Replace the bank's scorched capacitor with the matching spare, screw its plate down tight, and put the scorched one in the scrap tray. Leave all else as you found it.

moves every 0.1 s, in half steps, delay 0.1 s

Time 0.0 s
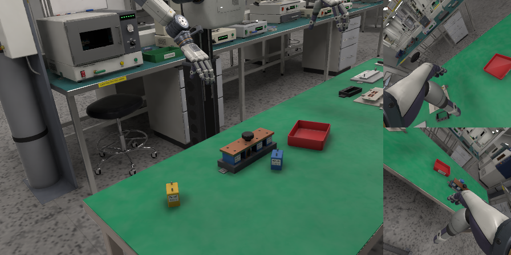C525 R501593560500600500566500425096t515488623i521606624m504606625r487607622l472604602e428484577 L616554553500600500434500575096t515512623i521394624m504394625r487393622l472396602e633527645

hold
B500497498
B500490491
B500479482
B500468473
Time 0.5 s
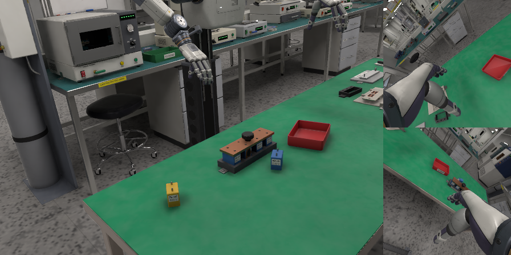C525 R498593559500600500565500424096t515488623i521606624m504606625r487607622l472604602e426484577 L613554550500600500435500576096t515512623i521394624m504394625r487393622l472396602e631527643

B501458465
B503449458
B505443453
B507438448
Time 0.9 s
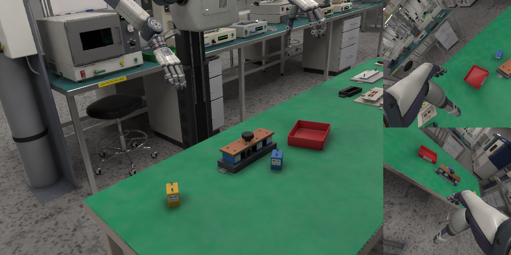C525 R470593549500600500556500417096t515488623i521606624m504606625r487607622l472604602e404484575 L583554528500600500444500583096t515512623i521394624m504394625r487393622l472396602e615527621

B509434444
B512433443
B516433443
B518436445
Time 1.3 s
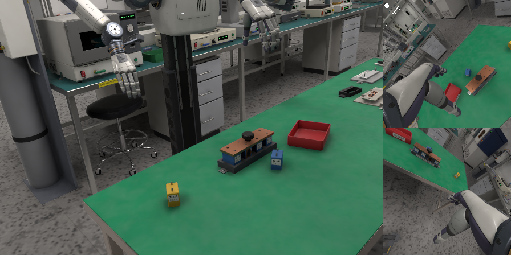C525 R430593538500600500542500409096t515488623i521606624m504606625r487607622l472604602e370484575 L538554497500600500458500591096t515512623i521394624m504394625r487393622l472396602e585527586

B519440448
B520447453
B519454458
B517462464
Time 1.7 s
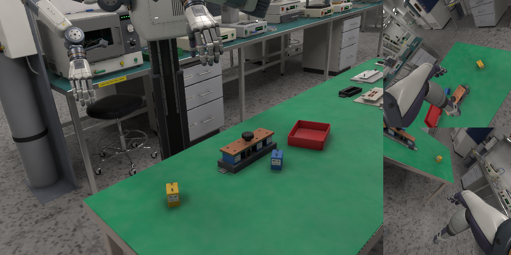C525 R395594529501600500528500404096t515488623i521606624m504606625r487607622l472604602e339484575 L495554473500600500472500596096t515512623i521394624m504394625r487393622l472396602e554527553

B514472473
B510481481
B505490491
hold
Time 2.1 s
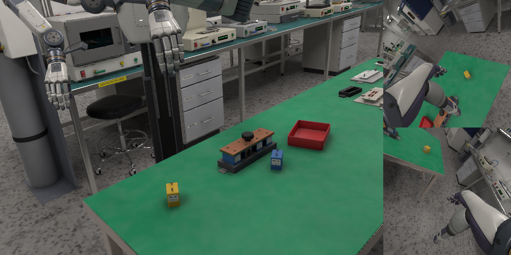C525 R378594526501600500521500402096t515488623i521606624m504606625r487607622l472604602e324484577 L474554463500600500479500598096t515512623i521394624m504394625r487393622l472396602e536527536

hold
hold
hold
hold
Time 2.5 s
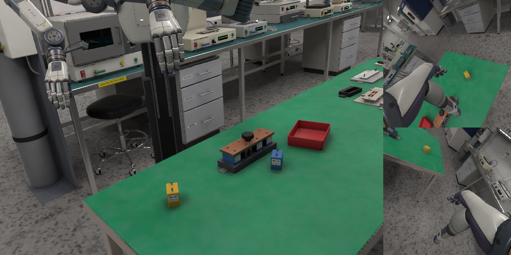C525 R379593526500600500521500402096t515488623i521606624m504606625r487607622l472604602e323484577 L475554463500600500479500598096t515512623i521394624m504394625r487393622l472396602e535527535

hold
hold
hold
hold
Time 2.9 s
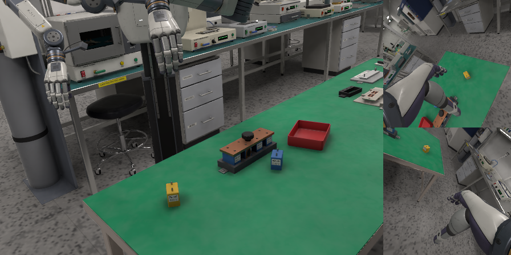C525 R378593526500600500521500402096t515488623i521606624m504606625r487607622l472604602e323484577 L475554463500600500479500598096t515512623i521394624m504394625r487393622l472396602e535527535

Lr500503501
Li501500500m501500500r500525500l501510505
Li502500500m502500500r501555484l504540505
Li502500500r502558458l507562483
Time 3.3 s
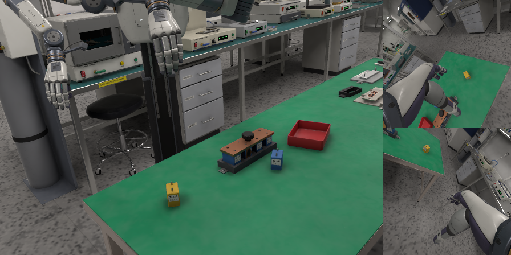C525 R378593526500600500521500402096t515488623i521606624m504606625r487607622l472604602e323484577 L475554463500600500479500598096t515512623i522395624m505394625r487411623l473402606e535527535

Lr502537446l506551456
Lr501512463l503523457
Lr501501485l500502475
Ll500499494
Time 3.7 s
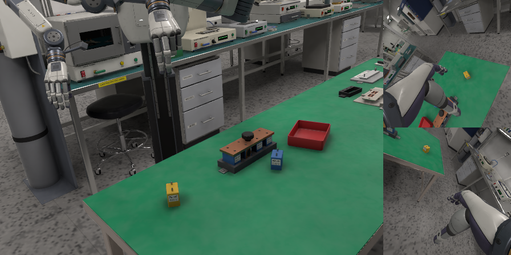C525 R378593526500600500521500402096t515488623i521606624m504606625r487607622l472604602e323484577 L475554463500600500479500598096t515512623i523394624m506394625r490460568l479462565e535527535

Lr500500499l501500498
Rr500498500 Ll501500498
Ri501500500m501500500r500475500l501490505
Ri502500500m502500500r501445484l504460505
Ri502500500r502442458l507438483
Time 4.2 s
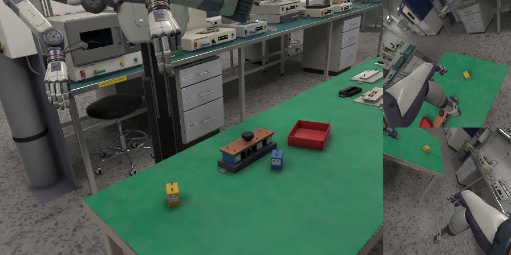C525 R378593526500600500521500402096t515488623i522605624m505606625r487590622l473598606e323484577 L475554463500600500479500598096t515512623i523394624m506394625r490460566l479461561e535527535

Rr502463448l506449456
Rr501489463l503477457
Rl500498475
Rr501500495l500501494
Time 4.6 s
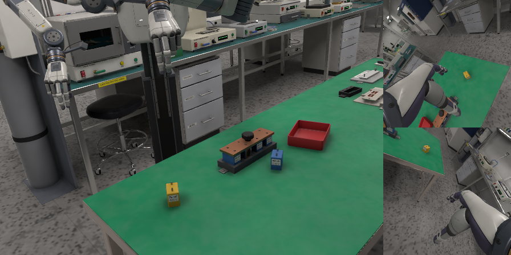C525 R378593526500600500521500402096t515488623i523606624m506606625r489540569l479538565e323484577 L475554463500600500479500598096t515512623i523394624m506394625r490460566l479461560e535527535

R502500499t500506501i500491501m500493500l500501496 L503500500t500494501i500509501m500507500
R510498490500498500500t500512501i500485501m500488500 L511502502500502500500t500488501i500515501m500512500
R524496478500496500500t500514501i501486500m500488500 L524506505t500486501i501514500m500512500
R547490459500494500500t500513500i501489500m500488500 L547512510500506500500t500487500i501511500m500512500
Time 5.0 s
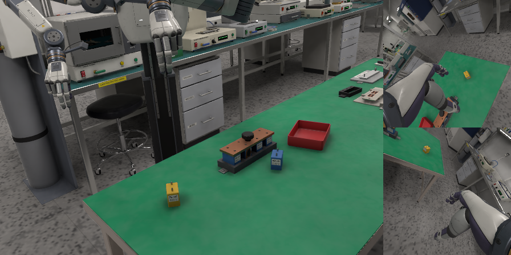C525 R379593525500600500521500402089t515494624i523596626m506600625r490540566l478539560e323485576 L475554463500600500480500598089t515506624i523404626m506401625r490460566l479461560e536527536

R563488444500492500500t500506500i500495500m500489500 L567516514500508500500t500487500i500512500m500512500
R564488441500490500500t500506500i500496500m500495500e486588473 L571516513500508500500t500487500i500513500m500512500
R558490448500492500500t500503500i500499500m501500500e479616491 L564514513500508500500t500487500i500511500m500512500
R552488450499492498500t500510500i500495500m500498500r500500499l501500499 L558514515500508500500t500491500i500505500m500510500
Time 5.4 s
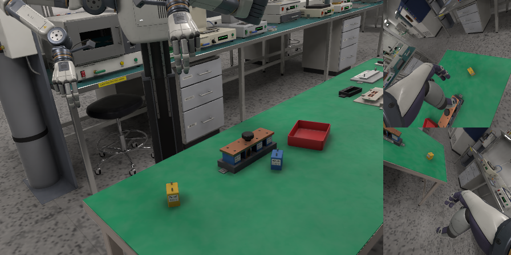C525 R391591514500600500527500404064t515507624i524585625m506586625r491540566l478539560e321496570 L488557466500600500485500599052t515487624i524422625m506418625r490460566l479461560e546530540

R549488452500492500500t500502500i500498500m500498500r499500500l501500500e498700514 L559514514500508500500t500498500i500503500m500505500
R554488448498492501500t500499500i500501500e524710500 L565516515500508500500t500498500m500503500
R566488445498490501500i500502500r500500501 L572516514501508502500t500496499i500504499m500502499r500499499l500499499
R575488436500488500500 L583520516501510502500t500499500i500501500m500501500
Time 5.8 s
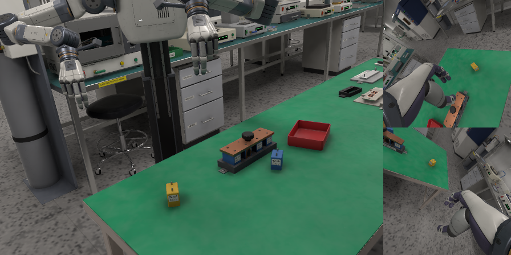C525 R401589504500600500532500405060t515510624i524584625m506585625r490540566l479539560e321532571 L501560469500600500491501600040t515481624i524426625m506426625r490460566l479461560e557533547

R583484427500488500500 L595522518500512500500t500495499i500503499m500503499e565504556
R590482423500486500500 L598526520500512500500t500501500i500498500m501500500e569500564
R591482422498486501500 L600526522500512500500r500500501e561502564
R590482420498488501500 L587534521500510500500i500498501m500499501
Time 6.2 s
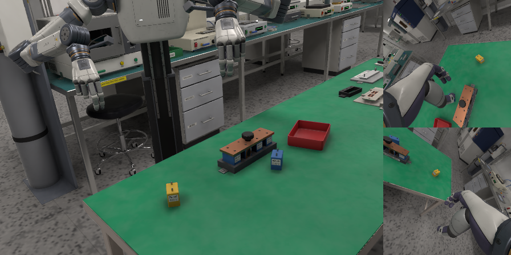C525 R418586490500600501540501409061t515509624i524584625m506585625r490540566l479539560e337557556 L520565473500600500499500600036t515478624i524428625m506427625r490459566l479461559e570534558

R589482418497488500500 L572540514500506500500
R587482419499488498500 L546540509
R587482419499486498500 L524532505500502500500
R587482419500486500500 L506518501
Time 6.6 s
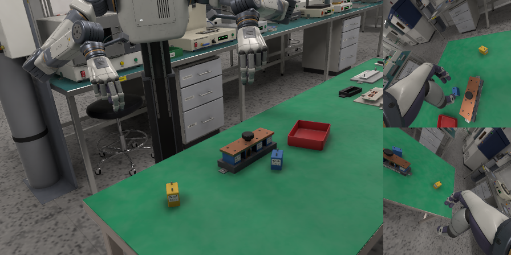C525 R437582473500600501548501412061t515509624i524584625m506585625r490540566l479539560e357563539 L532572475500600500503500600038t515480624i524427626m506427626r490460566l479461559e578537568

R587484419499488498500
R587482419497488500500
R586482421497488500500
R587482419497488500500
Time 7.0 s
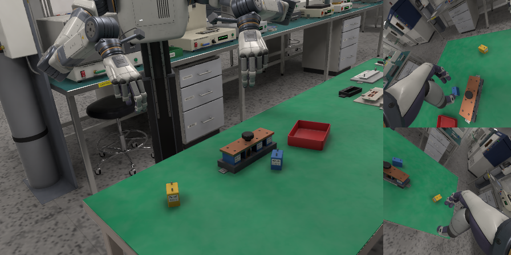C525 R454578457499600501557501418061t515509624i524584625m506585625r490540566l479539560e377560525 L533573475500600500503500600038t515480624i524427626m506427626r490460566l479461559e578538569

R586484421499488498500
R582486423499488498500
R576486430499490498500
R559490445497492500500
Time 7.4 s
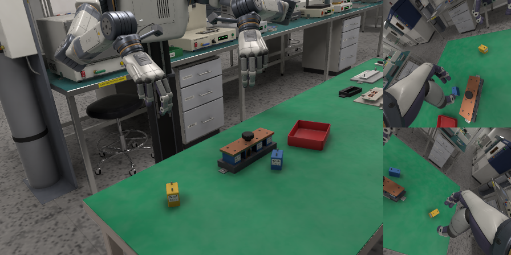C525 R470575443500600501563501422061t515509624i524584625m506585625r490540566l479539560e398551516 L533573475500600500503500600038t515480624i524427626m506427626r490460566l479461559e578538569

R536494464
R516498481
R504498492499500498500 L498500501
L498500501
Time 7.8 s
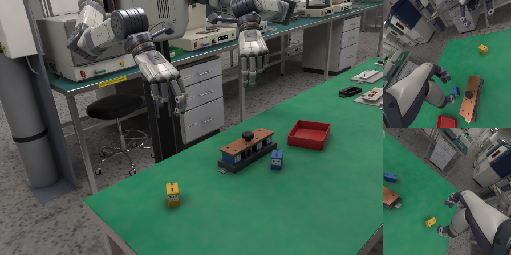C525 R479573435499600500566501425061t515509624i524584625m506585625r490540566l479539560e410543513 L533573475500600500503500600038t515480624i524427626m506427626r490460566l479461559e578538569

hold
hold
R499504498 L500502500
R497512500e497510500 L500512500e500510500
R498528501e497526500 L500526500e500526500
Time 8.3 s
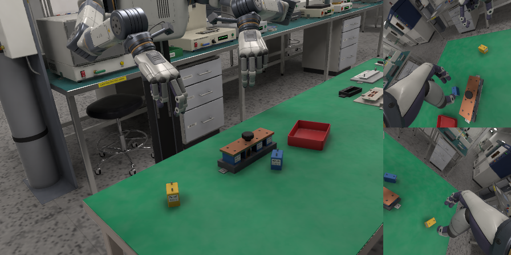C525 R479573435500600500566500425061t515509624i524584625m506585625r490540566l479539560e410543513 L533573476500600500503500600038t515480624i524427626m506427626r490460566l479461559e578538569

R500544500e497540500 L500544500e500540500
R502556499e500548500 L502554499e500548500
R499554498e500548500 L502554499e500550500
R500550500e501548502 L500550500e500548500
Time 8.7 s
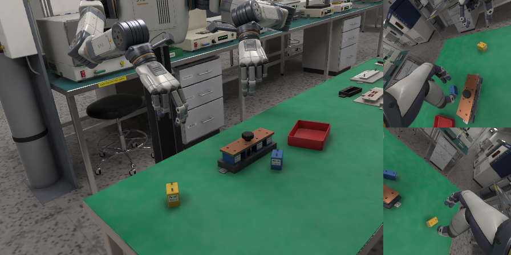C525 R479582435500600500566500425061t515509624i524584625m506585625r490540566l479539560e410550513 L533582476500600500503500600038t515480624i524427626m506427626r490460566l479461559e578545569

R500542500e500544500 L498544501e499544498
R501544502e500544500 L498542501e499544498
R500540500e500542500 L500540500e499542498
R500540500e500542500 L500540500e499542498
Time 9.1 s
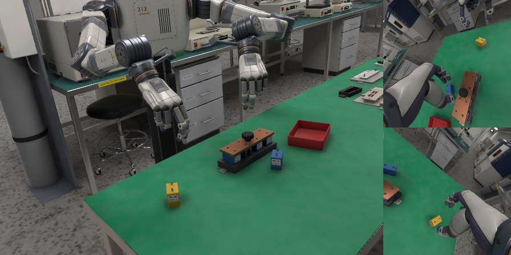C525 R479590435500600500566500425061t515509624i524584625m506585625r490540566l479539560e410559513 L533590476500600500503500600038t515480624i524427626m506427626r490460566l479461559e578554570

R500540500e500542500 L500542500e499542498
R500540500e500542500 L500540500e499540498
R500532500e500538497 L500530500e500536497
L502514499e500522497
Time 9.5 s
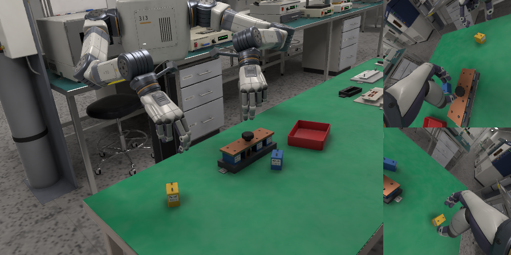C525 R479600435500600500566500425061t515509624i524584625m506585625r490540566l479539560e410568513 L533600476500600500503500600038t515480624i524427626m506427626r490460566l479461559e578563570

hold
hold
R498502501
L498502501
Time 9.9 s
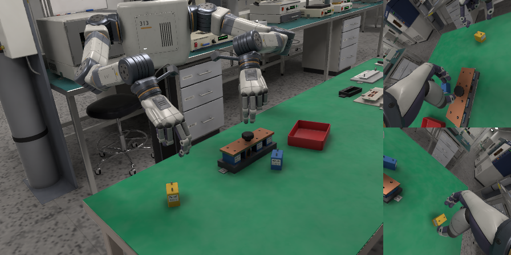C525 R479601435500600500566500425061t515509624i524584625m506585625r490540566l479539560e410570513 L533601475500600500503500600038t515480624i524427626m506427626r490460566l479461559e578566569

hold
L500506500
L500514500
L498528501
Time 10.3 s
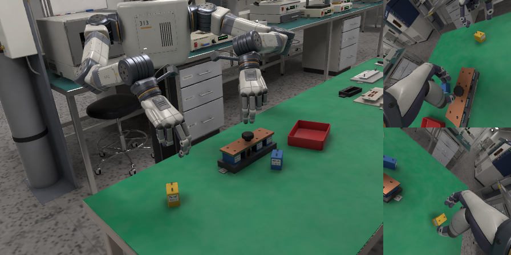C525 R479601435500600500566500425061t515509624i524584625m506585625r490540566l479539560e410571513 L533602476500600500503500600038t515480624i524427626m506427626r490460566l479461559e578566569

L498548501
L498558501
L500556503
L498542501
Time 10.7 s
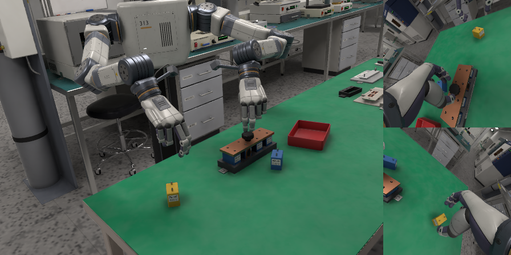C525 R479601435500600500566500425061t515509624i524584625m506585625r490540566l479539560e410571513 L533608476500600500503500600038t515480624i524427626m506427626r490459566l479461559e578569570

L498532501
L500520500
hold
hold
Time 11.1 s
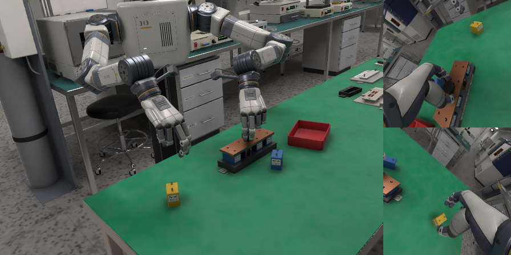C525 R479601435500600500566500425061t515509624i524584625m506585625r490540566l479539560e410571513 L532617476500600500503500600038t515480624i524427626m506427626r490460566l479461559e577572571

hold
Lt500490501i500511500m500511500
L500500500t500495500i500503499m500503499r500500499
Lt500498500i500504499m500501499r500501500
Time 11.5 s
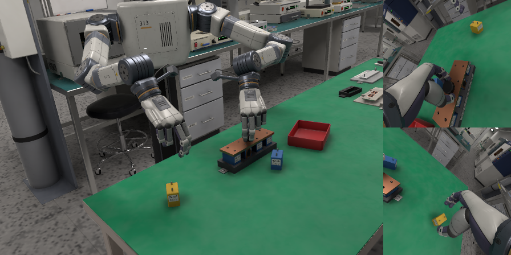C525 R479601435500600500566500425061t515509624i524584625m506585625r490540566l479539560e410571513 L532617476500600500503500600034t515478624i524429626m506429626r490460566l479461559e577572571

Lt500494498i499505499m500505498
Lt501484496i499510498m500510497r500500498l500500498
Lt502476493i498514497m500514496r500500497
L500500500500498500500t502475492i498514496m500515495r500500497l501500497
L500500500500494500500r500500497
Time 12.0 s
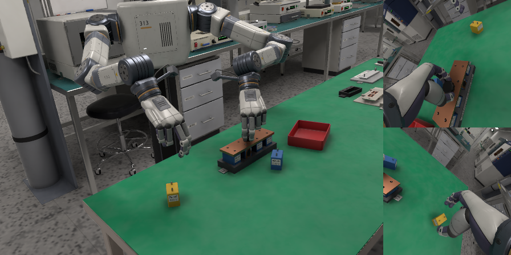C525 R479602435500600500566500425061t515509624i524584625m506585625r490540566l479539560e410571513 L532617476500600500503500600027t515474624i524433625m506431625r490460564l478460558e577572571

L500500500500486500500t502475492m499514495r500500497l501499498
L500500500500474500500r500500497l500500498
L501500502500458500500t503475492r500500497l500500498
L501500502502438499500e477508475
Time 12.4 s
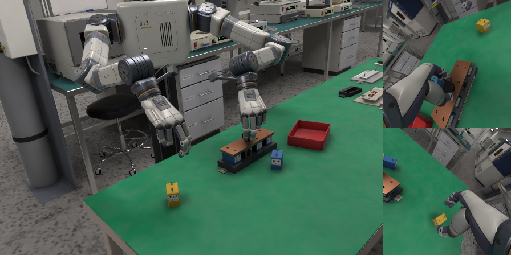C525 R479602435500600500566500425061t515509624i524584625m506585625r490540566l479539560e410571513 L532617476500600500490500600027t514474624i524433625m506431625r490460561l479460555e576573570

L501500502502420499500r500499497l500499498
L501500502502400499500
L501500502500386500500
L501500502500384500500r500499499l500499498e415514431
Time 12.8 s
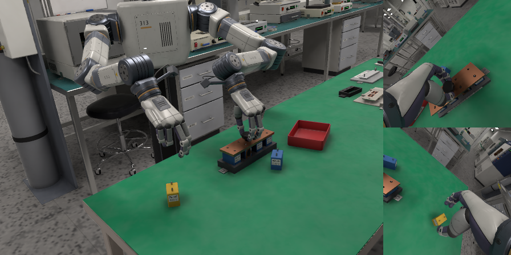C525 R479602435500600500566500425061t515509624i524584625m506585625r490540566l479539560e410570513 L532617476500600500436500577026t515474624i524433625m506431625r490460558l478459553e569576563

L500500503502392499500
L500500503502412499500
L500500503502440499500r499499499
L498500504502472499500
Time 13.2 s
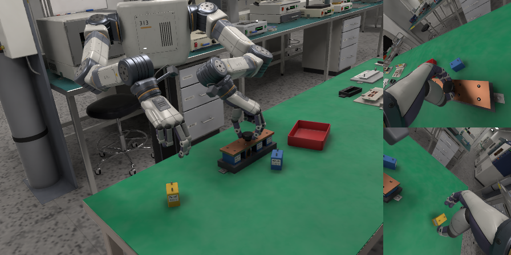C525 R479602434500600500566500425061t515509624i524584625m506585625r490540566l479539560e410570513 L532617475500600500402500519026t516474624i524433625m506432625r490459557l478458551e553579551

hold
hold
L510498503501506502500t500480494i498511497m500511496r500499500
L517498500501510502500t500492498i499504499m500504499
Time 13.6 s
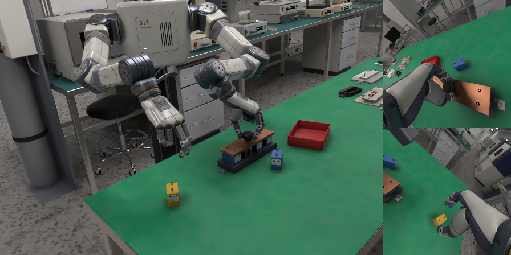C525 R479602435500600500566500425061t515509624i524584625m506585625r490540566l479539560e410570513 L532617476500600500401501511026t516474624i524433625m506432625r490458556l478458551e549579549

L518498497500512500500t500501500i500499500m500499500r500501500
L514498492500512500500t500501499i500495500m500495500r500501500
L514500485500512500500t499501499i501493500m500493500
L515500477500512500500
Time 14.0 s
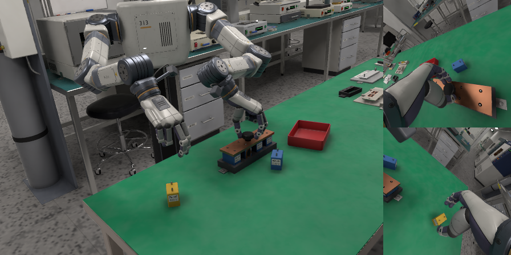C525 R479601435500600500566500425061t515509624i524584625m506585625r490540566l479539560e410570513 L534617475500600500402500519037t516482625i524431625m506430625r490459556l478458551e552579550

L523500474500512500500i500497500
L531498478500512500500t501492499
L537500490500512500500t501490499
L540500503500512500500t499487499e535492517
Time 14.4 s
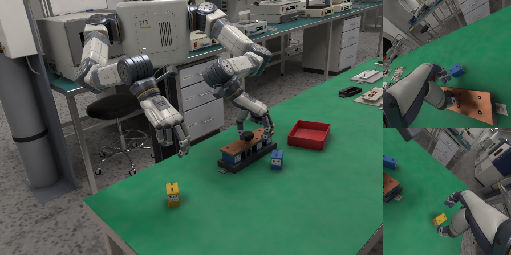C525 R478602435500600500566500425061t515509624i524584625m506585625r490540566l479539560e410570513 L538617470500600500404500526046t519488624i524427625m506427625r490459556l478458551e552577550

L533500518500512500500t495486499
L522500531500514500500t491488499
L504502536502516499500t489493499
L486502535503516500500t487502500
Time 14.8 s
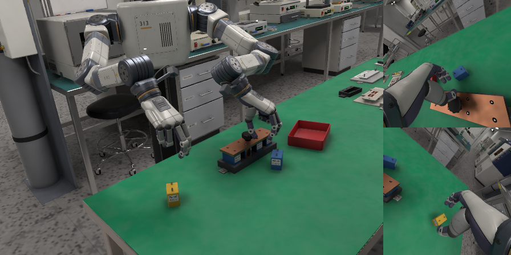C525 R479602434500600500566500425061t515509624i524584625m506585625r490540566l479539560e410571513 L543616473500600500406500533027t522469622i524427625m506427625r490459556l478458551e559576554

L471504521501514502500t490508501
L463504507501514502500t493512502
L463504493500514500500t498514503
L464502481500514500500t503514503
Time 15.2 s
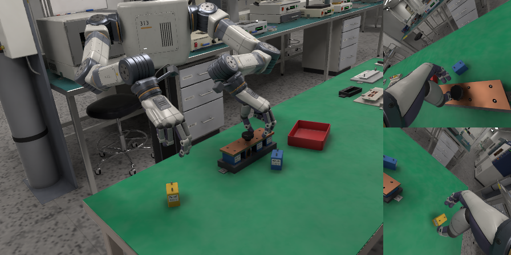C525 R479601435500600500566500425061t515509624i524584625m506585625r490540566l479539560e410571513 L540616477500600500408500539028t509469622i524427625m506427625r490459556l478458551e561578557

L476500470500514500500t507510502
L490500463500514500500t510505501
L509502464500512500500t510500500
L520500470500512500500t508495500
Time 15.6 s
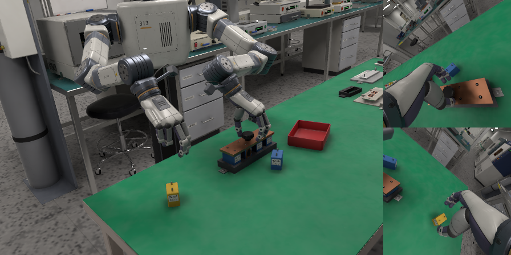C525 R478601435500600500566500425061t515509624i524584625m506585625r490540566l479539560e410571513 L534617471500600500413500549047t513489625i524427625m506427625r490459556l478458551e558577554

L530500483498512501500t505492500
L535500494498512501500t502489499
L534500510500512500500t498487499e534492523
L528500522502512499500t494487499
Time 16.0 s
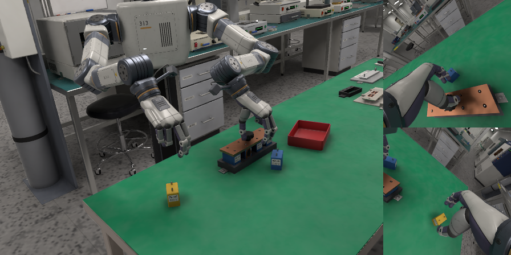C525 R478602435500600500566500425061t515509624i524584625m506585625r490540566l479539560e410571513 L539616468500600500416500555045t527487624i524427625m506427625r490459556l478458551e559576554

L516500533502512499500t488490499
L499502540500514500500t485498500
L481504536500514500500t487507501
L468506523501514502500t489514503
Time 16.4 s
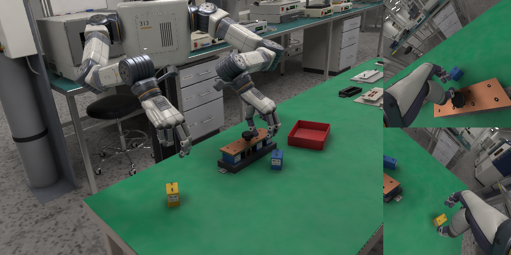C525 R479602435500600500566500425061t515509624i524584625m506585625r490540566l479539560e410571513 L542616472500600500420501560023t521465621i524427625m506427625r490459556l478458551e565576559

L459506505501514502500t494517503
L457506492501516502500t499518503
L466504477500514500500t504514502
L477500468500512500500t509507501
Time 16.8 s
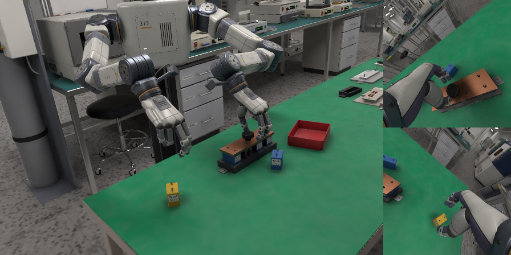C525 R479601435500600500566500425061t515509624i524584625m506585625r490540566l479539560e410571513 L535616474500600500426500567041t506483623i524427625m506427625r490459556l478458551e565577560

L497500465500512500500t509501501
L511500467500512500500t508496501
L525500477500512500500t505493500
L531500488500512500500t502489500
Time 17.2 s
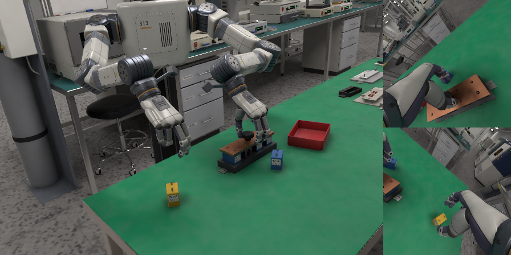C525 R478601435500600500566500425061t515509624i524584625m506585625r490540566l479539560e410571513 L534616468500600500432500573050t518492625i524427625m506427625r490459556l478458551e562576557

L534500503500510500500t499487499e527490520
L533500515499510498500t494486499
L526502528500512500500t492489499
L517502537500512500500t488495500
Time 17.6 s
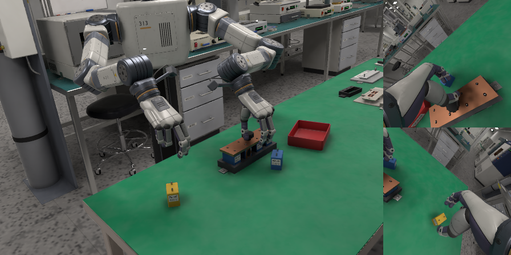C525 R478602434500600500566500425061t515509624i524584625m506585625r490540566l479539560e410571513 L539616467500600499437501578033t530474623i524427625m506427625r490459556l478458551e566574559

L497504540502514499500t486505501
L477506536502514499500t484512502
L462508523503514500500t487518503
L455508506501514502500t494522504
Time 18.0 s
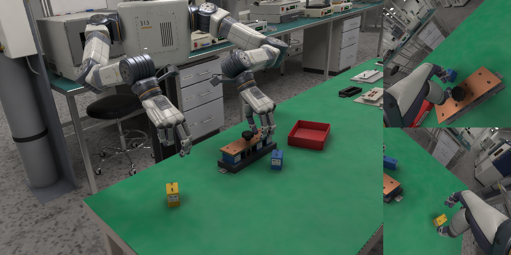C525 R479601435500600500566500425061t515509624i524584625m506585625r490540566l479539560e410571513 L539615474501600499443501582021t511463620i524427625m506427625r490459556l478458551e570575564

L459506488501514502500t501520503
L467504475500514500500t507513502
L484502467500512500500t511505501
L500500466500512500500t512497501
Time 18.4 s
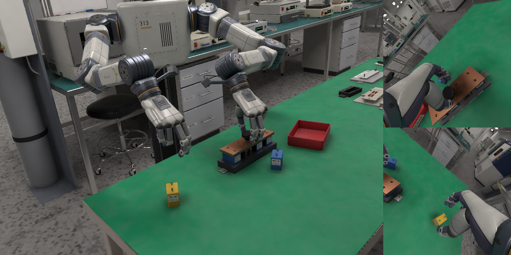C525 R479601435500600500566500425061t515509624i524584625m506585625r490540566l479539560e410571513 L532616471500600500451500587049t506491623i524427625m506427625r490459556l478458551e568575562

L516500471500510500500t510492501
L526498478498510501500t506487500
L533500491498512501500t501484500
L536500506500512500500t496484499
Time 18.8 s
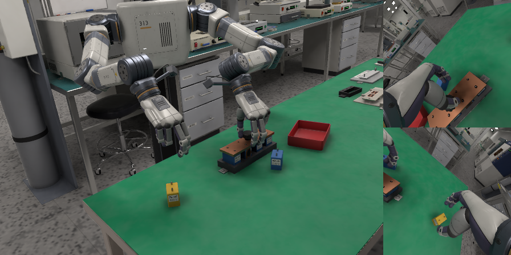C525 R478601435500600500566500425061t515509624i524584625m506585625r490540566l479539560e410571513 L534616466499600500457500590048t525490624i524427625m506427625r490459556l478458551e566575560

L532502521499512498500t490486499e531490529
L522504534500512500500
L508504541502512499500t485503501
L489508540503514500500t487511502
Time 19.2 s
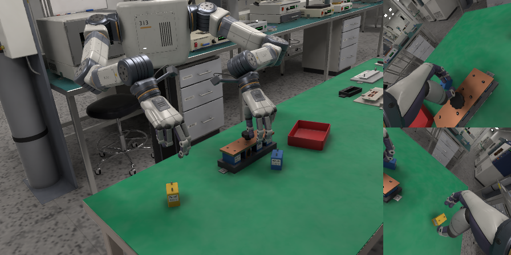C525 R479602434500600500566500425061t515509624i524584625m506585625r490540566l479539560e410570513 L539615469500600499464501593021t521463620i524427625m506427625r490459556l478458551e571573564

L468508528501514502500t493516503
L458506513500514500500t499517503
L459502495500512500500t504512502
L467502482500512500500t506505501
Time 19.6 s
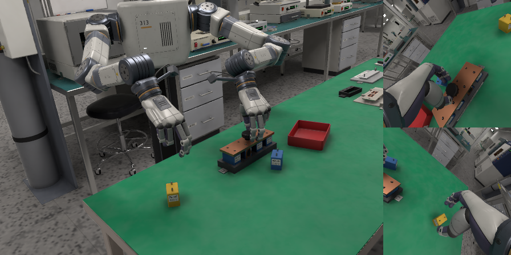C525 R479601435500600500566500425061t515509624i524584625m506585625r490540566l479539560e410570513 L534616473500600500472500596040t508482623i524427625m506427625r490459556l478458551e573574567

L482502471500512500500t506500500
L494502467500512500500t505496500
L509500469500510500500t503494500
L521500475500510500500t500492500
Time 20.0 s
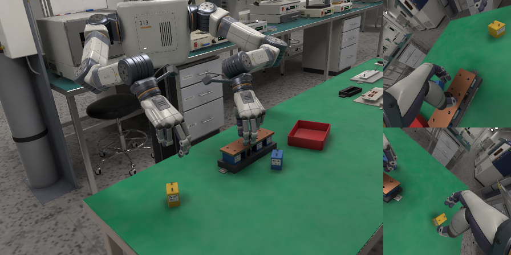C525 R479601435500600500566500425061t515509624i524584625m506585625r490540566l479539560e410570513 L530616468500600500480500598045t519487624i524427625m506427625r490459556l478458551e570574563

L529500486500512500500t498493500
L534502500500512500500t494495499
L535502517500512500500t491499500
L527504530500512500500t490504500
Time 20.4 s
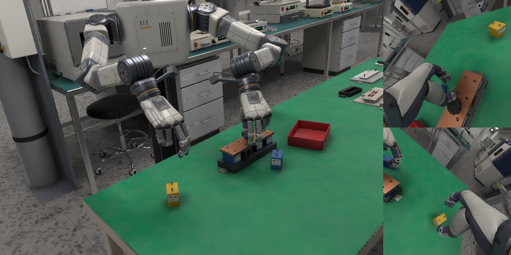C525 R478602435500600500566500425061t515509624i524584625m506585625r490540566l479539560e410570513 L533615465500600500487500599032t523474623i524427625m506427625r490459556l478458551e570572563

L511506539500512500500t491510501
L492508540500512500500t496514502
L475504530500512500500t501513502
L468502523500512500500t504508501
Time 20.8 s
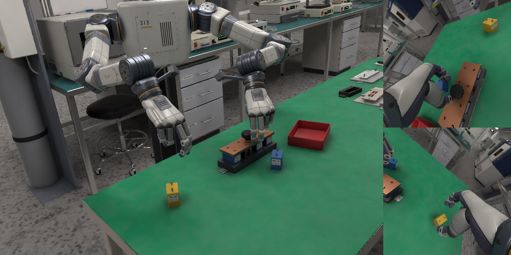C525 R479601435500600500566500425061t515509624i524584625m506585625r490540566l479539560e410570513 L537616471500600500494500600035t509477623i524427625m506427625r490459556l478458551e575572568

L477500519500512500500t505503501e510494510
L491502521500510500500t505499500
L502500516t503497500r500500502l500501501
Lt501496500r500500504l500501504
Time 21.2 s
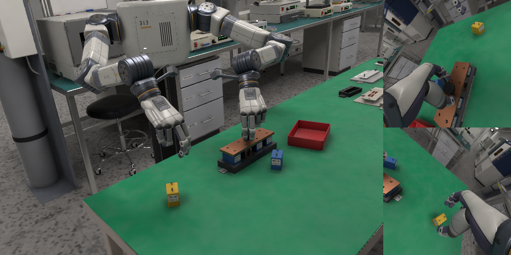C525 R479602435500600500566500425061t515509624i524584625m506585625r490540566l479539560e410570513 L532616475500600500502500600043t515484624i524427625m506427625r490459556l478458551e577572571

Lr500501503l500501503
L499500498r500501506l501501505
Lt499499500
Lt499489500i499511500m500511500r500500505l501501505
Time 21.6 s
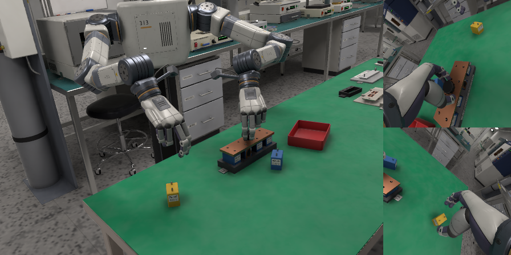C525 R479602435500600500566500425061t515509624i524584625m506585625r490540566l479539560e410570513 L532616476500600500503500600039t516481624i524427625m506427625r490460562l478460556e577572571

Lt500488500r500500503
Lt500498500i499501500m500501500
Lt501492498i499501499m500502498r500500499l500500499
Lt502484496i499505498m500505497r500500497l500500497
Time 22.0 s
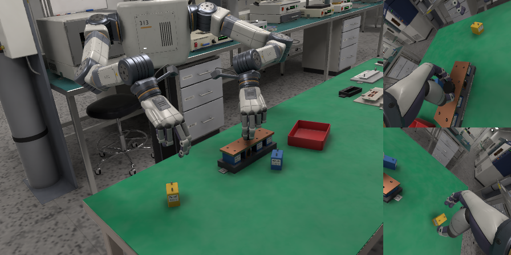C525 R479602435500600500566500425061t515509624i524584625m506585625r490540566l479539560e410570513 L532616476500600500503500600030t515476625i524431626m506431626r490460566l479461560e577572571

Lt502482495i499508498m500508497l501500497
L500500500500496500500t501481494i499511497m500511496r500500497l501499497
L500500500500490500500r500500497
L500498500500476500500t501482495l500500498
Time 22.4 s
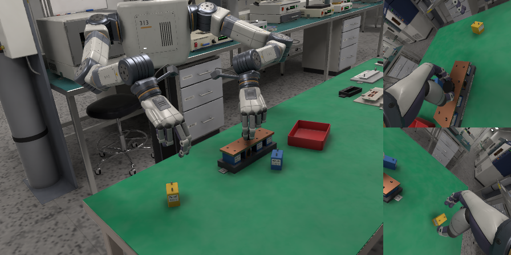C525 R479602435500600500566500425061t515509624i524584625m506585625r490540566l479539560e410570513 L532616476500600500501500600027t515474624i524432625m506431625r490460562l479460556e577572571

L500498500500458500500r500500497l500500498
L500500500500438500500
L500500500500422500500r500499497l500499498
L500500500502414499500e453514452
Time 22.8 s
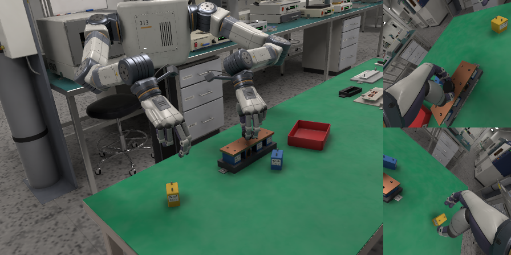C525 R479602435500600500566500425061t515509624i524584625m506585625r490540566l479539560e410570513 L533616476500600500475500597027t515474624i524432625m506431625r490460559l479460554e574574569

L500498500502410499500
L500498500502416499500r500499498l500499498
L500496500500428500500
L500496500502444499500
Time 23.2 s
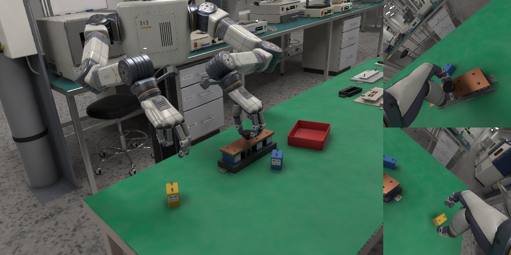C525 R479602435500600500566500425061t515509624i524584625m506585625r490540566l479539560e410570513 L532616476499600500420500561027t516474624i524432625m506431625r490459557l478459551e564577559

L500496500502458499500t500481495r499498499
L500498500502474499500
L500500500500488500500
hold
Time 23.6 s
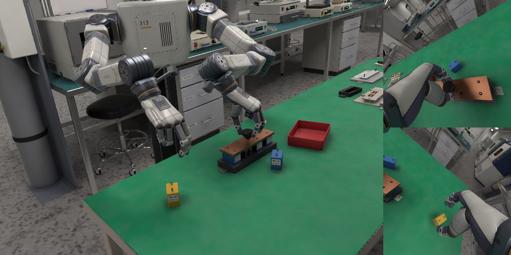C525 R479601435500600500566500425061t515509624i524584625m506585625r490540566l479539560e410570513 L532615476500600500408500538027t515474624i524432625m506431625r490457556l478458551e556578553

hold
L501488502e506488498
L504478499500502500500
L516474495500512500500
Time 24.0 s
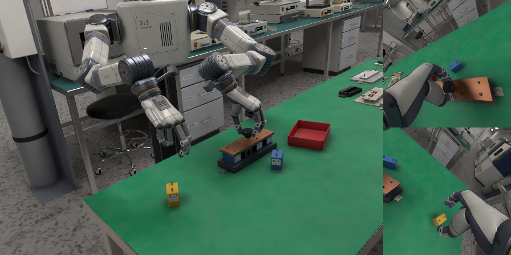C525 R479602435500600500566500425061t515509624i524584625m506585625r490540566l479539560e410570513 L533613476500600500407500537027t514474624i524433625m506431625r489457556l478458551e556578553

L527482493500522500500
L536490491500530500500
L541496492500536500500
L543500491500538500500
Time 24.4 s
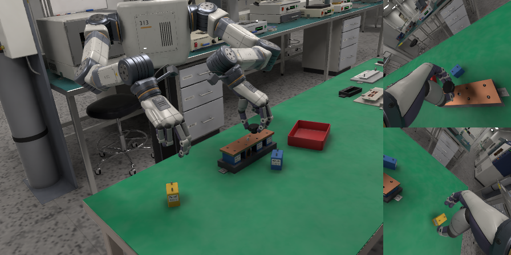C525 R479602435500600500566500425061t515509624i524584625m506585625r490540566l479539560e410570513 L537610475500600500413500549027t514474624i524433625m506431625r489457556l478458551e561575555

L543500491500538500500
L542500489498538501500
R501500502 L542500489498538501500
R510500507 L542500489498538501500t502481495
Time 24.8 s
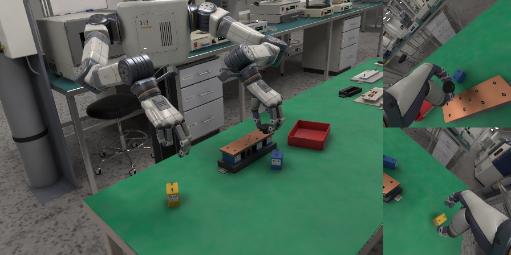C525 R479602435500600500566500425061t515509624i524584625m506585625r490540566l479539560e410570513 L547610472500600500431499573027t514474624i524433625m506431625r489457556l478458551e569573562

R522502516 L543500491500540500500e533482528
R543504533 L543500491500540500500
R564506547 L543500491498538501500
R581508560 L542500489498538501500
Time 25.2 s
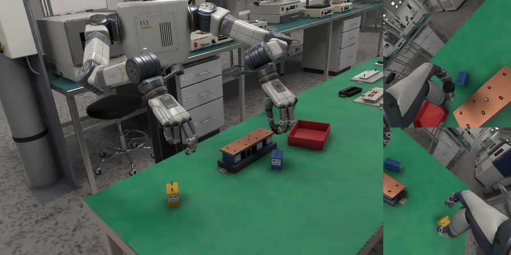C525 R485602439500600500566500425061t515509624i524584625m506585625r490540566l479539560e411572514 L555610470500600501454499589027t515474624i524432625m506431625r489457556l478458551e576570568

R587510565 L543500491500538500500
R592510569 L542500489500538500500
R592508569e544500510 L542500489498538501500
R592510569e538480502 L542502489498538501500
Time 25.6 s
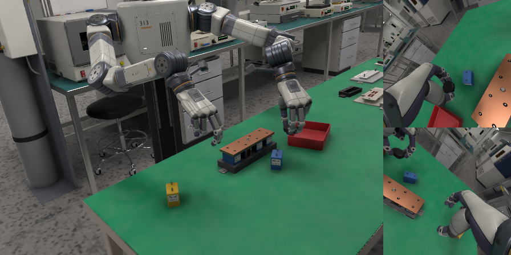C525 R500604451500600500566500425061t515509624i524584625m506585625r490540566l479539560e420575517 L563611469500600501476499597027t515474624i524432625m506431625r489457556l478458551e579568572

R592508569e538466497 L543508491500538500500
R589508569e540458498 L540528491499530498500
R589510569e548456502 L536550491499524498500
R581516560e550460508 L524572495
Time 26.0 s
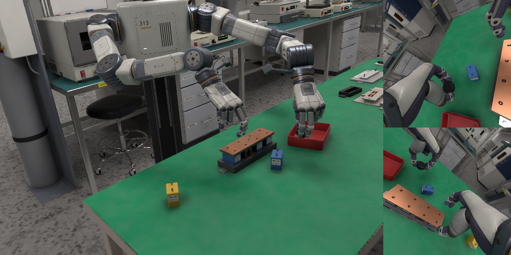C525 R521606467500600500566500425061t515509624i524584625m506585625r490540566l479539560e428570517 L572614466500600500502500600027t515474624i524432625m506431625r489457556l478458551e580568572

R569522551e548468512 L510582497500506500500
R542528531e531482509 L500568500
R518526514e514494505 L498544501t502486497i499506499m500507498
R502518503 L497520500
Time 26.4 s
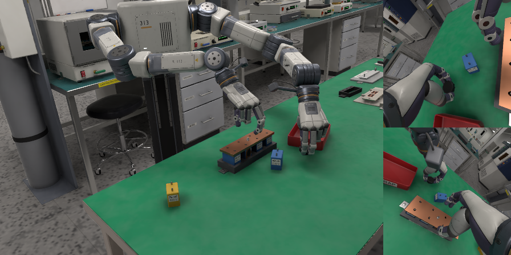C525 R533611475499600500566500425061t515509624i524584625m506585625r490540566l479539560e437563519 L575628466500600501507499600027t515474624i524432625m506431625r489457556l478458551e577573571

hold
hold
hold
hold
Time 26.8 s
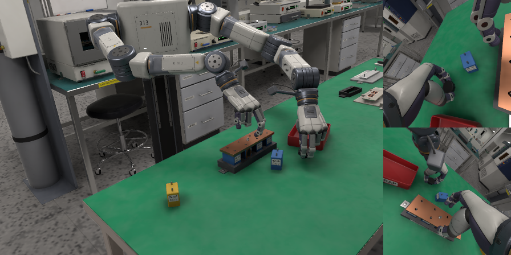C525 R533612476500600500566500425061t515509624i524584625m506585625r490540566l479539560e437563519 L574630466500600500507500600028t516474624i524432625m506431625r489457556l478458551e576574571

hold
R499508498 L500504500
R499518498e499498498 L500510500
R499534498e500500500 L500514500
R498542497e501504502 L500514500
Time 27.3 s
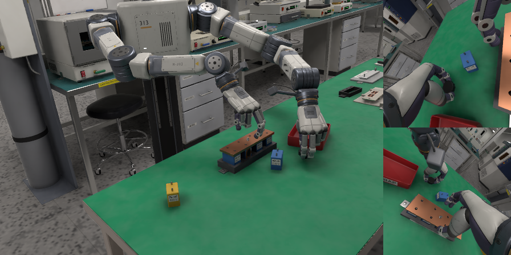C525 R533614476500600500566500425061t515509624i524584625m506585625r490540566l479539560e437563519 L574631466500600500507500600028t516474624i524432625m506431625r489457556l478458551e576574571

R499538498
R500526500
R500514500 Lt501484496i499508498m499508498
hold
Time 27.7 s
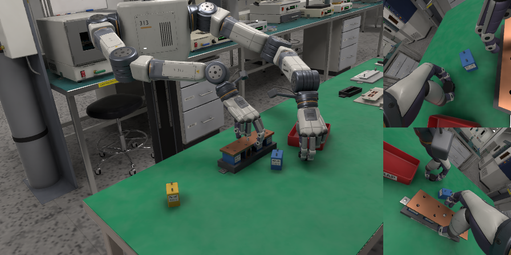C525 R533621475500600500566500425061t515509624i524584625m506585625r490540566l479539560e438565520 L574632466500600500507500600028t515474624i524432625m506431625r489457556l478458551e576575571

R500500500
Lt501482495i499509498m500509497
Lt501484496i499508498m500508498
Rt500512500i500488500m500488500 Lt500492498i499504499m500504499
Lt501500500i499500500m499500500
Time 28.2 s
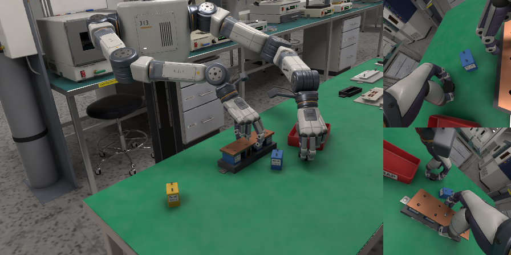C525 R533622475500600500566500425061t515509624i524584625m506585625r490540566l479539560e438565520 L574632466500600500507500600027t515474624i524432625m506431625r489457556l478458551e576575571

Rt500507500i500488500m500488500 Lt500502500i500498500m500498500
Ri499499499m500499499 Lt500504500i500496500m500496500
Rt501519497i499494498m500494497r500500497l500500498 Lt500507500i500493500m501493500r500501502l500501501
Rt502530494i498489498m500490496l500500497 L500500500m501495500r501504503l501502505
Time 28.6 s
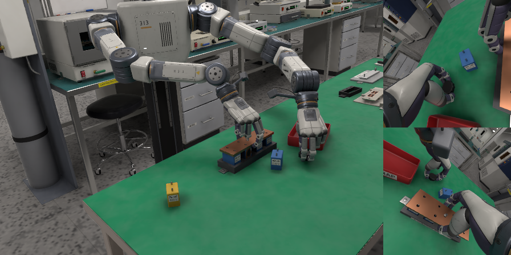C525 R533621475500600500566500425053t515511625i524578625m506578626r490540566l479539560e438565520 L574633466500600501507499600034t515478624i524429625m505428626r489457556l478458551e576575571

Rt503531493i499487498m500487496r500500497 Lt500503500i500497500m501498500r500501505l500501504
Rt502530493i499484498m500485496r500500497l501500497 Lr500501504l501502504
Rm499484496r500500497 Lr500499505l501501504
Rr500500497l501501498 Ll501501504
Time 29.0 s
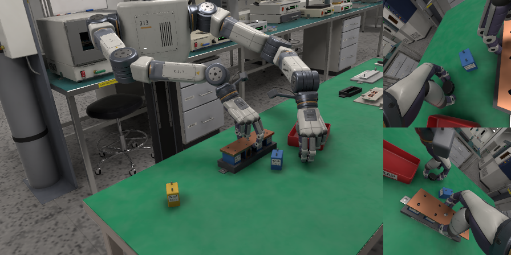C525 R533622475500600500566500425050t515514624i524579625m507579625r490540562l479539556e438565520 L574633466500600500507500600043t515482624i524424625m506424626r490459561l478461556e576575571

Rr500500497l500500498 Lr500499503
Lr500500502
Rm500485496r500501497l500500498
R500498500 L500498500r500501501
R500492500 L500490500r500501501
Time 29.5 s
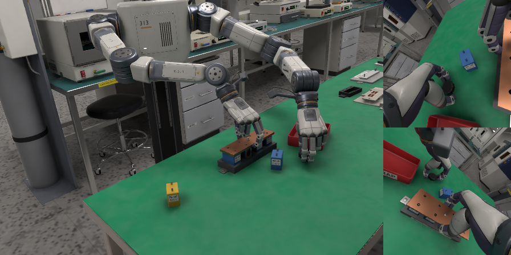C525 R533622475500600500566500425050t515514624i524579625m506579625r491540558l479540553e438565520 L574633466500600500507500600043t515482624i524424625m506424626r490459565l479461559e576575571

R500484500r499501499l500501499 L500476500
R500472500 L500450500
R500466500 L500428500
R500464500t503530493r500502499l500501499 L500416500
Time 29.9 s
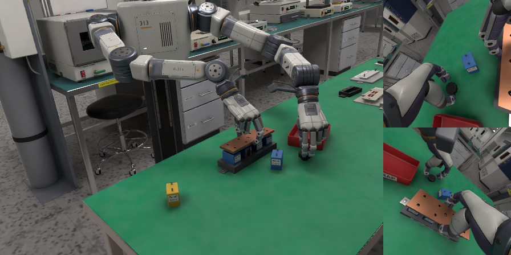C525 R533619475500600500566500425050t515514624i524579625m506579625r490541557l479541552e437564519 L574628466500600501507499600043t515482624i524424625m506424626r490460566l479461559e577573571

R500470500 L500422500
R500482500 L500438500
L500460500
L500484500
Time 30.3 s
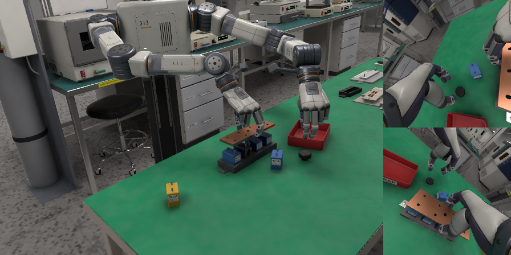C525 R533614475500600500566500425050t516514624i524579626m506579625r490543556l478542551e437562518 L574612466500600500507500600043t515482624i524424625m506424626r490460566l479461559e579568572

L500494500
hold
hold
R489498495 Lt500507500i500493500m500493500
R475498486
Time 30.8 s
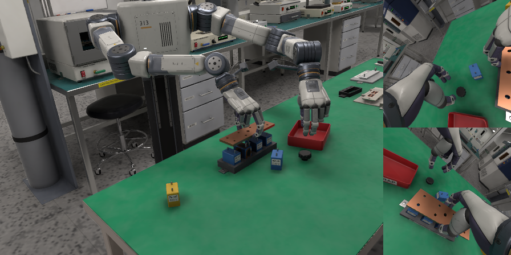C525 R533614475500600500566500425050t516514624i524579626m506579625r490543556l478542551e437562518 L574610466500600500507500600043t515482624i524424625m506424626r490460566l479461559e579567571

R450498472
R430496462
R410496451e420496471 L491498501500496500500
R402496447 L480498502500490500500e504498505
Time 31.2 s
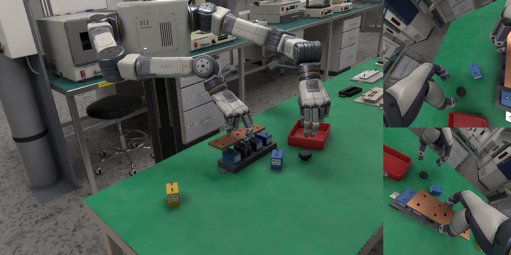C525 R522613469500600500566500425050t516514624i524579626m506579625r490543556l478542551e429563515 L574610466500600500507500600056t515489624i524418625m506418626r490460566l479461559e579567571

R400496447 L462500505500482500500e505494504
R400496447 L447500506500474500500e501500502
R398498445 L433498506500466500500
R398498445 L424500508500462500500
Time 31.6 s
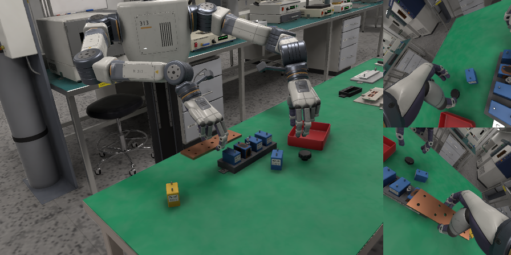C525 R502613458500600500566500425050t516514624i524579626m506579625r490543556l478542551e412562511 L566610467500600500492500600056t515489624i524418625m506418626r490460566l479461559e580567572

R398496445 L420500509500462500500
R401496446 L421500510500462500500
R409496450 L423498509500462500500
R417498454e454492501 L421500507500460500500
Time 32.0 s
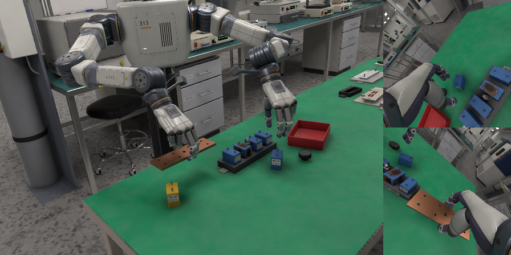C525 R484613448500600500566500425050t516514624i524579626m506579625r490543556l478542551e397563510 L552610468500600500470500595056t515489624i524418625m506418626r490460566l479461559e577569569

R438498466 L421500507501460502500
R462496478 L424500508501462502500
R484498492 L430504509500466500500e454508457
L440512509502472499500
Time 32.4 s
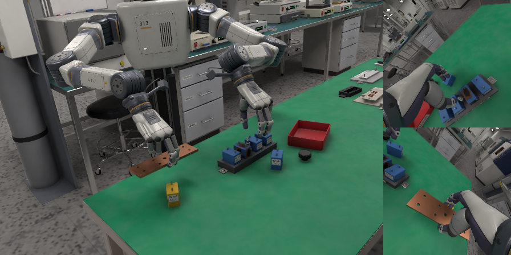C525 R470613441500600500566500425050t516514624i524579626m506579625r490543556l478542551e390562511 L535610470499600500442500582056t515489624i524418625m506418626r490460566l479461559e569573561

L464520504502484499500
Rt501530493 L484526502
L497520502
L498508501
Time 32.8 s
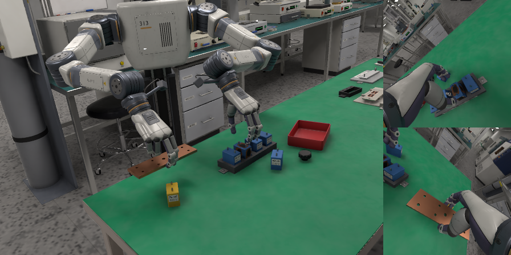C525 R470613441500600500566500425050t515514624i524579626m506579625r490543556l478542551e390562511 L528614471500600500434500575056t515489624i524418625m506418626r490460566l479461559e562575556

hold
hold
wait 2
L501510502
L500522500
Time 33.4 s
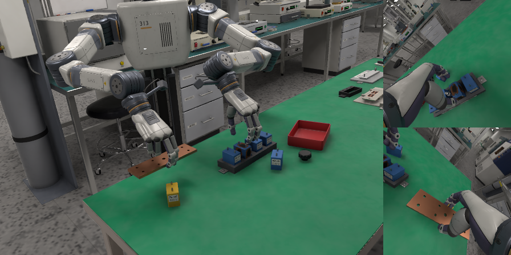C525 R470613441500600500566500425050t515514624i524579626m506579625r490543556l478542551e390562511 L528615471500600500434500575056t515489624i524418625m506418626r490460566l479461559e562575556

L500538500500498500500
L500546500
L500544500
L500530500
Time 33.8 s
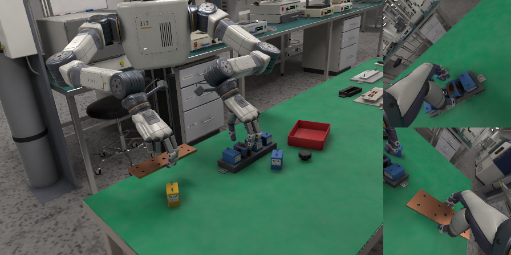C525 R470613441500600500566500425050t515514624i524579626m506579625r490543556l478542551e390562511 L528621471500600500434500575056t515489624i524418625m506418626r490460566l479461559e561578557

L500514500
hold
hold
hold
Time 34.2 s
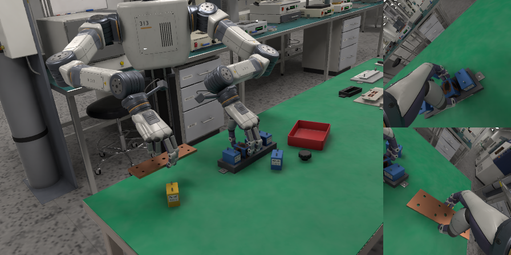C525 R470613441500600500566500425050t515514624i524579626m506579625r490543556l478542551e390562511 L528625471500600500434500575056t515489624i524418625m506418626r490460566l479461559e560580558

Lt500487500i500512500m500512500
Lt500486500
Lt500487500i500512500m500513500
Lt500495499i499501500m500502499
Lt501485497i499505498m499505497r500500498l500499498
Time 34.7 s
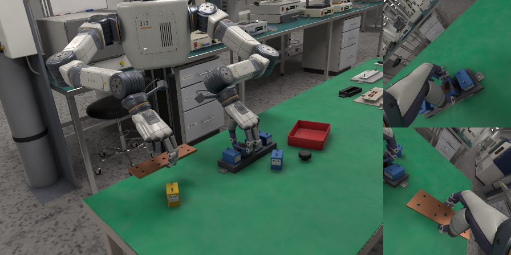C525 R470613441500600500566500425050t515514624i524579626m506579625r490543556l478542551e390562511 L528625471500600500434500575044t515485625i524426626m507426627r490460566l479461559e561580558

Lt502475494i499508497m499508496r500500497l501500497
L500494500t502475494i499511497m500511496r500500497l501500497
L500482500t502475494i499512498m500512497r500500497l501499497
L500468500r500500497l501500498
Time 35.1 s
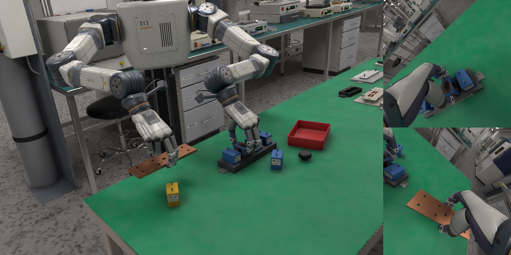C525 R470613441500600500566500425050t515514624i524579626m506579625r490543556l478542551e390562511 L528625471500600500434500575043t515482624i524425625m506425625r490460563l479461556e561580558

L500456500r500500497l500500498e508476494
Rt503530493 L507438503500502500500r500500497l500500498
L516418508
L540426518500508500500r500499498l500499498
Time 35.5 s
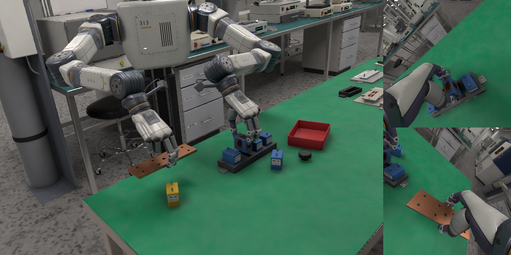C525 R470613441500600500566500425050t515514624i524579626m506579625r490543556l478542551e390562511 L529615471500600500434500575043t515482624i524424625m506424626r490460559l479460553e562576557

L569454531500518500500
L595482542500524500500
R501496502 L604496545501526502500m499513496r499499498l500499499e579480589
L603500547501526502500e571478592
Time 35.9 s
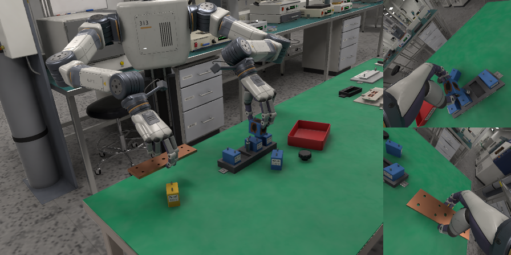C525 R470613441500600500566500425050t515514624i524579626m506579625r490543556l478542551e390562511 L543607477500600500444500583043t515482624i524424625m506424626r490459558l479460552e573571565

L603498547500528500500e565472593
L600498546498528501500r500498499l500499500
L602500545498526501500
L603500544500526500500
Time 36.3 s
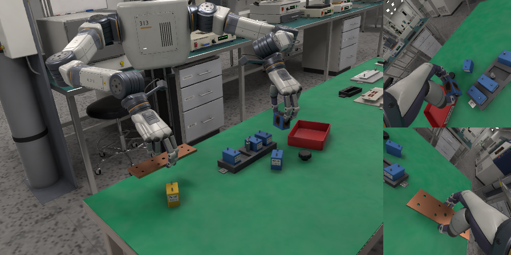C525 R470613441500600500566500425050t515514624i524579626m506579625r490543556l478542551e390562511 L561607485500600500459499591043t515482624i524424625m506425625r490458556l478459551e586566584

L604502545500526500500
L591512540500524500500
L575534535500518500500
L548544522500510500500
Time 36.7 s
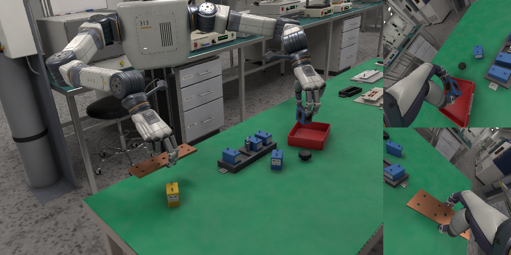C525 R470613441500600500566500425050t515514624i524579626m506579625r490543556l478542551e390562511 L582608494499600500476499597043t515482624i524424625m506425625r490457556l478458551e593561599

L523540511
L505526504
hold
L498502501
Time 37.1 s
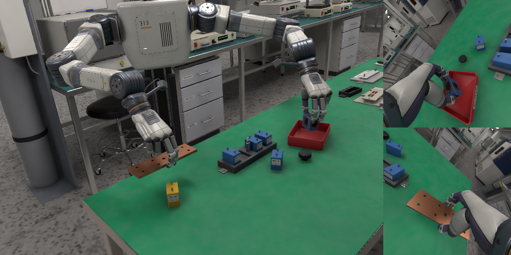C525 R470613441500600500566500425050t515514624i524579626m506579625r490543556l478542551e390562511 L588616497499600500480499598043t515482624i524424625m506425625r490457556l478458551e593562603

hold
hold
L500508500
L500520500
L500536500
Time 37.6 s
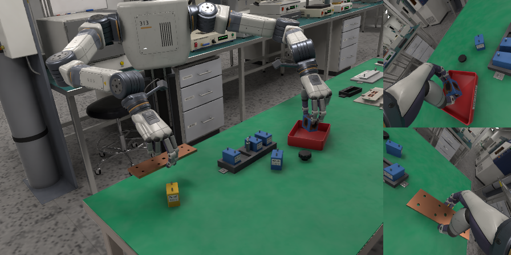C525 R470613441500600500566500425050t515514624i524579626m506579625r490543556l478542551e390562511 L588617497499600501480499598043t515482624i524424625m506425625r490457556l478458551e593562603

L500544500t500476495
L498540501
L498528501
L500518500
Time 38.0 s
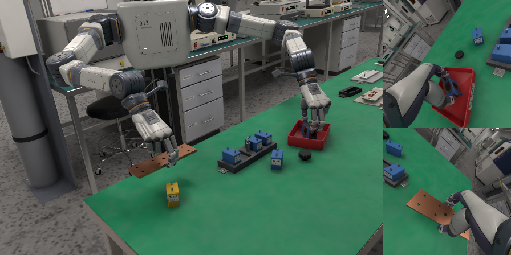C525 R470613441500600500566500425050t515514624i524579626m506579625r490543556l478542551e390562511 L588625497499600501480499598043t514482625i524425625m506425625r490457556l478458551e592565603

L501514502
L501514502
hold
hold
L502502499500500500500t503475494m500511497
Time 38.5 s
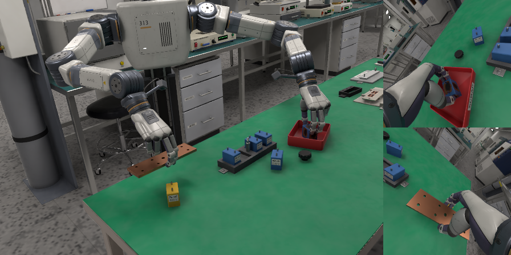C525 R470612441500600500566500425050t515514624i524579626m506579625r490543556l478542551e390562511 L588626497500600500480500598043t514483625i524425625m506425625r490457556l478458551e592565602

hold
hold
hold
hold
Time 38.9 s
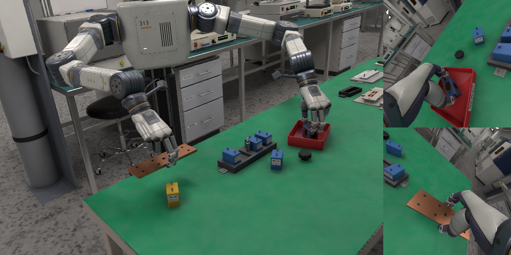C525 R470613441500600500566500425050t515514624i524579626m506579625r490543556l478542551e390562511 L588625497500600499480500598043t515483624i524425625m506425625r490457556l478458551e592565602

L500500500
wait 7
Lt502478495i499511498m500510498
L500504503t501490498i499505499m500505499
L500512503t500501500i500499500m500499500
L498514504t500502500i500497500m500497500
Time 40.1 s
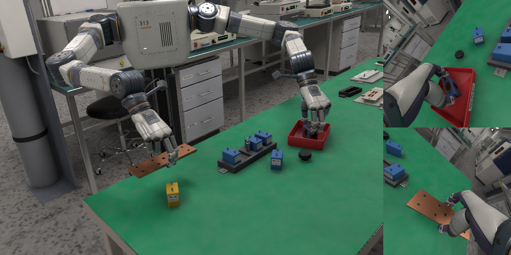C525 R470613441500600500566500425050t515514624i524579626m506579625r490543556l478542551e390562511 L588625497500600499480500598043t515483624i524425625m506425625r490457556l478458551e592565602

L500512503503502500500t500504500i500496500m500496500
Lt500506500i500493500m500493500r500501502l500501501
L500498500500500500500t500505500i500495500m500496500r500502506l501502505
Lt500502500r500501504l500501503
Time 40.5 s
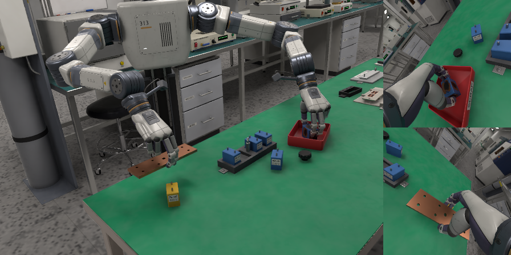C525 R470613441500600500566500425050t515514624i524579626m506579625r490543556l478542551e390562511 L588627497499600501481499598052t514487624i524420625m506420625r490457556l478458551e592566602

Lr500503504l501502505
Lr500502504l501501504
hold
Lt501499500l500500502
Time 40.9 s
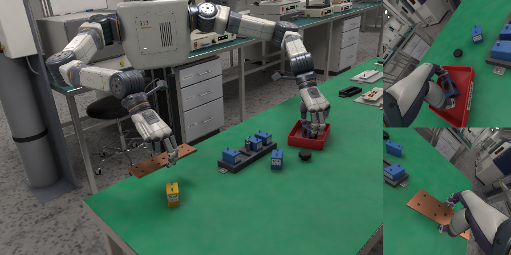C525 R470613441500600500566500425050t515514624i524579626m506579625r490543556l478542551e390562511 L588627497500600500480500598057t514490624i524417625m506418625r490461562l479461557e592566602

Lr500500502
L501490502r500499501l500500501
L500478500r500499501
L500452500
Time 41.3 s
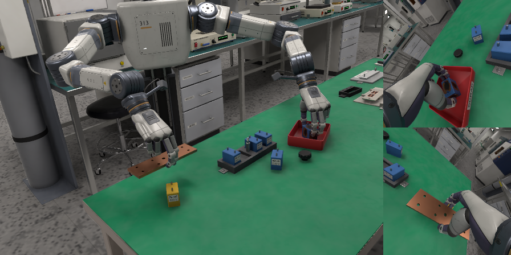C525 R470613441500600500566500425050t515514624i524579626m506579625r490543556l478542551e390562511 L588626497500600500480500598056t515489624i524417625m506418625r490460565l478461559e592566603

L498428497r500500501
L480426480500508500500
L456442453500518500500
L435468431500526500500
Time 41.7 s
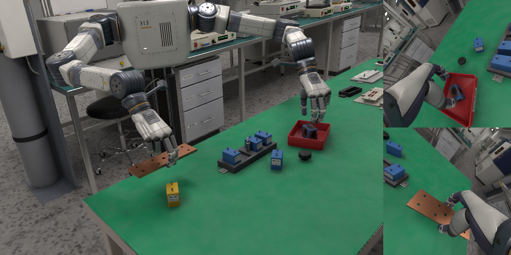C525 R470612441500600500566500425050t515514624i524579626m506579625r490543556l478542551e390562511 L586613495500600500484500599056t515489624i524417625m506418625r490460566l479461559e593563602

L424488419500530500500
L420498417500534500500
L420500417500534500500
L421498419500534500500e452508406
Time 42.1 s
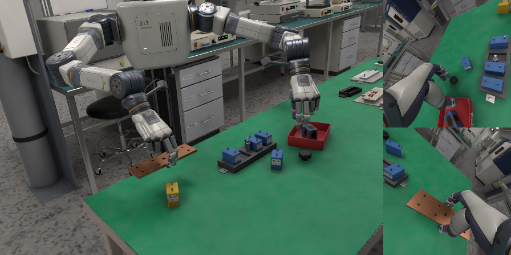C525 R470613441500600500566500425050t515514624i524579626m506579625r490543556l478542551e390562511 L570611478499600500506500600056t515489624i524417625m506418625r490460566l479461559e587567586

L421500419500534500500e446502408
L429508426497530500500
L437520434497524500500
L459528458500516500500
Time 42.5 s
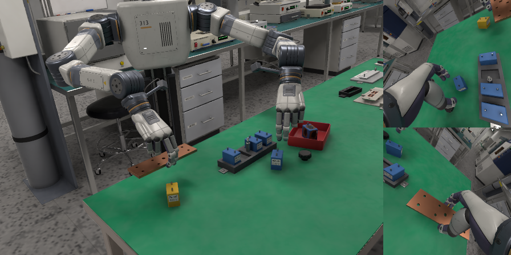C525 R470613441500600500566500425050t515514624i524579626m506579625r490543556l478542551e390561511 L557611464499600501526500597056t515489624i524417625m506418625r490460566l479461559e576568568

L480530480
L498522497
L501510502
hold
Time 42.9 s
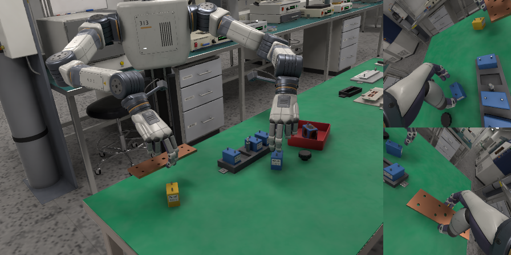C525 R470613441500600500566500425050t515514624i524579626m506579625r490543556l478542551e390562511 L551617458500600501533499595056t515489624i524417625m506418625r490460566l479461559e570570561

hold
hold
L501512502
L502524503
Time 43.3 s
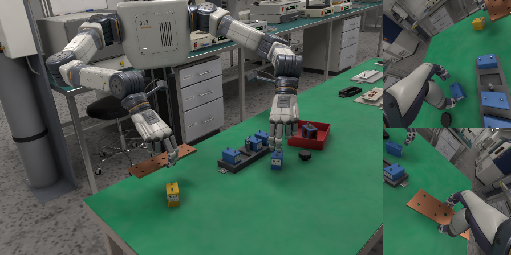C525 R470613441500600500566500425050t515514624i524579626m506579625r490543556l478542551e390562511 L551617458500600501533500595056t515489624i524417625m506418625r490460566l479461559e570571561

L501540504500502500500
L500546503
L498542501
L500530500
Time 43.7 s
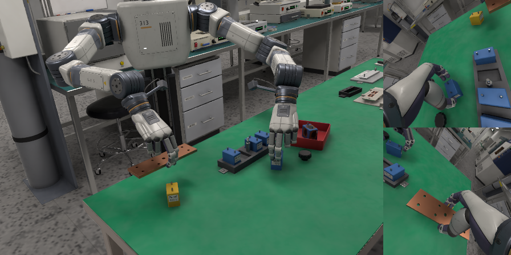C525 R470613441500600500566500425050t515514624i524579626m506579625r490543556l478542551e390562511 L552625459499600501533499594056t515489624i524417625m506418625r490460566l479461559e569574562

hold
Rt502530493m499486497 L501506502
hold
hold
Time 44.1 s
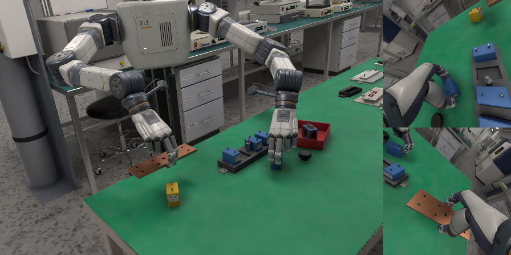C525 R470613441500600500566500425050t515514624i524579626m506579625r490543556l478542551e390562511 L552628459500600501533500594056t515489624i524417625m506418625r490460566l479461559e568575562

hold
Lt500488500i500512500m500512500
hold
Lt500489500i500512500m500512500
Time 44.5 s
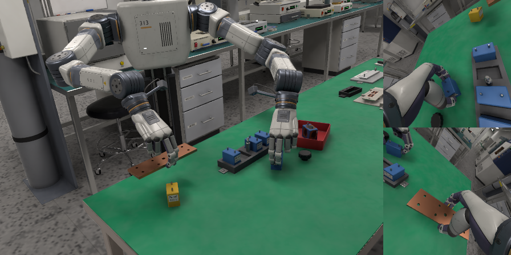C525 R470613441500600500566500425050t515514624i524579626m506579626r490543556l478542551e390562511 L552628459500600501533500594051t515486624i524420625m506420625r490460566l479461559e568575562

Lt500495499i499501500m500501499
Lt501484497i499504499m499504498r500500498l500500498
Lt502474494i498508498m499509496r500500497l501500497
L500492500t502474494i499512497m499512496r500500497
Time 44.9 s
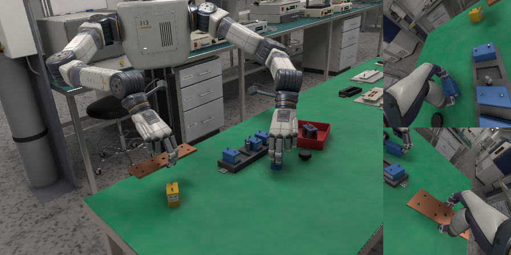C525 R470613441500600500566500425050t515514624i524579626m506579626r490543556l478542551e390562511 L552628459500600501533499594044t515483624i524424626m506424626r490460565l478461558e568575562

L500480500t502473494i499515497m500515496r500500497l501499497
L500454500r500500497
L500428500t502473493m500514496r500500497l500500498
L494414505500498500500r500500497l500500498e521460502
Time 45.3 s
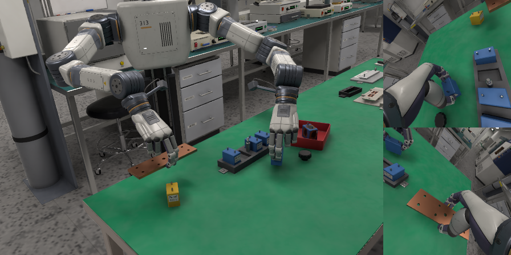C525 R470613441500600500566500425050t515514624i524579626m506579626r490543556l478542551e390562511 L552622459500600501533500594042t515482624i524425625m507425625r490460561l479460555e569574562

L483418510500490500500e522464506
L475440513500480500500r500499497l500499498
L473466514500470500500
L473484514500464500500
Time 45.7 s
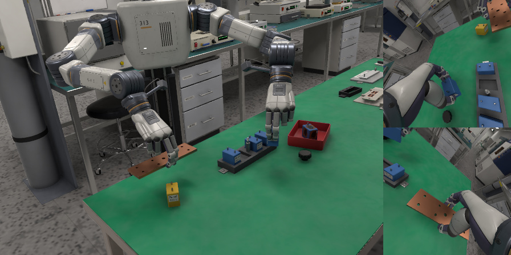C525 R470613441500600500566500425050t515514624i524579626m506579626r490543556l478542551e390561511 L549609460500600500527500596042t515482624i524425625m507425625r490460558l479460553e573568563

L473494514500460500500r499499499l500499499
L472498513500460500500
L471500514501460502500
L471498514501460502500r500498499
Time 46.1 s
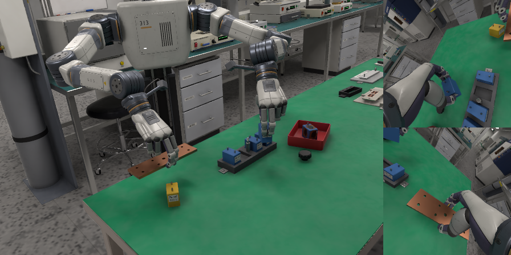C525 R470613441500600500566500425050t515514624i524579626m506579626r490543556l478542551e390562511 L544607463500600500500500600042t515482624i524425625m507425625r490459557l478458552e574568564

L472498516500460500500
L472498516500460500500
L472500516500460500500
L471500514500460500500e480502480
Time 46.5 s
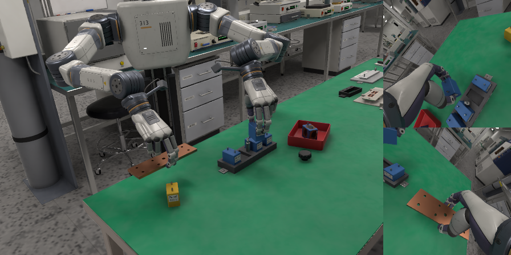C525 R470613441500600500566500425050t515514624i524579626m506579626r490543556l478542551e390562511 L537606466499600500469500595042t515482624i524425625m507425625r490457556l478458551e571570562

L471500514502460499500
L472500513502462499500
L473504514502462499500
L478518514500468500500
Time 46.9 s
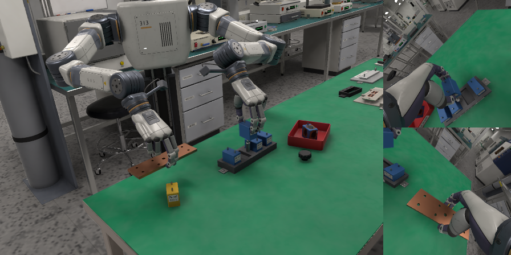C525 R470613441500600500566500425050t515514624i524579626m506579626r490543556l478542551e390562511 L531607469500600500444500583042t515482624i524425625m507425625r490457556l478458551e567571558

L478538511500478500500
L486552508
L494552505
L498544501500500500500
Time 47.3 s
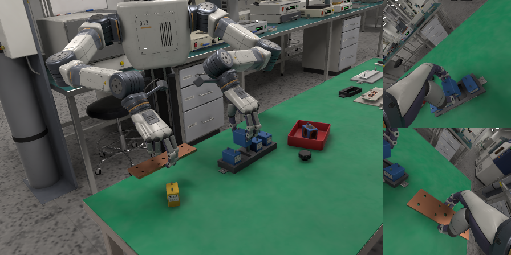C525 R470613441500600500566500425050t515514624i524579626m506579626r490543556l478542551e390562511 L528614471500600500434500575042t515482624i524425625m507425625r490457556l478458551e562575556

L500532500
Rt501530493 L500520500
hold
L498502501
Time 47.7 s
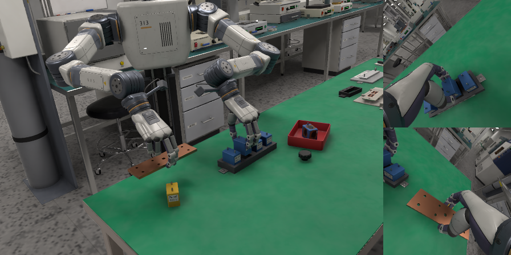C525 R470613441500600500566500425050t515514624i524579626m506579626r490543556l478542551e390562511 L528621471500600500434500575042t515482624i524425625m507425625r490457556l478458551e561578557

hold
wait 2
L501500502
L501504502500498500500
L500508503
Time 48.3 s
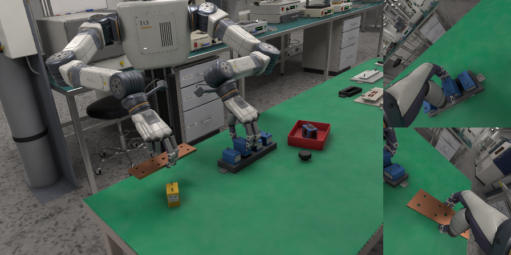C525 R470613441500600500566500425050t514514624i524579626m506579626r490543556l478542551e390562511 L528621471500600500434500575042t515482624i524425625m507425625r490457556l478458551e561578557

L498508501
L498508501
L500508500e502496499
L500510500
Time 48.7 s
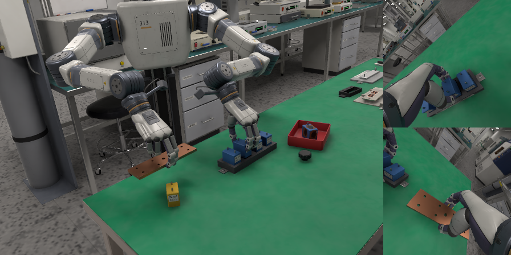C525 R470613441500600500566500425050t514514624i524579626m506579626r490543556l478542551e390562511 L528623471500600500433500575042t515482624i524425625m507425625r490457556l478458551e561579557

L501510502
L498508501
L500508500
L500506500
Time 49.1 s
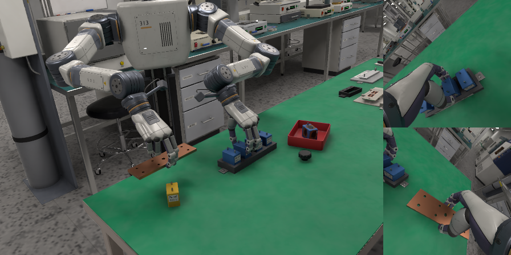C525 R470613441500600500566500425050t514514624i524579626m506579626r490543556l478542551e390562511 L528625471500600500433500574042t515482624i524425625m507425625r490457556l478458551e561579557

L501504502
Rt503530493i498484497m500485496
hold
hold
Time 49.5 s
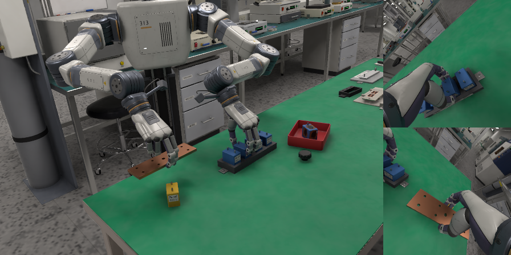C525 R470613441500600500566500425050t514514624i524579625m506579626r490543556l478542551e390562511 L528626471500600500433500575042t515482624i524425625m507425625r490457556l478458551e561579558

Lt501486498i499507499m500507498
Lt499500500i500501500m500501500
Lt500502500i500498500m500498500
Lt500504500i500496500m500496500
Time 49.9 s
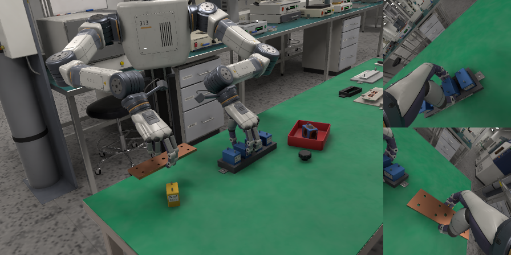C525 R470613441500600500566500425050t515514624i524579625m506579626r490543556l478542551e390562511 L528625471500600500433500574045t515484625i524424626m507424626r490457556l478458551e561579558

Lt500506500i500492500m500493500r500501502l500501501
Li500494500r500500504l500502504
Lt500502500i500498500m500497500r500501503l500501503
Lr500502506l501501505
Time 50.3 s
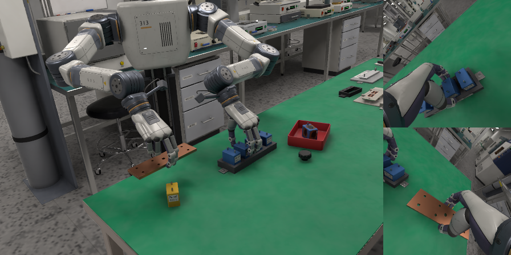C525 R470613441500600500566500425050t515514624i524579625m506579626r490543556l478542551e390562511 L528626471500600500433500574058t515490625i524417626m507417626r490458559l478460554e561579558

Lr500502505l501501504
Lr500501505l501501504
Lr500500502
Lr500500502
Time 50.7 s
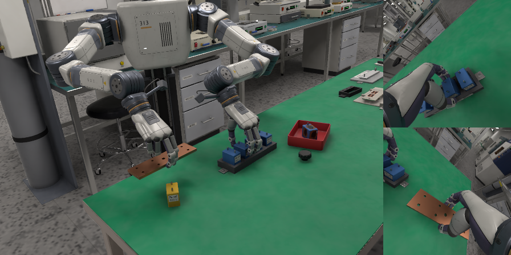C525 R470613441500600500566500425050t515514624i524579625m506579626r490543556l478542551e390562511 L528626471500600500433500574057t515489625i524418626m507417626r490460565l479461559e561579558

L498492501
L498482501
L500460500
L502436499
L516428498500506500500
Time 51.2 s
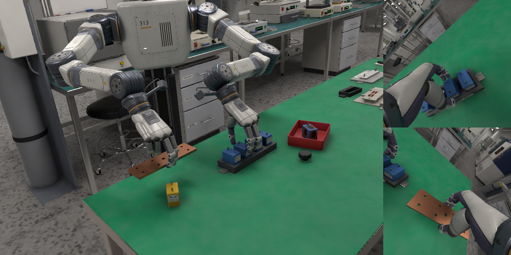C525 R470613441500600500566500425050t515514624i524579625m506579626r490543556l478542551e390562511 L528623471500600500433500574057t515489625i524418626m507417626r490460566l479461559e561578557

Rt504530493 L539444496500518500500
R508498504 L563466494500528500500
R520498510 L571486493500534500500e550476538
R541498522 L573496492500536500500
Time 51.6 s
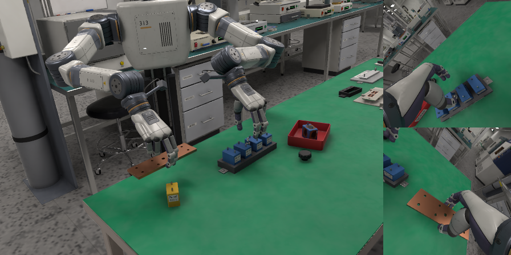C525 R470613441500600500566500425050t516514624i523579625m506579626r490543556l478542551e390562511 L534611470500600500442500581057t515489625i524418626m507417626r490460566l479461559e567573559

R563498536 L573500492500538500500
R585498549 L573500492498538501500
R597498556 L574500493498536501500
R604498558 L574500493498536501500
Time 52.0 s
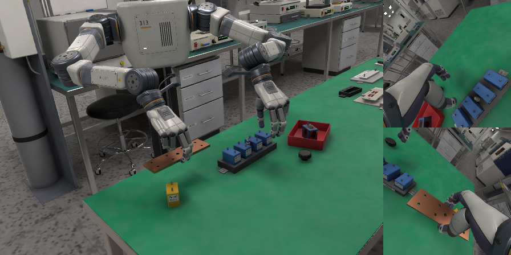C525 R482613447500600500566500425050t516514624i523579625m506579626r490543556l478542551e396562510 L549610469500600501465499594057t515489625i524418626m507417626r490460566l479461559e575569567

R607498559e574494500 L574500493500538500500
R607498559 L573500492500538500500
R604496558t501530493 L573502492500538500500
R604498558 L564518493497532500500
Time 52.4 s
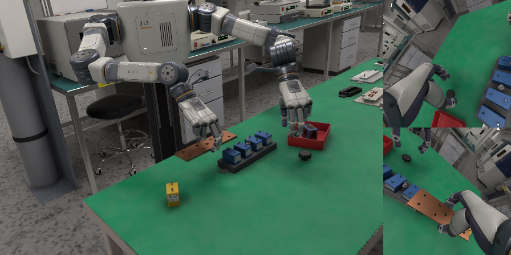C525 R503613459500600500566500425050t516514624i523579625m506579626r490543556l478542551e411562511 L564610467499600501490499600057t515489625i524418626m507417626r490460566l479461559e580567572

R603498557 L546544496497520500500
R600500556e588494525 L526558498500510500500
R588504550e582494527 L512548499
R563510536e559498524 L502528499
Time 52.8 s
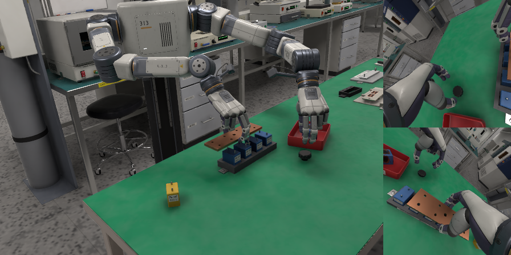C525 R521613469500600500566500425050t516514624i523579625m506579626r490543556l478542551e429562515 L574616466499600500506500600057t515489625i524418626m507417626r490460566l479461559e579569572

R531518519
R509518506
hold
hold
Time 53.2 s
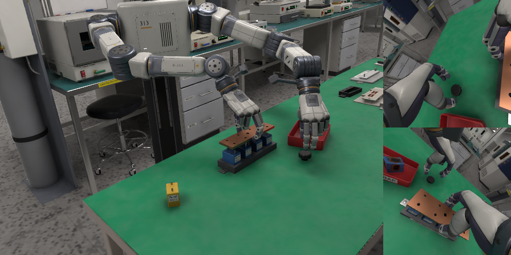C525 R533616475500600500566500425050t516514624i523579625m506579626r490543556l478542551e437563518 L574621466499600500506500600057t515489625i524418626m507417626r490460566l479461559e578571571

hold
hold
hold
hold
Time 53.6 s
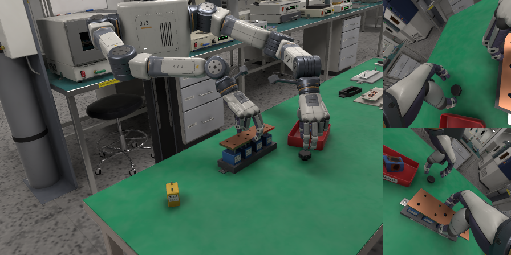C525 R533616475500600500566500425050t516514624i523579625m506579626r490543556l478542551e437563519 L574621466499600500506500600057t515489625i524418626m507417626r490460566l479461559e578571571

R500500500
R500504500500498500500
R500508500
R500508500t500530493i499484497
R500508500
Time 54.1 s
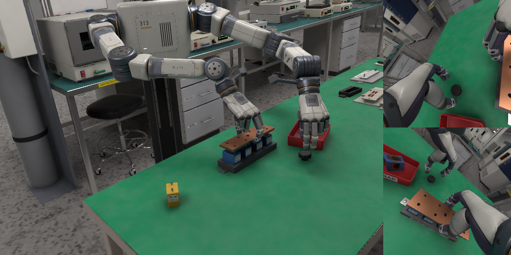C525 R533618475500600500567500426050t516514624i523579625m506579626r490543556l478542551e437563519 L574621466499600500506500600057t515489625i524418626m507417626r490460566l479461559e578571571

R501508502
R501508502
R500508500
R498510501
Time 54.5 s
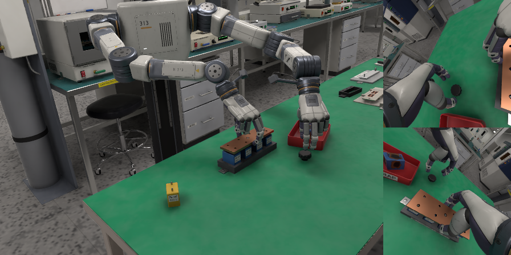C525 R533620475500600500567500426050t514514624i524579625m506579626r490543556l478542551e437564519 L574621466499600500506500600057t515489625i524418626m507417626r490460566l479461559e578571571

R498510501t503530493
R498508501
hold
hold
R498502501
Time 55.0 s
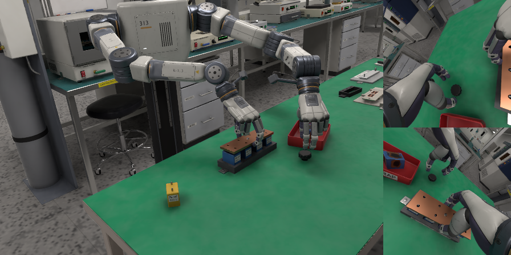C525 R533620475500600499567500426050t514514624i524579625m506579625r490543556l478542551e437565519 L574621466499600500506500600057t515489625i524418626m507417626r490460566l479461559e578570572

R498496501
R500488500
R500478500
R500476500
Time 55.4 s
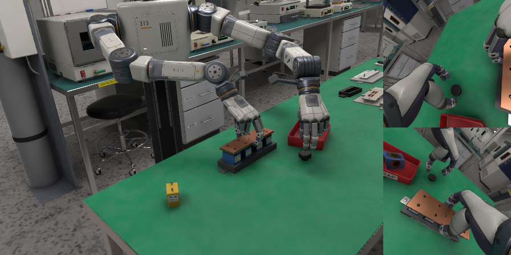C525 R533619475500600500567500425050t514514624i524579625m506579625r490543556l478542551e437565519 L574621466499600500506500600057t515489625i524418626m507417626r490460566l479461559e578571572

R500480500
R500488500
Rt504530493
hold
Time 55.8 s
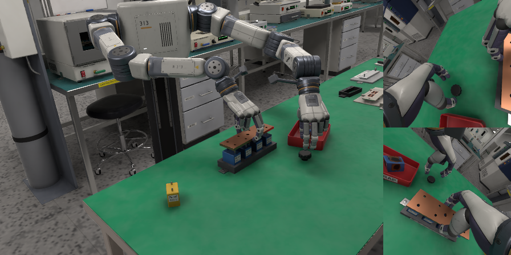C525 R533616475500600500567500426050t514514624i524579625m506579625r490543556l478542551e437563519 L574621466499600500506500600057t515489625i524418626m507417626r490460566l479461559e578571571

hold
hold
R500500500
R501504502500504500500
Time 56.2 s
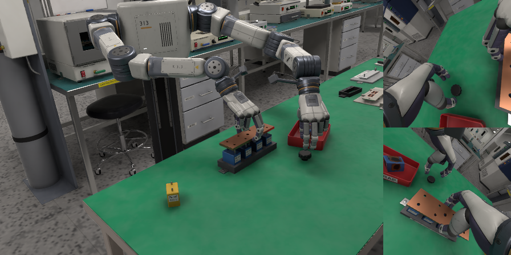C525 R533616475500600500567500426050t516514624i524579625m506579625r490543556l478542551e437563519 L574621466499600500506500600057t515489625i524418626m507417626r490460566l479461559e578570571

R501508502
R501508502
R500508500
R500508500
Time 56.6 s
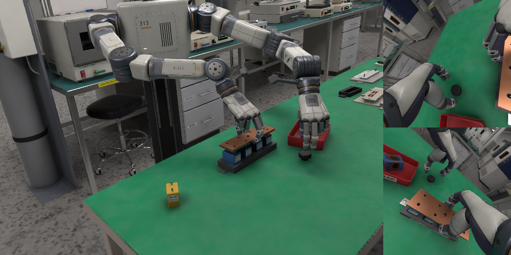C525 R533618475500600500565500424050t516514624i524579625m506579625r490543556l478542551e437564519 L574621466499600500506500600057t515489625i524418626m507417626r490460566l479461559e578571571

R500508500
R500508500t501530493m499486497
R500510500
R498510501
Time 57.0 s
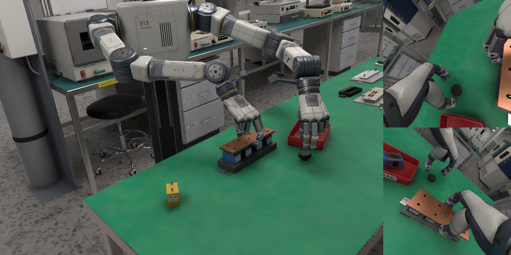C525 R533620475500600500565500424050t516514624i524579625m506579626r490543556l478542551e438565519 L574621466499600500506500600057t515489625i524418626m507417626r490460566l479461559e578570571

R501506502
hold
hold
hold
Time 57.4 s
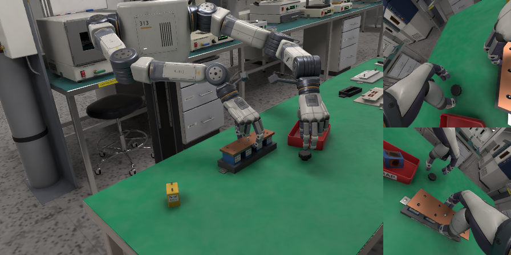C525 R533622475500600500565500424050t515514624i524579625m506579626r490543556l478542551e438566520 L574621466499600500506500600057t515489625i524418626m507417626r490460566l479461559e578570571

R498500501t501516498i500492499m500493498 L500512500t500495500i500505500m500505500
Rt500501500i500500501m500499500 L500524500
Rt500498500i500502500m500502500 L500540500t500495500i500505500m500506500e494510499
Rt500496500i500504500m500504500 L500548500t500496500i500503500e493512497
Rt500494500i500506500m500506500r500499502l500499501 L500544500t500494499i499504499m499503499r500500499
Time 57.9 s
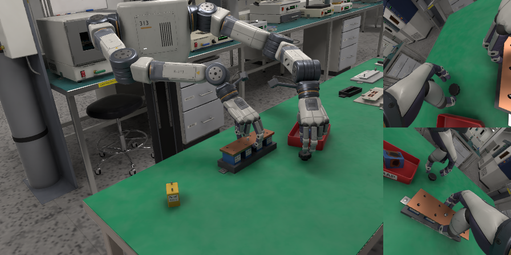C525 R533621476500600500566500424054t515512624i524580626m506580626r490543556l478542551e438566520 L574625466499600500506500600047t515485625i524423626m507422626r490460566l479461559e577572571

Rt500496500i500505500r500497503l501497503 L499532498t500498500i500501500m500501500r499500500
Rt500499500i500501500m500502500r500498506l501498505 L500516500r500500501
Rr500499504 Lr500500501
Rt500501500l500500502
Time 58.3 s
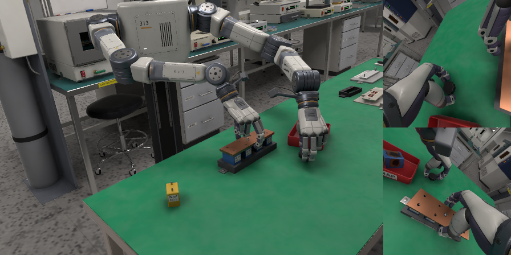C525 R533622476500600500565500424064t515507625i524586626m506586626r490541558l479539553e438566520 L574632466499600500506500600041t515481624i524425625m506425625r490460566l479461559e576574571

Rt500501500m500499500r500500502l500500502 L500500500
hold
Rr500500502
Rr500500502l500500502
Rr500500502
Rr500500502
R500494500l501500501 Lt500488500i500513500m500513500
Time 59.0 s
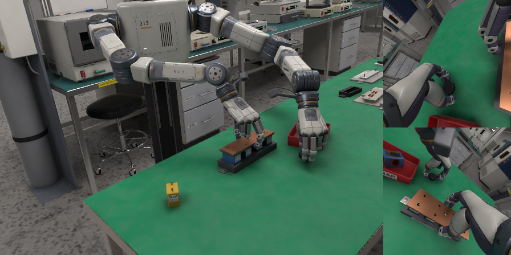C525 R533621476500600500565500424062t515508624i524585626m506585626r490541565l478539559e438566520 L574632466499600500506500600042t515482625i524424626m507424626r490460567l479461559e576574571

R500484500
R498464497e496476491 L500494500t500497499i499502499m500502499r500500499
R493442493 L500482500t501491498i499501499m499502498r500500498l500500499
R472436478 L500460500t501483495i499504498m499505497r500500497l500500497
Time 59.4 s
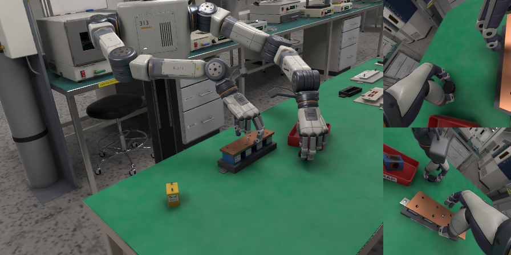C525 R533618475500600500565500424062t515508624i524585626m506585626r490541566l479539559e437564519 L574632466499600500506500600030t515477625i524433626m507432626r490460566l479461559e576574571

R445450458e451460469 L500434500t502480495i499509498m499509497r500500497l501500497
R423468442 L491416501500498500500t501482495r500500497
R413480435 L478410504500494500500t501482495i499511497m500511496r500500497l501499498
R411486436 L461428508500484500500r500500497l500499498
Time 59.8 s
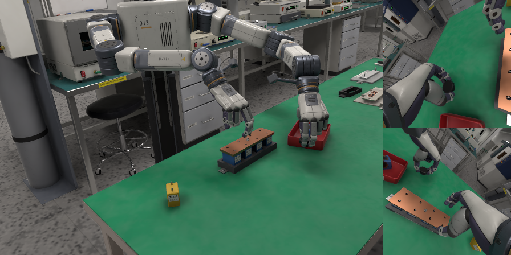C525 R521607467500600500565500424062t515508624i524585626m506585626r490541566l479539559e429557514 L573618466499600500505500600027t515473624i524431625m506431625r490460562l479461556e579570572

R411488436 L449458512500474500500r500500497l500500498
R413488435 L440484516502466499500r500500497l500500498
R413488435 L436496514502462499500
R413488435 L433500514500462500500r500499498l500499498
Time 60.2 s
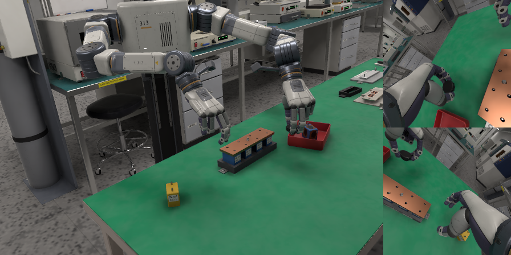C525 R503605453500600500566500424062t515508624i524585626m506585626r490541566l479539559e415557510 L563610469500600500486500599027t515474624i524432625m506431625r490460559l479460553e580567573

R413488435 L436502514501462502500
R418488438 L437500516501462502500e483508480
R425490444 L435500515500462500500r500499499l500499499e477506472
R440492455 L436500514500462500500
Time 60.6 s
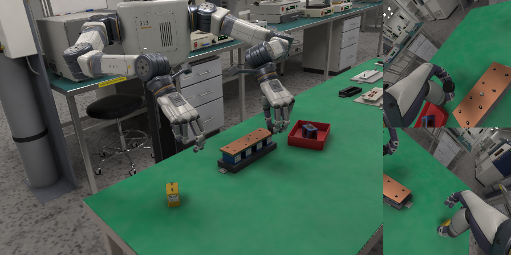C525 R486602441500600500566500424062t515508624i524585626m506585626r490541566l479539559e405556509 L550610472500600500461500592027t515474624i524432625m506431625r490459557l478459552e578569570

R459494471 L435500515500462500500
R478496484 L439502515503464500500t500481495m500510497r499499499
L446504514503466500500
L458510511500474500500
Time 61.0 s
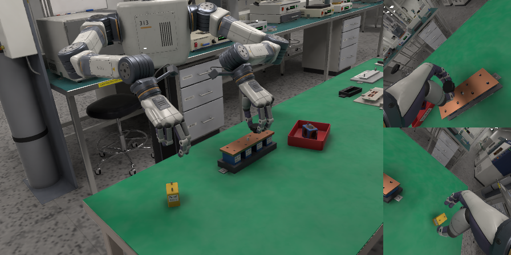C525 R478601435500600500565500424062t515508624i524585626m506585626r490541566l479539559e402556509 L537610475500600500438500579027t515474624i524432625m506431625r490458556l478459551e571572563

L475518506500486500500
L490520503
hold
hold
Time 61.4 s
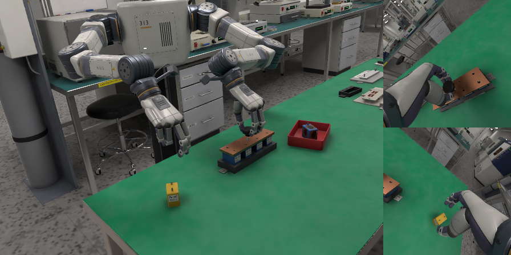C525 R479601435500600500565500424062t515508624i524585626m506585626r490541566l479539559e402556509 L533613476500600500431500573027t514474624i524432625m507431625r490458556l478458551e567575560

hold
hold
L500500500
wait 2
L498502501
L497506500t502481495r500499499
L497508500
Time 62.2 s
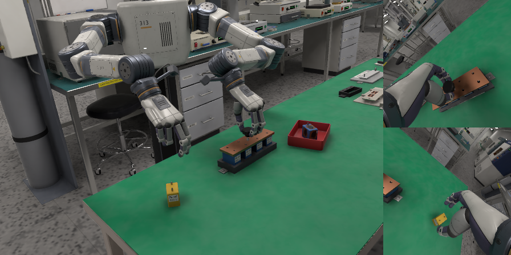C525 R479601435500600500565500424062t515508624i524585626m506585626r490541566l479539559e402555509 L533614476500600500431500573027t514474624i524432625m507431625r490458556l478458551e567575560

L497510500
L498510501
L500510500
L500508500
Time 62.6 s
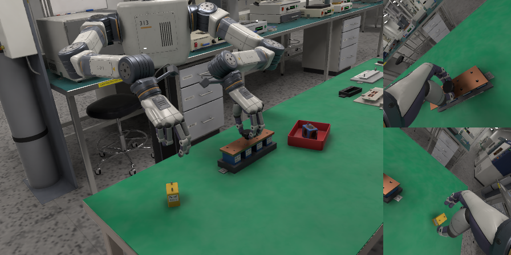C525 R479601435500600500565500424062t515508624i524585626m506585626r490541566l479539559e402556509 L532616476499600500431500573027t514474624i524432625m507431625r490457556l478458551e566576560

hold
hold
L500500500500508500500
L500502500500518500500
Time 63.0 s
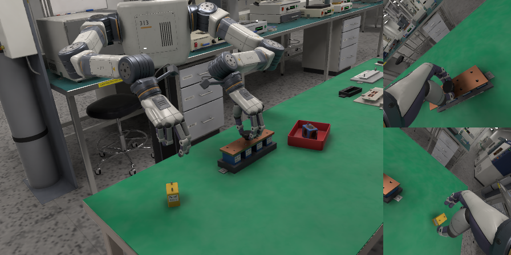C525 R479601435500600500565500424062t515508624i524585626m506585626r490541566l479539559e402555509 L532616476500600500432500573027t514474624i524432625m507431625r490457556l478458551e566576560

L500502500500540500500e528488522
L500502500500560500500
L500502500500582500500
L498502501498596501500
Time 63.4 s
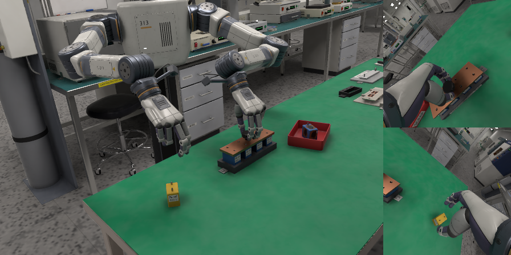C525 R479601435500600500565500424062t515508624i524585626m506585626r490541566l479539559e402556509 L532616476500600500452500588027t515474624i524432625m506431625r490457556l478458551e571574564

L498502501500602503500
L497502500500600503500e527470520
L497502500500594500500
L499502498498592501500t503480494i498509498
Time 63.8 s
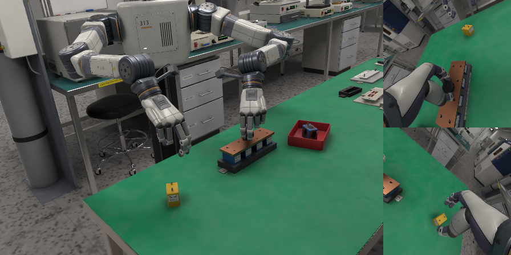C525 R479601435500600500565500424062t515508624i524585626m506585626r490541566l479539559e402556509 L533616476500600501525499597027t514474624i524433625m506431625r490457556l478458551e578570571

L499502498498590501500
L499500498498590501500
L497500500500592500500
L497498500500600500500
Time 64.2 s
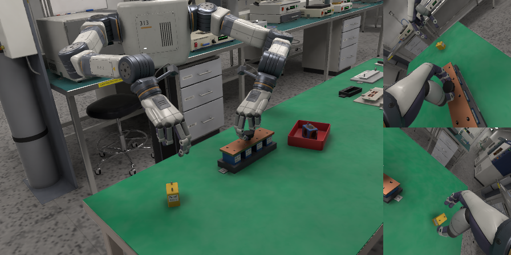C525 R479601435500600500565500424062t515508624i524585626m506585626r490541566l479539559e402556509 L533616476500600500577500564027t516474624i524432625m506432625r490457556l478458551e577568568

L496496501500600500500
L494496499500586500500
L496494501500564500500
L496494501501536502500
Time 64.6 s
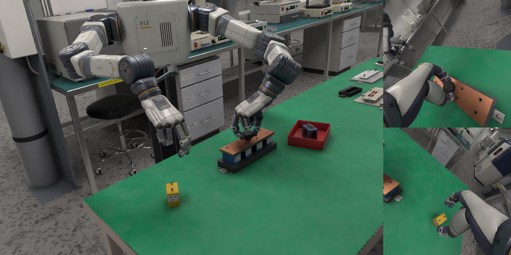C525 R479601435500600500565500424062t515508624i524585626m506585626r490541566l479539559e402556509 L533616476500600500600500507027t517474624i524432625m506433625r490457556l478458551e566567555

Lt499479494m500508497
R498500501
hold
Lt499482495i499508498m500507497
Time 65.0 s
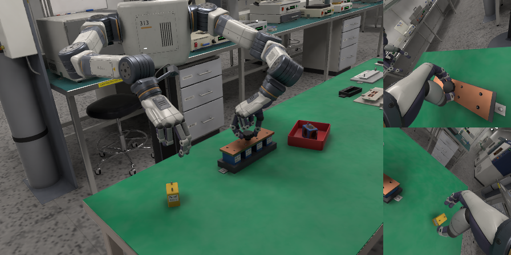C525 R479601435500600500565500424062t515508624i524585626m506585626r490541566l479539559e402556509 L533616476499600500600501497027t516474624i524432625m506432625r490457556l478458551e561566551

L490496500502490499500t499492498i500504499m500503499e510496507
L482498498502476499500t500501500i500499500m500499500
L482498496500466500500t500502500i500497500m500497500
L487500492500462500500t501501499i500494500m500494500
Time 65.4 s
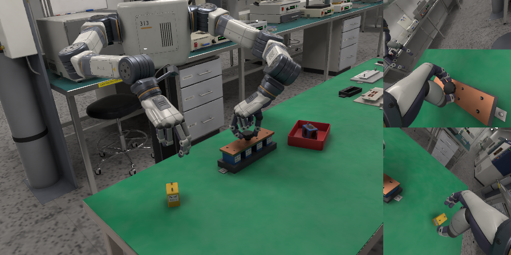C525 R479601435500600500565500424062t515508624i524585626m506585626r490541566l479539559e402556509 L532616476499600500600501505030t516478625i524433625m506433625r490457556l478458551e563566553

L493500483500460500500t501498499m500495500
L492500476502460499500
L487500472502462499500t501494499
L480500472500462500500t500492499
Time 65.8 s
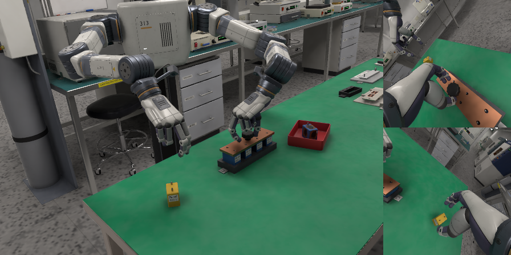C525 R479601435500600500565500424062t515508624i524585626m506585626r490541566l479539559e402556509 L531616472500600500594500534044t516487625i524428625m506427625r490457556l478458551e567568556

L472500478500462500500t501490499
L468500486500460500500t503487499e510500510
L468500501502460499500t507487500e518496519
L473500514502460499500t511488500e525496524
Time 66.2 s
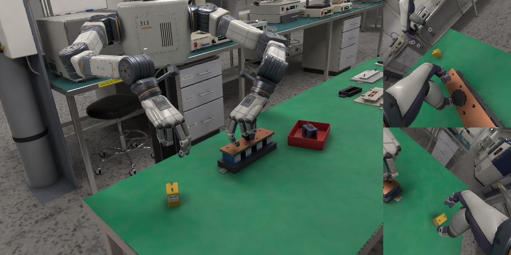C525 R479602435500600500565500424062t515508624i524585626m506585626r490541566l479539559e402556509 L527616467500600500582500558039t508481623i524427625m506427625r490457556l478458551e567568557

L486500525502460499500t513495501e531498532
L502502530500460500500t510502501e534498537
L516504525500460500500t505506501e533498538
L527502520501460502500t501507501e530494535
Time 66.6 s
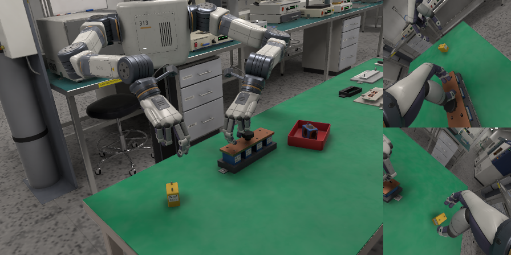C525 R478601435500600500565500424062t515508624i524585626m506585626r490541566l479539559e402556509 L524616472500600500564500577029t522471623i524427625m506427625r490457556l478458551e573567563

L533502511500460500500t498508501
L538500502500462500500t496508501
L537500490500462500500t493507500
L538500480500462500500t491505500
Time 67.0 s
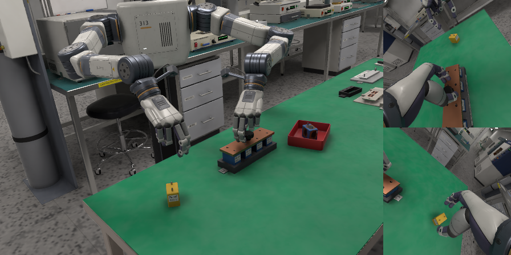C525 R478601435500600500565500424062t515508624i524585626m506585626r490541566l479539559e402556509 L529616474499600500543500590036t525478624i524427625m506427625r490457556l478458551e578566568

L530502471500462500500t490500500
L521500465499462498500t490495500
L506500464499462498500t493491499
L491498467499462498500t498489499
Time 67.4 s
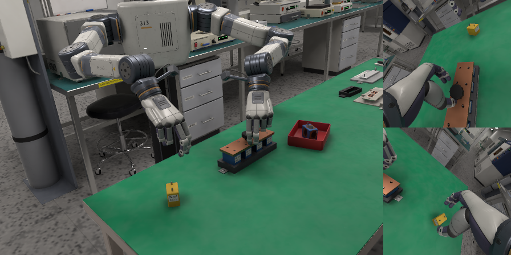C525 R479601435500600500565500424062t515508624i524585626m506585626r490541566l479539559e402556509 L536617469499600500514500599047t512489625i524427625m506427625r490457556l478458551e577566568

L481498477500462500500t503488499
L473498487500462500500t507489500e476498470
L470498502500462500500t512493500e482500478
L469500515502460499500t514499501
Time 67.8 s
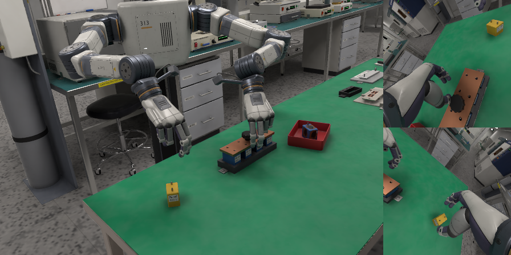C525 R479601435500600500565500424062t515508624i524585626m506585626r490541566l479539559e402556509 L535617465499600500491500600033t505475622i524427625m506427625r490457556l478458551e573567563

L478504528502460499500t514507502
L491506536502460499500t509513503
L510504537500460500500t504515503
L522502534500462500500t499514502
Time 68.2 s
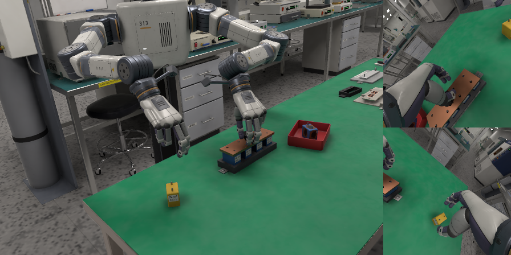C525 R478601435500600500565500424062t515508624i524585626m506585626r490541566l479539559e402556509 L531616469500600500465500594029t523471623i524427625m506427625r490457556l478458551e571568561

L529500523502462499500t496508501
L535502517502462499500t494505501
L535500504502462499500t493499500
L538502495500462500500t492496500
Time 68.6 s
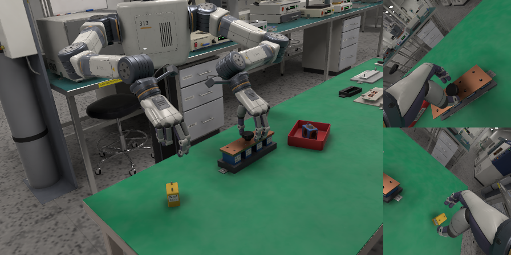C525 R478601435500600500565500424062t515508624i524585626m506585626r490541566l479539559e402556509 L537617474499600500439500579047t523489625i524427625m506427625r490457556l478458551e571570562

L533500484500462500500t493491499e481494477
L524500475502462499500t496486499
L507500473500462500500t502484499
L493500473500462500500t507485499
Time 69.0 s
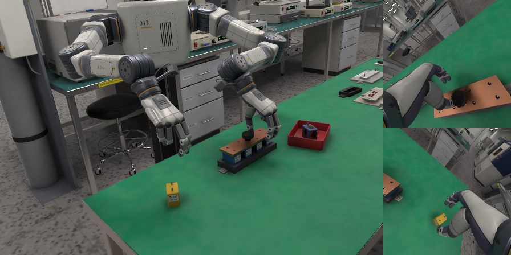C525 R479601435500600500566500424062t515508624i524585626m506585626r490541566l479539559e402556509 L543617472500600500420500560045t506487624i524427625m506427625r490457556l478458551e568570559

L478500479500462500500t512490500
L469500488500462500500t512498501
L464500501500462500500t511505502
L465502516502462499500t507510502
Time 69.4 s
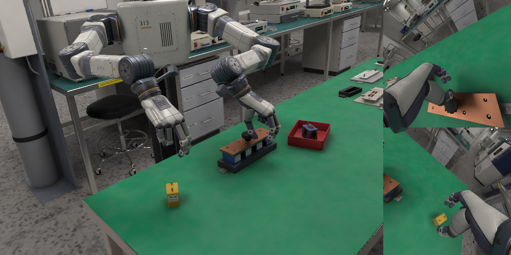C525 R479601435500600500565500424062t515508624i524585626m506585626r490541566l479539559e402556509 L540616469499600500407500536025t517467622i524427625m506427625r490457556l478458551e560570552

L471504528502462499500t502513502
L481504536502462499500t497514502
L482502530503462500500t494513502e477506489
L478502518503462500500t492509501e473488480
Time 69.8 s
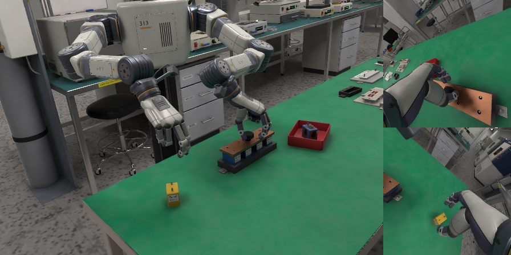C525 R478602435500600500565500424062t515508624i524585626m506585626r490541566l479539559e402556509 L535617474500600499401500510038t527480624i524427625m506427625r490457556l478458551e553573549

L482500506500474500500t491504500e478484479
L490498500500488500500t494498500r500502502l500501502e487492489
Lt496495500i500499500r500501504l500501503e498496497
Lr500503505l501503504
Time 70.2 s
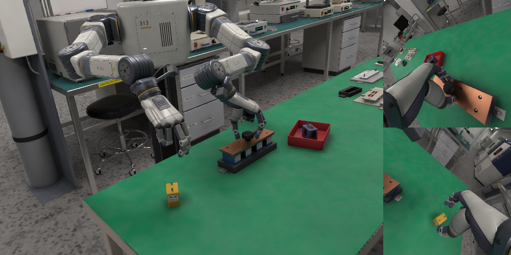C525 R479601435500600500565500424062t515508624i524585626m506585626r490541566l479539559e402556509 L533617476500600500400500494042t516484625i524427625m506427625r490458557l478459552e550571546

L500500500r500501506l501501505
Lt500491499i500507500m500508500r500501507l501501506
Lt500497499i499500500m500501500r500500505
Lt501490498i499504500m500504499r500500501l500500501
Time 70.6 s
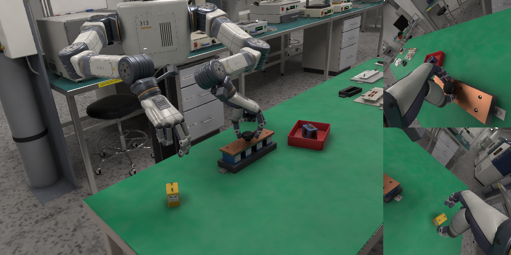C525 R479601435500600500565500424062t515508624i524585626m506585626r490541566l479539559e402556509 L533617476500600500400500495036t515479625i524428625m506429625r490460564l479461557e550571545

Lt501482495i499507498m500507497r500500497l500500498
L500500500500502500500t502478494i499510498m499510497l501500497
L500500500500508500500t502482495i499507498m499507497r500500497l501499497
L503500500500520500500t502482495i499508498m500508497r500500497
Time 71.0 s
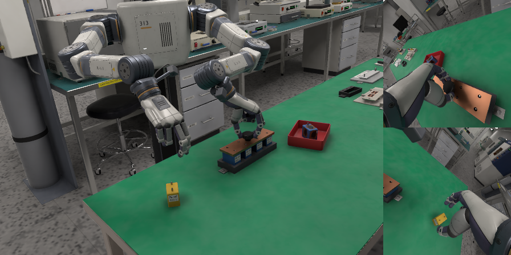C525 R479601435500600500565500424062t515508624i524585626m506585626r490541566l479539559e402556509 L532617476500600500400500495028t515474623i523431625m506431625r490460563l479461557e550571546

L503500500500538500500t502482495m500509497l501499498
L503500500500556500500t501480494i499509498r500500497l500500498
L502500499500572500500t501478493i499510498m500510497l500500498
L502500499498580501500t501476493r500499497l500500498e566486544
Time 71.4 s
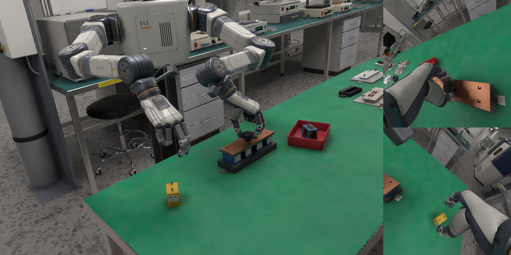C525 R478601435500600500565500424062t515508624i524585626m506585626r490541566l479539559e402556509 L533617476500600500402500519027t516474624i523431625m506432624r490460560l479460554e555571549

L502500499498586501500l500499498
L502500499500588500500r500499498
L502500499500590500500i499510497r500499499l500499499
L502500499498588501500e555482552
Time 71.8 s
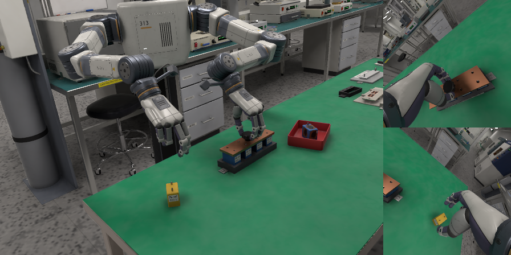C525 R479601435500600500565500424062t515508624i524585626m506585626r490541566l479539559e402556509 L533617476500600501434500575027t516474624i523432625m506432625r490459557l478459552e568568558

L502500499498588501500
L500500500498588501500t500477492r499499499l500499499
L499500498498588501500
L499500498498586501500
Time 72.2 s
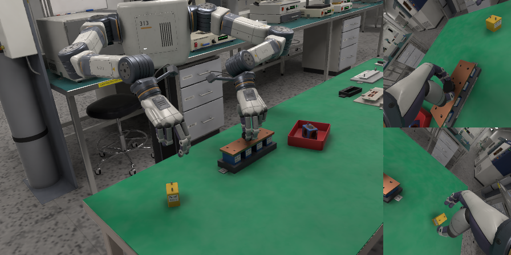C525 R479601435500600500565500424062t515508624i524585626m506585626r490541566l479539559e402556509 L533617476500600501489500599027t516474624i523431625m506432625r490458556l478458551e577565567

L499500498498584501500
L499500498500584500500
L499500498500584500500
L499500498498584501500
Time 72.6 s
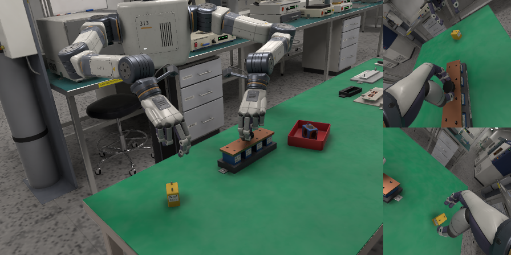C525 R479601435500600500565500424062t515508624i524585626m506585626r490541566l479539559e402556509 L533617476500600500539500592027t515474624i523432625m506432625r490458556l478458551e580563570

L500500500498586501500
L499500498500588500500
L499498498500588500500
L499498498500588500500e441494432
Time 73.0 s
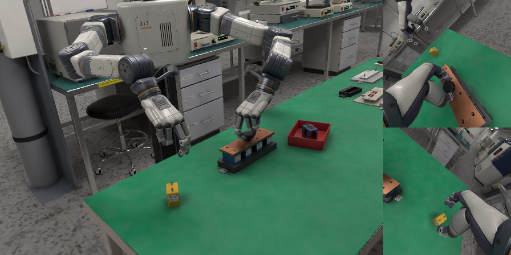C525 R479601435500600500565500424062t515508624i524585626m506585626r490541566l479539559e402556509 L533617476500600500588500548027t516474624i523431625m506432625r490458556l478458551e575565565

L497498500500588500500
L497498500500582500500
L497498500500554500500
L498498501502524499500
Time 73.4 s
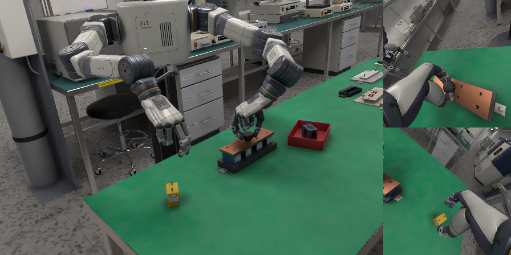C525 R479601435500600500565500424062t515508624i524585626m506585626r490541566l479539559e402556509 L533617476499600500600501493027t516474624i523431625m506432625r490458556l478458551e563564552

hold
hold
hold
L498498501500496500500t500488497i499505499m500505498
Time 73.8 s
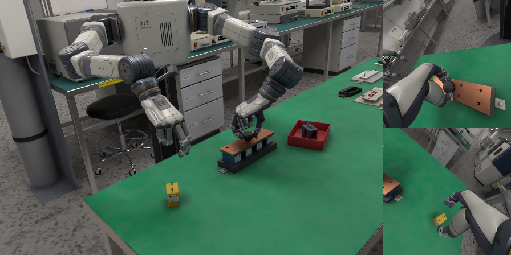C525 R479601435500600500565500424062t515508624i524585626m506585626r490541566l479539559e402556509 L533617476499600500599501488027t516474624i523431625m506432625r490458556l478458551e559563549

L498498501500490500500t500499500i500500501m500501500
L498498501500472500500t500502500i500498500m500498500
L498500501502450499500t500503500i500496500m500496500e549506544
L501500502502424499500
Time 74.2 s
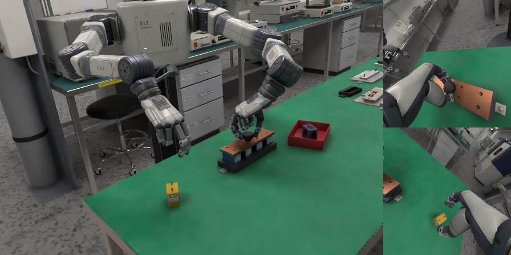C525 R479601435500600500565500424062t515508624i524585626m506585626r490541566l479539559e402556509 L533617475500600500600500501032t515477624i523430625m506431625r490458556l478458551e562564551

L501502502500408500500i500499500
L501500502498402501500t501500500
L500500500500404500500t500502500r500500503l501502502e552486558
L500500500500408500500i500499500r500501504l500501502
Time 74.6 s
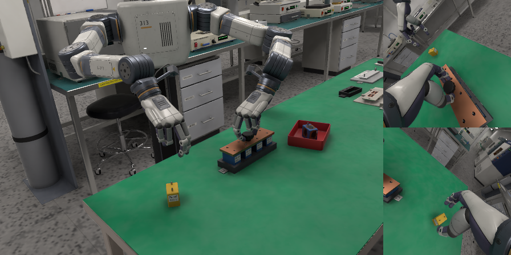C525 R479601435500600500565500424062t515508624i524585626m506585626r490541566l479539559e402556509 L533617476500600500580500560035t515478624i523428625m506427625r490458556l478458551e575565564

L497500500500414500500m500499500r500502507l501502505e523492528
L498500501498416501500l500501504e509518523
L500500500498414501500r500500504
L502500499500410500500r500500502l500500502
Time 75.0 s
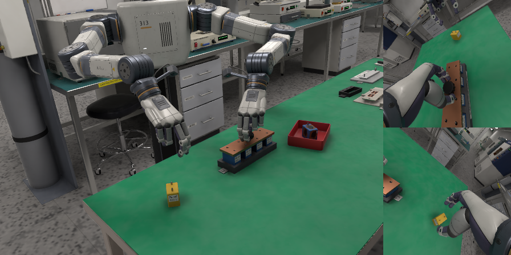C525 R479601435500600500565500424062t515508624i524585626m506585626r490541566l479539559e402556509 L532617476500600500540500592038t515479624i523427625m506427625r490460563l478460556e580564571

L500498497500404500500r500500502
L499500498500398500500r500500502l501500502
L499500498502396499500
L502500499502398499500
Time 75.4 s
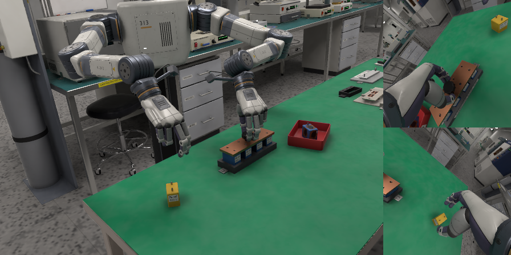C525 R479601435500600500565500424062t515508624i524585626m506585626r490541566l479539559e402556509 L533617476499600500467500594038t515480624i523427625m506426625r490460566l478460558e576568568

L502500499502410499500l500500501e446512445
L500500500502432499500
L500500500502460499500
hold
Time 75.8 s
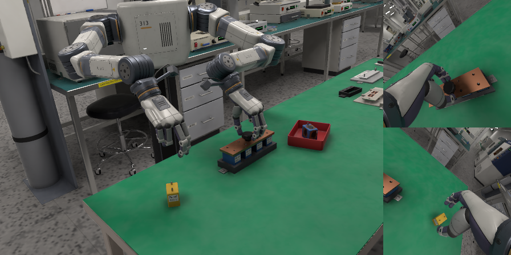C525 R479602435500600500565500424062t515508624i524585626m506585626r490541566l479539559e402556509 L533617476499600500424500565038t515480624i523427625m506426625r490460566l478460559e566571558

hold
hold
hold
Lt500495500i500505500m500505500
Lt500499500i500501500m500501500
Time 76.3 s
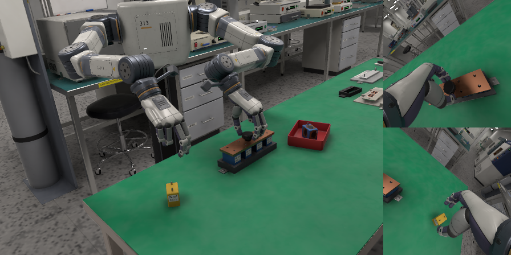C525 R479601435500600500565500424062t515508624i524585626m506585626r490541566l479539559e402556509 L533617476499600500420500560038t515480624i523427625m506426625r490460566l478460559e565571556

Lt500491499i500504499m500504499r500500498l501500499
Lt500492500i500504500m500504500r501500500l501501500
Lt500501501
Lt500499500i500499500m500501500r500500501
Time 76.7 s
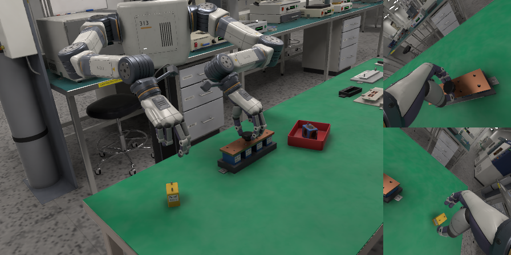C525 R479601435500600500565500424062t515508624i524585626m506585626r490541566l479539559e402556509 L533617476499600500420499560030t515475624i523431625m506430625r490460565l479461559e565571556

Lt501488497i499504499m500504498r499500498l500499499
Lt502477493i499508497m500508496r500500497l500500497
Lt502475492i499510497m499510496r500500497l501500497
L500500500500508500500t502475492i499512497m499511496r500500497l501500497
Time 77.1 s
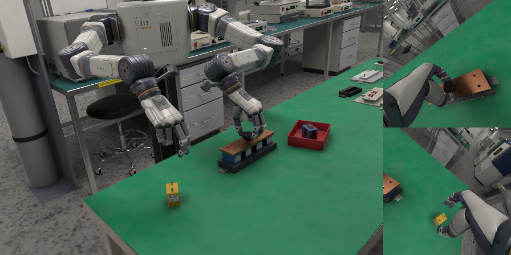C525 R479601435500600500565500424062t515508624i524585626m506585626r490541566l479539559e402556509 L533617476499600500420499560027t516474624i523432625m506432624r490460564l479461557e565571556

L502500499500518500500r500500497
L502500499500534500500r500500497l500500498
L502500499500550500500m500510497r500500497l500500498
L502500499500568500500e544484540
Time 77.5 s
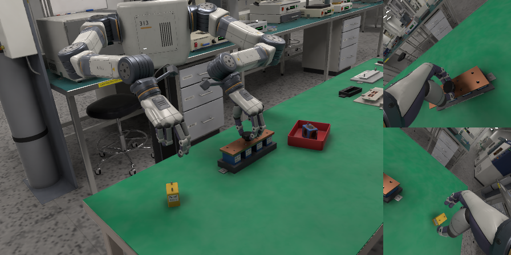C525 R479601435500600500565500424062t515508624i524585626m506585626r490541566l479539559e402556509 L533617476500600500431499573027t515474624i524432625m506432624r490460560l479461554e567571558

L500500500500578500500i499511497r500499497l500499498
L500500500498584501500
L500500500498584501500
L500500500498584501500
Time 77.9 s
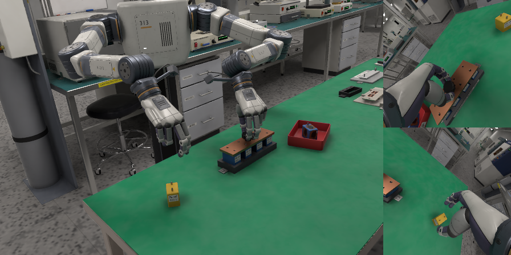C525 R479601435500600500565500424062t515508624i524585626m506585626r490541566l479539559e402556509 L533617476500600501478499598027t516474624i524432625m506432625r490459557l479460552e575568566

L500500500498584501500r499499499l500499499
L500500500498584501500
L500500500500584500500
L500500500500584500500t501476492r500498499l500499500
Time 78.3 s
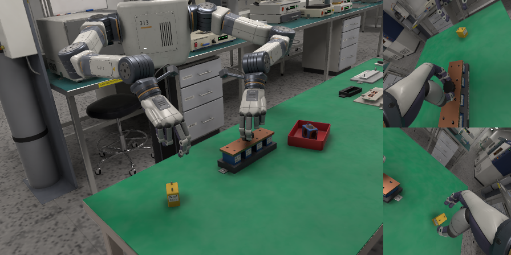C525 R479601435500600500565500424062t515508624i524585626m506585626r490541566l479539559e402556509 L533617476500600500535500594027t516474624i524432625m506432625r490458556l478459551e580565571

L499500498500584500500
L499500498498584501500
L500500500498584501500
L500500500500584500500
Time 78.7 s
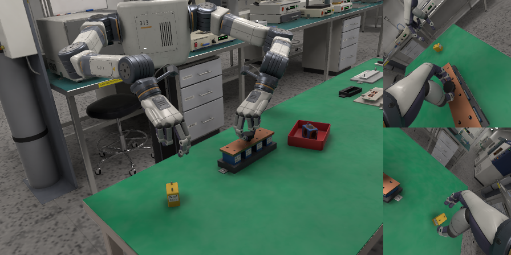C525 R479601435500600500565500424062t515508624i524585626m506585626r490541566l479539559e402556509 L533617476500600500581500559027t516474624i524432625m506432625r490457556l478458551e576566567

L499500498500586500500e443490435
L497500500500586500500
L497498500500580500500
L497498500502552499500
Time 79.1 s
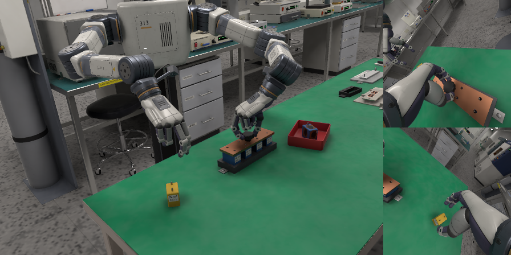C525 R479601435500600500565500424062t515508624i524585626m506585626r490541566l479539559e402556509 L533617476499600500600501504027t516474624i524432625m506432625r490457556l478458551e566565555

L498498501502522499500
hold
hold
hold
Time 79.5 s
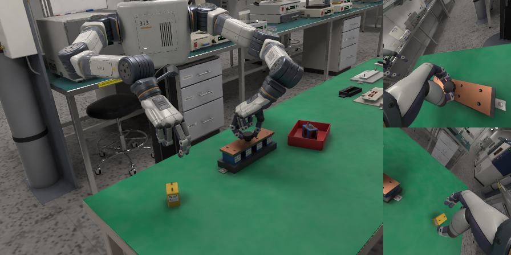C525 R479601435500600500565500424062t515508624i524585626m506585626r490541566l479539559e402556509 L533617476499600500599501489027t517474624i524432625m506432625r490457556l478458551e559564549

L498500501499516498500
L498500501499532498500
L498500501500540500500t499476492
L498500501502540499500
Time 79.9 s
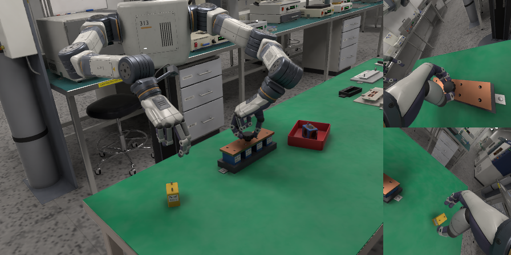C525 R479601435500600500565500424062t515508624i524585626m506585626r490541566l479539559e402556509 L533617476500600500597500475027t517474624i524432625m506433625r490457556l478458551e556563546

L498500501502542499500
L498500501500540500500
L498498501500526500500
hold
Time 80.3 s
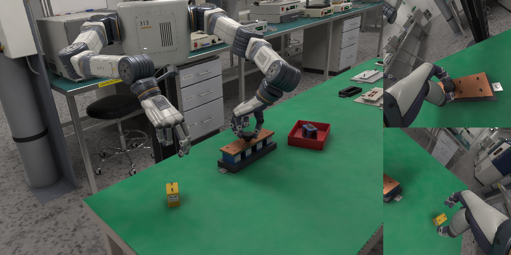C525 R479601435500600500565500424062t515508624i524585626m506585626r490541566l479539559e402556509 L533617475499600500587501451027t517474624i524432625m505433625r490457556l478458551e543559539

Lt496476492
hold
hold
L498500501500498500500t498487497i499506499m501505498
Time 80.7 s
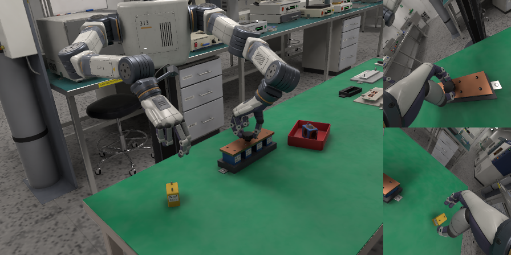C525 R479601435500600500565500424062t515508624i524585626m506585626r490541566l479539559e402556509 L533617476500600500586500449026t517474624i524432625m505433625r490457556l478458551e540558537

L498500501500490500500t501500500i499500500m500501500
L500500500500472500500t500502500i500498500m500498500
L501500502500452500500t500503500i500496500m500496500e588520547
L501500502500426500500t500502500i500496500m500496500
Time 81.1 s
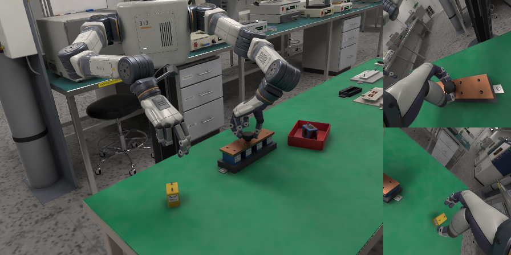C525 R478601435500600500565500424062t515508624i524585626m506585626r490541566l479539559e402556509 L533617475500600500592500461031t518477624i524430625m505432625r490457556l478458551e545560540

L502500503500406500500
L501500502500394500500i501500500
L501498502500392503500t499501500i500501500m500499500r500502502l500501502
L500498500500406503500t498501500i500500501r500501504l500501503
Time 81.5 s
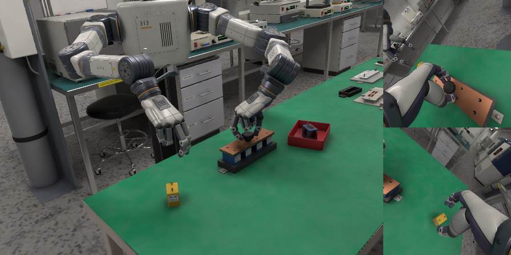C525 R479601435500600500565500424062t515508624i524585626m506585626r490541566l479539559e402556509 L533617476501600501597499524035t518478624i524427625m505428625r490457556l478458551e566565555

L500498500498426501500t498501500i500499500m501499500r500502507l501502505e547496555
L499500498498458501500i500499500m501499500l501501503
L500500500498484501500r500500504
Lr500500502l500500502
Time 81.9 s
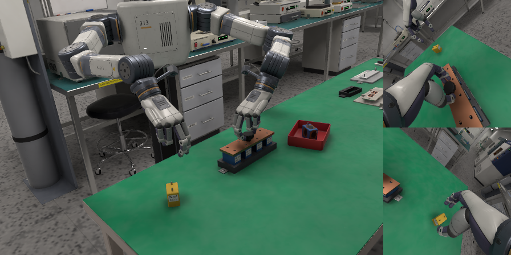C525 R479601435500600500565500424062t515508624i524585626m506585626r490541566l479539559e402556509 L533616476499600500578500563037t516479624i524427625m506427625r490459563l478460556e576565566

Lr500500502
hold
Lt499500500r500500502l500500502
Lt499495500i500505500m500504500r500501501l501501502
Lt499497500i500504500m500503500
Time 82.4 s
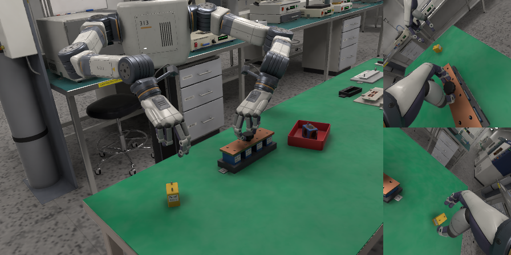C525 R479601435500600500565500424062t515508624i524585626m506585626r490541566l479539559e402556509 L533616476499600500578500563037t516479624i524427625m506427625r490459565l478460558e577566567

Lt500491498i499505499m500504499r500500499l501500499
Lt501482496i499508498m500507498r500500497l500500497
Lt502475492i499511497m499511496l501500497
L499500498500506500500i499511497r500500497
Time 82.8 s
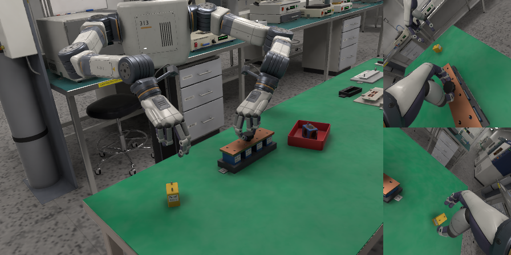C525 R479601435500600500565500424062t515508624i524585626m506585626r490541566l479539559e402556509 L533617476499600500578500563028t515474624i524431625m506431625r490460564l479461557e577566567

L499500498500516500500t502476492i498512497m499512496r500500497l501499498
L499500498500534500500l500500498
L499500498500550500500r500500497l500500498
L499500498500564500500t499477493m501511497l500500498
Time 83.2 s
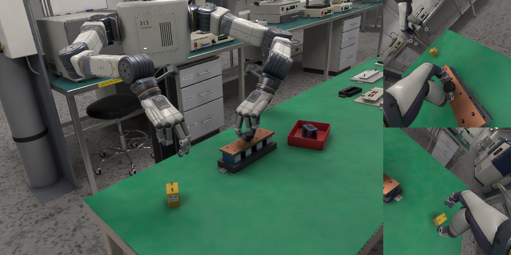C525 R479601435500600500565500424062t515508624i524585626m506585626r490541566l479539559e402556509 L533617476500600500587500550027t518473624i523432625m505432624r490460561l479460555e575566565

L497500500500568500500m501510497r500499497l500499498
L497500500500558500500t495477493i499513497m501509497l500499498
L500500500500498500500t493477493r500499498
hold
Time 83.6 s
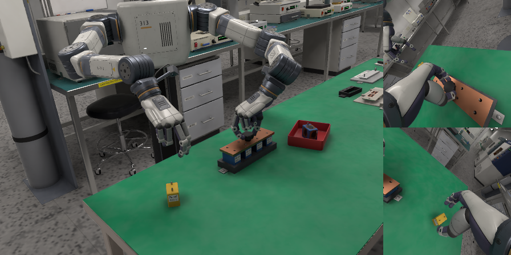C525 R479601435500600500565500424062t515508624i524585626m506585626r490541566l479539559e402556509 L533617475499600500599501515026t521473624i523432625m505433624r490459558l479460552e566566555

Lt491476492r499499499l500499499
hold
L499500498
Lt493477492r500499499
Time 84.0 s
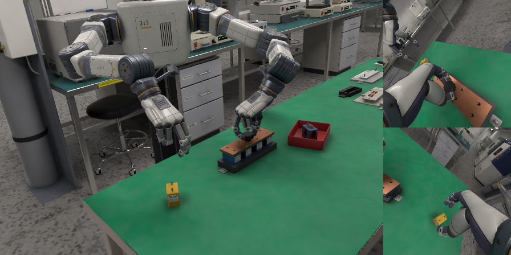C525 R479601435500600500565500424062t515508624i524585626m506585626r490541566l479539559e402556509 L533617476499600500597500525026t518473624i523432625m506432625r490458557l478458551e569567558

L499500498500510500500
L499500498500524500500
L499500498500534500500
L500500500500536500500t492477492r500499500
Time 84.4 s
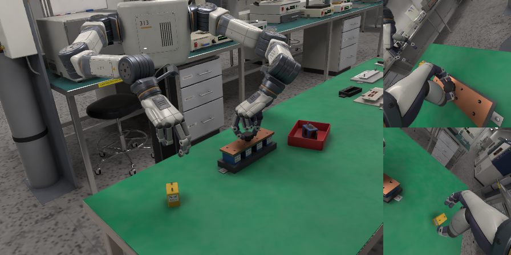C525 R479601435500600500565500424062t515508624i524585626m506585626r490541566l479539559e402556509 L533617476499600500599501516026t518473624i523432625m506432625r490458556l478458551e567566556

L500500500500536500500
L500500500500536500500
L498500501500528500500t491477492
hold
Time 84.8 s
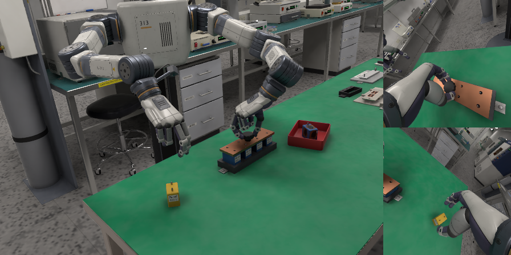C525 R479601435500600500565500424062t515508624i524585626m506585626r490541566l479539559e402556509 L533617475499600500600501492026t518473624i523431626m505433625r490457556l478458551e560565550

Lt490477492
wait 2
Lt493485496i500508498m501506498
Lt498496499i500502499m500501499
L500500500t500501500i500498500m500498500
Lt500503500i499496500m500496500
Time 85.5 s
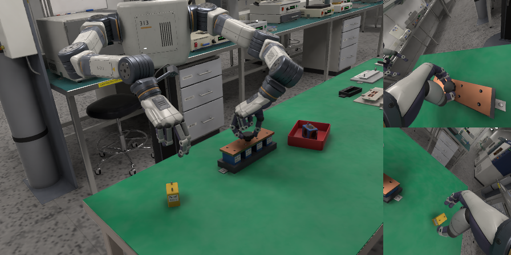C525 R479601435500600500565500424062t515508624i524585626m506585626r490541566l479539559e402556509 L533617476499600500599501489028t518475624i523431625m505432625r490457556l478458551e559564549

Lt499506500i500494500m500494500r500500501l500500501
Lt497510500i500492500m501491500r500502503
Lt497507500i501495500m501494501r500503504l501502505
Lt498503500r500502507l500501503
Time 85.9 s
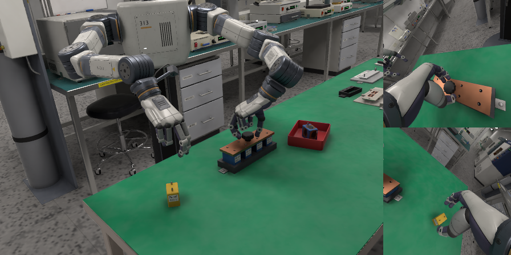C525 R479601435500600500565500424062t515508624i524585626m506585626r490541566l479539559e402556509 L533617476499600500599501489041t518481624i523425625m505426625r490458557l478458552e559564549

Lt499500500l501503504
Lr500500504l501502503
Lr500500502l501501503
Lr500500502
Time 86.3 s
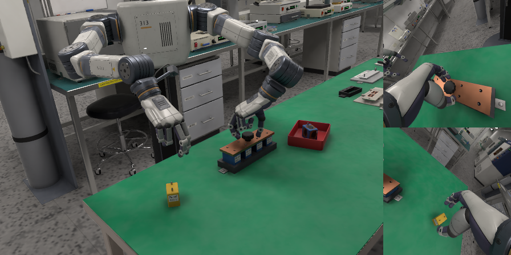C525 R479601435500600500565500424062t515508624i524585626m506585626r490541566l479539559e402556509 L533617476499600500599501489046t516484624i524422625m506423626r490460564l479462557e559564549

hold
Ll500500501
L500496500
L500486500
L501472502
L504450509e522476506
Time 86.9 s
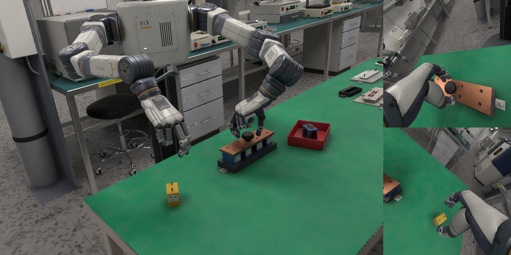C525 R479601435500600500565500424062t515508624i524585626m506585626r490541566l479539559e402556509 L533615476499600500599501489046t516484624i524422625m506423626r490460566l479462559e559564549

L511434522
L522428544
L530434562
L534442567
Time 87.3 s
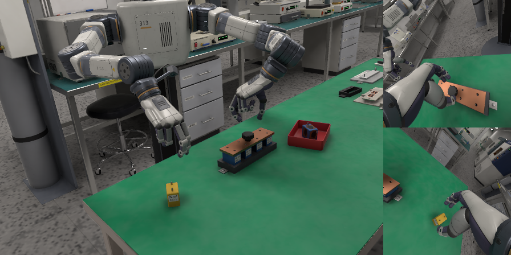C525 R478601435500600500565500424062t515508624i524585626m506585626r490541566l479539559e402556509 L536602481500600500599500489046t515484624i524422625m506423626r490460566l479462559e566559553

L528454559
L518468541
L509482523
L504492509
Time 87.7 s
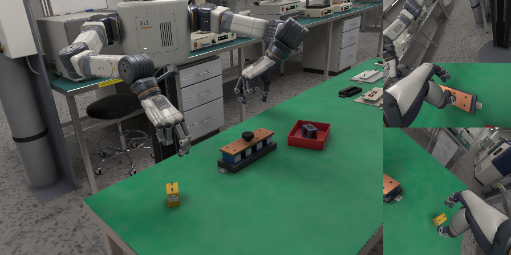C525 R479601435500600500565500424062t515508624i524585626m506585626r490541566l479539559e402556509 L541593492499600500599501489046t515484624i524422625m506423626r490460566l479462559e576558563

hold
hold
hold
hold
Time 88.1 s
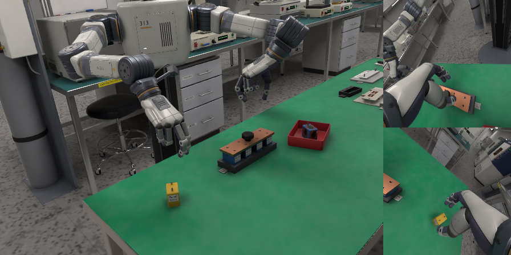C525 R479601435500600500565500424062t515508624i524585626m506585626r490541566l479539559e402556509 L541593493499600500599501489046t515484624i524422625m506423626r490460566l479462559e577557564

hold
hold
hold
hold
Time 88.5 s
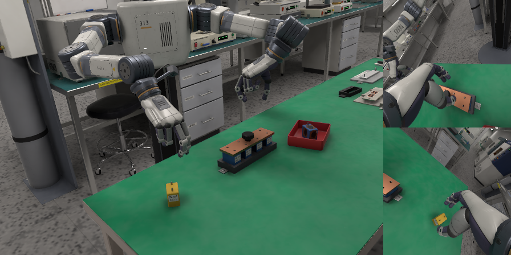C525 R479601435500600500565500424062t515508624i524585626m506585626r490541566l479539559e402556509 L541593493499600500599501489046t515484624i524422625m506423626r490460566l479462559e577557564

done
